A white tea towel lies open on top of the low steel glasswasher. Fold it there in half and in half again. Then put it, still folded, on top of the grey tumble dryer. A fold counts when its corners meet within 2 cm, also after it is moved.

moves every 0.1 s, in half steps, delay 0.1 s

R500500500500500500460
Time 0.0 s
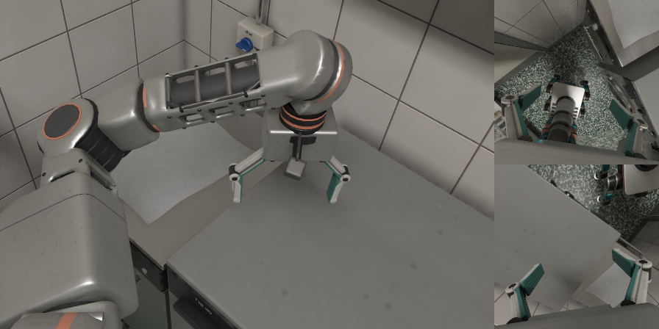C547 R528660378500600500400500494144e451630375 L399646370500600500600500506144e316593357

R504492498492498494460
R509480495480496486460
R518460491462494474460e488516498
R523440491445492463460e486528499
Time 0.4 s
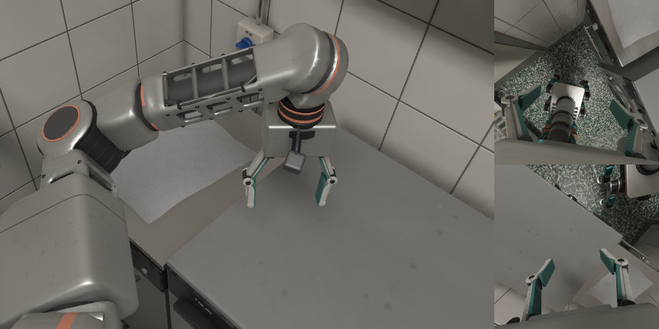C547 R529657377506599491400506492104e451632375 L399646370500600500600500506144e316593357

R525420492433492452460
R522406495427492445460
R513400500426496442462e494558498
R503394505425498440500e503564497
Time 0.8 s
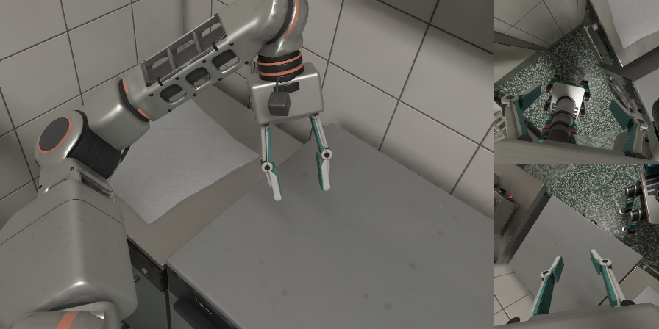C547 R533644376534583456406528481046e449638375 L399646370500600500600500506144e316593357

R493392512426502439500e510566498
R485392519427506437500e515568497
R474396525430508437500e521566497
R465400530431512436500
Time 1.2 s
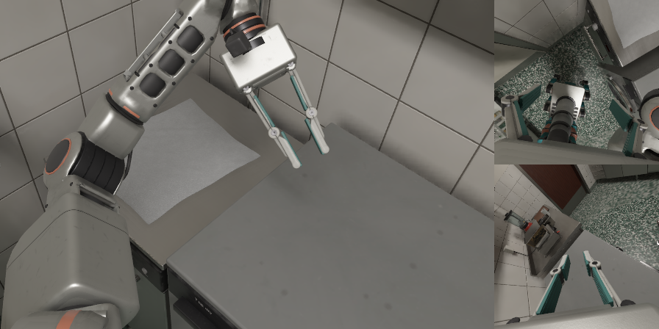C547 R531628378553550431417547469033e450646375 L399646370500600500600500506144e316593357

R455406536433514437500
R448414540434518435500e536560494
R445424545437522435500e546560494
R441434547437526435500
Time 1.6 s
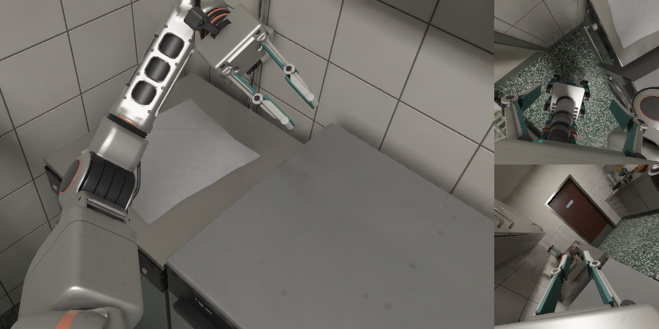C547 R523611384555495417436561454033e456658374 L398646370500600500600500506144e316593357

R441444547441530436500
R439454546444534436500
R443464544447538435500
R449474543451542436500
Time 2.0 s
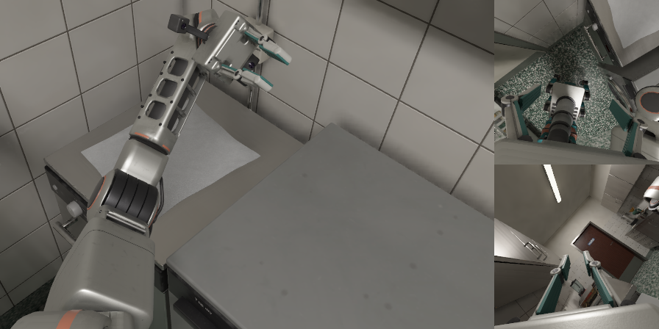C547 R513603392531452418449565443033e466666373 L398646370500600500600500506144e316593357

R455482538456548437500
R462488533461552437500
R468492526468554438500
R475494521474558437500
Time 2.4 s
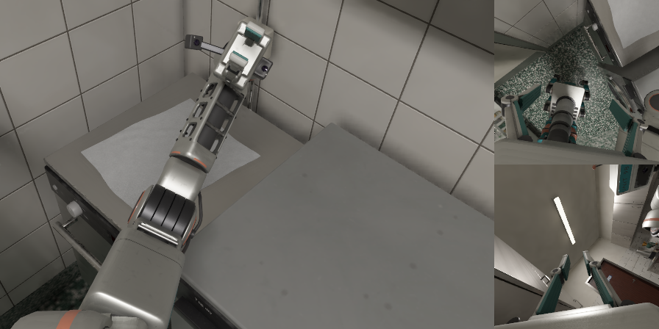C547 R506600398489431429457568441033e483671370 L399646370500600500600500506144e316593357

R480496515481560438500
R484496510487562437500
R488500508493560437500
R488504508498560436500
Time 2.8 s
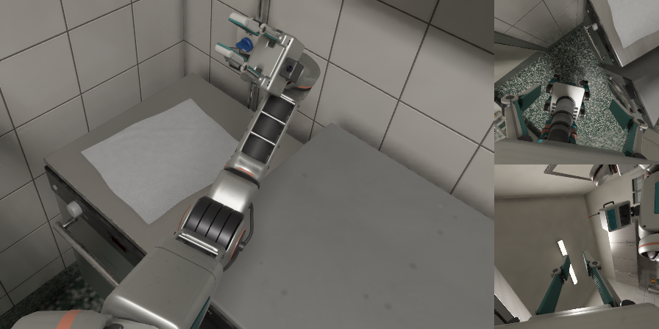C547 R503600400444437446464577447033e504669364 L399646370500600500600500506144e316593357

R488510508504558436500
R488518508509558435500
R490528512514556433500
R490540518515554432500
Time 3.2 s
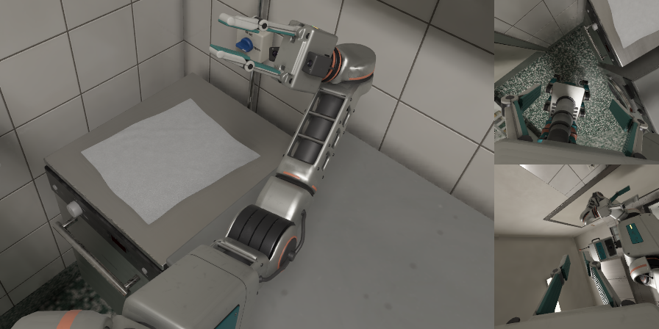C547 R501602402412465468479589460033e522662356 L399646370500600500600500506144e316593357

R491552526516550430500
R493566533516546427500
R497584541516544427500
R503600549516540425500
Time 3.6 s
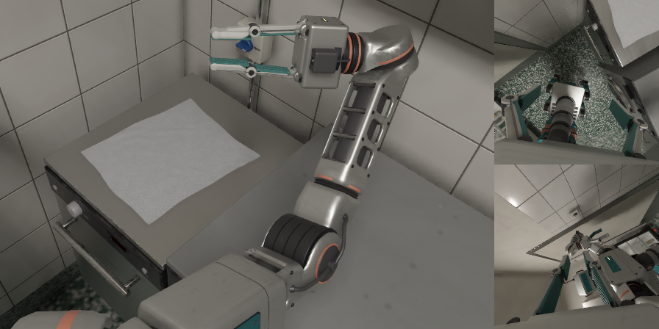C547 R499612407400505493507595471033e535655347 L399646370500600500600500506144e316593357

R510614557517536423500e536474465
R516624565517532420500e527478470
R521636572518528419500e518484481
R526642576518524416500e512488489
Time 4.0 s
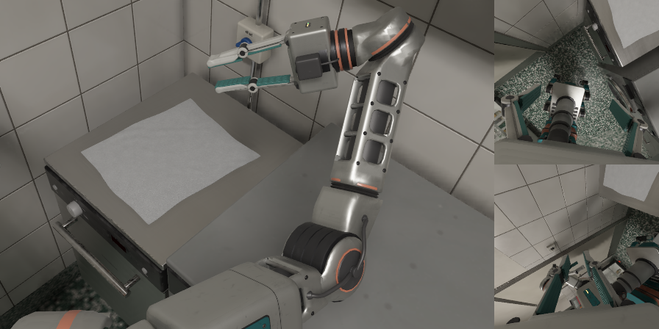C547 R501632417412546513542587475033e540651342 L399646370500600500600500506144e316593357

R530642580519518414500e504492498
R532640584520512413500e496494507
R534630585521506411500e489498514
R534618588524500411500e483498520
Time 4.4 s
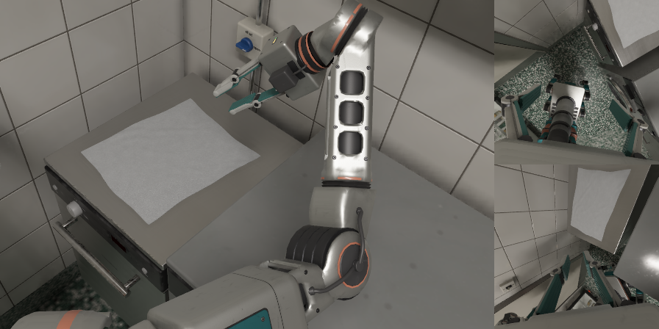C547 R506655430445579526577560479033e540650343 L399646370500600500600500506144e316593357

R531600588524496411500e484486523
R530584589527490411500e488478518
R523564582527488421500e492472516
R518544566522486435500e493474512
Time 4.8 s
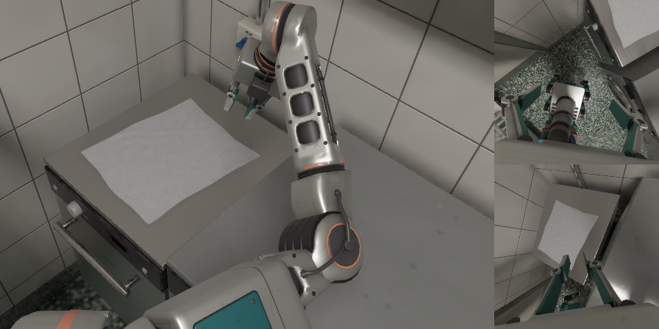C547 R511670444487592537598519488033e537647346 L399646370500600500600500506144e316593357

R510524547516488456500e494484508
Re496490505
hold
R500502503503500497500
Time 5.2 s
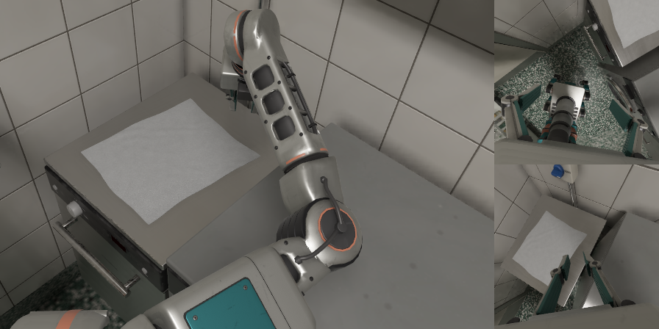C547 R512673450502590543600500494033e536645348 L399646370500600500600500506144e316593357

hold
hold
R500502500 L500502500
R500516500e504504501 L500514503e498502499
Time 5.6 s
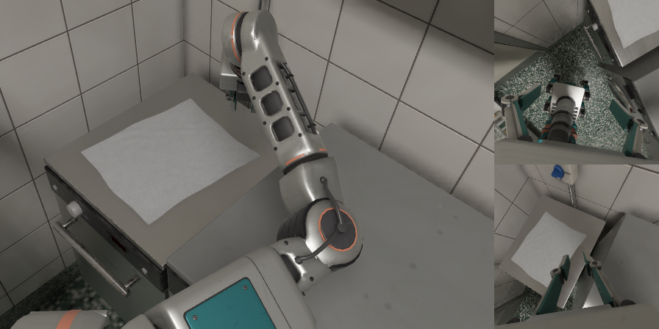C547 R512673450503590543600500494033e536645348 L399646370500600500600500506144e316593357

R500536500497500500500e509518502 L500532503497500500500e499512502
R499560502e513534503 L499552504e496528507
R500578503e515550504 L499568504e494542516
R500576503497500500500e515552504 L499570504497500500500e495548519
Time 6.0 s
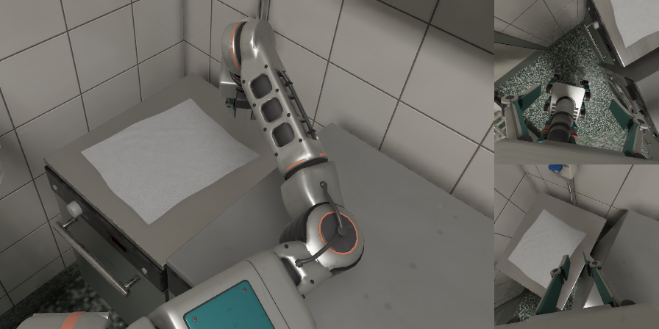C547 R512681450503591542600500494033e538649348 L398653371500600499600500506144e316597358

R500566500e516552506 L502562501e495548522
R500558500e518554507 L500558500e495550525
R500560500e518558507 L500558500e496552527
R500552500e518556507 L500554500e494548526
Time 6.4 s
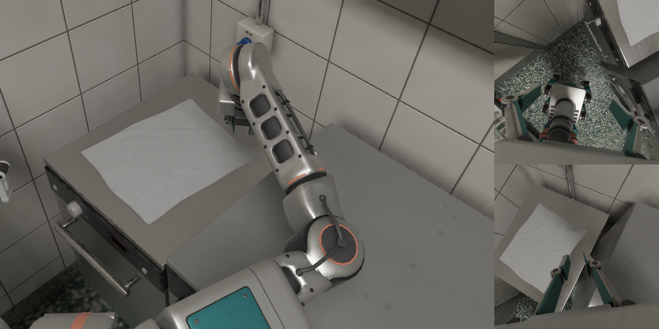C547 R512692450503591541600500494033e541658349 L398664371500600498600500506144e315605362

R500534500503500500500e518550507 L500540497503500500500e497540523
R500510497504500501500e516538506 L499520494e497526516
R500496497e512520502 L501506493503500500500e498510506
L501498496503500500500
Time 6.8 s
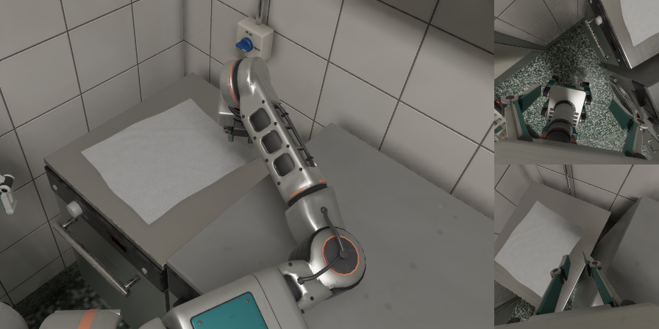C547 R512696450503590543600500494033e543665350 L398668370500600499600500506144e314610365

hold
hold
hold
hold
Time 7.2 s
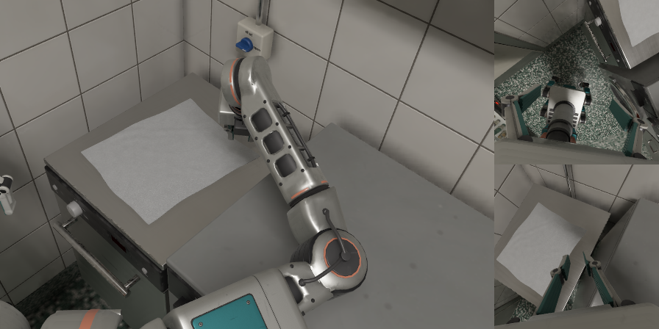C547 R512695450502590543600500494033e544665350 L399668370500600500600500506144e314609365

R508536525
R515566548
R521598569498498499500
R523608576
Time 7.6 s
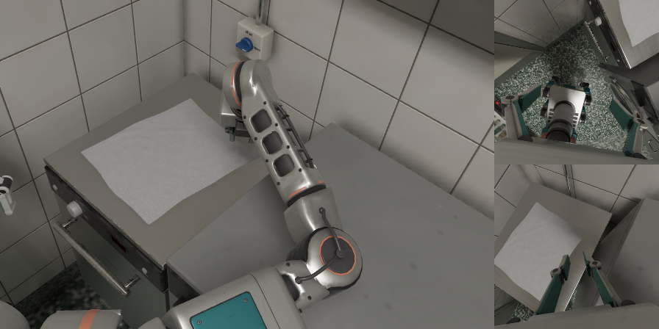C547 R513701454502590543600500494033e542667351 L399668370500600500600500506144e314609365

R524606574498498499500
R524604574498500499500
R524608574
R523604573498500499500
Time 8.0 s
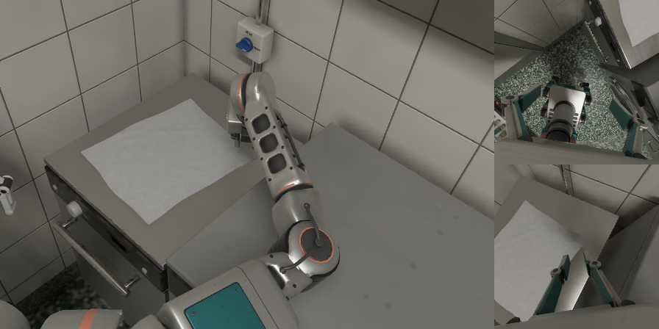C547 R518720468502591541600500495033e534674360 L399668370500600500600500506144e315609365

R516576552
hold
hold
hold
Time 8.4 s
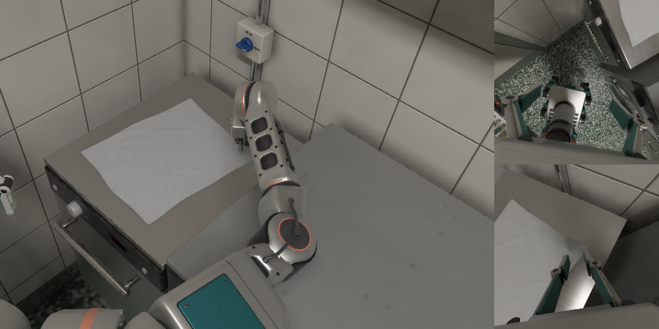C547 R520729475502591541600500495033e528678365 L399668370500600500600500506144e315609365

hold
hold
hold
R501512511
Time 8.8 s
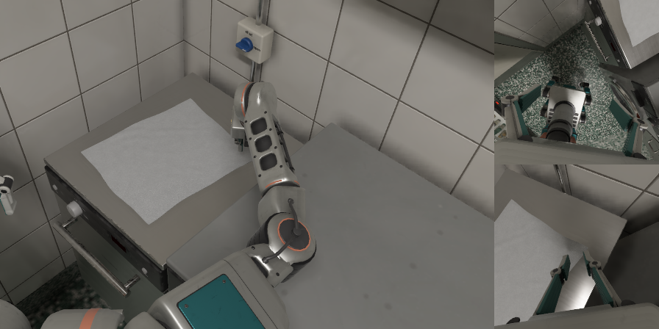C547 R520730475503591541600499495033e528678365 L399668370500600500600500506144e314609365

R501526521
R501538530
R500540531
R500538531
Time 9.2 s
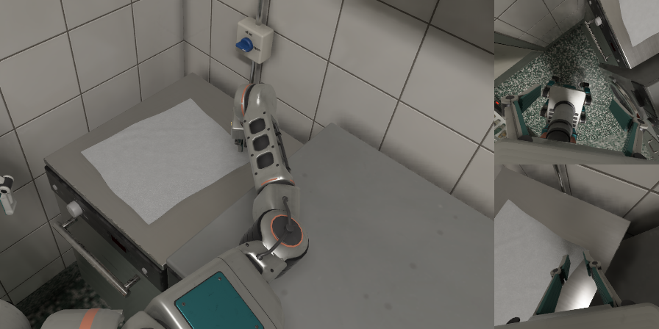C547 R520734478502591541600500495033e525679367 L399668370500600500600500506144e314609365

R500536531 L500500500
R499528523
R500516513
hold
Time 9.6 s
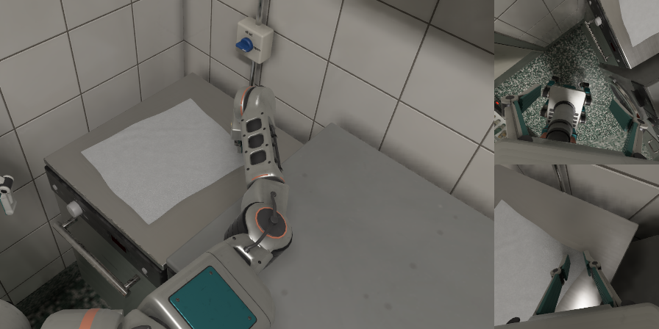C547 R520740483502591541600500495033e518680372 L399668370500600500600500506144e315609365

hold
hold
hold
hold
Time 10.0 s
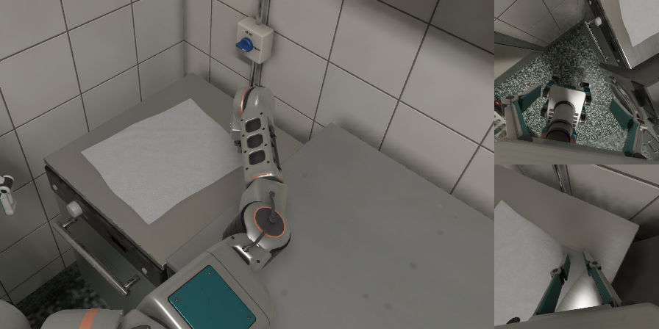C547 R520740483503591541600499495033e518680372 L399668370500600500600500506144e314609365

hold
R500502500
R502506501
R500510500
R500510500
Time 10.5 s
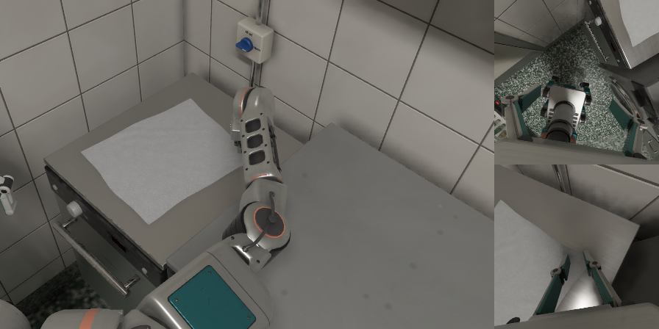C547 R520740483503591541600499495033e518680372 L399668370500600500600500506144e314609365

R500510500
R500508500
R500510500
R500512500
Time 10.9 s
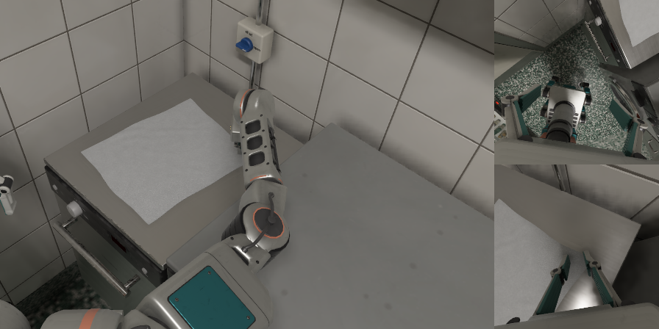C547 R520741483503591541600499495033e518681372 L399668370500600500600500506144e314609365

R500500500
hold
hold
hold
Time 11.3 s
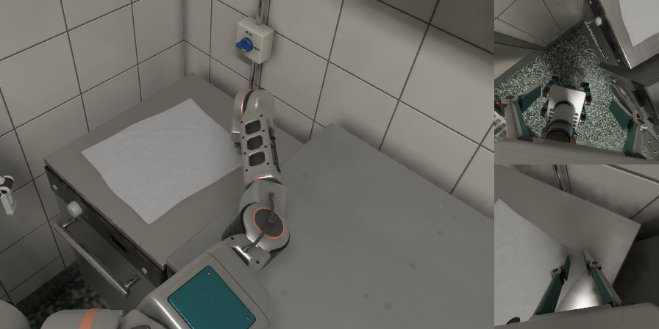C547 R520741483502591541600500495033e518681372 L399668370500600500600500506144e314610365

hold
hold
R500504500
R500506500
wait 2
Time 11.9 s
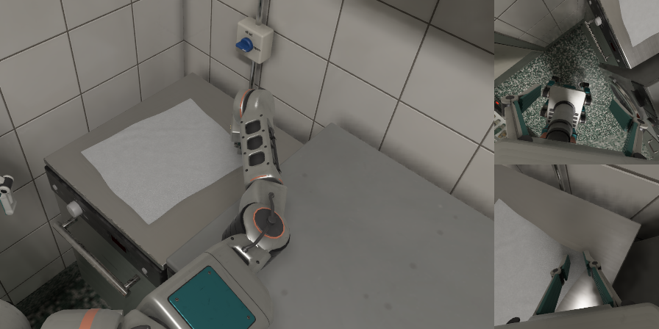C547 R520741483503591541600499495033e518681372 L399668370500600500600500506144e314609365

R496508502
R493510502499500502490
R490510502499500502490
R489510501499500502490
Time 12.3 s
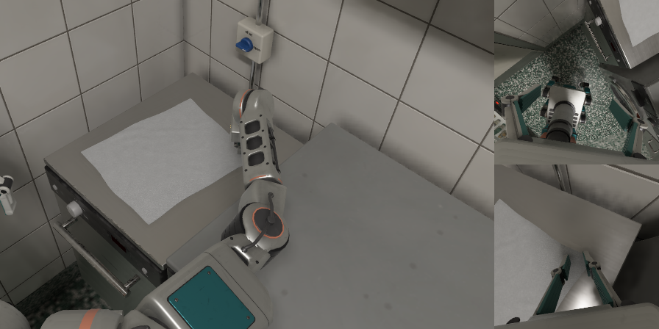C547 R519741483502591541600500495023e517681372 L399668370500600500600500506144e314609365

R489510501499500502495
R489510501500500500490
R489510501
R489510501500498500496
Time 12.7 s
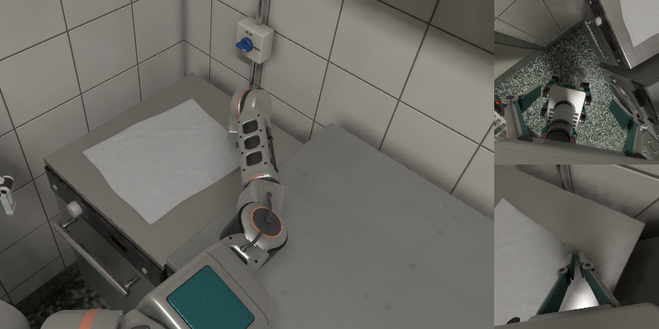C547 R518741483502591541600500495011e517681372 L399668370500600500600500506144e314610365

R489510501
R490510502
R492510501499500502495
hold
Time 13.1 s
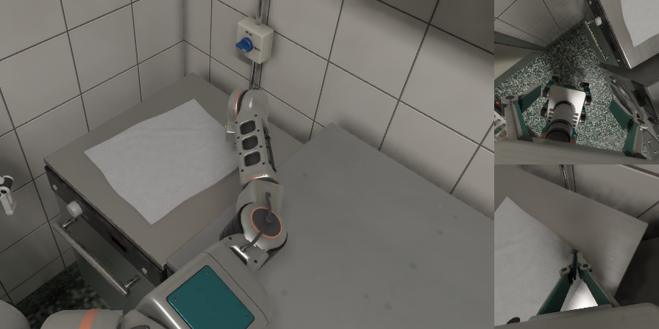C547 R516742483502591541600500496002e517681372 L399668370500600500600500506144e314609365

hold
hold
R498508499
R498504499
R500496500
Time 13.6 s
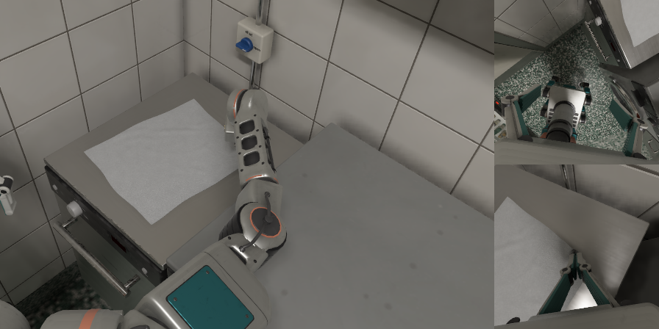C547 R516742483502591541600500495001e517681372 L399668370500600500600500506144e314610365

R500484500
R500472500
R500462500
R500466500
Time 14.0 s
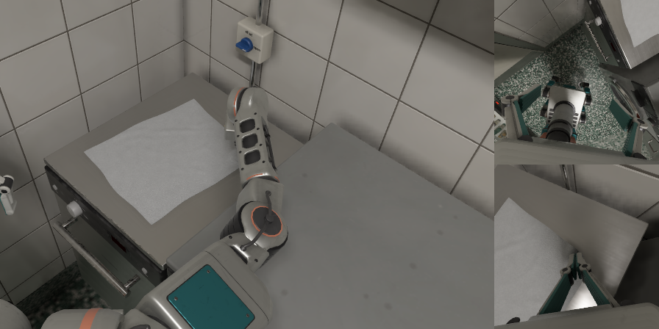C547 R516739483502591541600500495001e517680372 L399668370500600500600500506144e314609365

R500478500
hold
hold
hold
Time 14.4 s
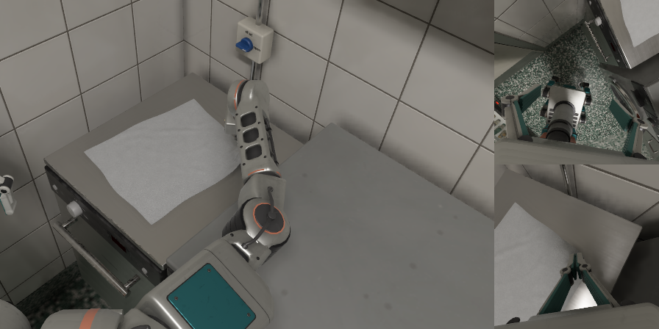C547 R516735483502591541600500495001e518678372 L399668370500600500600500506144e315609365

L500500500
R497498497498498499500
R475478487495488496500
R451452475491478495500
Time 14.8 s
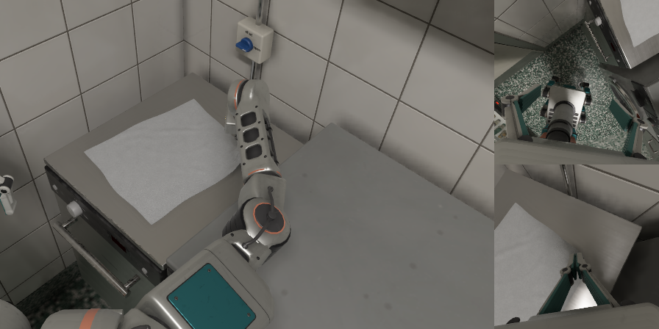C547 R516735483502591540600500496001e518678372 L399668370500600500600500506144e314609365

R430432465489470494500
R422424459487466494500
R419428454487466494500
R420430449487466494500
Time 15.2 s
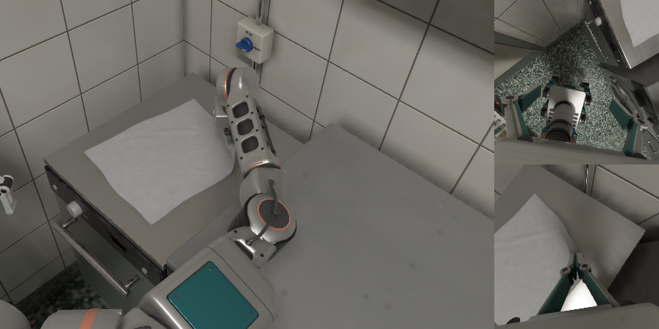C547 R505724478499593536599497512001e520672372 L399668370500600500600500506144e315609365

R422434444487466494500
R422438438487466494500
R423450434487464494500
R424462429487464494500
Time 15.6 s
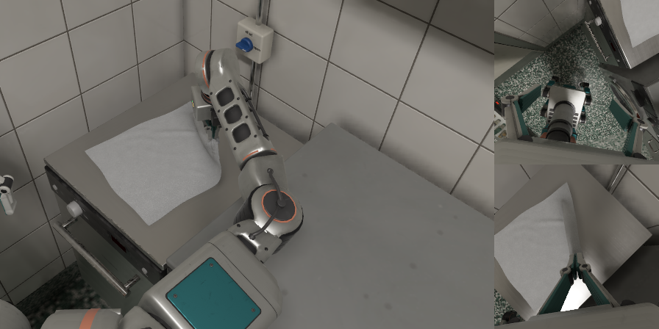C547 R492713469496596529595494531001e522666371 L399668370500600500600500506144e315609365

R427482422485460493500
R431500417484458492500
R435518415484456492500
R439530416482454493500
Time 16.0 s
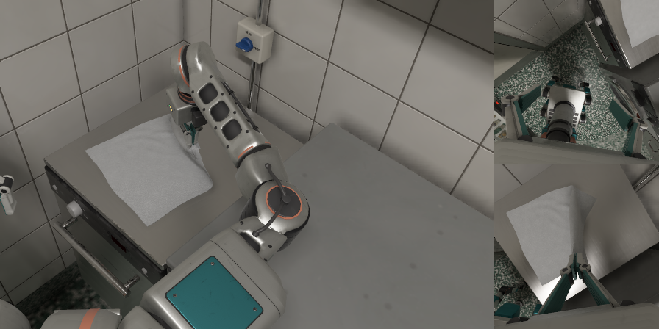C547 R481710456495598521586493551001e524663370 L399668370500600500600500506144e315609365

R445540419482454493500
R450546422482454493500
R455552429484454492500
R458558437484454492500
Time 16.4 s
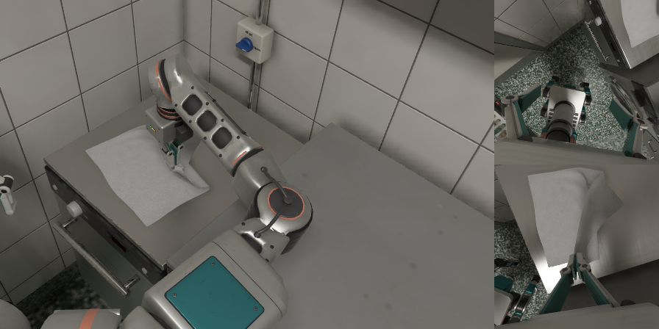C547 R473716445496599512572494570001e525664370 L399668370500600500600500506144e315609365

R462560443484456492500e485520509
R467560449484458492500
R478544464487470494500
R488526480493482496500
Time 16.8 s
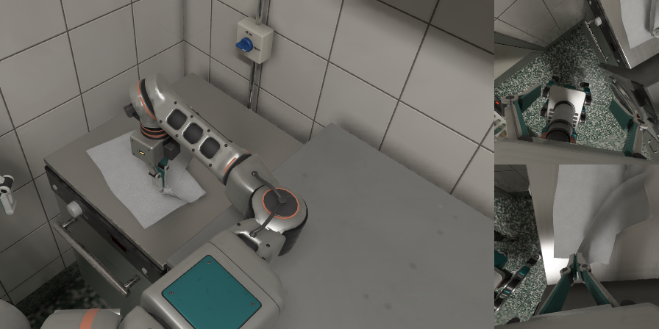C547 R466726434499600502550499587001e523667371 L399668370500600500600500506144e315609365

hold
hold
R500500500
hold
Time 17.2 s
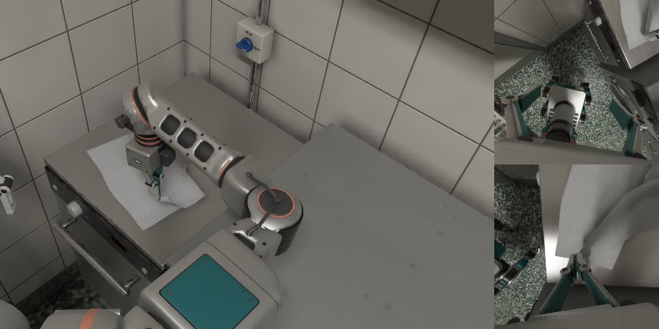C547 R465728432500600500545500589001e522667371 L399668370500600500600500506144e315609365

R494510498
R485528490
R474544484
R473554483
R476556485
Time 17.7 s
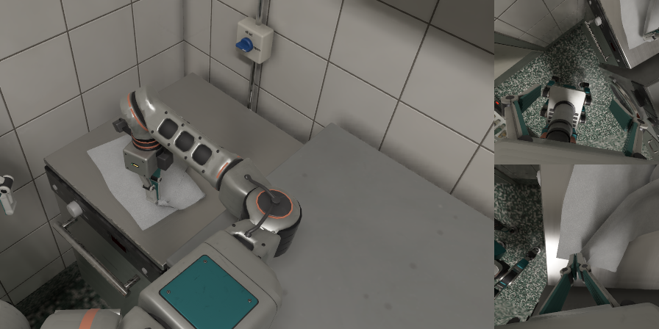C547 R462733431500600500545500589001e521671371 L399668370500600500600500506144e315609365

R480554489
R488542493500500500517
R493522496
R497504497500500500539
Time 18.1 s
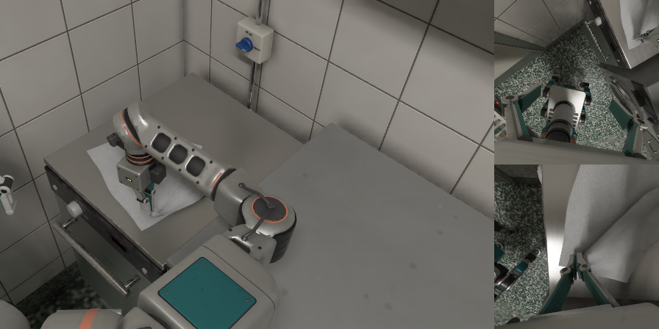C547 R459741429501600500545500589004e520674371 L399668370500600500600500506144e315609365

R498490499
R500480500500500500526
R502464501
R500444500500500500517
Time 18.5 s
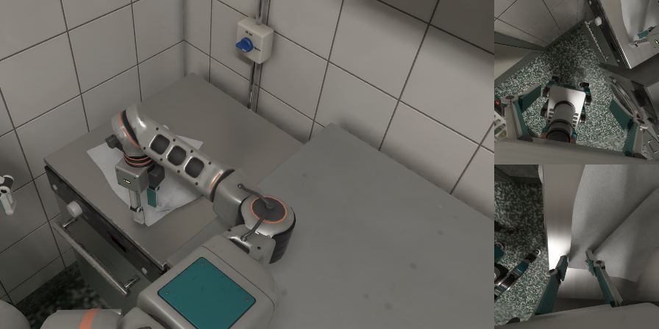C547 R459739429501600500545500589061e520673372 L399668370500600500600500506144e315609365

R500424500
R500428500
R500452500
hold
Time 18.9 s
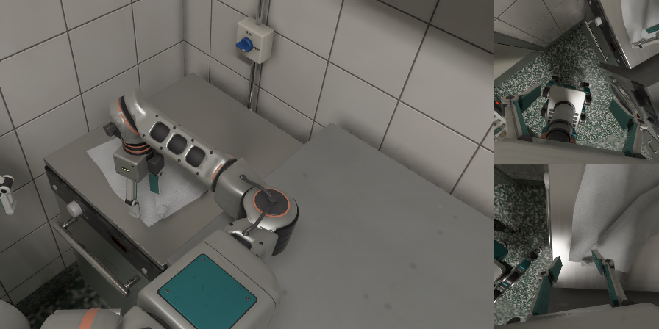C547 R459728429501600500545500589070e521667372 L399668370500600500600500506144e315609365

R500494500
hold
hold
hold
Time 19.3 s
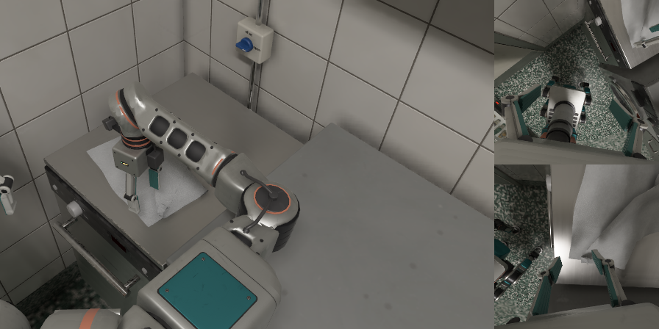C547 R459727429501600500545500589070e521666372 L399668370500600500600500506144e315609365

R515496528506510508460
R531492557514520514460
R546486579519528518460
R551486586522530521469
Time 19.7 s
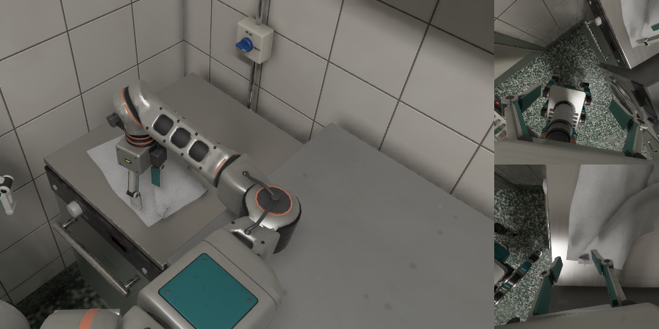C547 R462726434496600504551499586048e523668371 L399668370500600500600500506144e314609365

R553486590522530521500
R553488590522530521500
R553494590522530521500
R551500589522530521500e509536486
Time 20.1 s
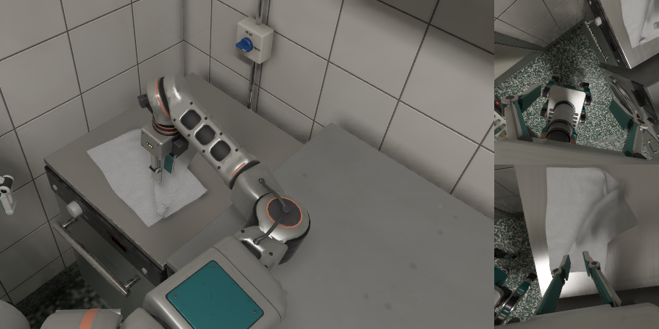C547 R470724449486598516565496576029e526671368 L399668370500600500600500506144e314609365

R550512588523530522500
R548520589523532522500
R550526590522532521500
R548528589523532519500
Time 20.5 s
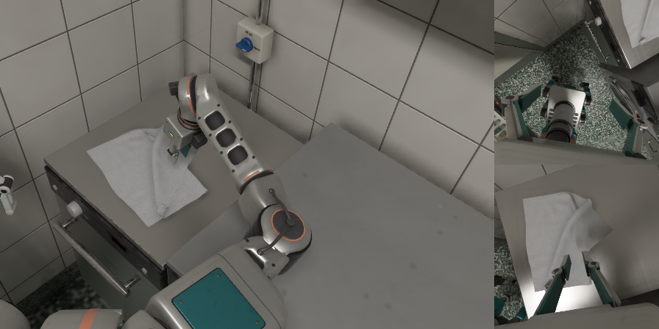C547 R478726463479593531577497563028e526678367 L399668370500600500600500506144e314609365

R548530589523532519500
R548530584523530519500
R534522562517522514500
hold
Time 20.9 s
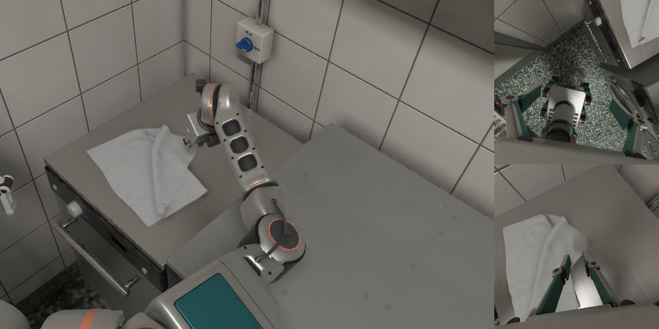C547 R486730477475586545587500549028e523683367 L399668370500600500600500506144e314609365

hold
hold
hold
hold
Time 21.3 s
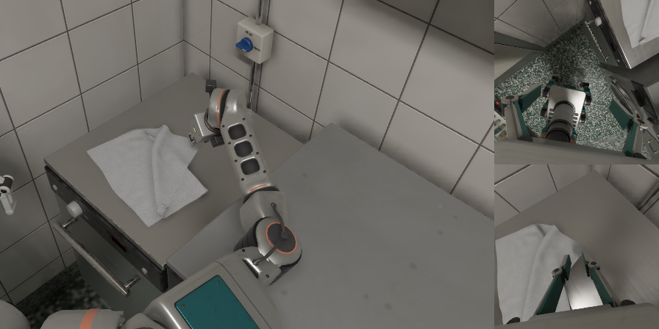C547 R487731480475584548589500546028e523684367 L399668370500600500600500506144e315609365

R489516517493500496500
R479528532485500493500
R469540544480500489500
R469540544479500488500
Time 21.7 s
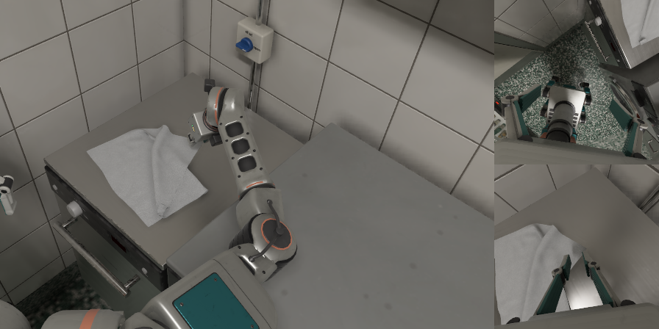C547 R485734483477587544589501546028e515682373 L399668370500600500600500506144e315609365

R475534534485502490500
R482528524489502494500
R490526512
R495524506
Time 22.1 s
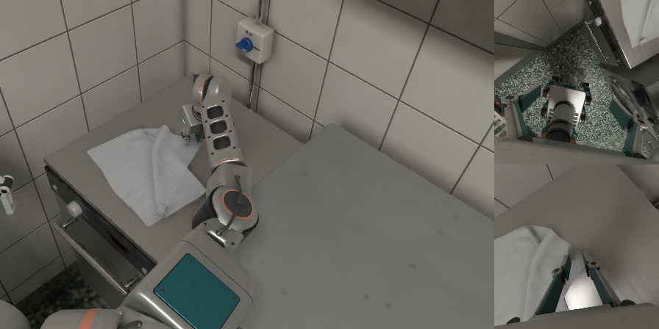C547 R481740488481591536589501545028e501679381 L399668370500600500600500506144e315609365

R499516502
hold
hold
hold
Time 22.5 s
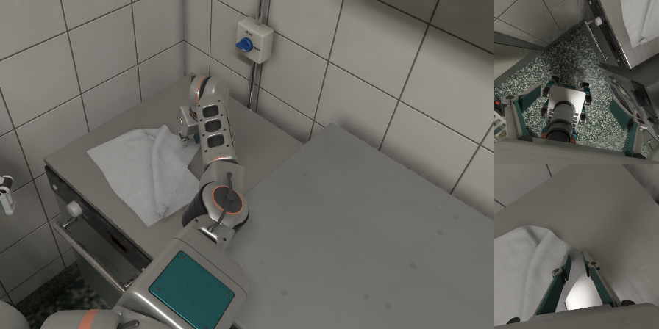C547 R481741489481591537589500545028e500679381 L399668370500600500600500506144e314609365

R498510499
R496510499500500500493
R493512496
R491512495499500502490
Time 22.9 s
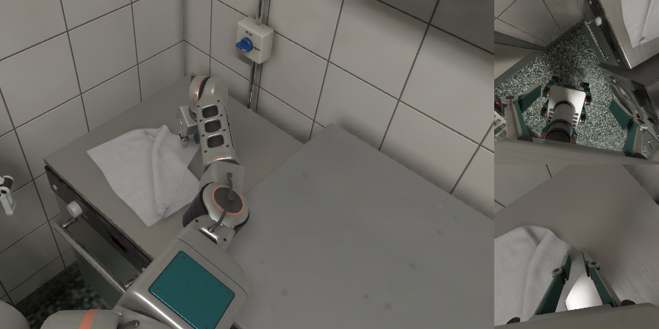C547 R481741489482591537589499545026e501680381 L399668370500600500600500506144e314609365

R491510495497500500496
R491510495497500500491
R489512494
R489510494499500502497
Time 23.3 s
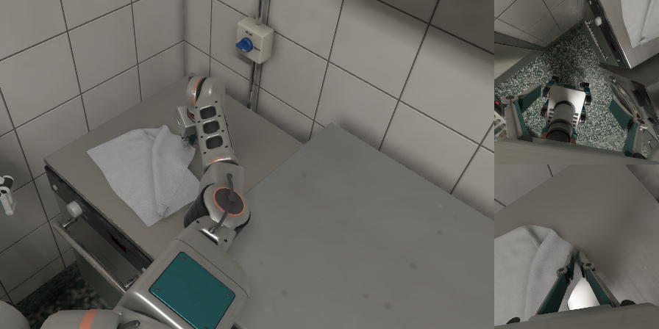C547 R479741488482591537589499545009e501680381 L399668370500600500600500506144e314609365

R491512495
R491510495499500502505
hold
R495510496499500502495
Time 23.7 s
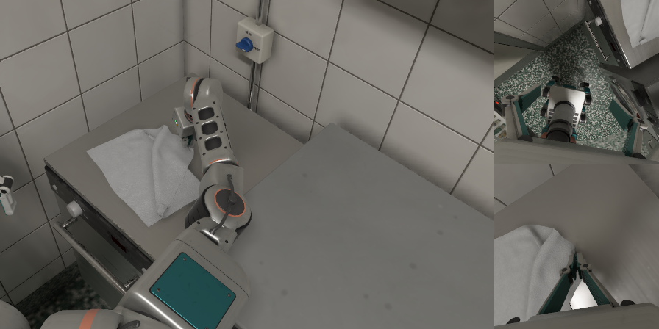C547 R478742488482591537589499545004e501680380 L399668370500600500600500506144e314609365

hold
hold
hold
hold
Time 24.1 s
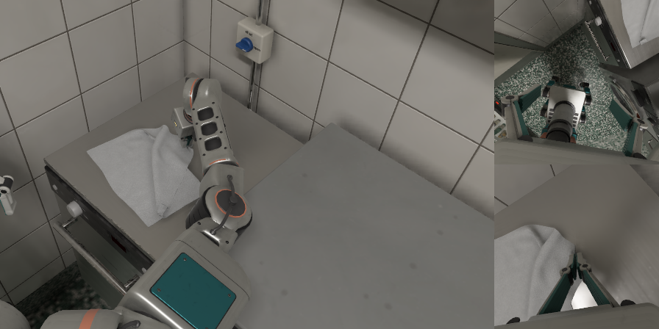C547 R478742488482591537589499545002e502681380 L399668370500600500600500506144e314609365

R498506499
R498498499
R498486499
R498472499
R500460500
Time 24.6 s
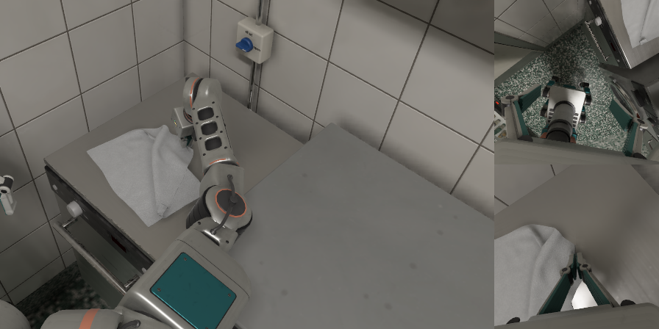C547 R477741487482591536589500545002e502680380 L399668370500600500600500506144e314609365

R501464498
R501478498
hold
R500500500
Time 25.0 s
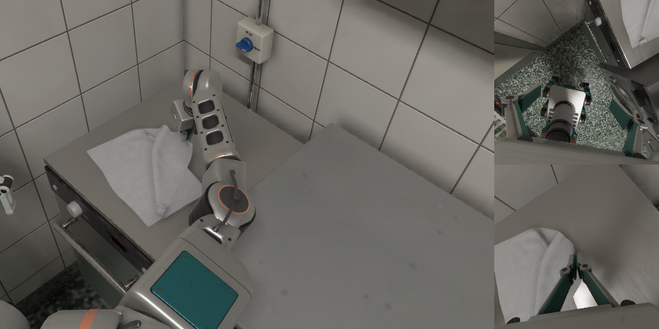C547 R478735487482591536589500545002e503678380 L399668370500600500600500506144e315609365

hold
hold
hold
R500502500
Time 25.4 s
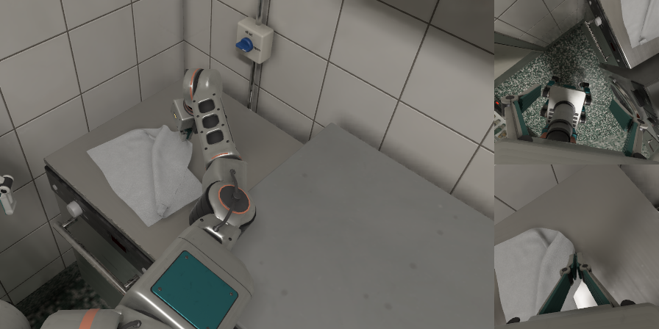C547 R478735487482591536589500545002e503677380 L399668370500600500600500506144e315609365

R500502500
R500502500
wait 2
R480472489498508499500
R461442478496516499500
R442416470494524498500
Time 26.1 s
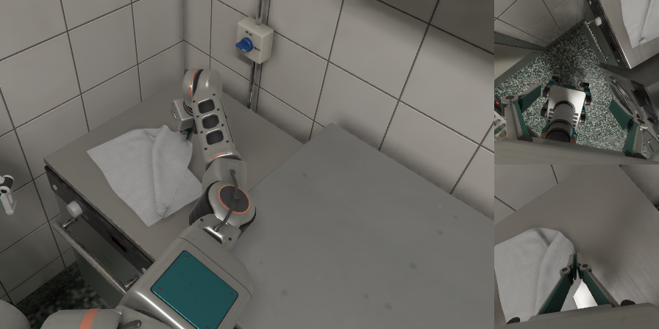C547 R476734487482591536590500543002e504677380 L399668370500600500600500506144e315609365

R430412471491528498500
R419424475491530498500
R410436480490532500500
R399454481491532498500
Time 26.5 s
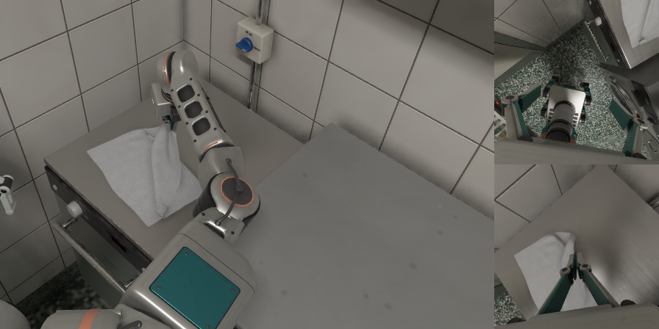C547 R465720482489593535596501529002e502670382 L399668370500600500600500506144e315609365

R393468482491530498500
R390492482493528499500
R390512482493528499500
R395536483493528499500e422496519
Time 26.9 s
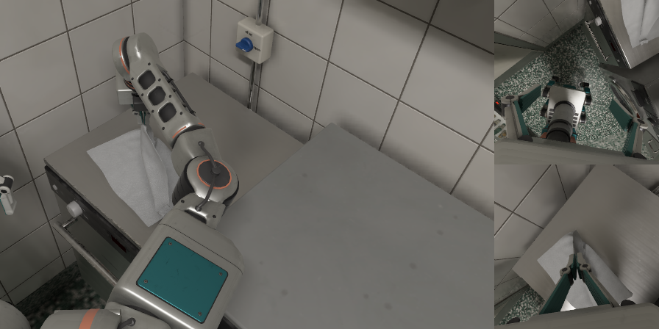C547 R448715479495595532599501512002e490666386 L399668370500600500600500506144e315609365

R399552484494526498500e419498516
R408566486494526498500
R418572489496526499500
R442558491
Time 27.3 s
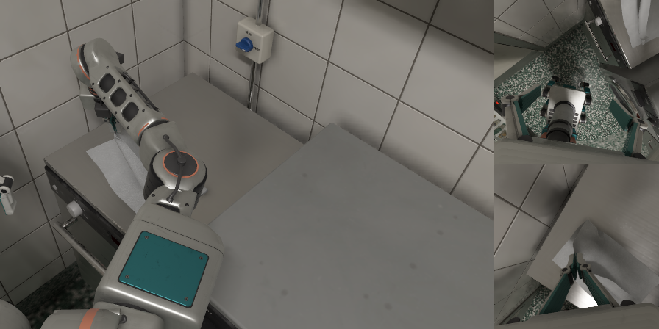C547 R432724477501596529600500497002e476667388 L399668370500600500600500506144e315609365

R468534495497510500500
hold
R498502499
hold
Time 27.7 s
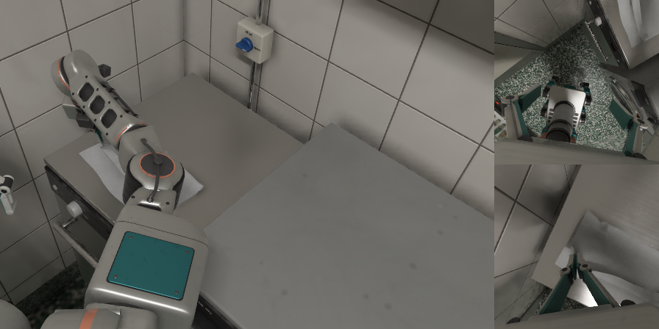C547 R426729476503596527600500491002e472669388 L399668370500600500600500506144e315609365

R500502500
hold
hold
R499502502
R492516501
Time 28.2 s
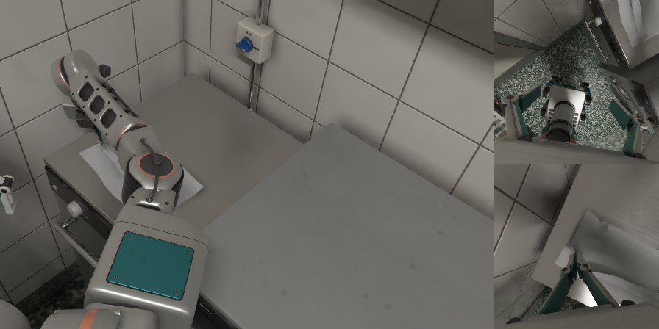C547 R426729476502596527600500491002e472669388 L399668370500600500600500506144e314609365

R482534500
R476544501e474514500
R475548502e473514498
R477546502e476514498
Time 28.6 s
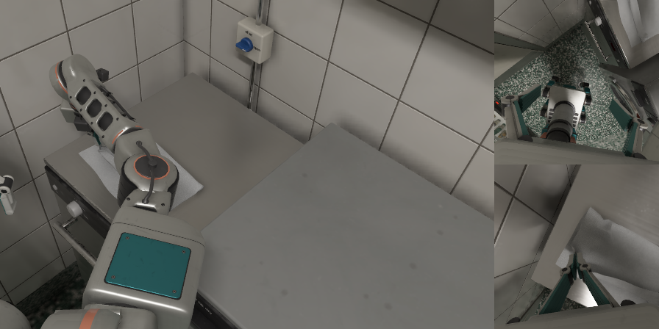C547 R423735476503596527600500491002e468671388 L399668370500600500600500506144e315609365

R484542500502500501514e481518498
Re490514497
R497510500500502500526
R496494502
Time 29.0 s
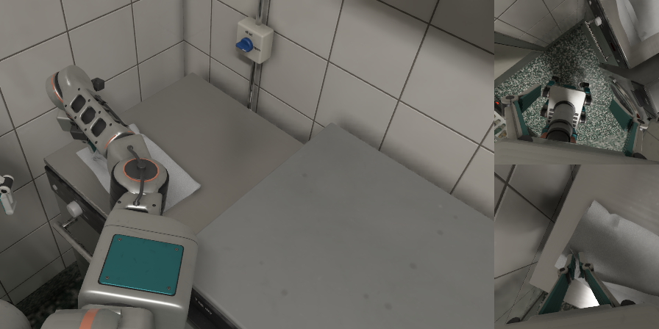C547 R421741476502596527600500491021e466673388 L399668370500600500600500506144e315609365

R492486501500500500516
R486472501
R484454500500500500517
R484428500
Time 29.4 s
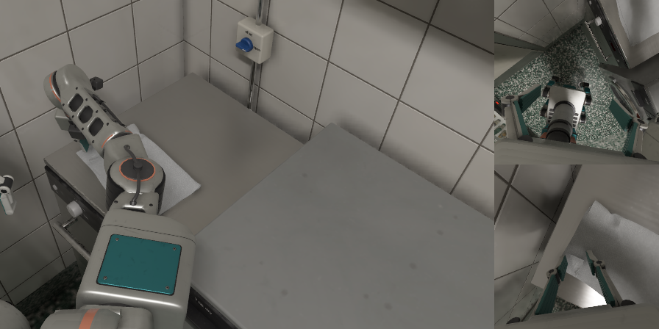C547 R420738476502596527600500491049e464671388 L399668370500600500600500506144e315609365

R490414500500500500500
R494430501
R500460500
hold
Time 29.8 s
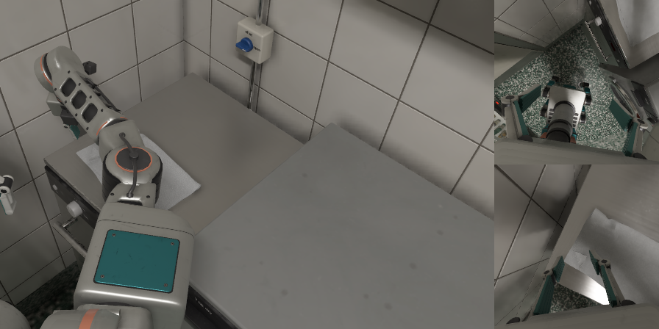C547 R418726476502596527600500491060e464664388 L399668370500600500600500506144e315609365

hold
hold
hold
hold
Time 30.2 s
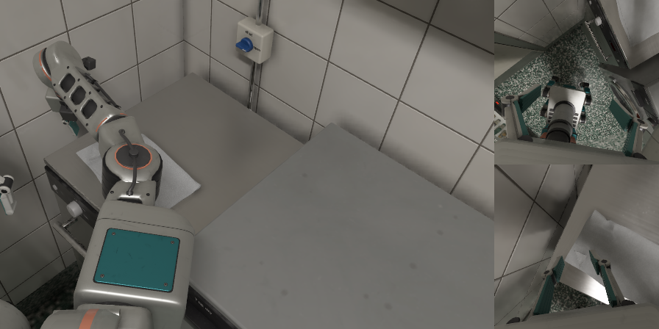C547 R418725476502596527600500491060e464664389 L399668370500600500600500506144e315609365

R503530497
R505560494
R508580494
R505578497
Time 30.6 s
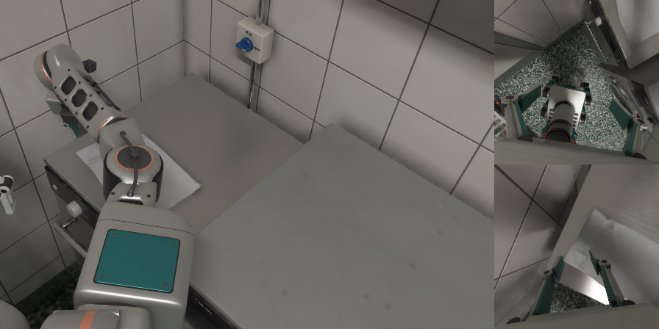C547 R418730475502596527600500491060e465668388 L399668370500600500600500506144e314609365

R503560500
R500544500
R497528500
R496518499
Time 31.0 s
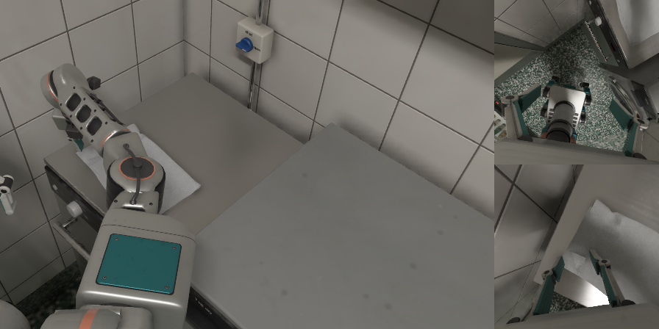C547 R419740475502596527600500491060e464673388 L399668370500600500600500506144e314609365

R490506500
R486502499
R482500500
R482496500
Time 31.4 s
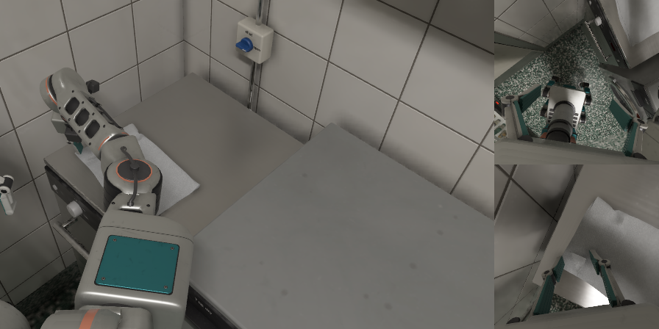C547 R417741475502596527600500491060e462673387 L399668370500600500600500506144e315609365

R482490500
R480486499
R479484501
R476488498
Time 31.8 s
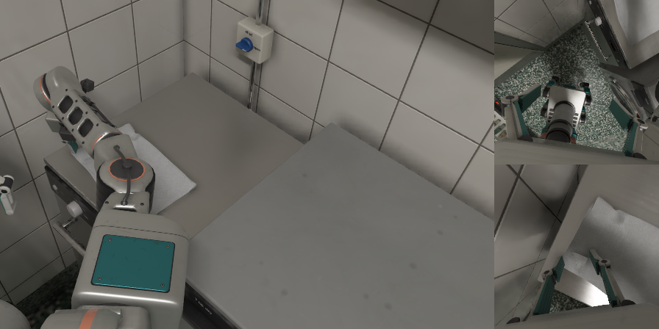C547 R414740475502596527600500491060e459672387 L399668370500600500600500506144e315609365

R470494499
R466500498
R464504499
R464508499
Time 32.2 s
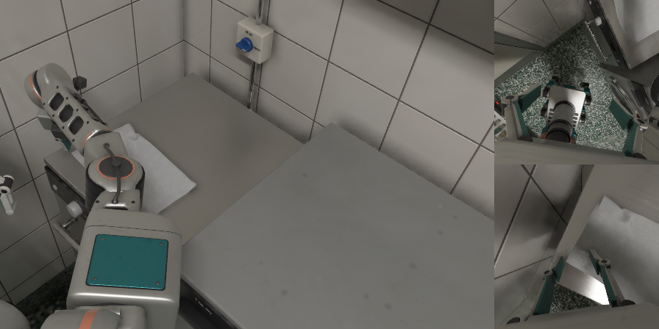C547 R409739475502596527600500491060e453671387 L399668370500600500600500506144e315609365

R467508499
R467506499
R474490500
R486470499
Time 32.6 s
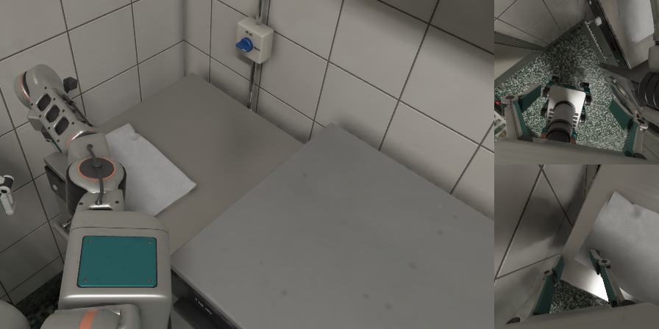C547 R404740475502596527600500491060e446671385 L399668370500600500600500506144e315609365

R504442501
R520426501
R522440502
R513466500
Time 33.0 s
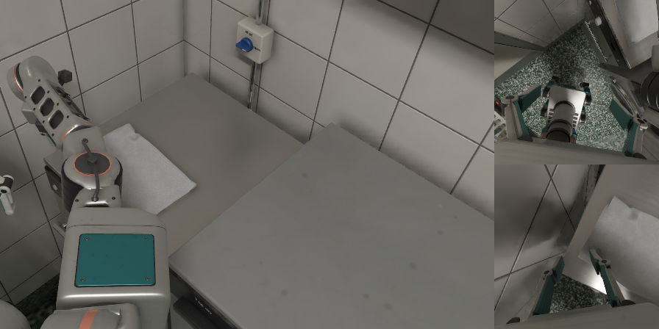C547 R404733475502596527600500491060e448667386 L399668370500600500600500506144e315609365

hold
hold
R500498500
hold
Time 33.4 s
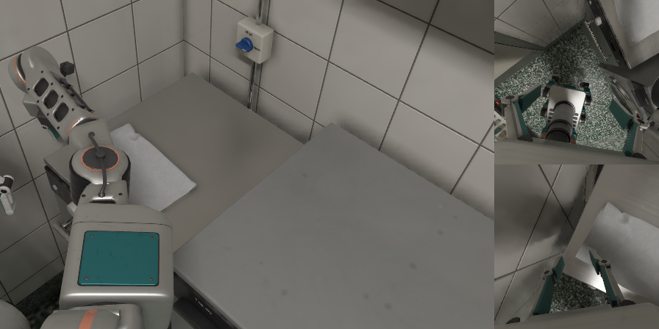C547 R405728475502596527600500491060e451665387 L399668370500600500600500506144e314609365

R516504500500498500460
R543514499497496500460
R571522499495492503460
R587526499493490505500
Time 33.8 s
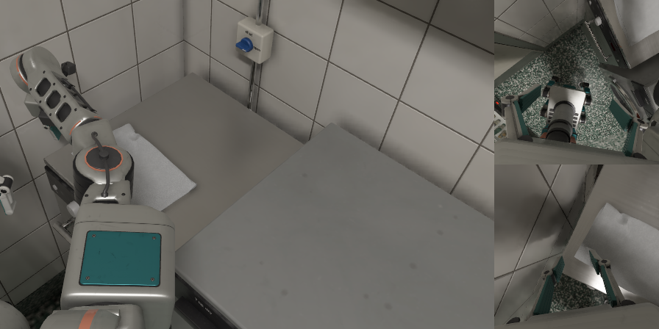C547 R409729475502596527600500492060e457666388 L399668370500600500600500506144e314609365

R585530498493490505500e589528506
R577532498495490503500
R560534500496492502500
R544536500496496502462
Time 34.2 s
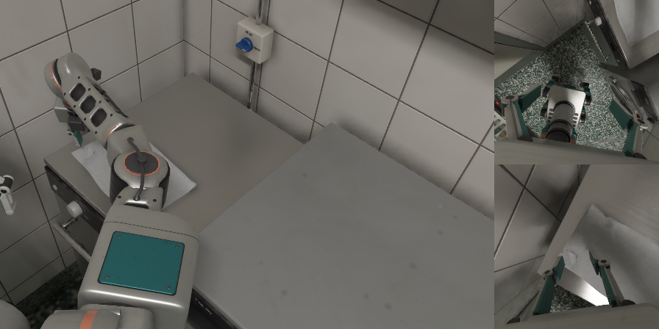C547 R422734475498597524600502498040e470670388 L399668370500600500600500506144e314609365

R526534500
R514532499
R506530499500500500500
R503524500
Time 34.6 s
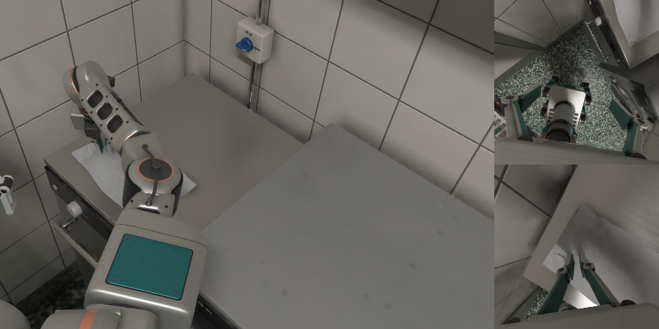C547 R427740475497597522600503499013e472673388 L399668370500600500600500506144e315609365

R500516500
R500510500
hold
hold
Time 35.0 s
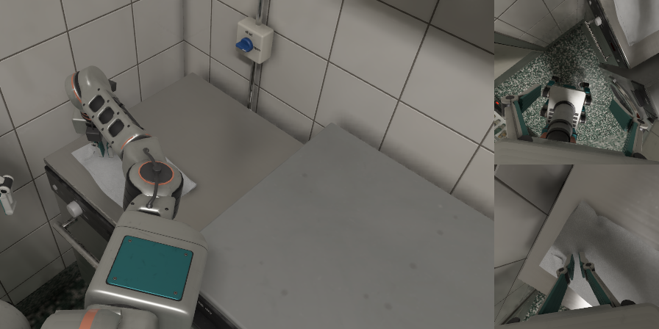C547 R427741475497597523600503499013e472674388 L399668370500600500600500506144e315609365

hold
hold
R494508501500500500505
R490506500500500500515
R487504500
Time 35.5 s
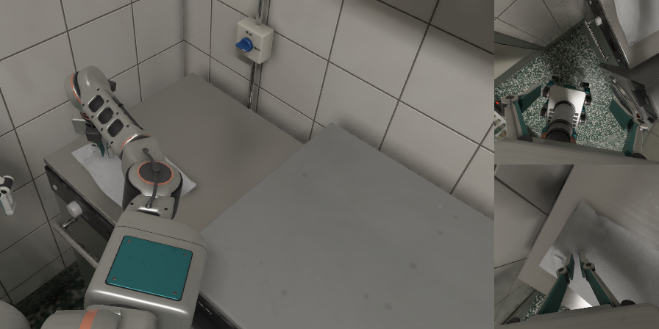C547 R426741475497597523600503499028e471674388 L399668370500600500600500506144e314610365

R489506501500500500509
R484506500
R486506501500500500509
R484506500
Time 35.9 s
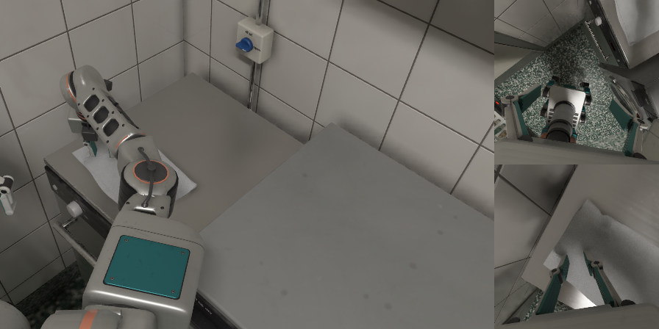C547 R424741475498597523600502500047e469673388 L399668370500600500600500506144e315609365

R486506501499502502509
R484506500
R484506500499500502509
R483508499
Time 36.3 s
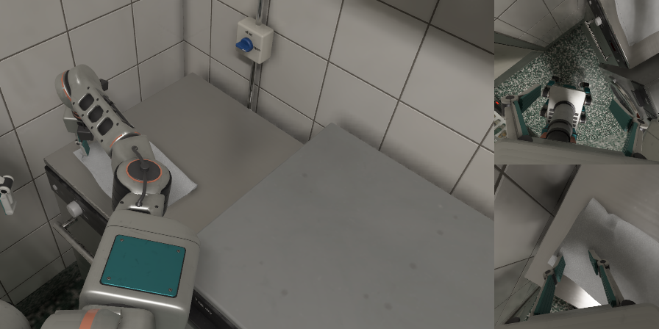C547 R422741475498597522600502499066e466673388 L399668370500600500600500506144e315609365

R484508500502500501509
R483508502
R486506501502500501504
R486508501
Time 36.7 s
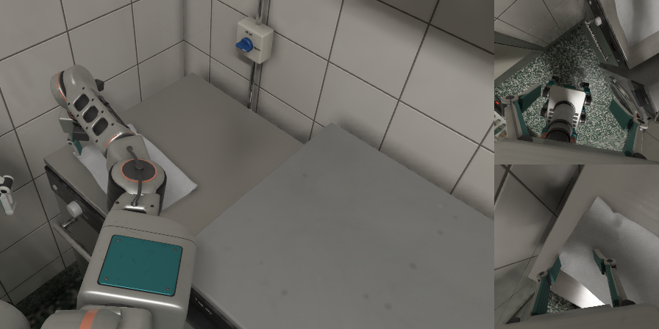C547 R419741475498597523600502499080e464673388 L399668370500600500600500506144e315609365

R492506501499500502500
R494502501
R496494499
R493476499
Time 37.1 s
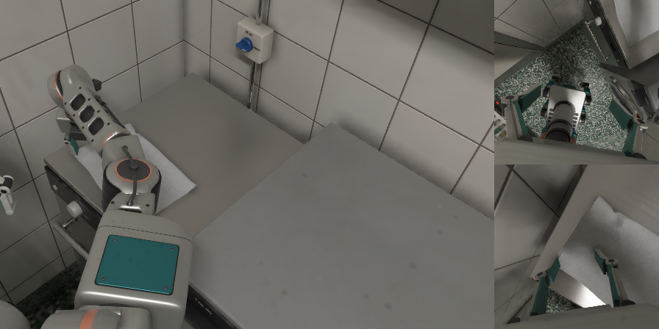C547 R418741475498597522600502499080e463673388 L399668370500600500600500506144e315609365

R490456500
R489430494
R489418485
R493436486
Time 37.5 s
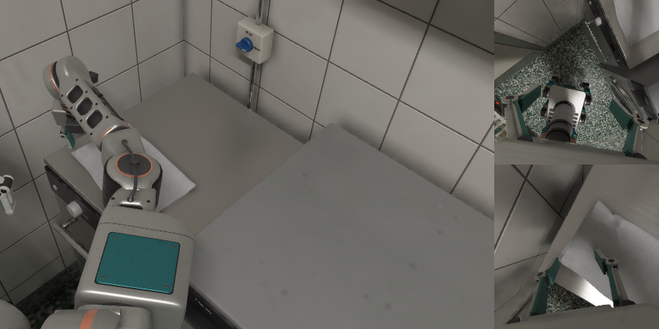C547 R417734474498597523600503499080e463670388 L399668370500600500600500506144e315609365

R495464491
R498488496
hold
hold
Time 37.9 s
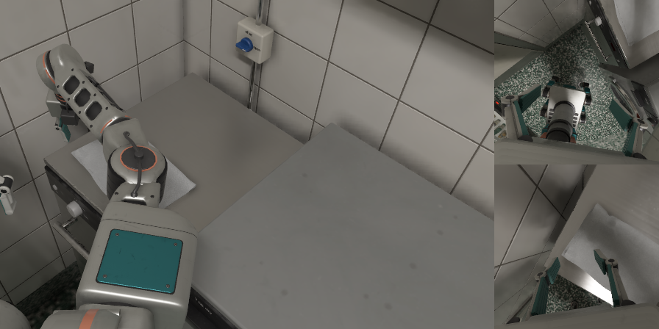C547 R416727473498597523600503499080e466665389 L399668370500600500600500506144e314609365

hold
hold
R515492489496514502480
R526480478492528504500
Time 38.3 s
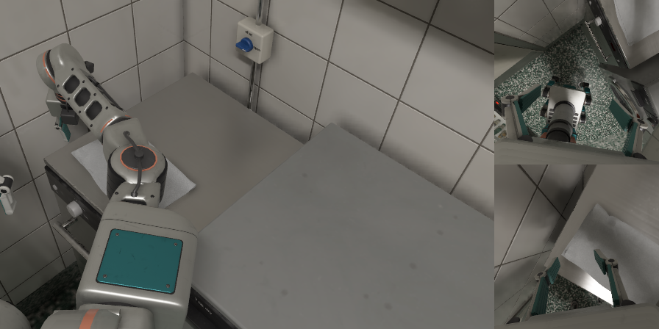C547 R416727472498598522600503498080e466665389 L399668370500600500600500506144e315609365

R540470471489540504500
R542466465486546504500
R545468464485546503500
R542468465485546503500
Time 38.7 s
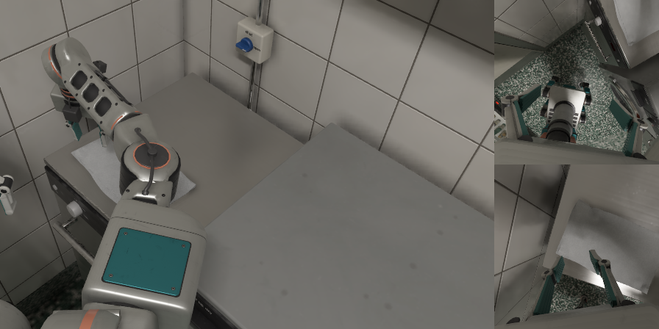C547 R423722467500599516596504474060e473662389 L399668370500600500600500506144e314609365

R544468466485546503500
R544466466486546504500
R545466464486546504500
R545468464486546504500
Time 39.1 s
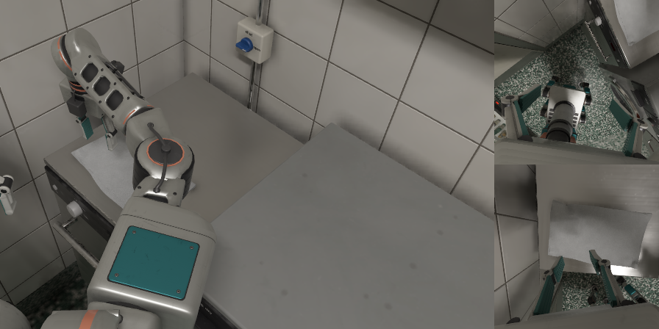C547 R430716462501600509586504450060e479659388 L399668370500600500600500506144e314609365

R545466464485546503500e535490495
R541468466485544503500e532492493
R529478475487532503500
R516488487493518502500
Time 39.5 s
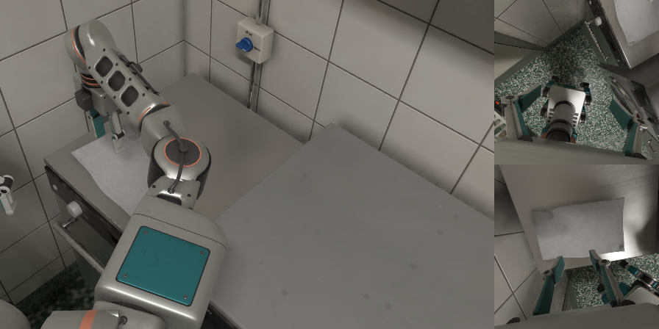C547 R436712457500600502573501432060e484658388 L399668370500600500600500506144e314609365

hold
hold
hold
hold
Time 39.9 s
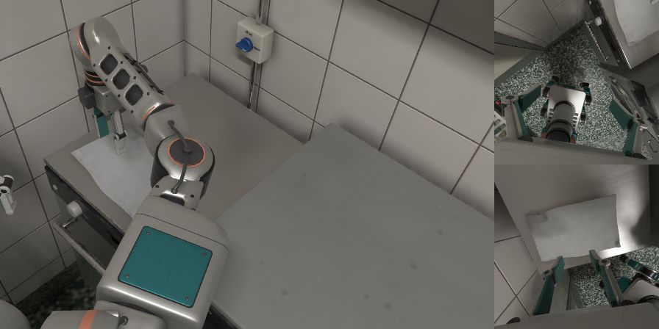C547 R437711456500600500569500428060e485657387 L399668370500600500600500506144e314609365

R513514490500514500460
R525526479498530499460
R537538471498542499460
R540540468498546499462
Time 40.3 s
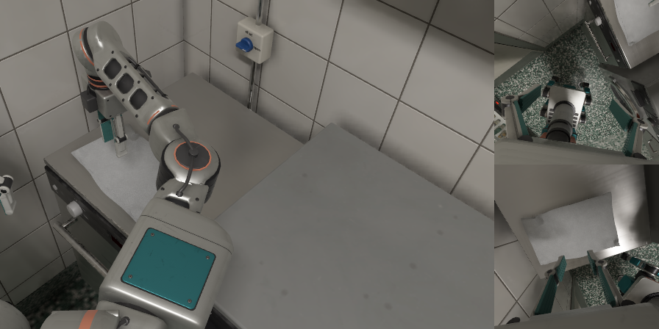C547 R441714454500600499560500420026e490660387 L399668370500600500600500506144e314609365

R538542467498546499500
R538542467498546499500
R539542465497546500500
R540540468497546500500
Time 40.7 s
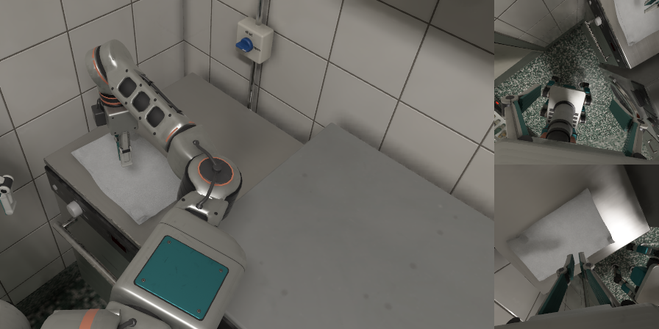C547 R446720449500600499540499408013e497665384 L399668370500600500600500506144e314609365

R541540466497548500500
R540542468497548500500
R538542467497548500500
R534544468498544499500e542526475
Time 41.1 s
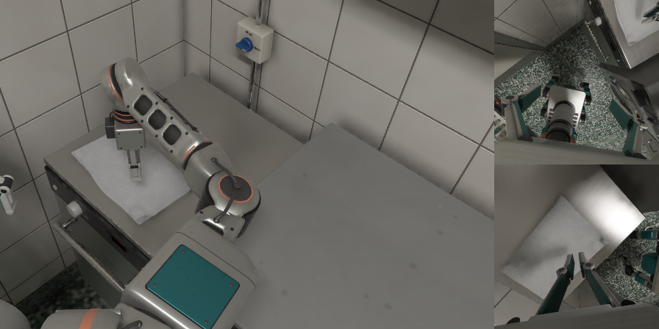C547 R453727443500600498511498401013e507673380 L399668370500600500600500506144e314609365

R527544470498534499500e536522478
R520546473498524499500
R512548476
R505548481
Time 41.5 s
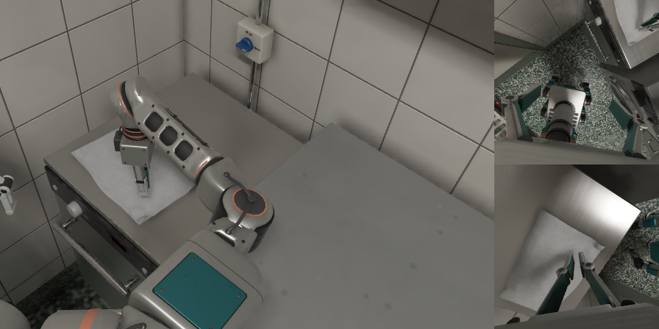C547 R457735438500600497495497400013e512677376 L399668370500600500600500506144e314609365

R501542486
R500536490
R501530496
R501524498
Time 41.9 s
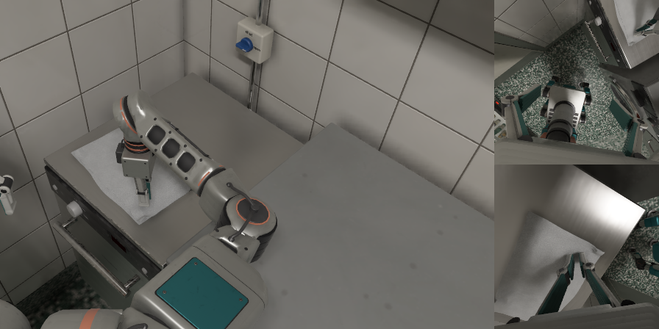C547 R457741436500600497494497400013e513681375 L399668370500600500600500506144e314609365

hold
R500508500
hold
hold
hold
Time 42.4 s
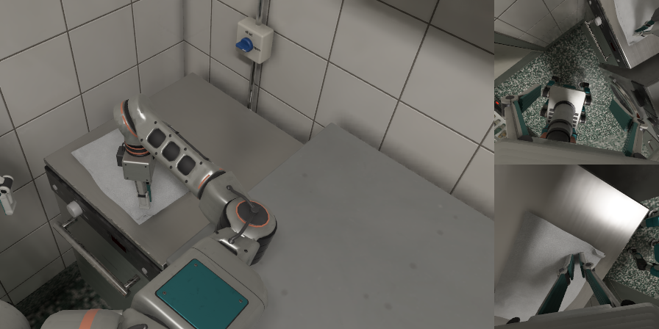C547 R457742436500600497494497400013e513681375 L399668370500600500600500506144e315609365

R499506494499500502505
R499506492499500502514
R499504486
R499506486498500499509
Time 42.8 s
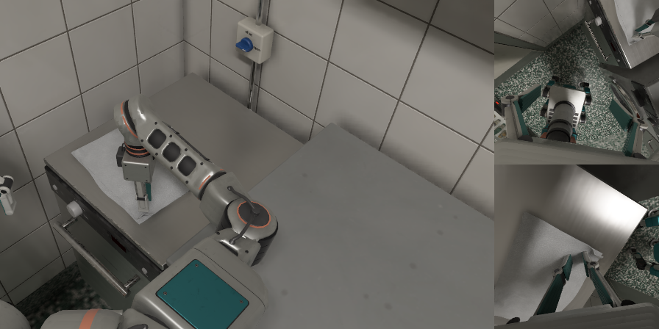C547 R457742436499600498494498400026e514682374 L399668370500600500600500506144e314610365

R500506484
R500506484498500499509
R500506484
R500506484499500502508
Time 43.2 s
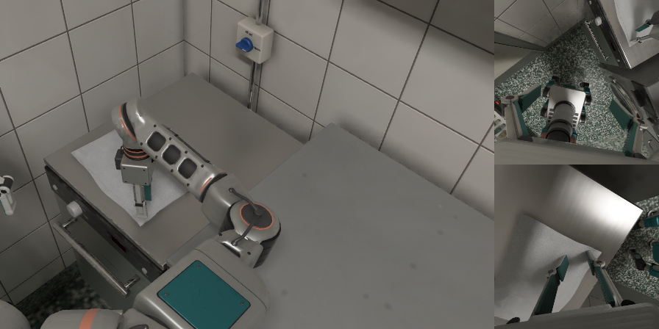C547 R457742434500600498494498400045e515682374 L399668370500600500600500506144e314610365

R498506483
R500506484499500502509
R498506483
R499506486498500499504
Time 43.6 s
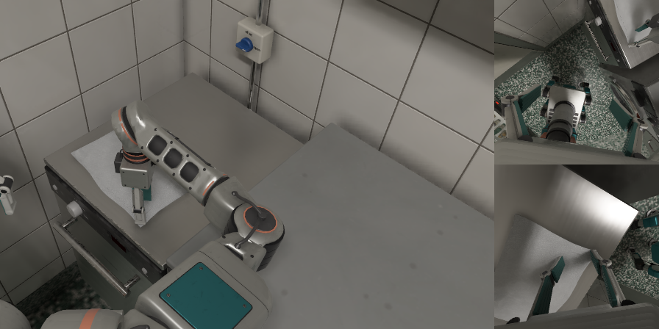C547 R457742431499600498494498400063e516682372 L399668370500600500600500506144e314610365

R499506486
hold
R501500493
R499492494
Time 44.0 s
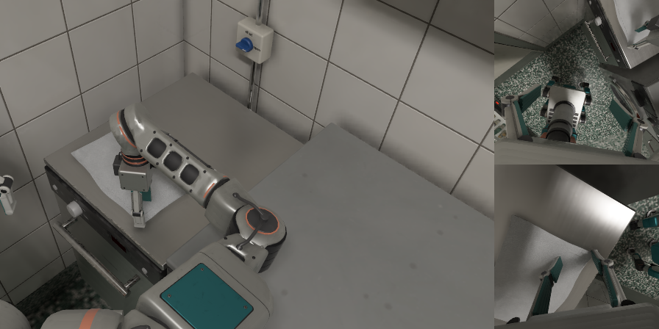C547 R457742430500600498494498400068e517682372 L399668370500600500600500506144e314609365

R500476497
R496458502499496502490
R488452518499484502492
R476456535500470500500
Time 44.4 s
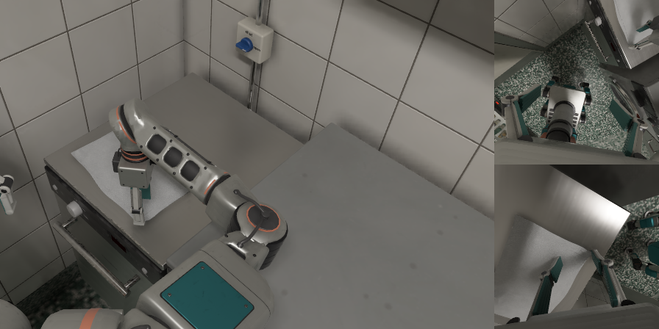C547 R456736430499600498496498400063e517679373 L399668370500600500600500506144e315609365

R468464549500458500500
R463466555502454501500
R463466558502452501500
R463466558503452500500
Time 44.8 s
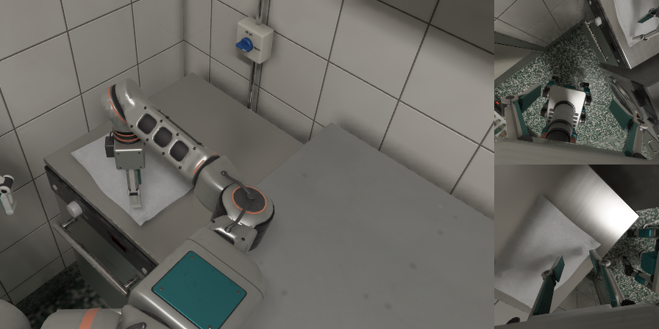C547 R451731438499600497520498402060e509673379 L399668370500600500600500506144e315609365

R463466558503450500500
R463468558503450500500
R463466558504452501500
R463466558504452501500
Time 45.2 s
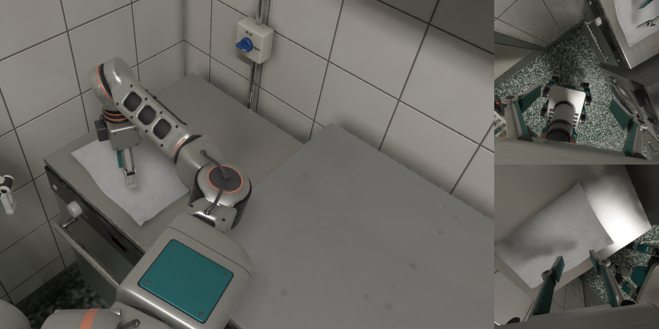C547 R445725447500600498547498411060e498667384 L399668370500600500600500506144e315609365

R463466555504452501500
R464468553502454501500
R474476538502466501500
hold
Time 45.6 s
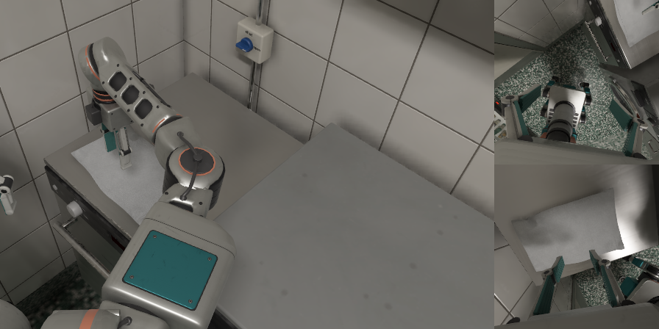C547 R440720455500600499566499424060e490662387 L399668370500600500600500506144e315609365

R496496507
hold
hold
hold
R509526508
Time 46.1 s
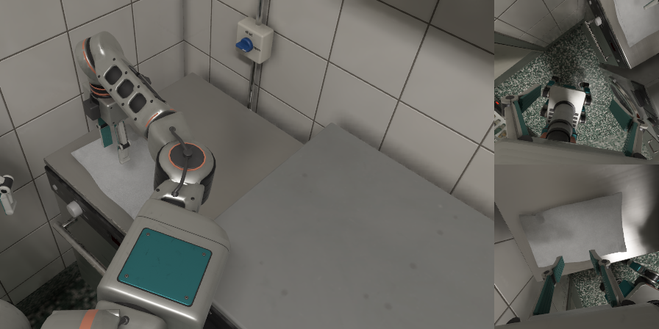C547 R438719457499600500570500428060e486660387 L399668370500600500600500506144e314609365

R519550515
R527572520
R529576524
R529574521
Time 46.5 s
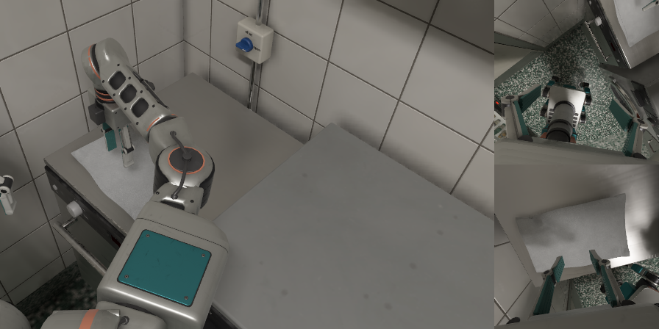C547 R441727459499600499569500428060e485665387 L399668370500600500600500506144e314609365

R526570519
R521562515501502498500
R515550513
R509538508
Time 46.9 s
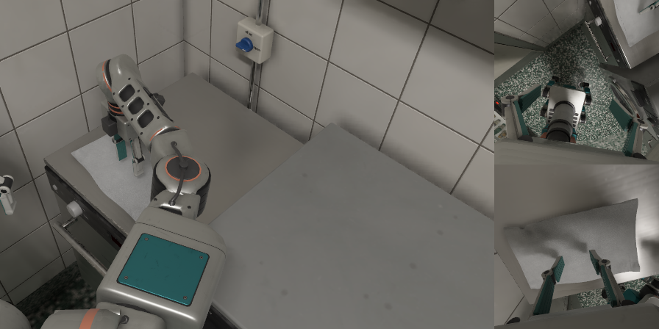C547 R445737462499600499569500428060e484669387 L399668370500600500600500506144e314609365

R503528505
hold
R496510505500500500490
R496508505
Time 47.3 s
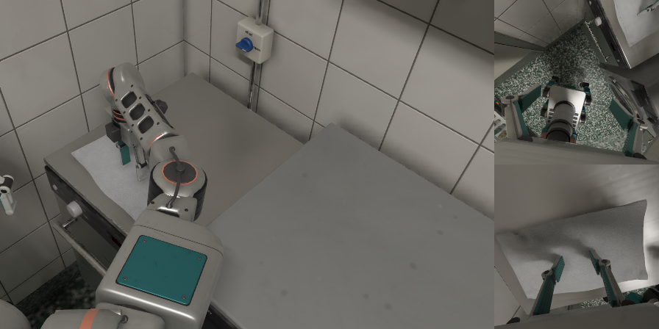C547 R446742463500600500569500427060e482672387 L399668370500600500600500506144e315609365

R495508506500500500490
R493508505500500500490
R492508506500500500490
R492510506500500500490
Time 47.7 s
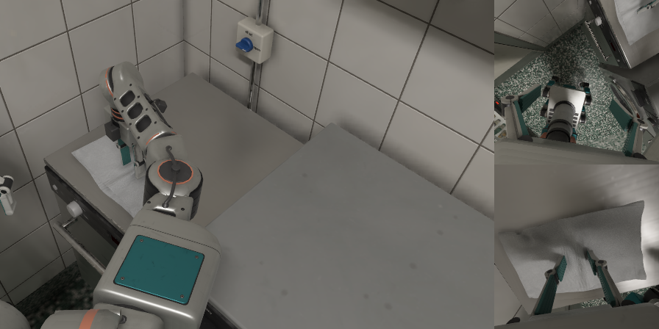C547 R445742464500600500569500427050e480671388 L399668370500600500600500506144e315610365

R494510508500500500490
R495510506500500500490
R495512506500500500490
R495512506500500500490
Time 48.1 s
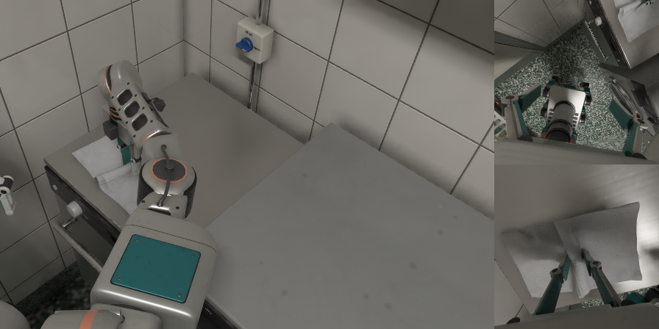C547 R444742465500600500569500427029e477671388 L399668370500600500600500506144e315610365

R495512506500500500490
R495512506500500500490
R494512508500500500490
R495506506500500500495
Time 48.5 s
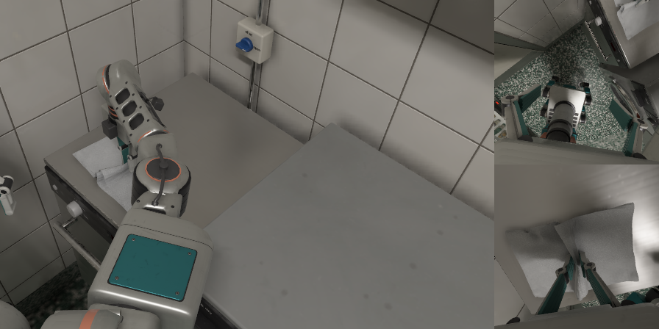C547 R443742466500600500569500427010e475671388 L399668370500600500600500506144e315610365

R497500503
R500490500
R500478500
R500464500
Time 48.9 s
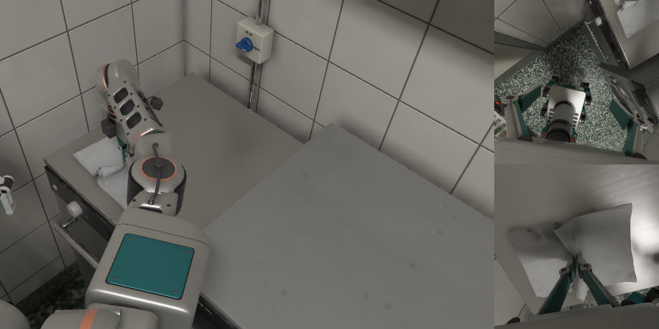C547 R443742466500600500569500428004e474671388 L399668370500600500600500506144e315610365

R500460500500500500490
R500472500
hold
R500496500
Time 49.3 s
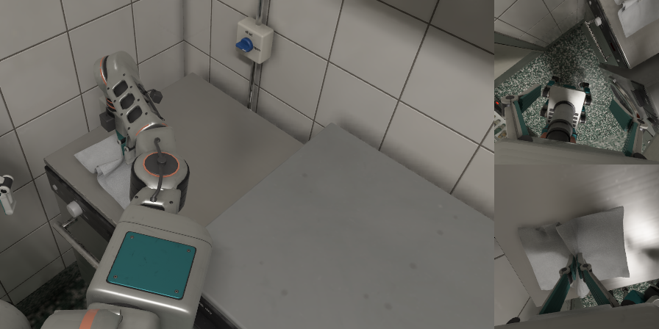C547 R443736467500600500569500428003e475668388 L399668370500600500600500506144e315609365

hold
hold
hold
R500468500
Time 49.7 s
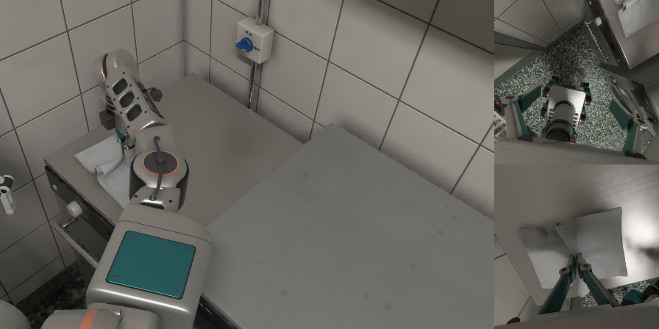C547 R443736467500600500569500428003e475667388 L399668370500600500600500506144e315609365

R500434500
R500402500
R500394497
R498396493
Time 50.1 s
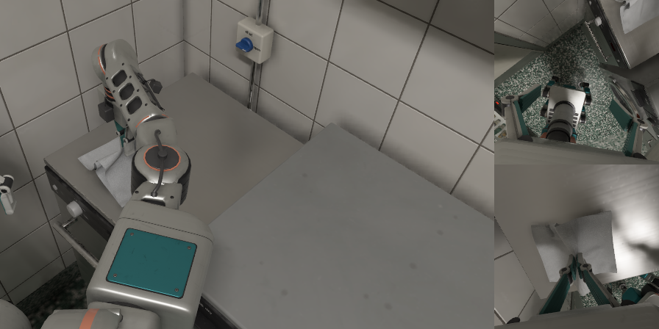C547 R443725467500600500569500427003e476660389 L399668370500600500600500506144e315609365

R498402490498498499500
R495412475498486499500
R493422458500472500500e548464493
R490438440499462502500
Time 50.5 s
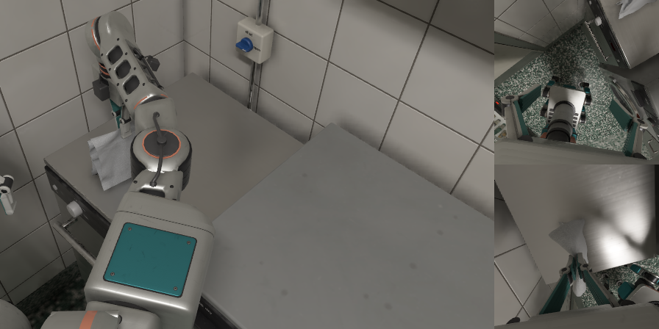C547 R442709464500600500572500430003e479652388 L399668370500600500600500506144e315609365

R489454429499456502500
R487470422497452500500
R487482419497452500500
R487494419497450500500
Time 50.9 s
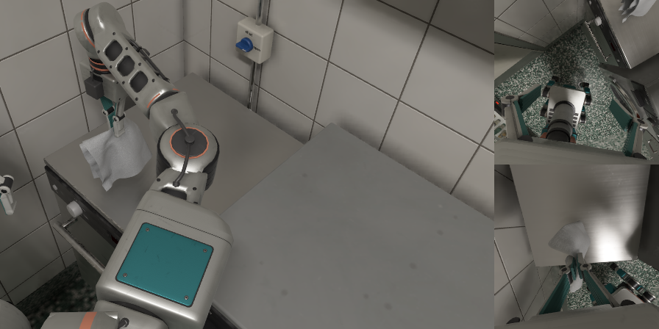C547 R440702453500600501586500450003e491649386 L399668370500600500600500506144e314609365

R487502419497450500500
R485504420497450500500
R484506419497452500500
R485504418499452502500
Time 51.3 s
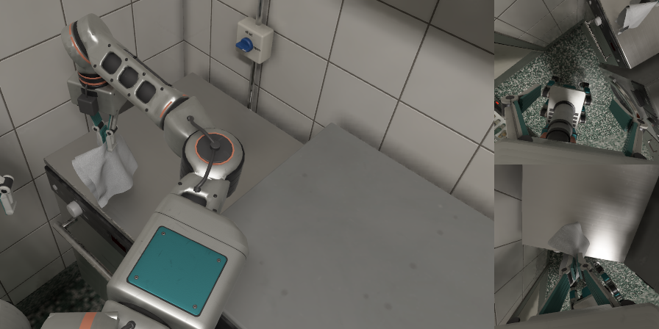C547 R439701442500600500596500472003e498649384 L399668370500600500600500506144e314609365

R487506419499452502500
R487504419499450502500
R485506420497450500500
R485504420498450499500
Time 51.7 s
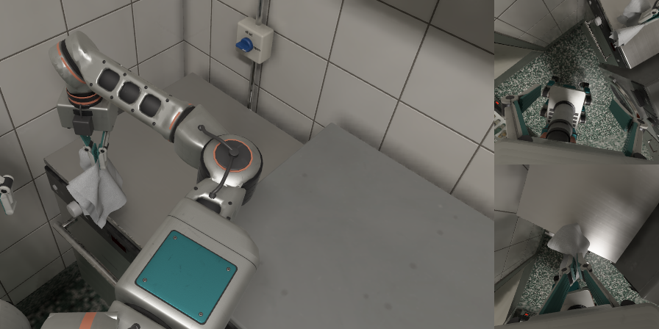C547 R436702427500600500600500502004e506650380 L399668370500600500600500506144e314609365

R485506420498452499500
R486508423498452499500e519508492
R486516429497452500500
R487532440497452500500
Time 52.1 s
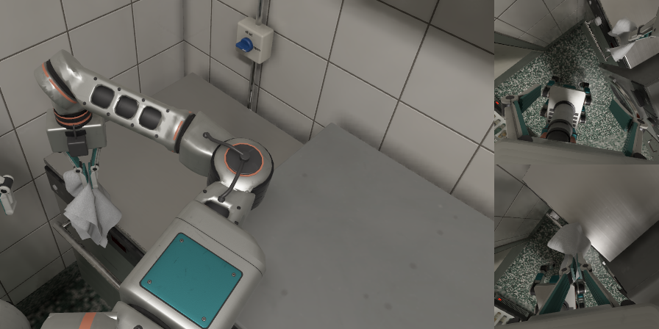C547 R434703416500600500597500526003e509650379 L399668370500600500600500506144e314609365

R489548454499452502500
R490566468500450500500
R491580480500450500500
R490590487500450500500
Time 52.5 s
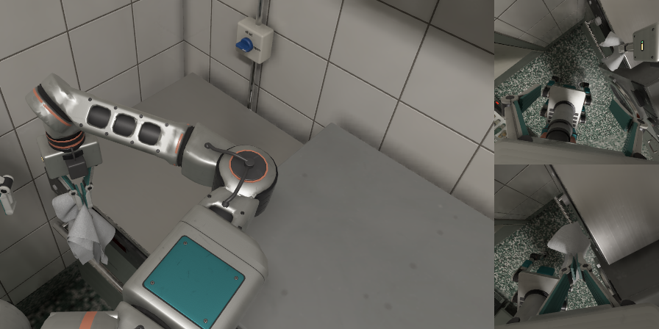C547 R432711407500600500584500554003e511655379 L399668370500600500600500506144e314609365

R490594490499454502500
R494596492499464502500
R497598497500478500500
R502604501
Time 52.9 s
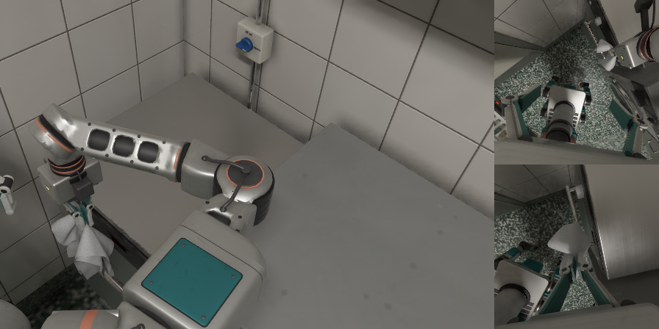C547 R431726405500600499569500573003e510662379 L399668370500600500600500506144e314609365

R503600505502496501500
R503574503
hold
hold
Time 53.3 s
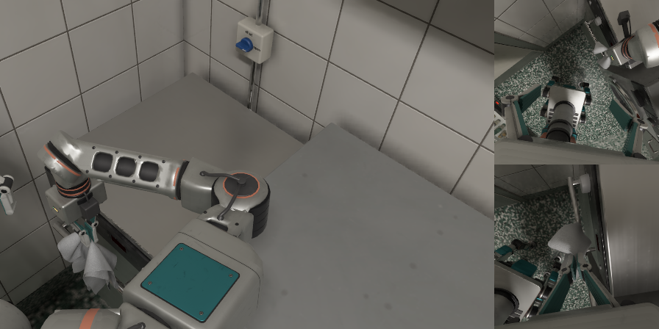C547 R431741406500600499566500575003e510670378 L399668370500600500600500506144e314610365

hold
hold
hold
hold
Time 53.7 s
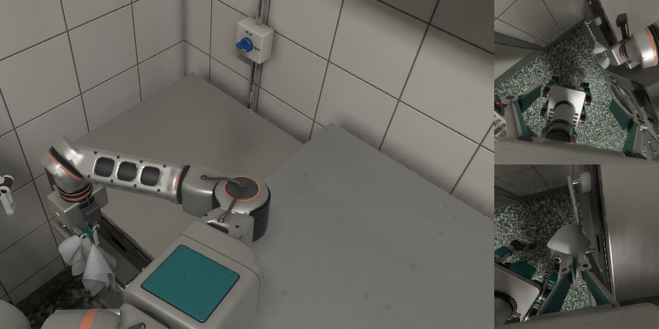C547 R431742406500600500566500575003e511670378 L399668370500600500600500506144e315610365

hold
hold
hold
hold
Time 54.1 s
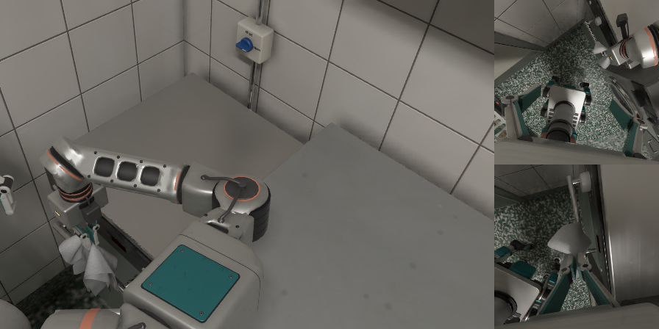C547 R431742406500600500566500575003e510670378 L399668370500600500600500506144e314610365

hold
hold
R519502521
R537504541
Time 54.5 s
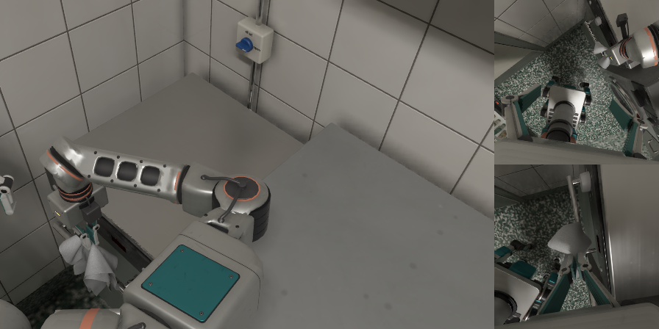C547 R431742406500600500566500575003e510670378 L399668370500600500600500506144e314610365

R551502555
R553500559
R551494558
R549490556
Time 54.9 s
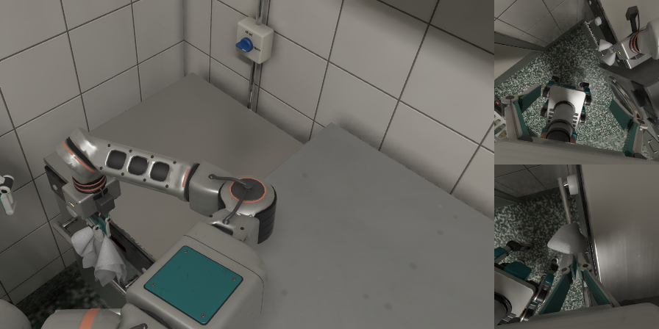C547 R438742414500600499566501575003e514669377 L399668370500600500600500506144e314610365

R549490554
R552490556
R554494560501500498500
R557498563
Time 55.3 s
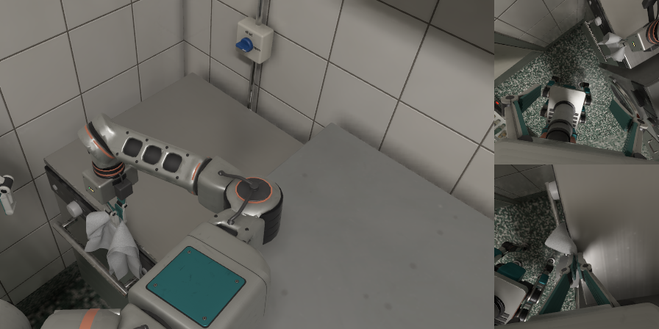C547 R445741422500600499566501575003e515667376 L399668370500600500600500506144e314609365

R557500563
R557498563
R557500566
R557500566
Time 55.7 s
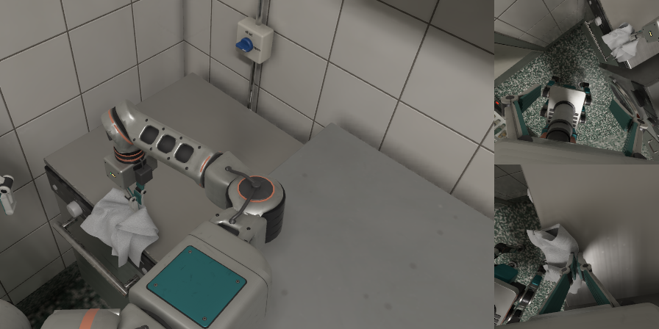C547 R456740433500600499567501575003e516666376 L399668370500600500600500506144e315609365

R557500566
R559498564
R557500563
R557500563
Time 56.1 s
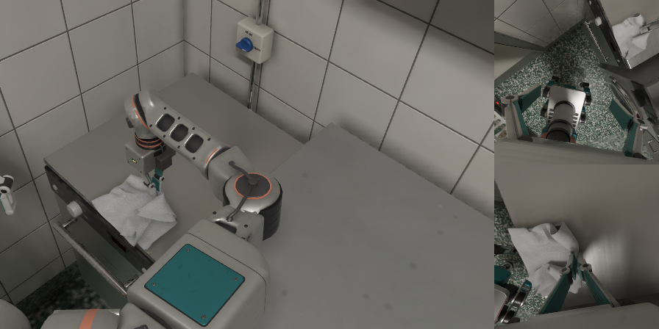C547 R465740444500600499566501575003e514665377 L399668370500600500600500506144e315609365

R557500563
R554500560
R540500543
R521500525
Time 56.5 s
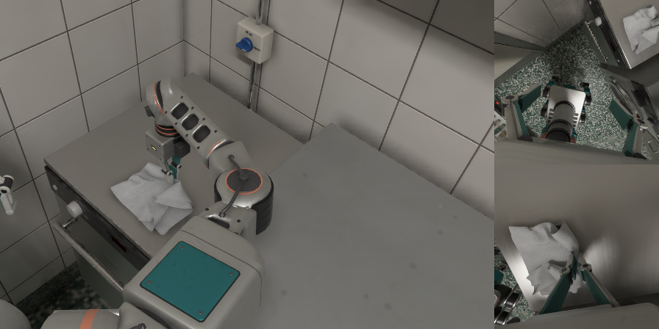C547 R474740454500600499567501575003e510665379 L399668370500600500600500506144e315609365

hold
hold
hold
hold
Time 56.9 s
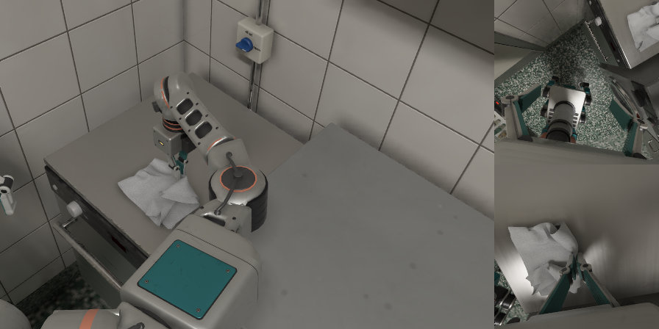C547 R476740456500600500567500575003e509665380 L399668370500600500600500506144e315609365

hold
hold
R500498500
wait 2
R503498503500500500526
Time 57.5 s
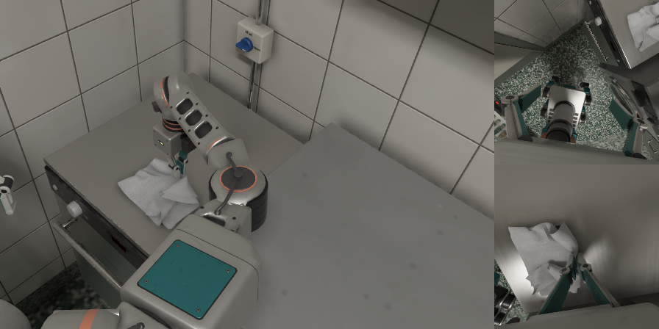C547 R476740456500600500566500575003e509665380 L399668370500600500600500506144e315610365

R506496505500500500540
R508494509500500500540
R508492512500500500540
R513480516500500500523
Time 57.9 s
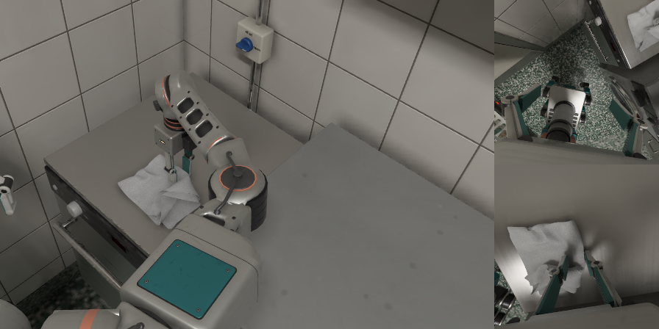C547 R476740457500600500566500575047e509664380 L399668370500600500600500506144e314610365

R516466518
R514442514
R508424509500500500510
R500408500
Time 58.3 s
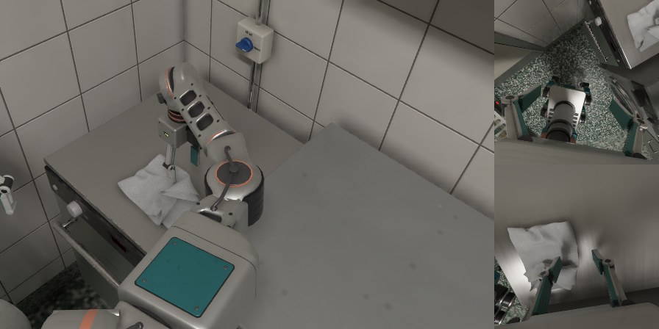C547 R479733460500600500566500575074e507660381 L399668370500600500600500506144e315609365

R495406493
R495430493
R497460495
hold
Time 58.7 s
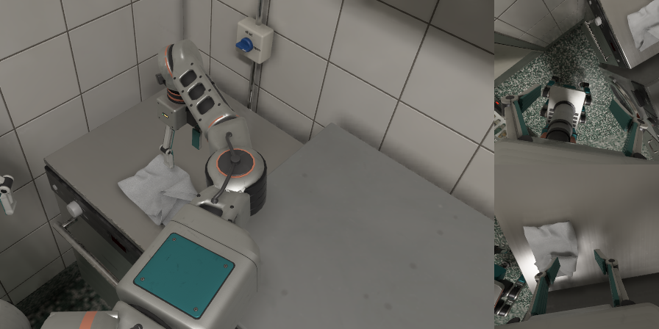C547 R478720459500600500567500575080e508653380 L399668370500600500600500506144e315609365

hold
hold
hold
R490504497500514500460
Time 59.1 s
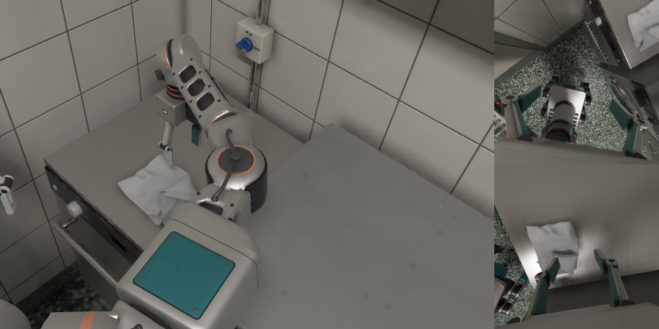C547 R478719459500600500567500575080e508653380 L399668370500600500600500506144e315609365

R481508495500528500460
R472512493501540498460
R469510493501546498460
R468512492501548498466
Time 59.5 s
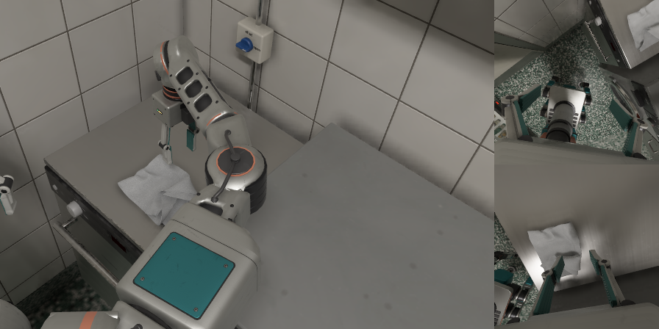C547 R475720458500600500577500564033e507654380 L399668370500600500600500506144e315610365

R468512492500548500500
R469512490498546499500
R469512490498546499500
R469510493500546500500
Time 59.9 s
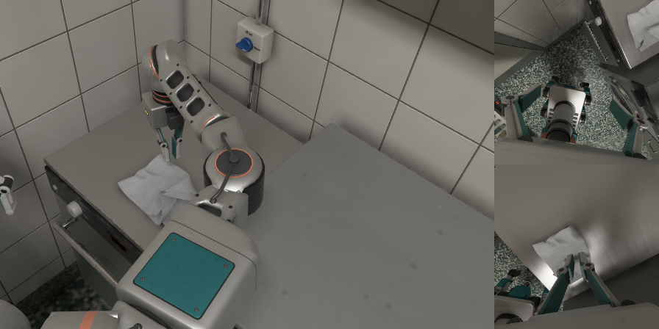C547 R470722457501600500591499541013e506656381 L399668370500600500600500506144e315610365

R468512492501548498500
R468512492501548498500
R469512490500546500500
R471512491500546500500e489520504
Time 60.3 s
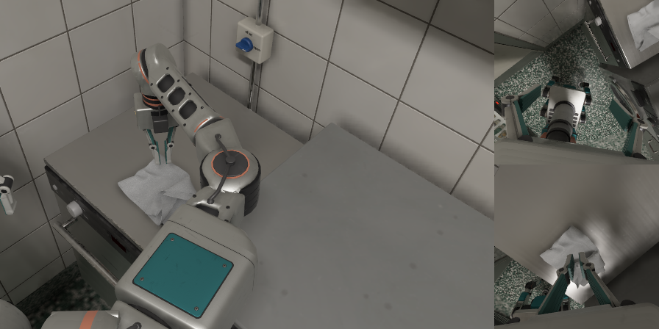C547 R466723455502600500598498519013e505657382 L399668370500600500600500506144e315609365

R471512491500546500500
R468512492501548498500
R468512492500548497500
R468510492498546499500
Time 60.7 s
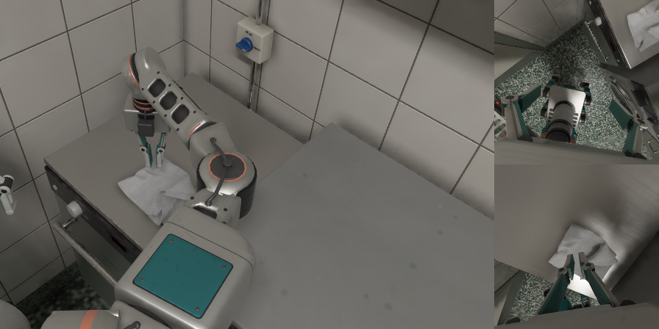C547 R460726454502600499599498489013e503661382 L399668370500600500600500506144e315609365

R471510491500544500500
R481508495500532500500
hold
hold
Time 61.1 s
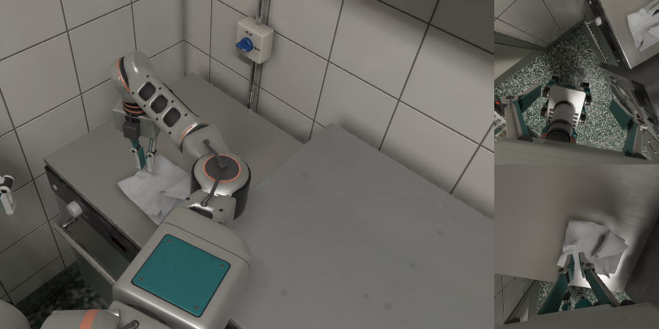C547 R456727453502600499594497467013e501662383 L399668370500600500600500506144e315609365

R498500499
hold
hold
R504522498
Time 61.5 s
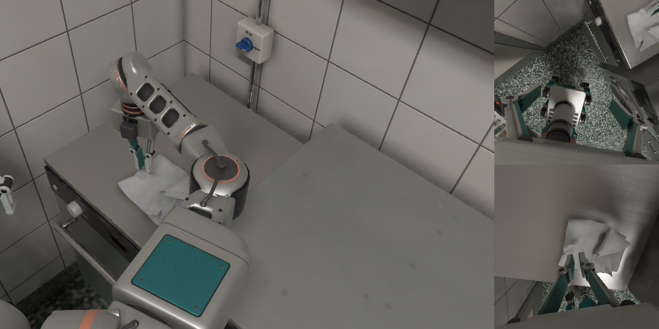C547 R456727452502600499594497466013e501662383 L399668370500600500600500506144e314609365

R508546496
R512562495
R512564495
R510550498
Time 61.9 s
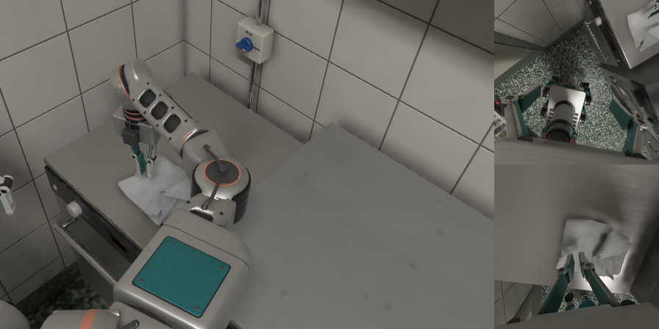C547 R457733452502600498594497466013e501665383 L399668370500600500600500506144e314609365

R507540498
R504530501
R503526500
R500518500
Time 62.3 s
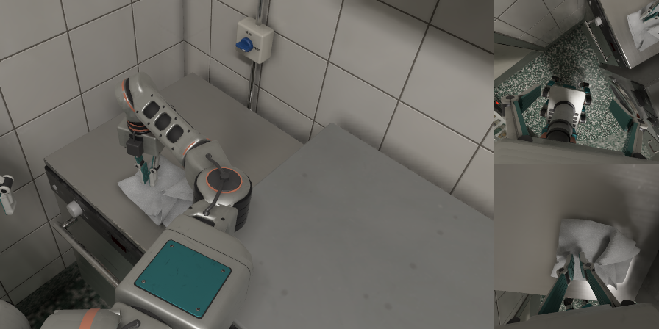C547 R458740452502600499594497466013e502669382 L399668370500600500600500506144e314609365

hold
hold
hold
R505504497500500500506
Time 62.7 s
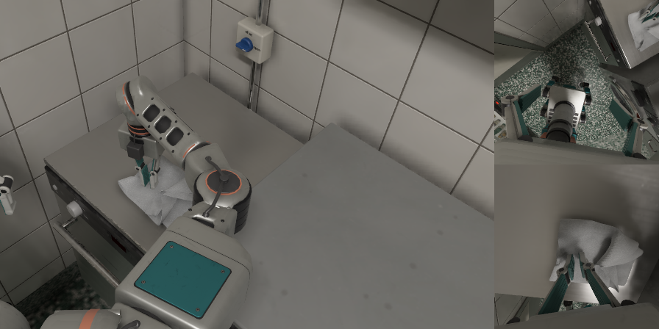C547 R458742452502600499594498466013e502670382 L399668370500600500600500506144e315609365

R511504496500500500518
R516502493
R516504493498500499518
R519504492
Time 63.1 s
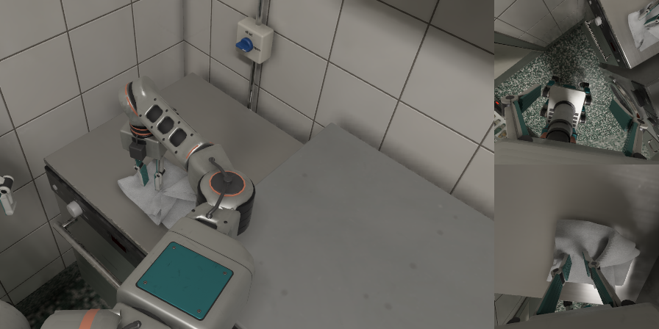C547 R460741451502600499594498466042e504670381 L399668370500600500600500506144e314609365

R516504493498500499512
R519504492
R519506492500500500512
R519506492
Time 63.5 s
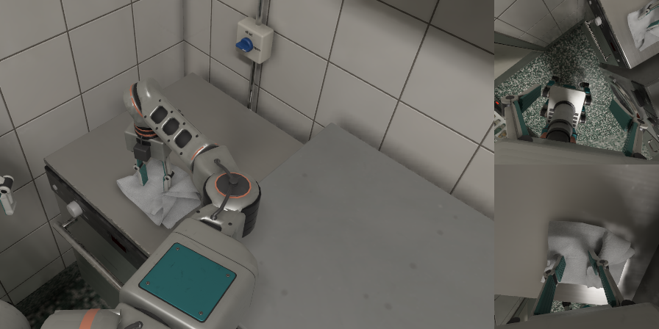C547 R463741450502600499594498466067e507670380 L399668370500600500600500506144e314609365

R518506491500500500512
R519508492
R518506491498500499511
R519508492
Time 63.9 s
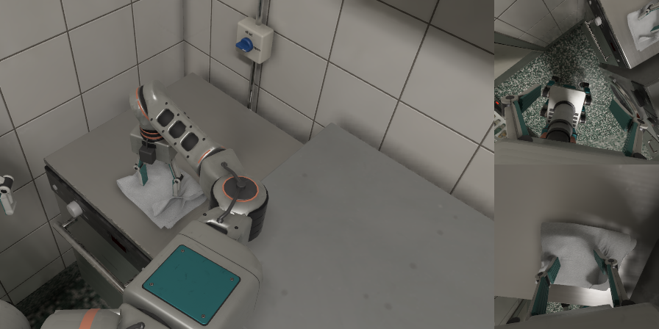C547 R465742449502600499594498466090e510670379 L399668370500600500600500506144e314609365

R518508494498500499512
R519510492
R516508493498500499506
R514508493
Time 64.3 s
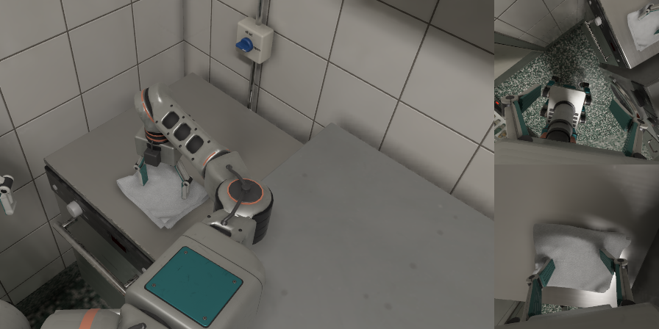C547 R468743448502600499594498466109e512671377 L399668370500600500600500506144e314609365

hold
hold
hold
hold
R501498498
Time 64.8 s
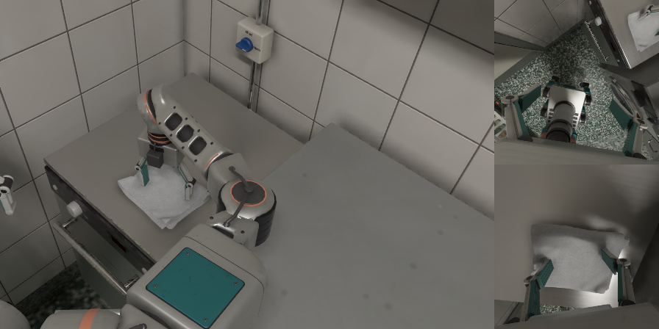C547 R469743447501600499594498466109e512671377 L399668370500600500600500506144e315609365

R501490498
R503472500
R501456498501498498490
R504456495500486500490
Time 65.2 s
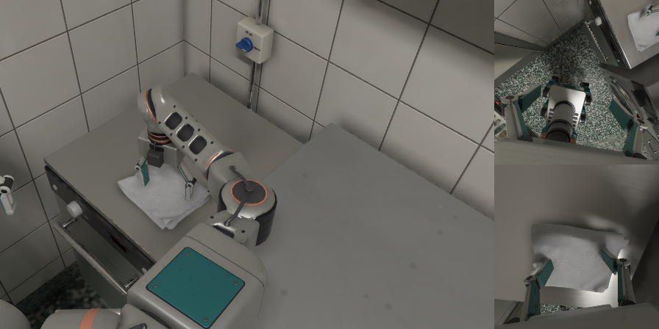C547 R469741447502600498594498466108e513669377 L399668370500600500600500506144e315609365

R509470489500472500462
R514484486499462502500
R516490484500456500500
R516488484500454500500
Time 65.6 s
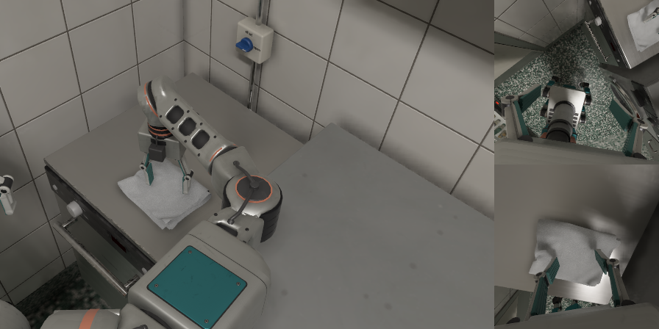C547 R470736446502600499597498477070e515666376 L399668370500600500600500506144e315609365

R515490481500454500500
R515492481499454502500
R517492483499456502500
R516492484499456502500
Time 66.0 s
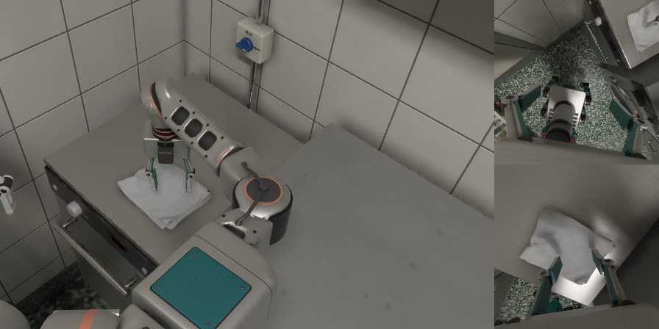C547 R473734443502600500600498506070e520664373 L399668370500600500600500506144e314609365

R517492483499456502500
R517492483499454502500
R517492483500454500500
R516490484500456500500
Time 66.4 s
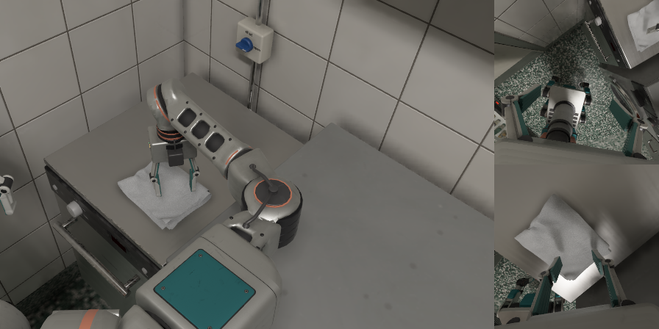C547 R476733440501600500595499531070e523662371 L399668370500600500600500506144e314609365

R514490483500456500500
R517492483499456502500
R517492483499454502500
R516490484499454502500
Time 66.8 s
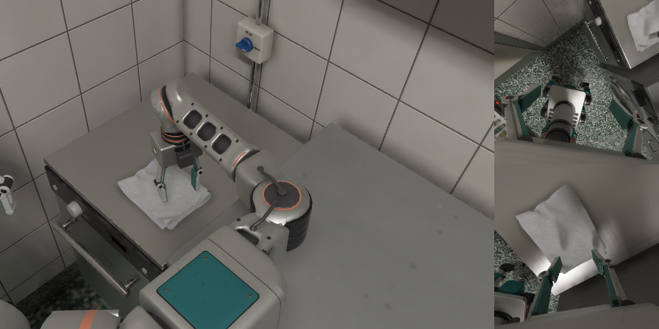C547 R479731437501600500584499554070e527660368 L399668370500600500600500506144e314609365

R516490484500454500500
R515492481500456500500
R515492481499456502500
R517490483499456502500
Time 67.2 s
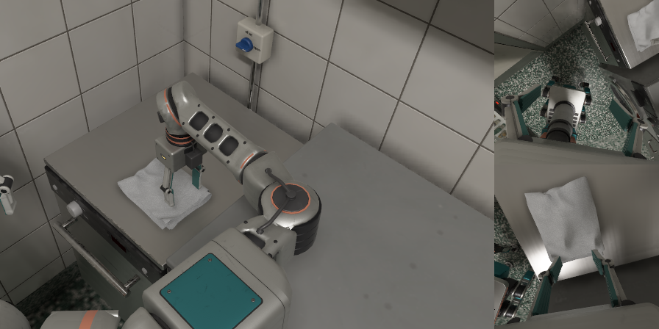C547 R481730435501600500568499574070e530658366 L399668370500600500600500506144e315609365

R516490484499458502500
R512494489498468499500
hold
hold
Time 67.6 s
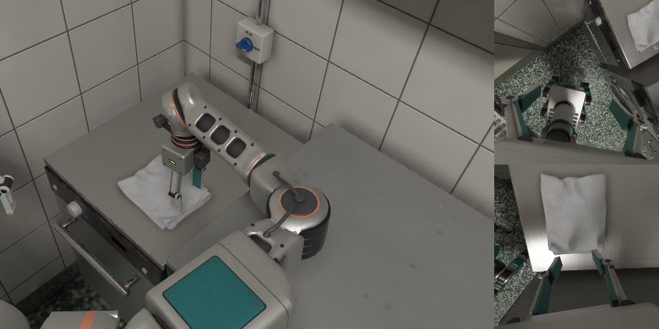C547 R483728432500600500550500587070e532657364 L399668370500600500600500506144e314609365

hold
hold
R501518496498512499513
R503536490498522499500
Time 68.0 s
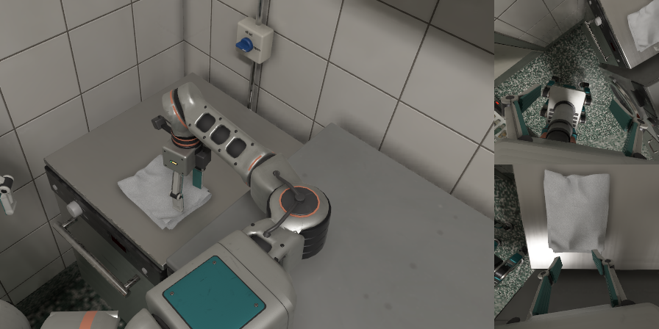C547 R484728432501600500549500587070e532657364 L399668370500600500600500506144e315609365

R504552485497532497500
R506554487497532495500
R503546490498526496500
R502540491498518496500
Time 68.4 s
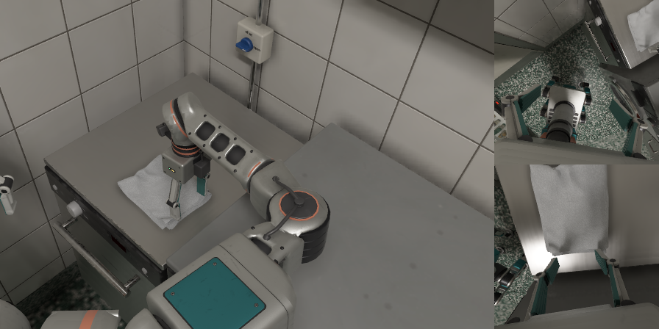C547 R484736430502600498562500578083e532661364 L399668370500600500600500506144e315609365

R502532494
R503526497
R500520500500502500500
R500516500
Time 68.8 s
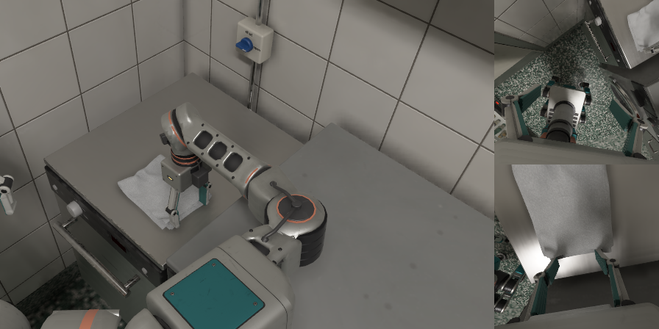C547 R485741429504600497567500575083e531663364 L399668370500600500600500506144e315609365

R500512500
hold
hold
hold
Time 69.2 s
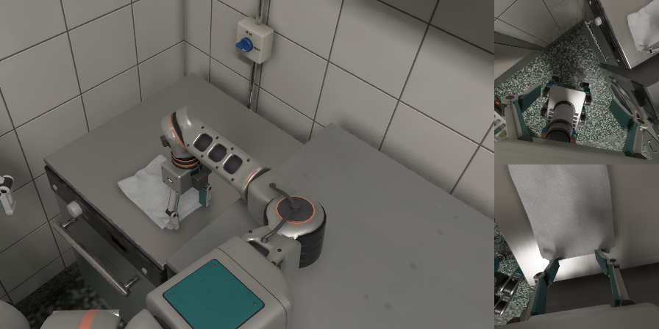C547 R484742430503600497567500574083e531664364 L399668370500600500600500506144e315609365

R502508501500500500504
R505508504501500498510
R506508505
R506506505
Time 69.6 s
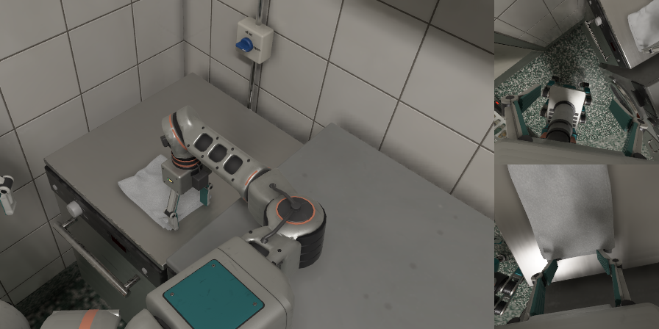C547 R485742430503600498567500574094e531664364 L399668370500600500600500506144e314609365

hold
hold
hold
hold
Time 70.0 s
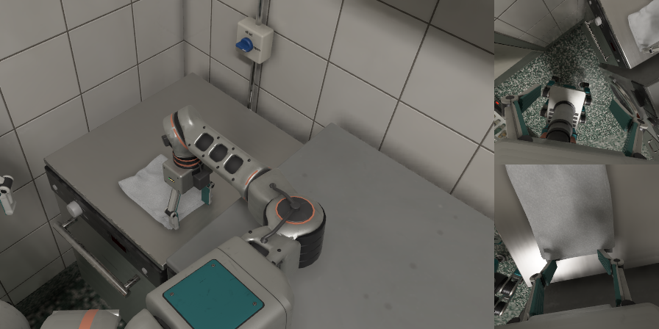C547 R485742430503600498567500574094e531664364 L399668370500600500600500506144e315609365

R503502500
R503496500
R505490497
R508482494
R508462494
R503448500500498500460
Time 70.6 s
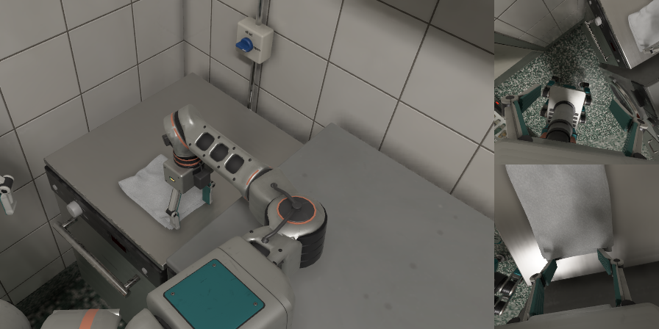C547 R486741430504600498567499574094e532662363 L399668370500600500600500506144e315609365

R492450519500484500460
R479462537500470500460
R471474554500458500472
R468480561499454502500
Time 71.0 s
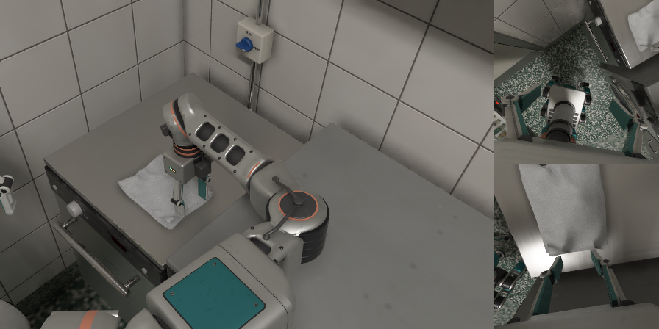C547 R485733433504600498560499580054e529659366 L399668370500600500600500506144e315609365

R468480564500452503500
R468480564500452503500
R469482563500452503500
R469482563502452501500
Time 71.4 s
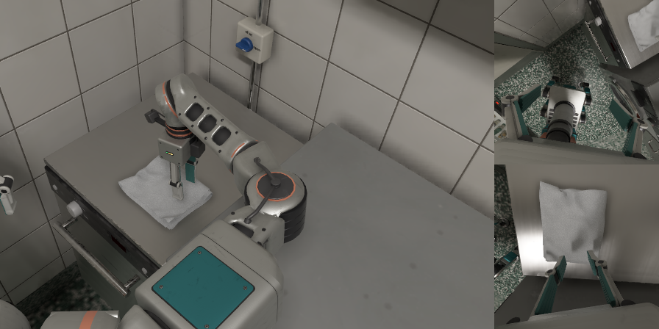C547 R480730442503600499539500592050e522657372 L399668370500600500600500506144e315609365

R468480564502450501500
R468480564502450501500
R468480564500450503500
R469482563500452503500
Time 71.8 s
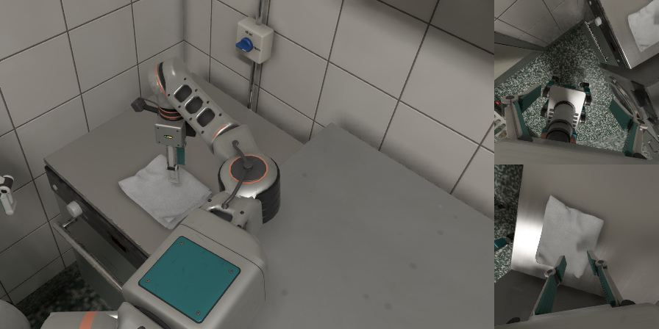C547 R475727452502600499512501599050e512655378 L399668370500600500600500506144e315609365

R469482563500452503500
R469482560502454501500
R477486543502466501500
hold
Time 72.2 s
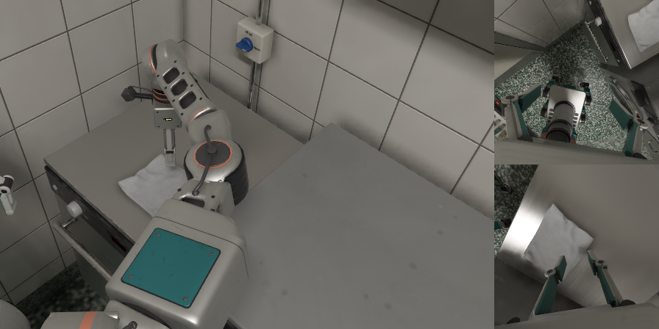C547 R469724464501600499483501598050e495654385 L399668370500600500600500506144e315609365

R497498510
hold
hold
hold
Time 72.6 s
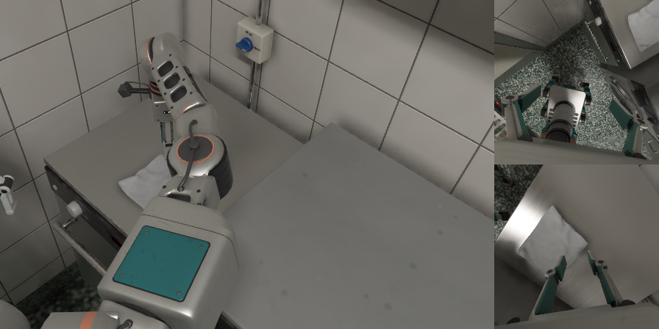C547 R468723466500600499477501597050e493654386 L399668370500600500600500506144e314609365

R494528501500502500500
R489554501500504500500
R483576502500506500500
R482578503500506500500
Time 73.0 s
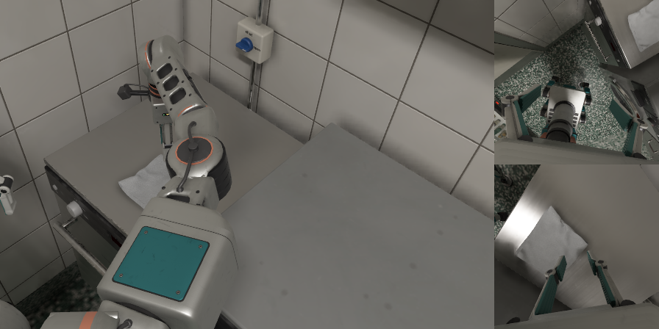C547 R467728466500600499478501598050e491657386 L399668370500600500600500506144e314609365

R486566504503506500500
R490554502
R494544501
R496534499
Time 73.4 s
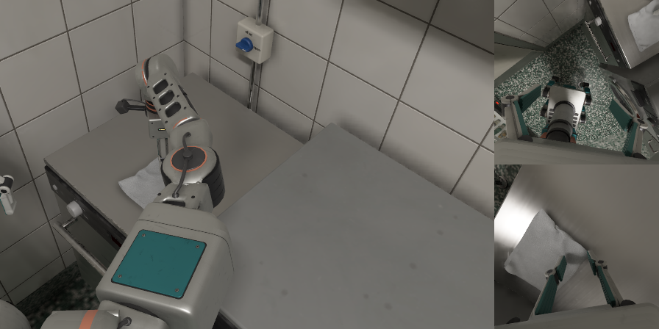C547 R465739466500600500481500598050e490663386 L399668370500600500600500506144e315609365

R498520496
R501508493500500500490
R502508488
R503508487499500502490
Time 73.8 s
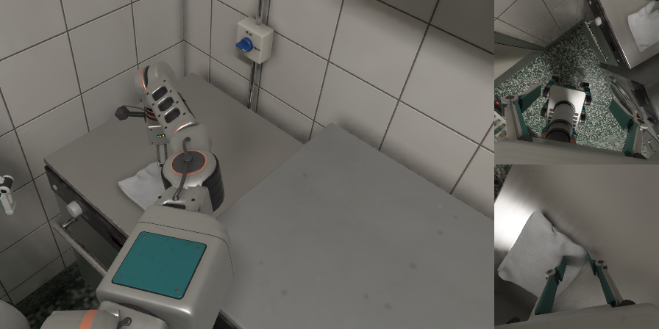C547 R464741466500600501481499598049e491664386 L399668370500600500600500506144e315609365

R503508487499500502490
R504508485500500500490
R503508487500500500490
R503510487498500499490
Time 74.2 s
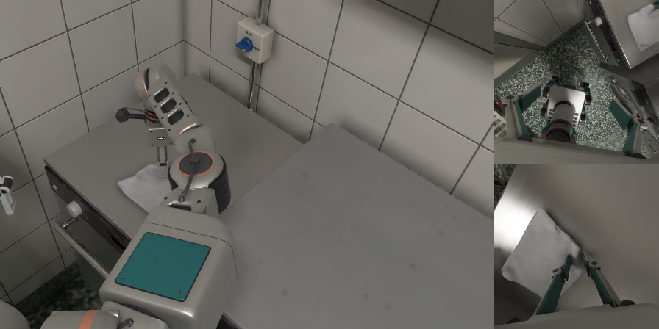C547 R465741464500600501481499598026e494663385 L399668370500600500600500506144e314609365

R503510487498500499490
R504510485498500499490
R504510485500500500493
R504508485499500502495
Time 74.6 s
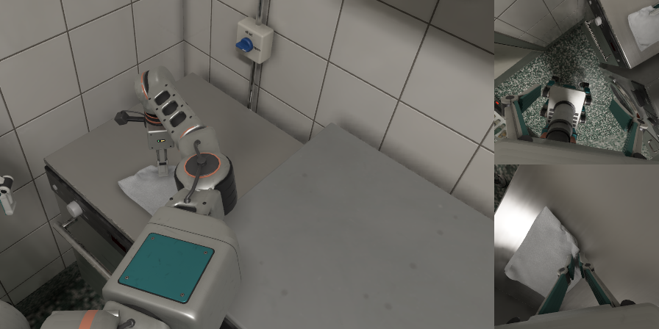C547 R465742462501600500481500598010e496663385 L399668370500600500600500506144e314609365

R503504490
R504500493
R501490496
R501478498498500499490
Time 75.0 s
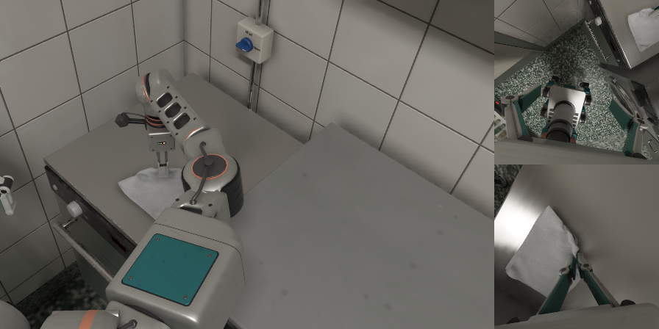C547 R465742460500600500481500598005e499663384 L399668370500600500600500506144e314609365

R501466498
R500460500
R500470500
hold
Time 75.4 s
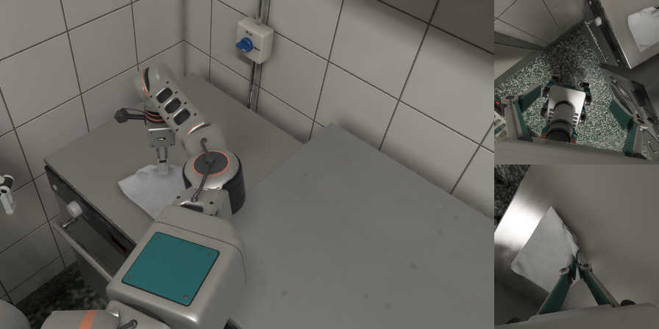C547 R466736460501600500481500598005e499659384 L399668370500600500600500506144e315609365

hold
hold
hold
hold
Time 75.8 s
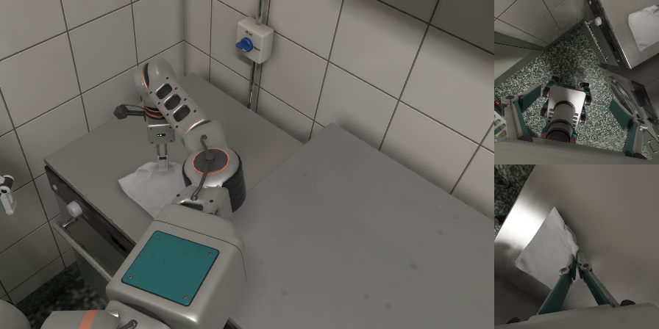C547 R466735460501600500481500598005e499659384 L399668370500600500600500506144e315609365

hold
hold
hold
hold
hold
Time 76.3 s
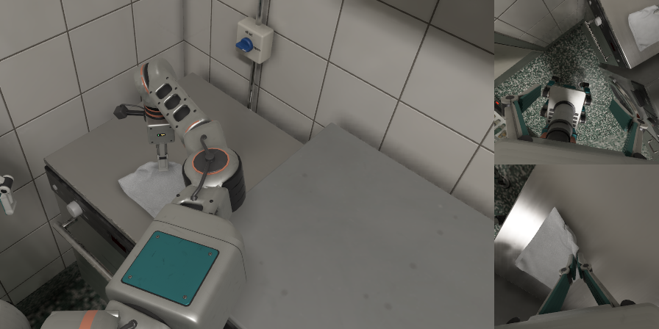C547 R466735460501600500481500598005e499659384 L399668370500600500600500506144e315609365

hold
hold
hold
hold
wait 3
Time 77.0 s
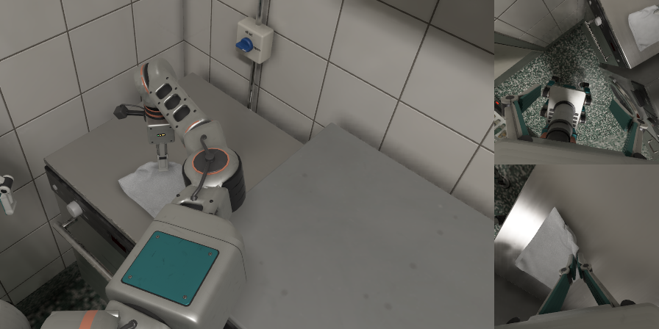C547 R466735460501600500481500598005e499659384 L399668370500600500600500506144e315609365

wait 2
R515468489
R529436477
R541408469
R543400463499502502500e560448469
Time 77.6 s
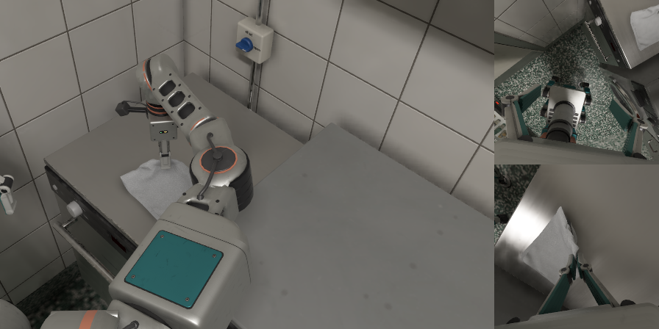C547 R468729458501600500481500598005e502657383 L399668370500600500600500506144e315609365

R543400463499504502500e557454469
R544400466499510502500e550452468
R544398466497526500500
R541396466498544499500
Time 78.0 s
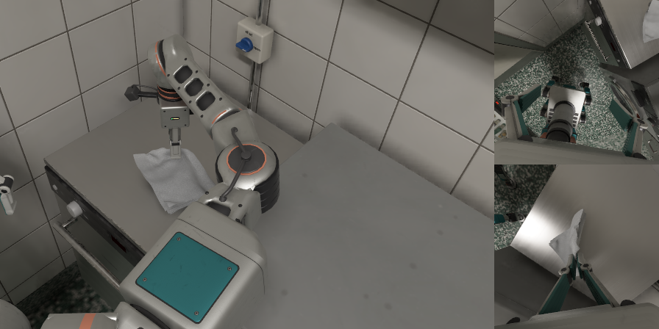C547 R476711452500600501487499599005e514646376 L399668370500600500600500506144e314609365

R540404468498556499500
R537418471498562499500
R534438474499564502500
R529456477500566500500
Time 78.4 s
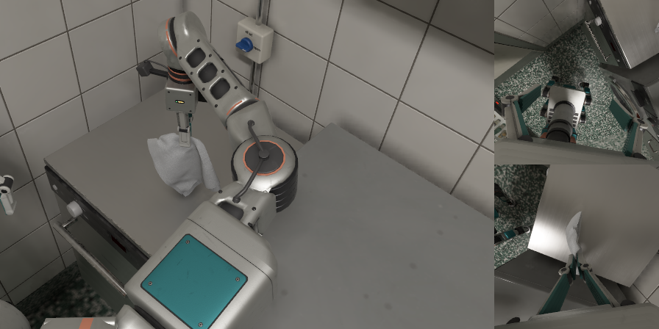C547 R482697447500600500519500598005e519639371 L399668370500600500600500506144e315609365

R525472479500568500500
R524484481498568499500
R522490482498568499500
R522490482500568500500
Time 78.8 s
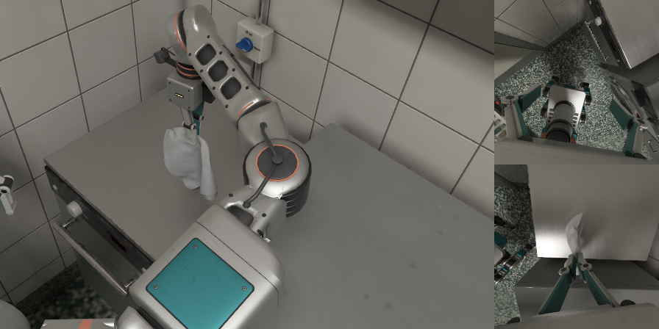C547 R487693444500600500554500584005e522639369 L399668370500600500600500506144e315609365

R522490482500568500500
R522492482500568500500
R522492482499566502500
R522492482500566500500
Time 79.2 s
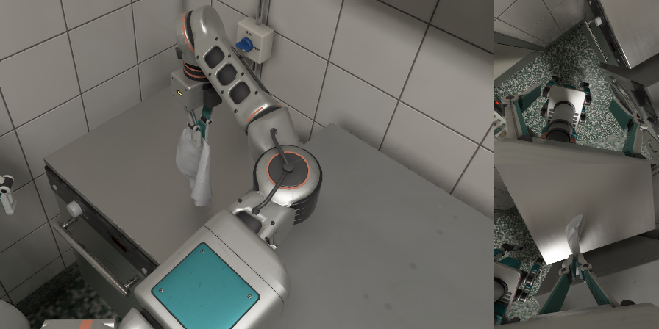C547 R490692441500600500582500558005e526639366 L399668370500600500600500506144e314609365

R522492482500566500500
R524494481498568499500
R522500482498568499500
R522504482500568500500
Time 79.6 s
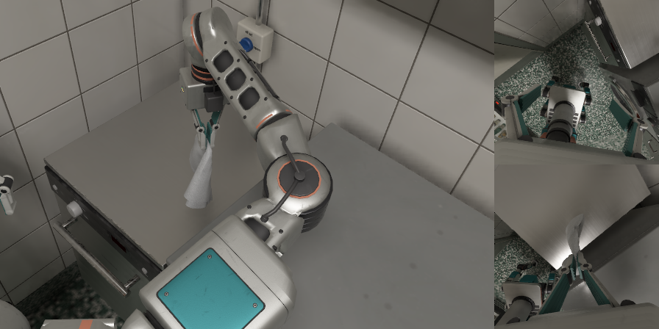C547 R494691438500600500597500524005e529640363 L399668370500600500600500506144e314609365

R524506481500568500500
R524508481500568500500
R525510482500568500500
R522510482500568500500
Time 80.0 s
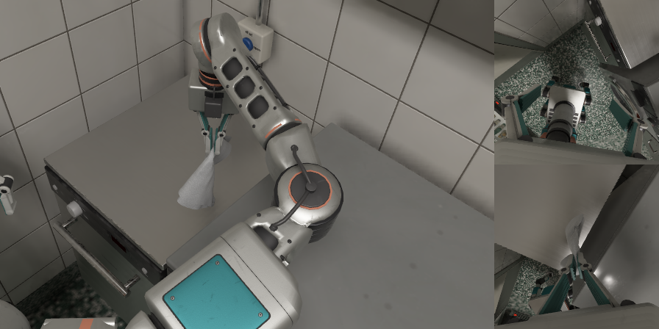C547 R498692435500600500599500486005e533643360 L399668370500600500600500506144e314609365

R522510482500568500500
R524510481500568500500
R524512481500566500500
R522510482500564500500
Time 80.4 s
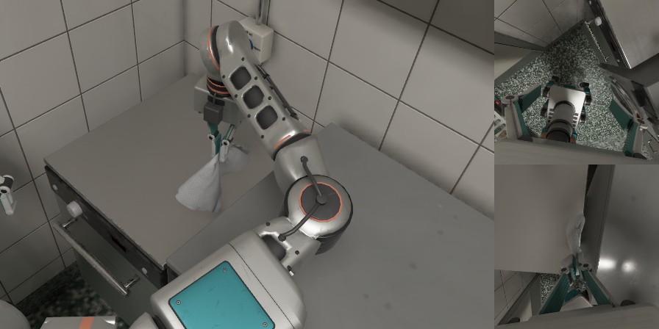C547 R501693432500600500589500454005e536645358 L399668370500600500600500506144e314609365

R517506488499546502500
hold
hold
hold
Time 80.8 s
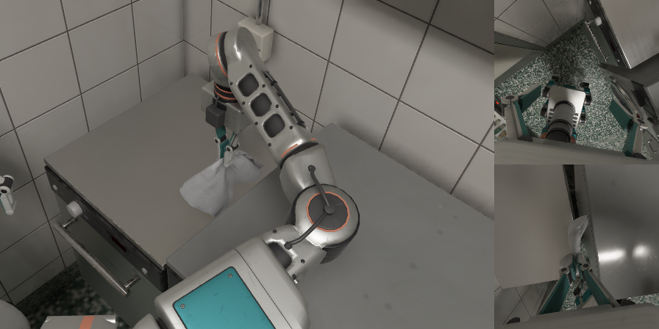C547 R504694431499600500575500434005e538647356 L399668370500600500600500506144e314609365

hold
hold
hold
hold
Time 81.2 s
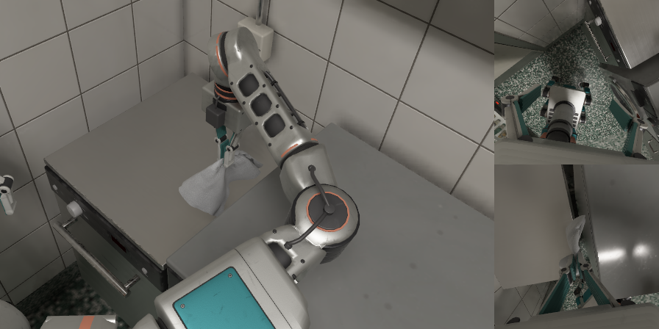C547 R504694431499600500575500434005e538647356 L399668370500600500600500506144e315609365

hold
hold
hold
hold
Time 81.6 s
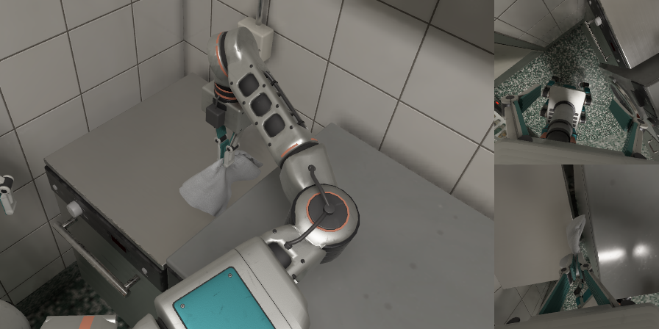C547 R504694431499600500575500434005e538647356 L399668370500600500600500506144e315609365

hold
hold
hold
hold
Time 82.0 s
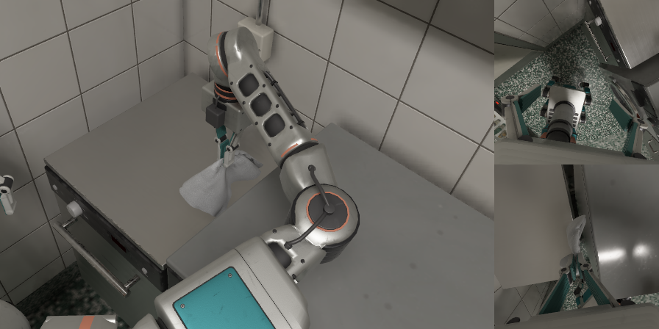C547 R504694431499600500575500434005e538647356 L399668370500600500600500506144e315609365

hold
hold
R500500500501502498500
hold
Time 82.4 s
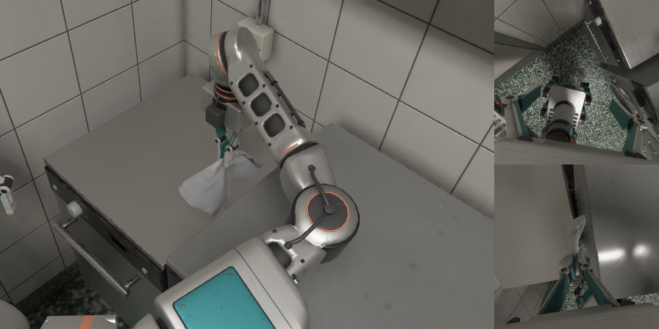C547 R504694431499600500575500434005e538647356 L399668370500600500600500506144e315609365

R512514489
R530532473
R547548459
R555554452499500502500
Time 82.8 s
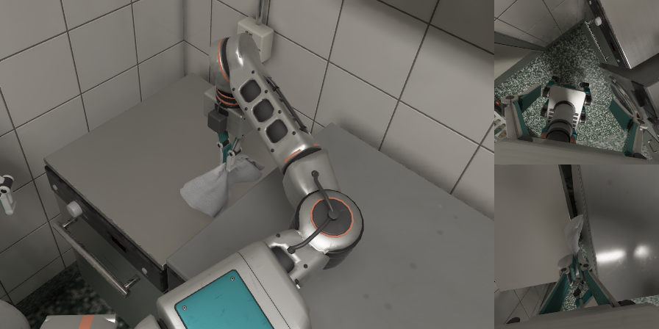C547 R507698427500600500575500433005e542649352 L399668370500600500600500506144e314609365

R557550446
R559544445
R563534443
R567526441
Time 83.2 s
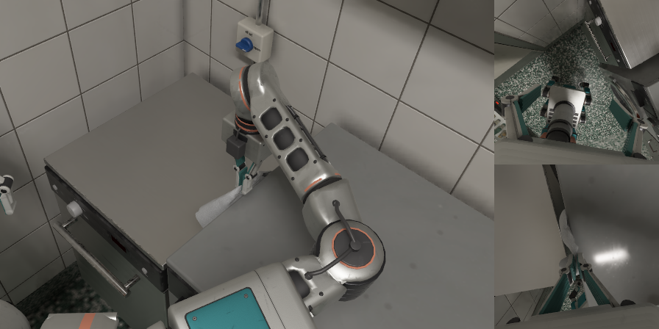C547 R517706419500600500575500434005e549654342 L399668370500600500600500506144e314609365

R569516438503500497500
R569510435504500495500
R569506435505500494500
R569502435505500494500
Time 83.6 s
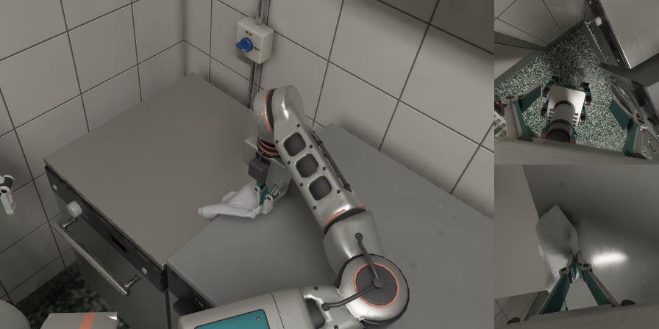C547 R528708409501600502575500434005e555656328 L399668370500600500600500506144e314609365

R569502435505500494500
R571500436
R571500436504502495500
R571500436
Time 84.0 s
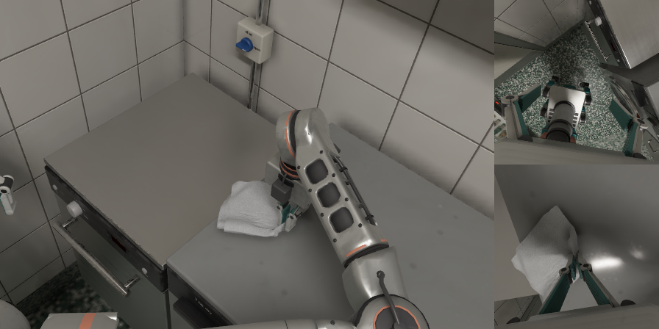C547 R540708398504600505575500434005e558657315 L399668370500600500600500506144e314609365

R569502438504502495500
R567502438
R564502441503500497500
R559502445
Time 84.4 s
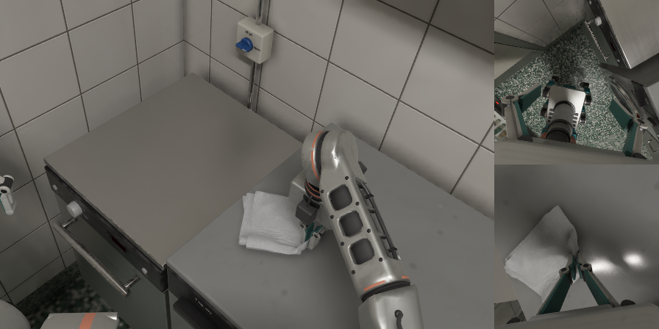C547 R551708388506600507575500434005e560659302 L399668370500600500600500506144e314609365

R555502449
R551502454
R539502465
hold
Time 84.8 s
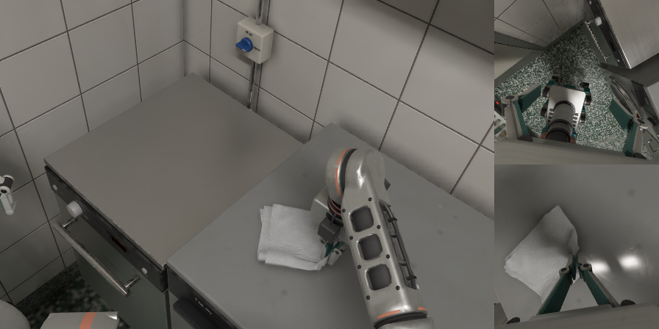C547 R558708381506600508575501434005e560660295 L399668370500600500600500506144e314609365

R509500492
hold
hold
hold
R500502500499500502500
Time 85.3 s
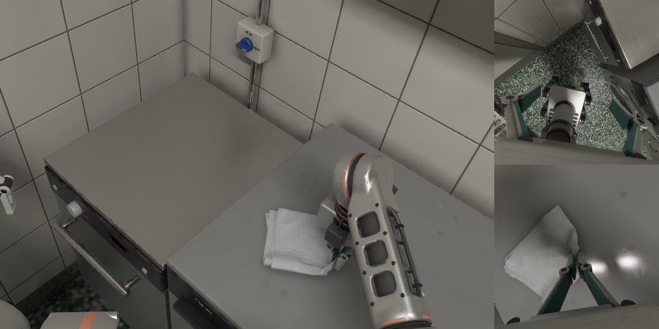C547 R560708380506600507575500434005e560660292 L399668370500600500600500506144e315609365

R502506501493500505500
R502510501490500510500
R503512503488502511500
R502512501490502510500
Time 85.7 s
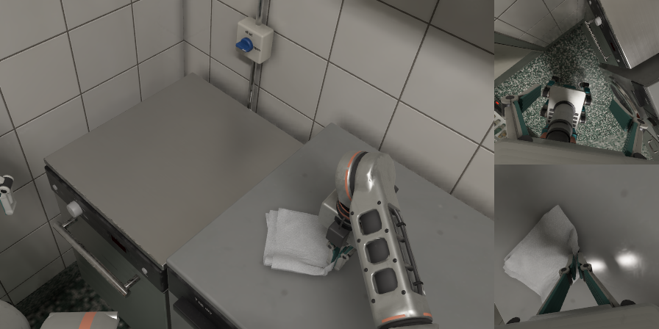C547 R561709380503600504575500434005e560659295 L399668370500600500600500506144e315609365

R500500500501500498500
hold
hold
hold
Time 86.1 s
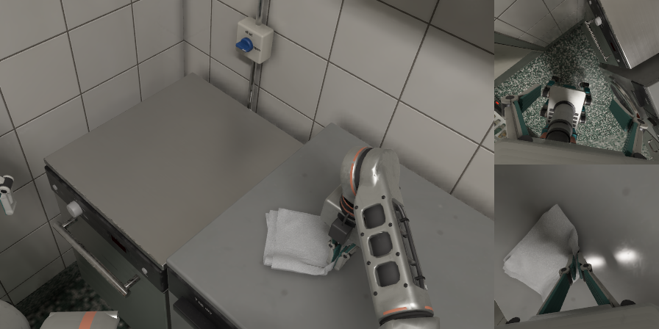C547 R560709380502600503575500434005e560659295 L399668370500600500600500506144e314609365

hold
hold
R503502497500500500510
R508500494500500500515
R510500490
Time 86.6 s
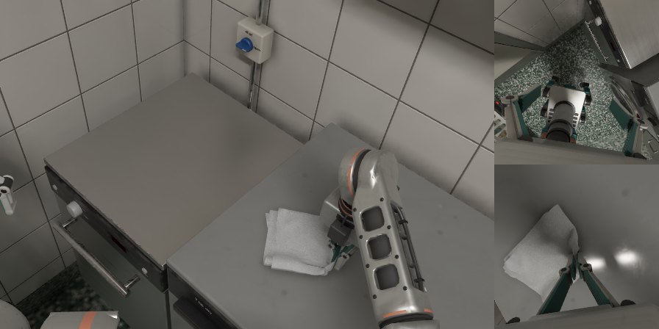C547 R561709380503600504575500434005e560659294 L399668370500600500600500506144e315609365

R512498489500500500520
R512498489
R512500489500500500511
R515500489
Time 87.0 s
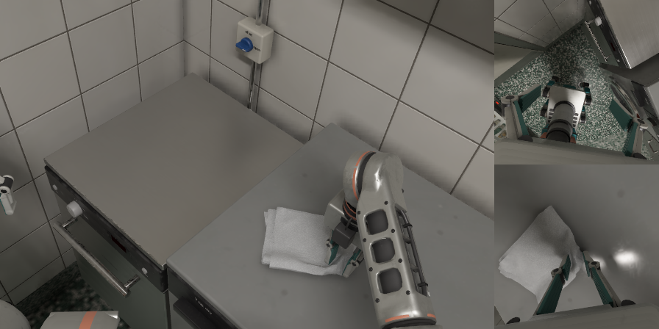C547 R562708378503600504575500434034e560659292 L399668370500600500600500506144e315609365

R515500489500500500510
R513500490
R510500490500500500504
R507498495
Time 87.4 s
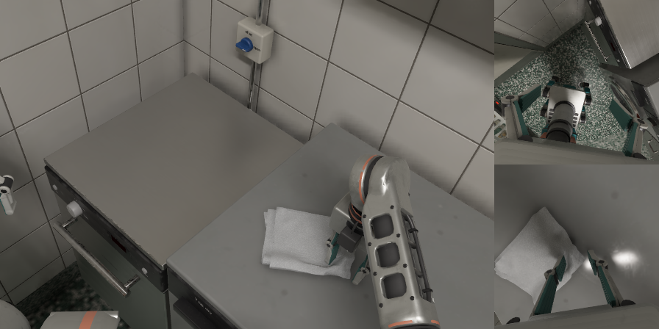C547 R565709376503600504575501434056e560659291 L399668370500600500600500506144e315609365

R503492497
R501482498
R497470500501502498504
R482454509500514500500
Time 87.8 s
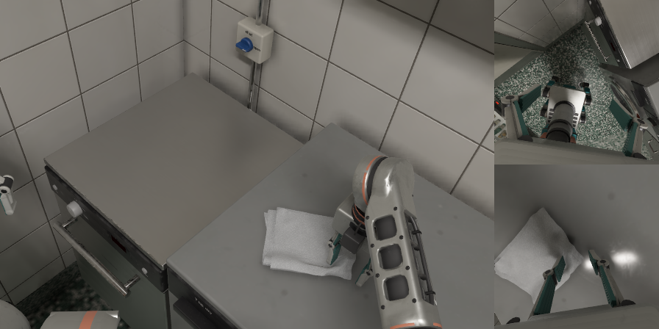C547 R565707375503600504575501434056e560659290 L399668370500600500600500506144e315609365

R463444519500526500510
R451444527499536502500
R446450531499542502500
R444462534499546502500
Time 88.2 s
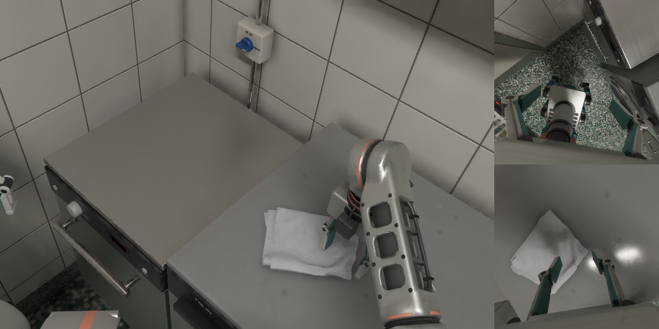C547 R560698378503600504565501424070e560657296 L399668370500600500600500506144e315609365

R444474534499546502500
R442482535497546503500
R444484537497546503500
R444484537500548503500
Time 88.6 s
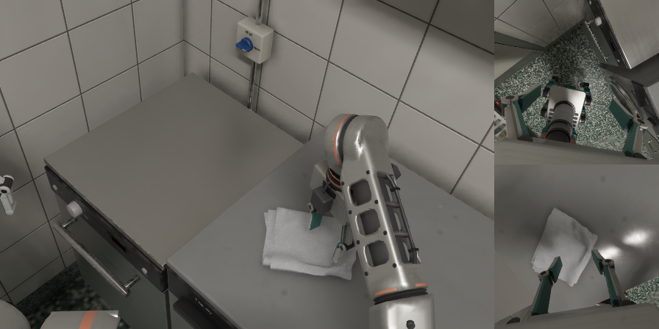C547 R551694384503600502543501410070e560657305 L399668370500600500600500506144e315609365

R444484537500548503500
R445484535500548503500
R444486534499548502500
R445486535499546502500
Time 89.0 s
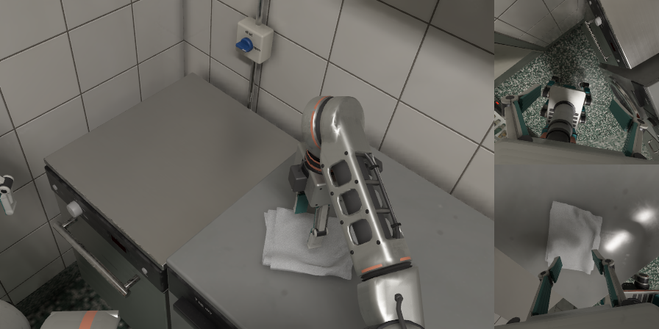C547 R543691389502600501521501402070e559656311 L399668370500600500600500506144e315609365

R442486535499546502500
R444484537500546503500e488490552
R446486534500544503500
R462488523500532503500
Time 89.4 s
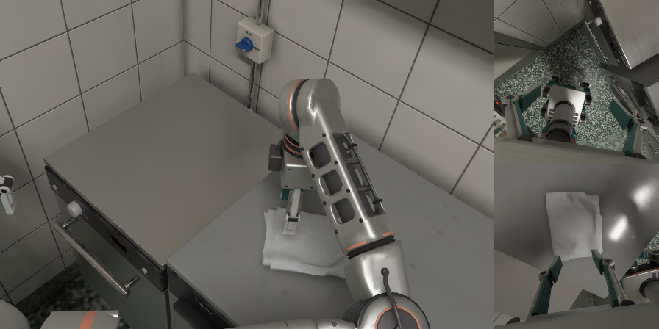C547 R532689395501600500491500400070e557655322 L399668370500600500600500506144e315609365

R479494513
hold
R499500502500502500500
hold
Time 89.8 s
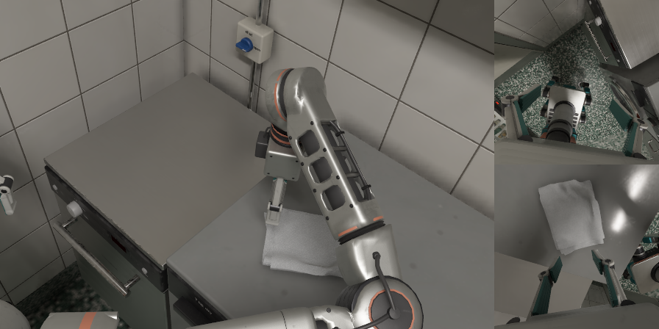C547 R529688398500600500480500402070e556655325 L399668370500600500600500506144e315609365

hold
hold
hold
R494526495500496503519
R489550491500492503500
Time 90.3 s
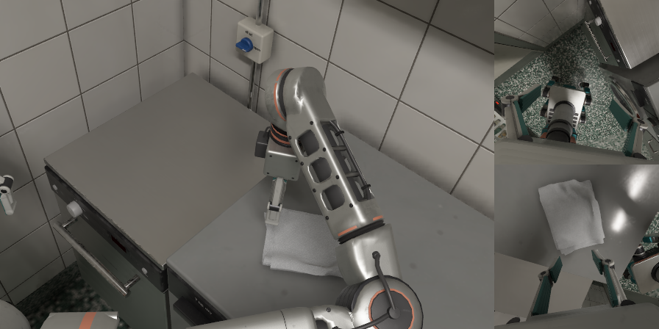C547 R529688398501600500480500402070e556655325 L399668370500600500600500506144e314609365

R487572487501488506500
R486576489501486506500
R487572487501488506500
R488566490502490504500
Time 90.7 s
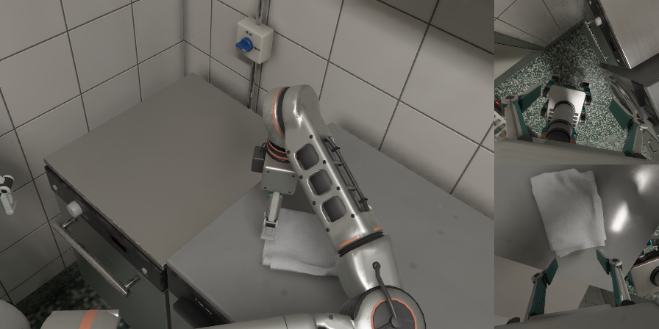C547 R527697396499600500486500401089e557657321 L399668370500600500600500506144e314609365

R492556491
R495544496500496503500
R498534499
R500526500
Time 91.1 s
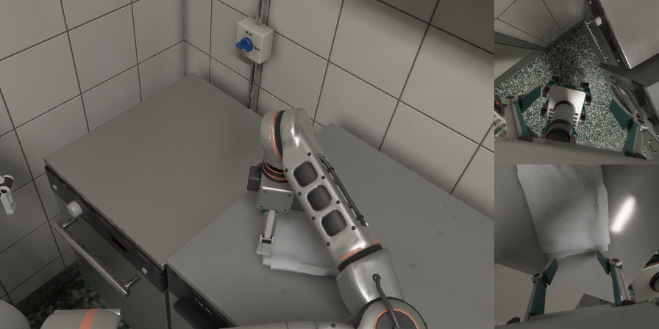C547 R525708395497600500490500400089e558659318 L399668370500600500600500506144e314609365

hold
hold
hold
R500504500500500500500
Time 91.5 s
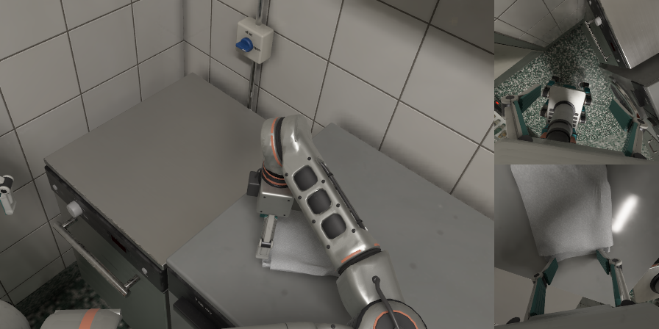C547 R525710395496600500491500400090e558659317 L399668370500600500600500506144e315609365

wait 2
R500504497500500500505
R500506497500500500510
R499506494
R499506492500500500508
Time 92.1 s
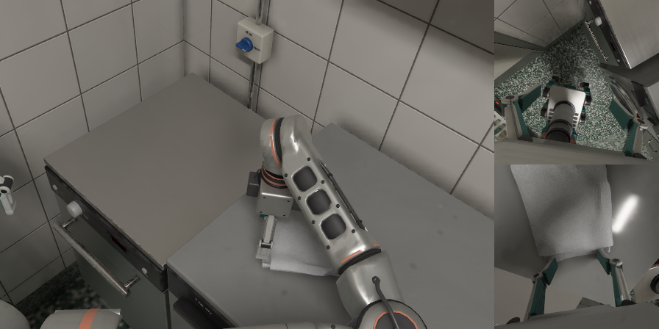C547 R525710394497600500491500400100e558659317 L399668370500600500600500506144e315609365

R499506492
R499504492
hold
hold
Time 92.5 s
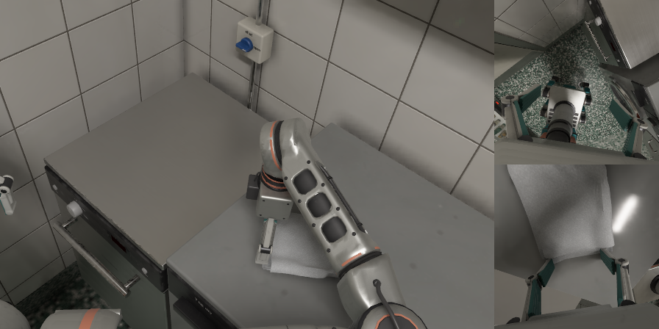C547 R525710393497600501491500400105e558659316 L399668370500600500600500506144e315609365

R500504497
hold
hold
hold
R500500500
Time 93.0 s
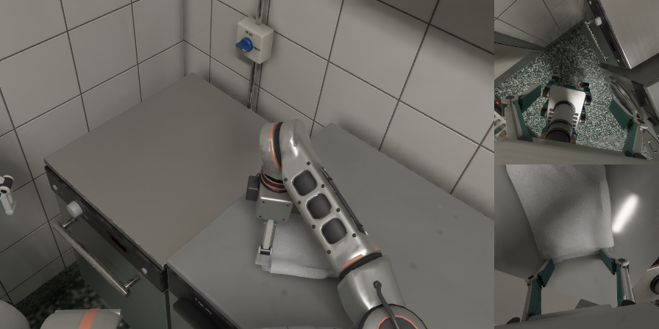C547 R525711393497600501491500400104e558659315 L399668370500600500600500506144e315609365

R500494500
R500484500
R497472503
R491450514500500497500
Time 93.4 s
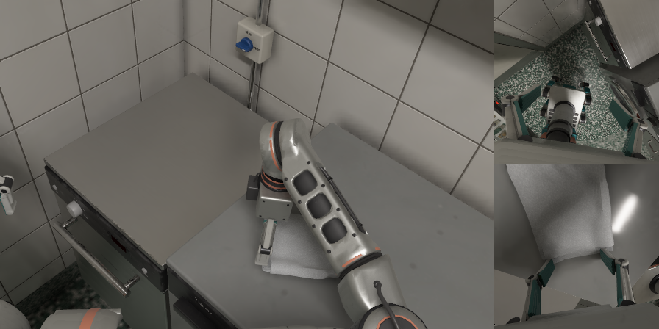C547 R525709393497600500491500400105e558659316 L399668370500600500600500506144e315609365

R486432527499500494500
R479420537
R477414541499500494500
R474408544e474470575
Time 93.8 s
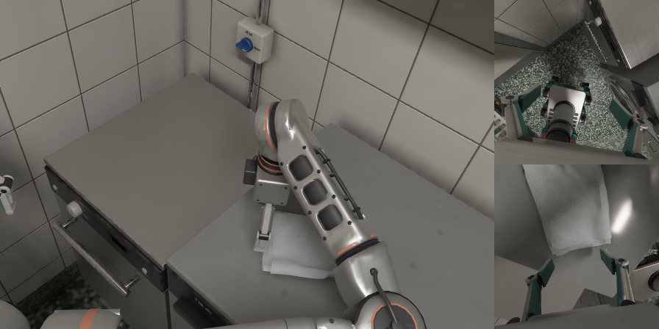C547 R523699397499600500491500400105e556658325 L399668370500600500600500506144e315609365

R474410544e475458565
R480434533e480460546
R489464520
hold
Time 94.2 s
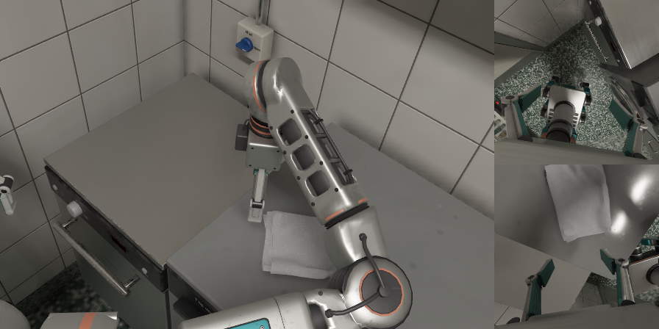C547 R519685403500600500491500400105e553652333 L399668370500600500600500506144e315609365

hold
R500500500
hold
R505516491500500500492
R511542478499498502500
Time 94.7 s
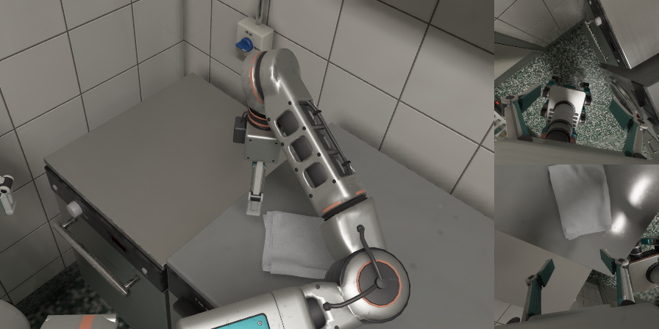C547 R519685404500600500491500400105e552652333 L399668370500600500600500506144e315609365

R519568464500496503500
R521582455499494504500
R521584455501494506500
R519580458501494506500
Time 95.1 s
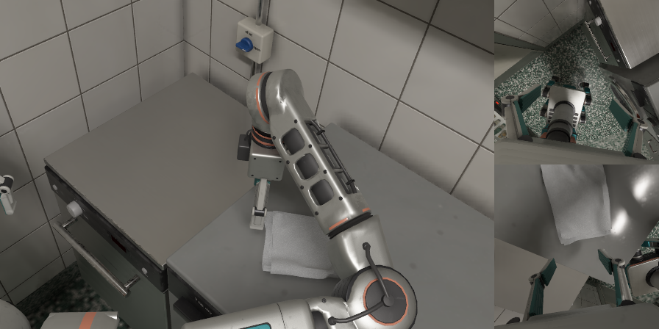C547 R522695398499600500493500400097e556656324 L399668370500600500600500506144e314609365

R515572469501494506500
R511560478
R506548487
R504536493500500500500
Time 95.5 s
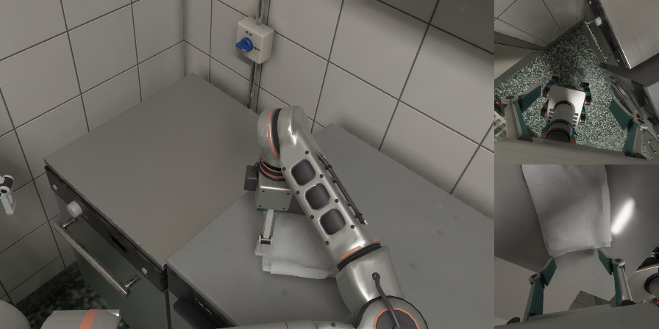C547 R524707393496600500496500400097e558658317 L399668370500600500600500506144e314609365

R501524498
R500514500
R500506500
hold
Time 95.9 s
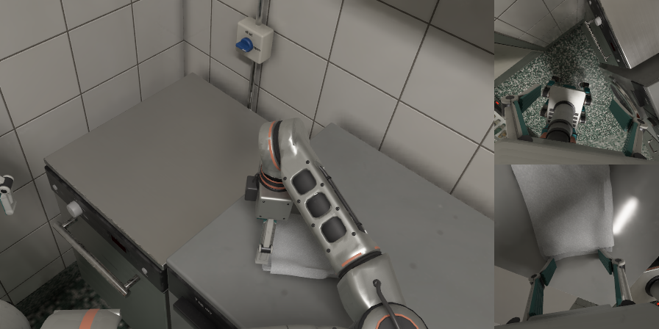C547 R524710393496600500496500400097e558659316 L399668370500600500600500506144e315609365

hold
R501504498500500500504
R500506497500500500508
R501506496
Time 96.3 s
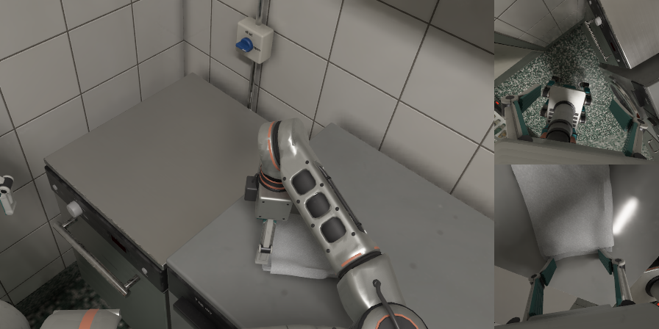C547 R524710393497600500496500400097e558659316 L399668370500600500600500506144e314609365

R499508494499500502511
R499504494
R499504494
R499504494
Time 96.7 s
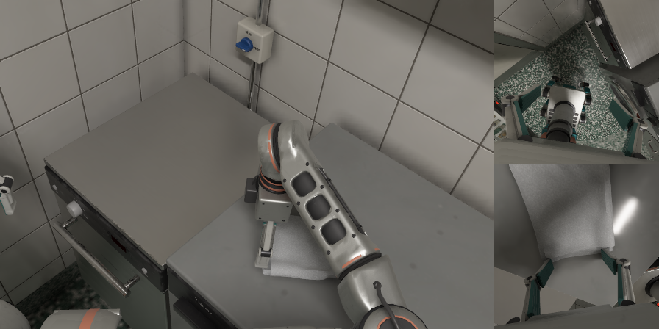C547 R524711392496600500496500400108e558659315 L399668370500600500600500506144e315609365

R501502496
R500498497
R501494498
R500482500
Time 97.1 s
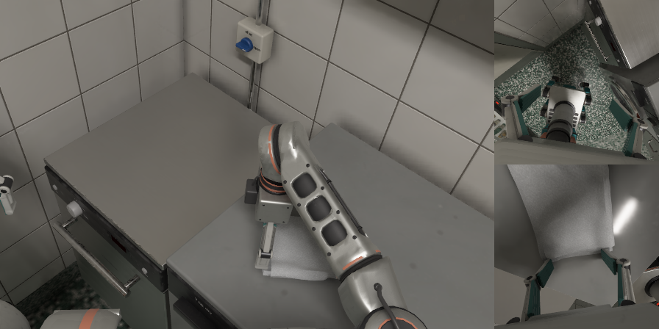C547 R524711391496600500496500400108e559658314 L399668370500600500600500506144e314609365

R497468503
R489448517501500496500
R483432533501500493500
R476418545501500493500
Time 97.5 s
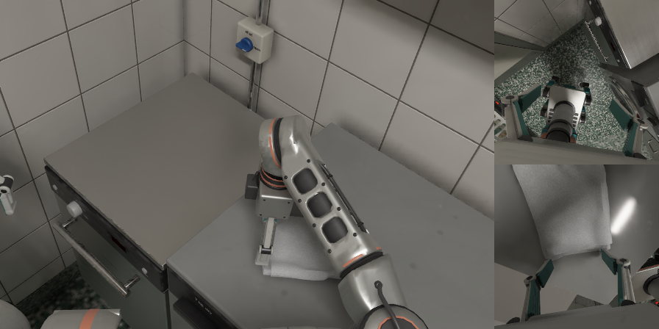C547 R524705392497600500496500400108e558658318 L399668370500600500600500506144e315609365

R472408550499500494500
R469404550e472466581
R469406547500500497500e470454574
R476430535e478458549
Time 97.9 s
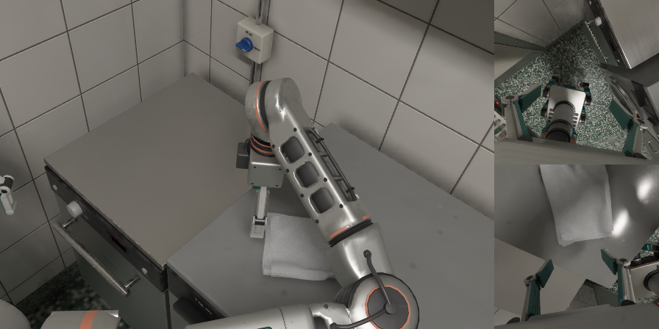C547 R519690400500600500496500400108e554654331 L399668370500600500600500506144e315609365

hold
hold
hold
hold
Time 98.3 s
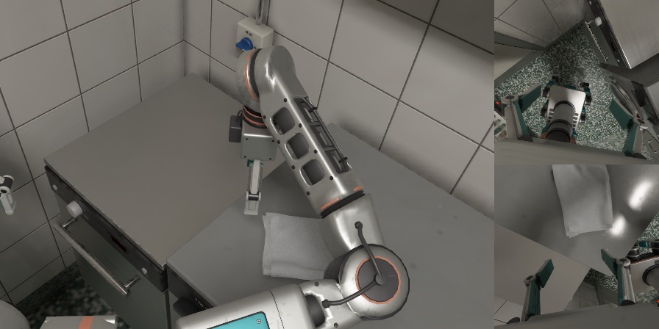C547 R517683404501600500496500400108e552650334 L399668370500600500600500506144e315609365

hold
R515508494500486500490
R533518488500470500500
R547526484500460500500
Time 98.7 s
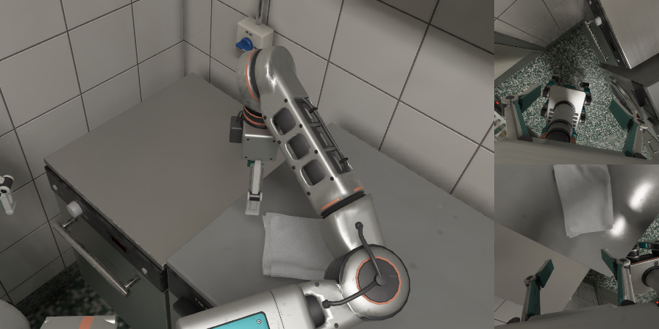C547 R519685403501600500502500400103e553651333 L399668370500600500600500506144e315609365

R551528482500456500500
R551528482500454500500
R551530482500454500500
R552530481500452500500
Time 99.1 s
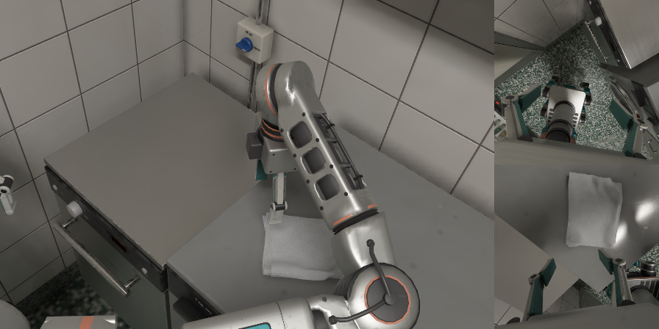C547 R527689400500600500527500404098e555653326 L399668370500600500600500506144e314609365

R552530481500454500500
R552528481500454500500
R551528482500454500500
R551528482500454500500
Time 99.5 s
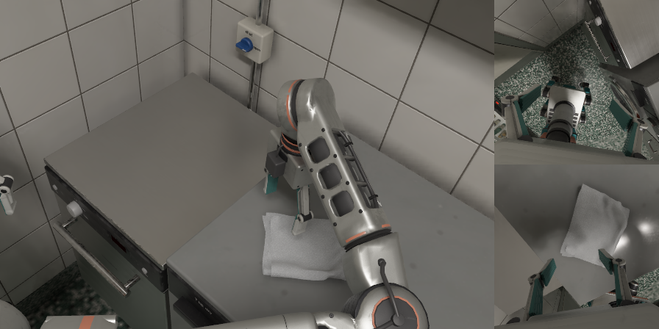C547 R535694397500600500552500414098e557655320 L399668370500600500600500506144e314609365

R551528482500454500500
R551528482500454500500
R551530482501454498500
R545534483501458498500
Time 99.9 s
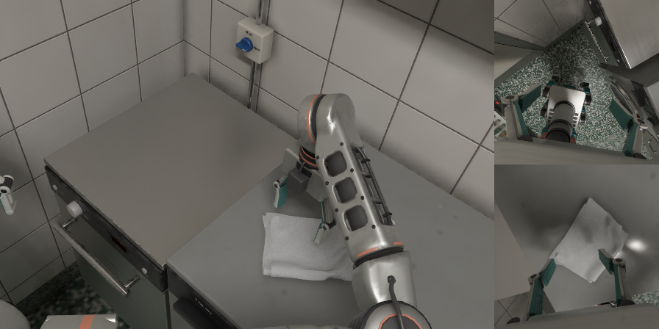C547 R544698395500600500572500431098e558656315 L399668370500600500600500506144e314609365

R540538486501466498500
R527544489500478500500
R519548492
R509544495
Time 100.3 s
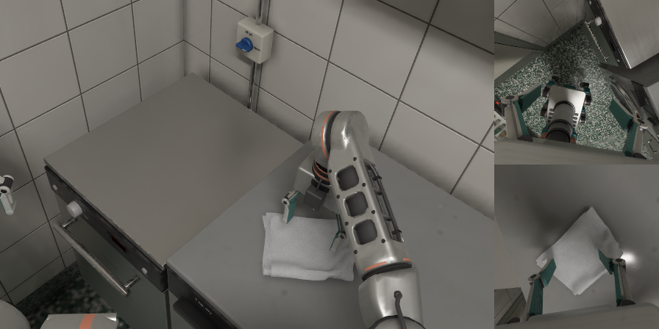C547 R549705392500600500582500443098e559658310 L399668370500600500600500506144e314609365

R504538498500498500503
R500526500
R496516502500500500507
R493508505
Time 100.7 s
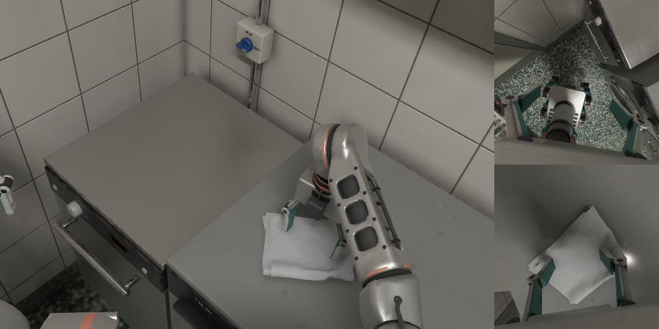C547 R549710392500600500582500443108e559658309 L399668370500600500600500506144e314609365

R492506506500500500506
R492506506
R492506506500500500506
R492506506
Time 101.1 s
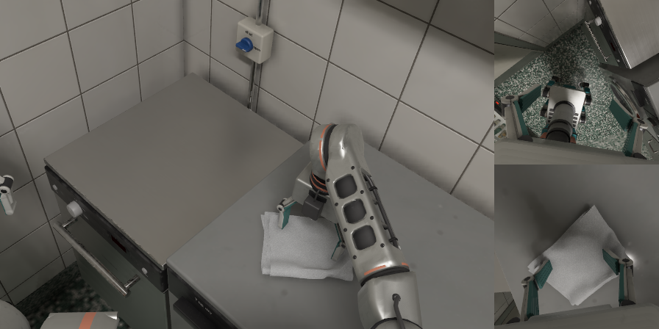C547 R548711393500600500582500443120e559658310 L399668370500600500600500506144e315609365

R492506506500500500507
R492508506
R492508506500500500506
R491508505
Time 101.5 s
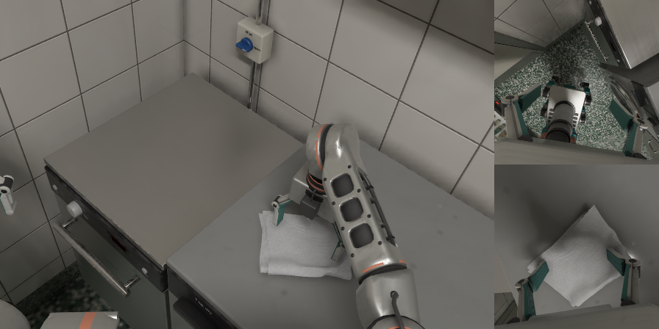C547 R547712394500600500582500443133e559658311 L399668370500600500600500506144e315609365

R491506505500500500503
R493506505
hold
R499498502
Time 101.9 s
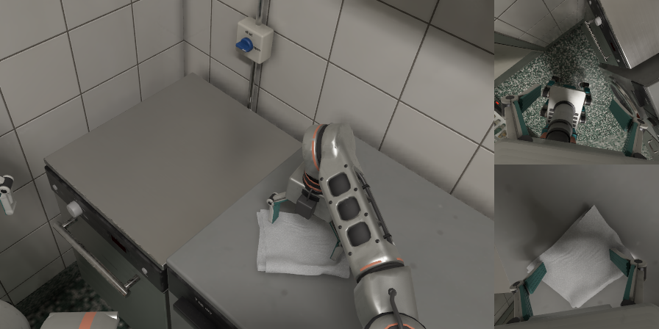C547 R546713395500600500582500443137e559658312 L399668370500600500600500506144e315609365

R500492500
R500478500
R497464500
R484444500501500498500
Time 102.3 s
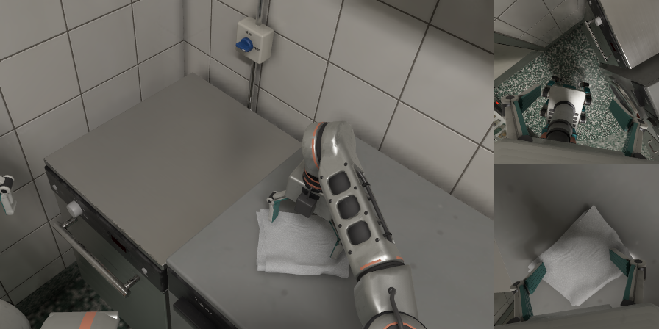C547 R546710395500600500582500443136e559658313 L399668370500600500600500506144e315609365

R468430497503500497500
R454420499505500497500
R449416496507500495500
R443418494507500495500
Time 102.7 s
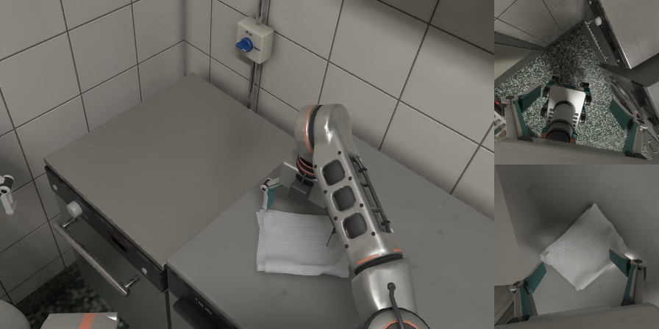C547 R541700395501600503582500443136e559657314 L399668370500600500600500506144e315609365

R435424491507500495500
R426434483505500497500
R417440478507500495500
R411446473507500495500e495480522
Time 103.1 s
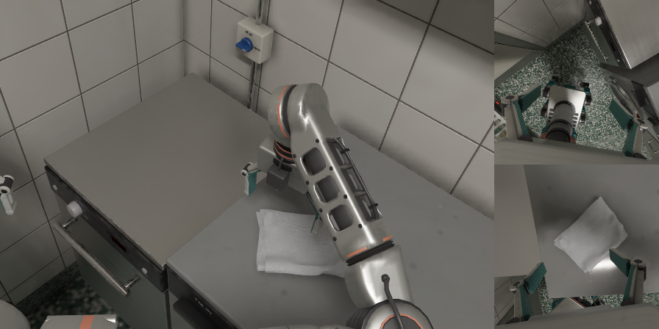C547 R528686392505600507582500443136e558654317 L399668370500600500600500506144e315609365

R412452474507500495500e495476525
R436466481
hold
R488494495
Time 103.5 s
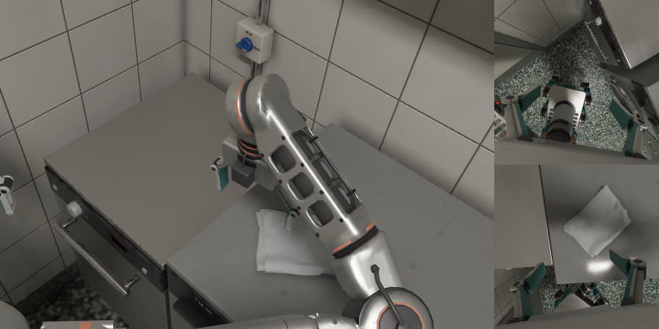C547 R517680389507599511582500443136e557652320 L399668370500600500600500506144e315609365

hold
hold
hold
hold
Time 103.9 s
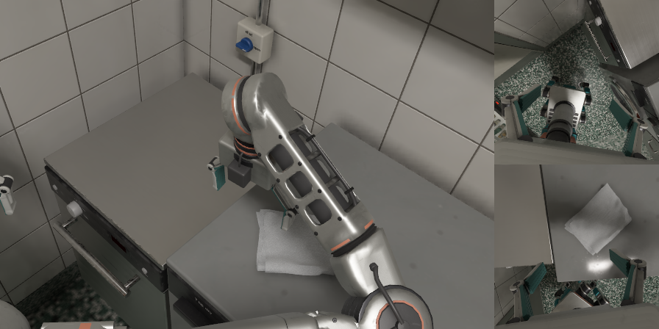C547 R516680389507599510582500443136e557651321 L399668370500600500600500506144e314609365

hold
hold
hold
hold
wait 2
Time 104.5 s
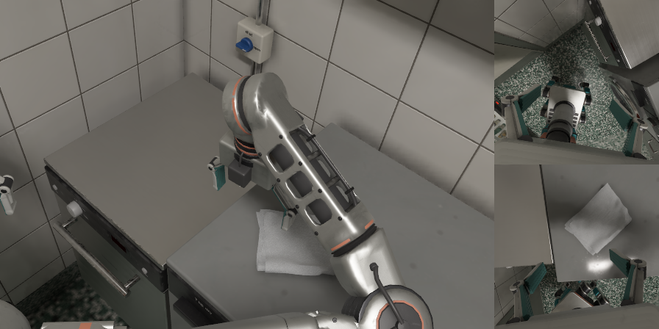C547 R516680389507599510582500443136e557651321 L399668370500600500600500506144e314609365

hold
hold
hold
hold
hold
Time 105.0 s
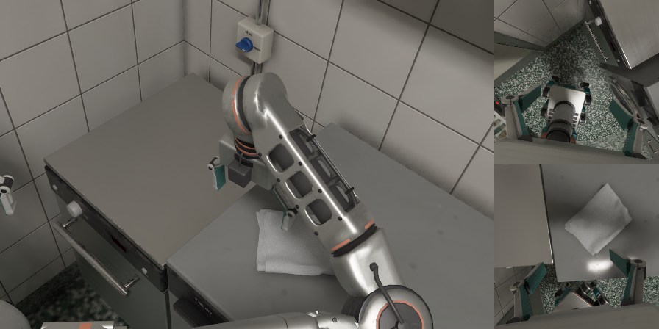C547 R516680389507599510582500443136e557651321 L399668370500600500600500506144e314609365

done
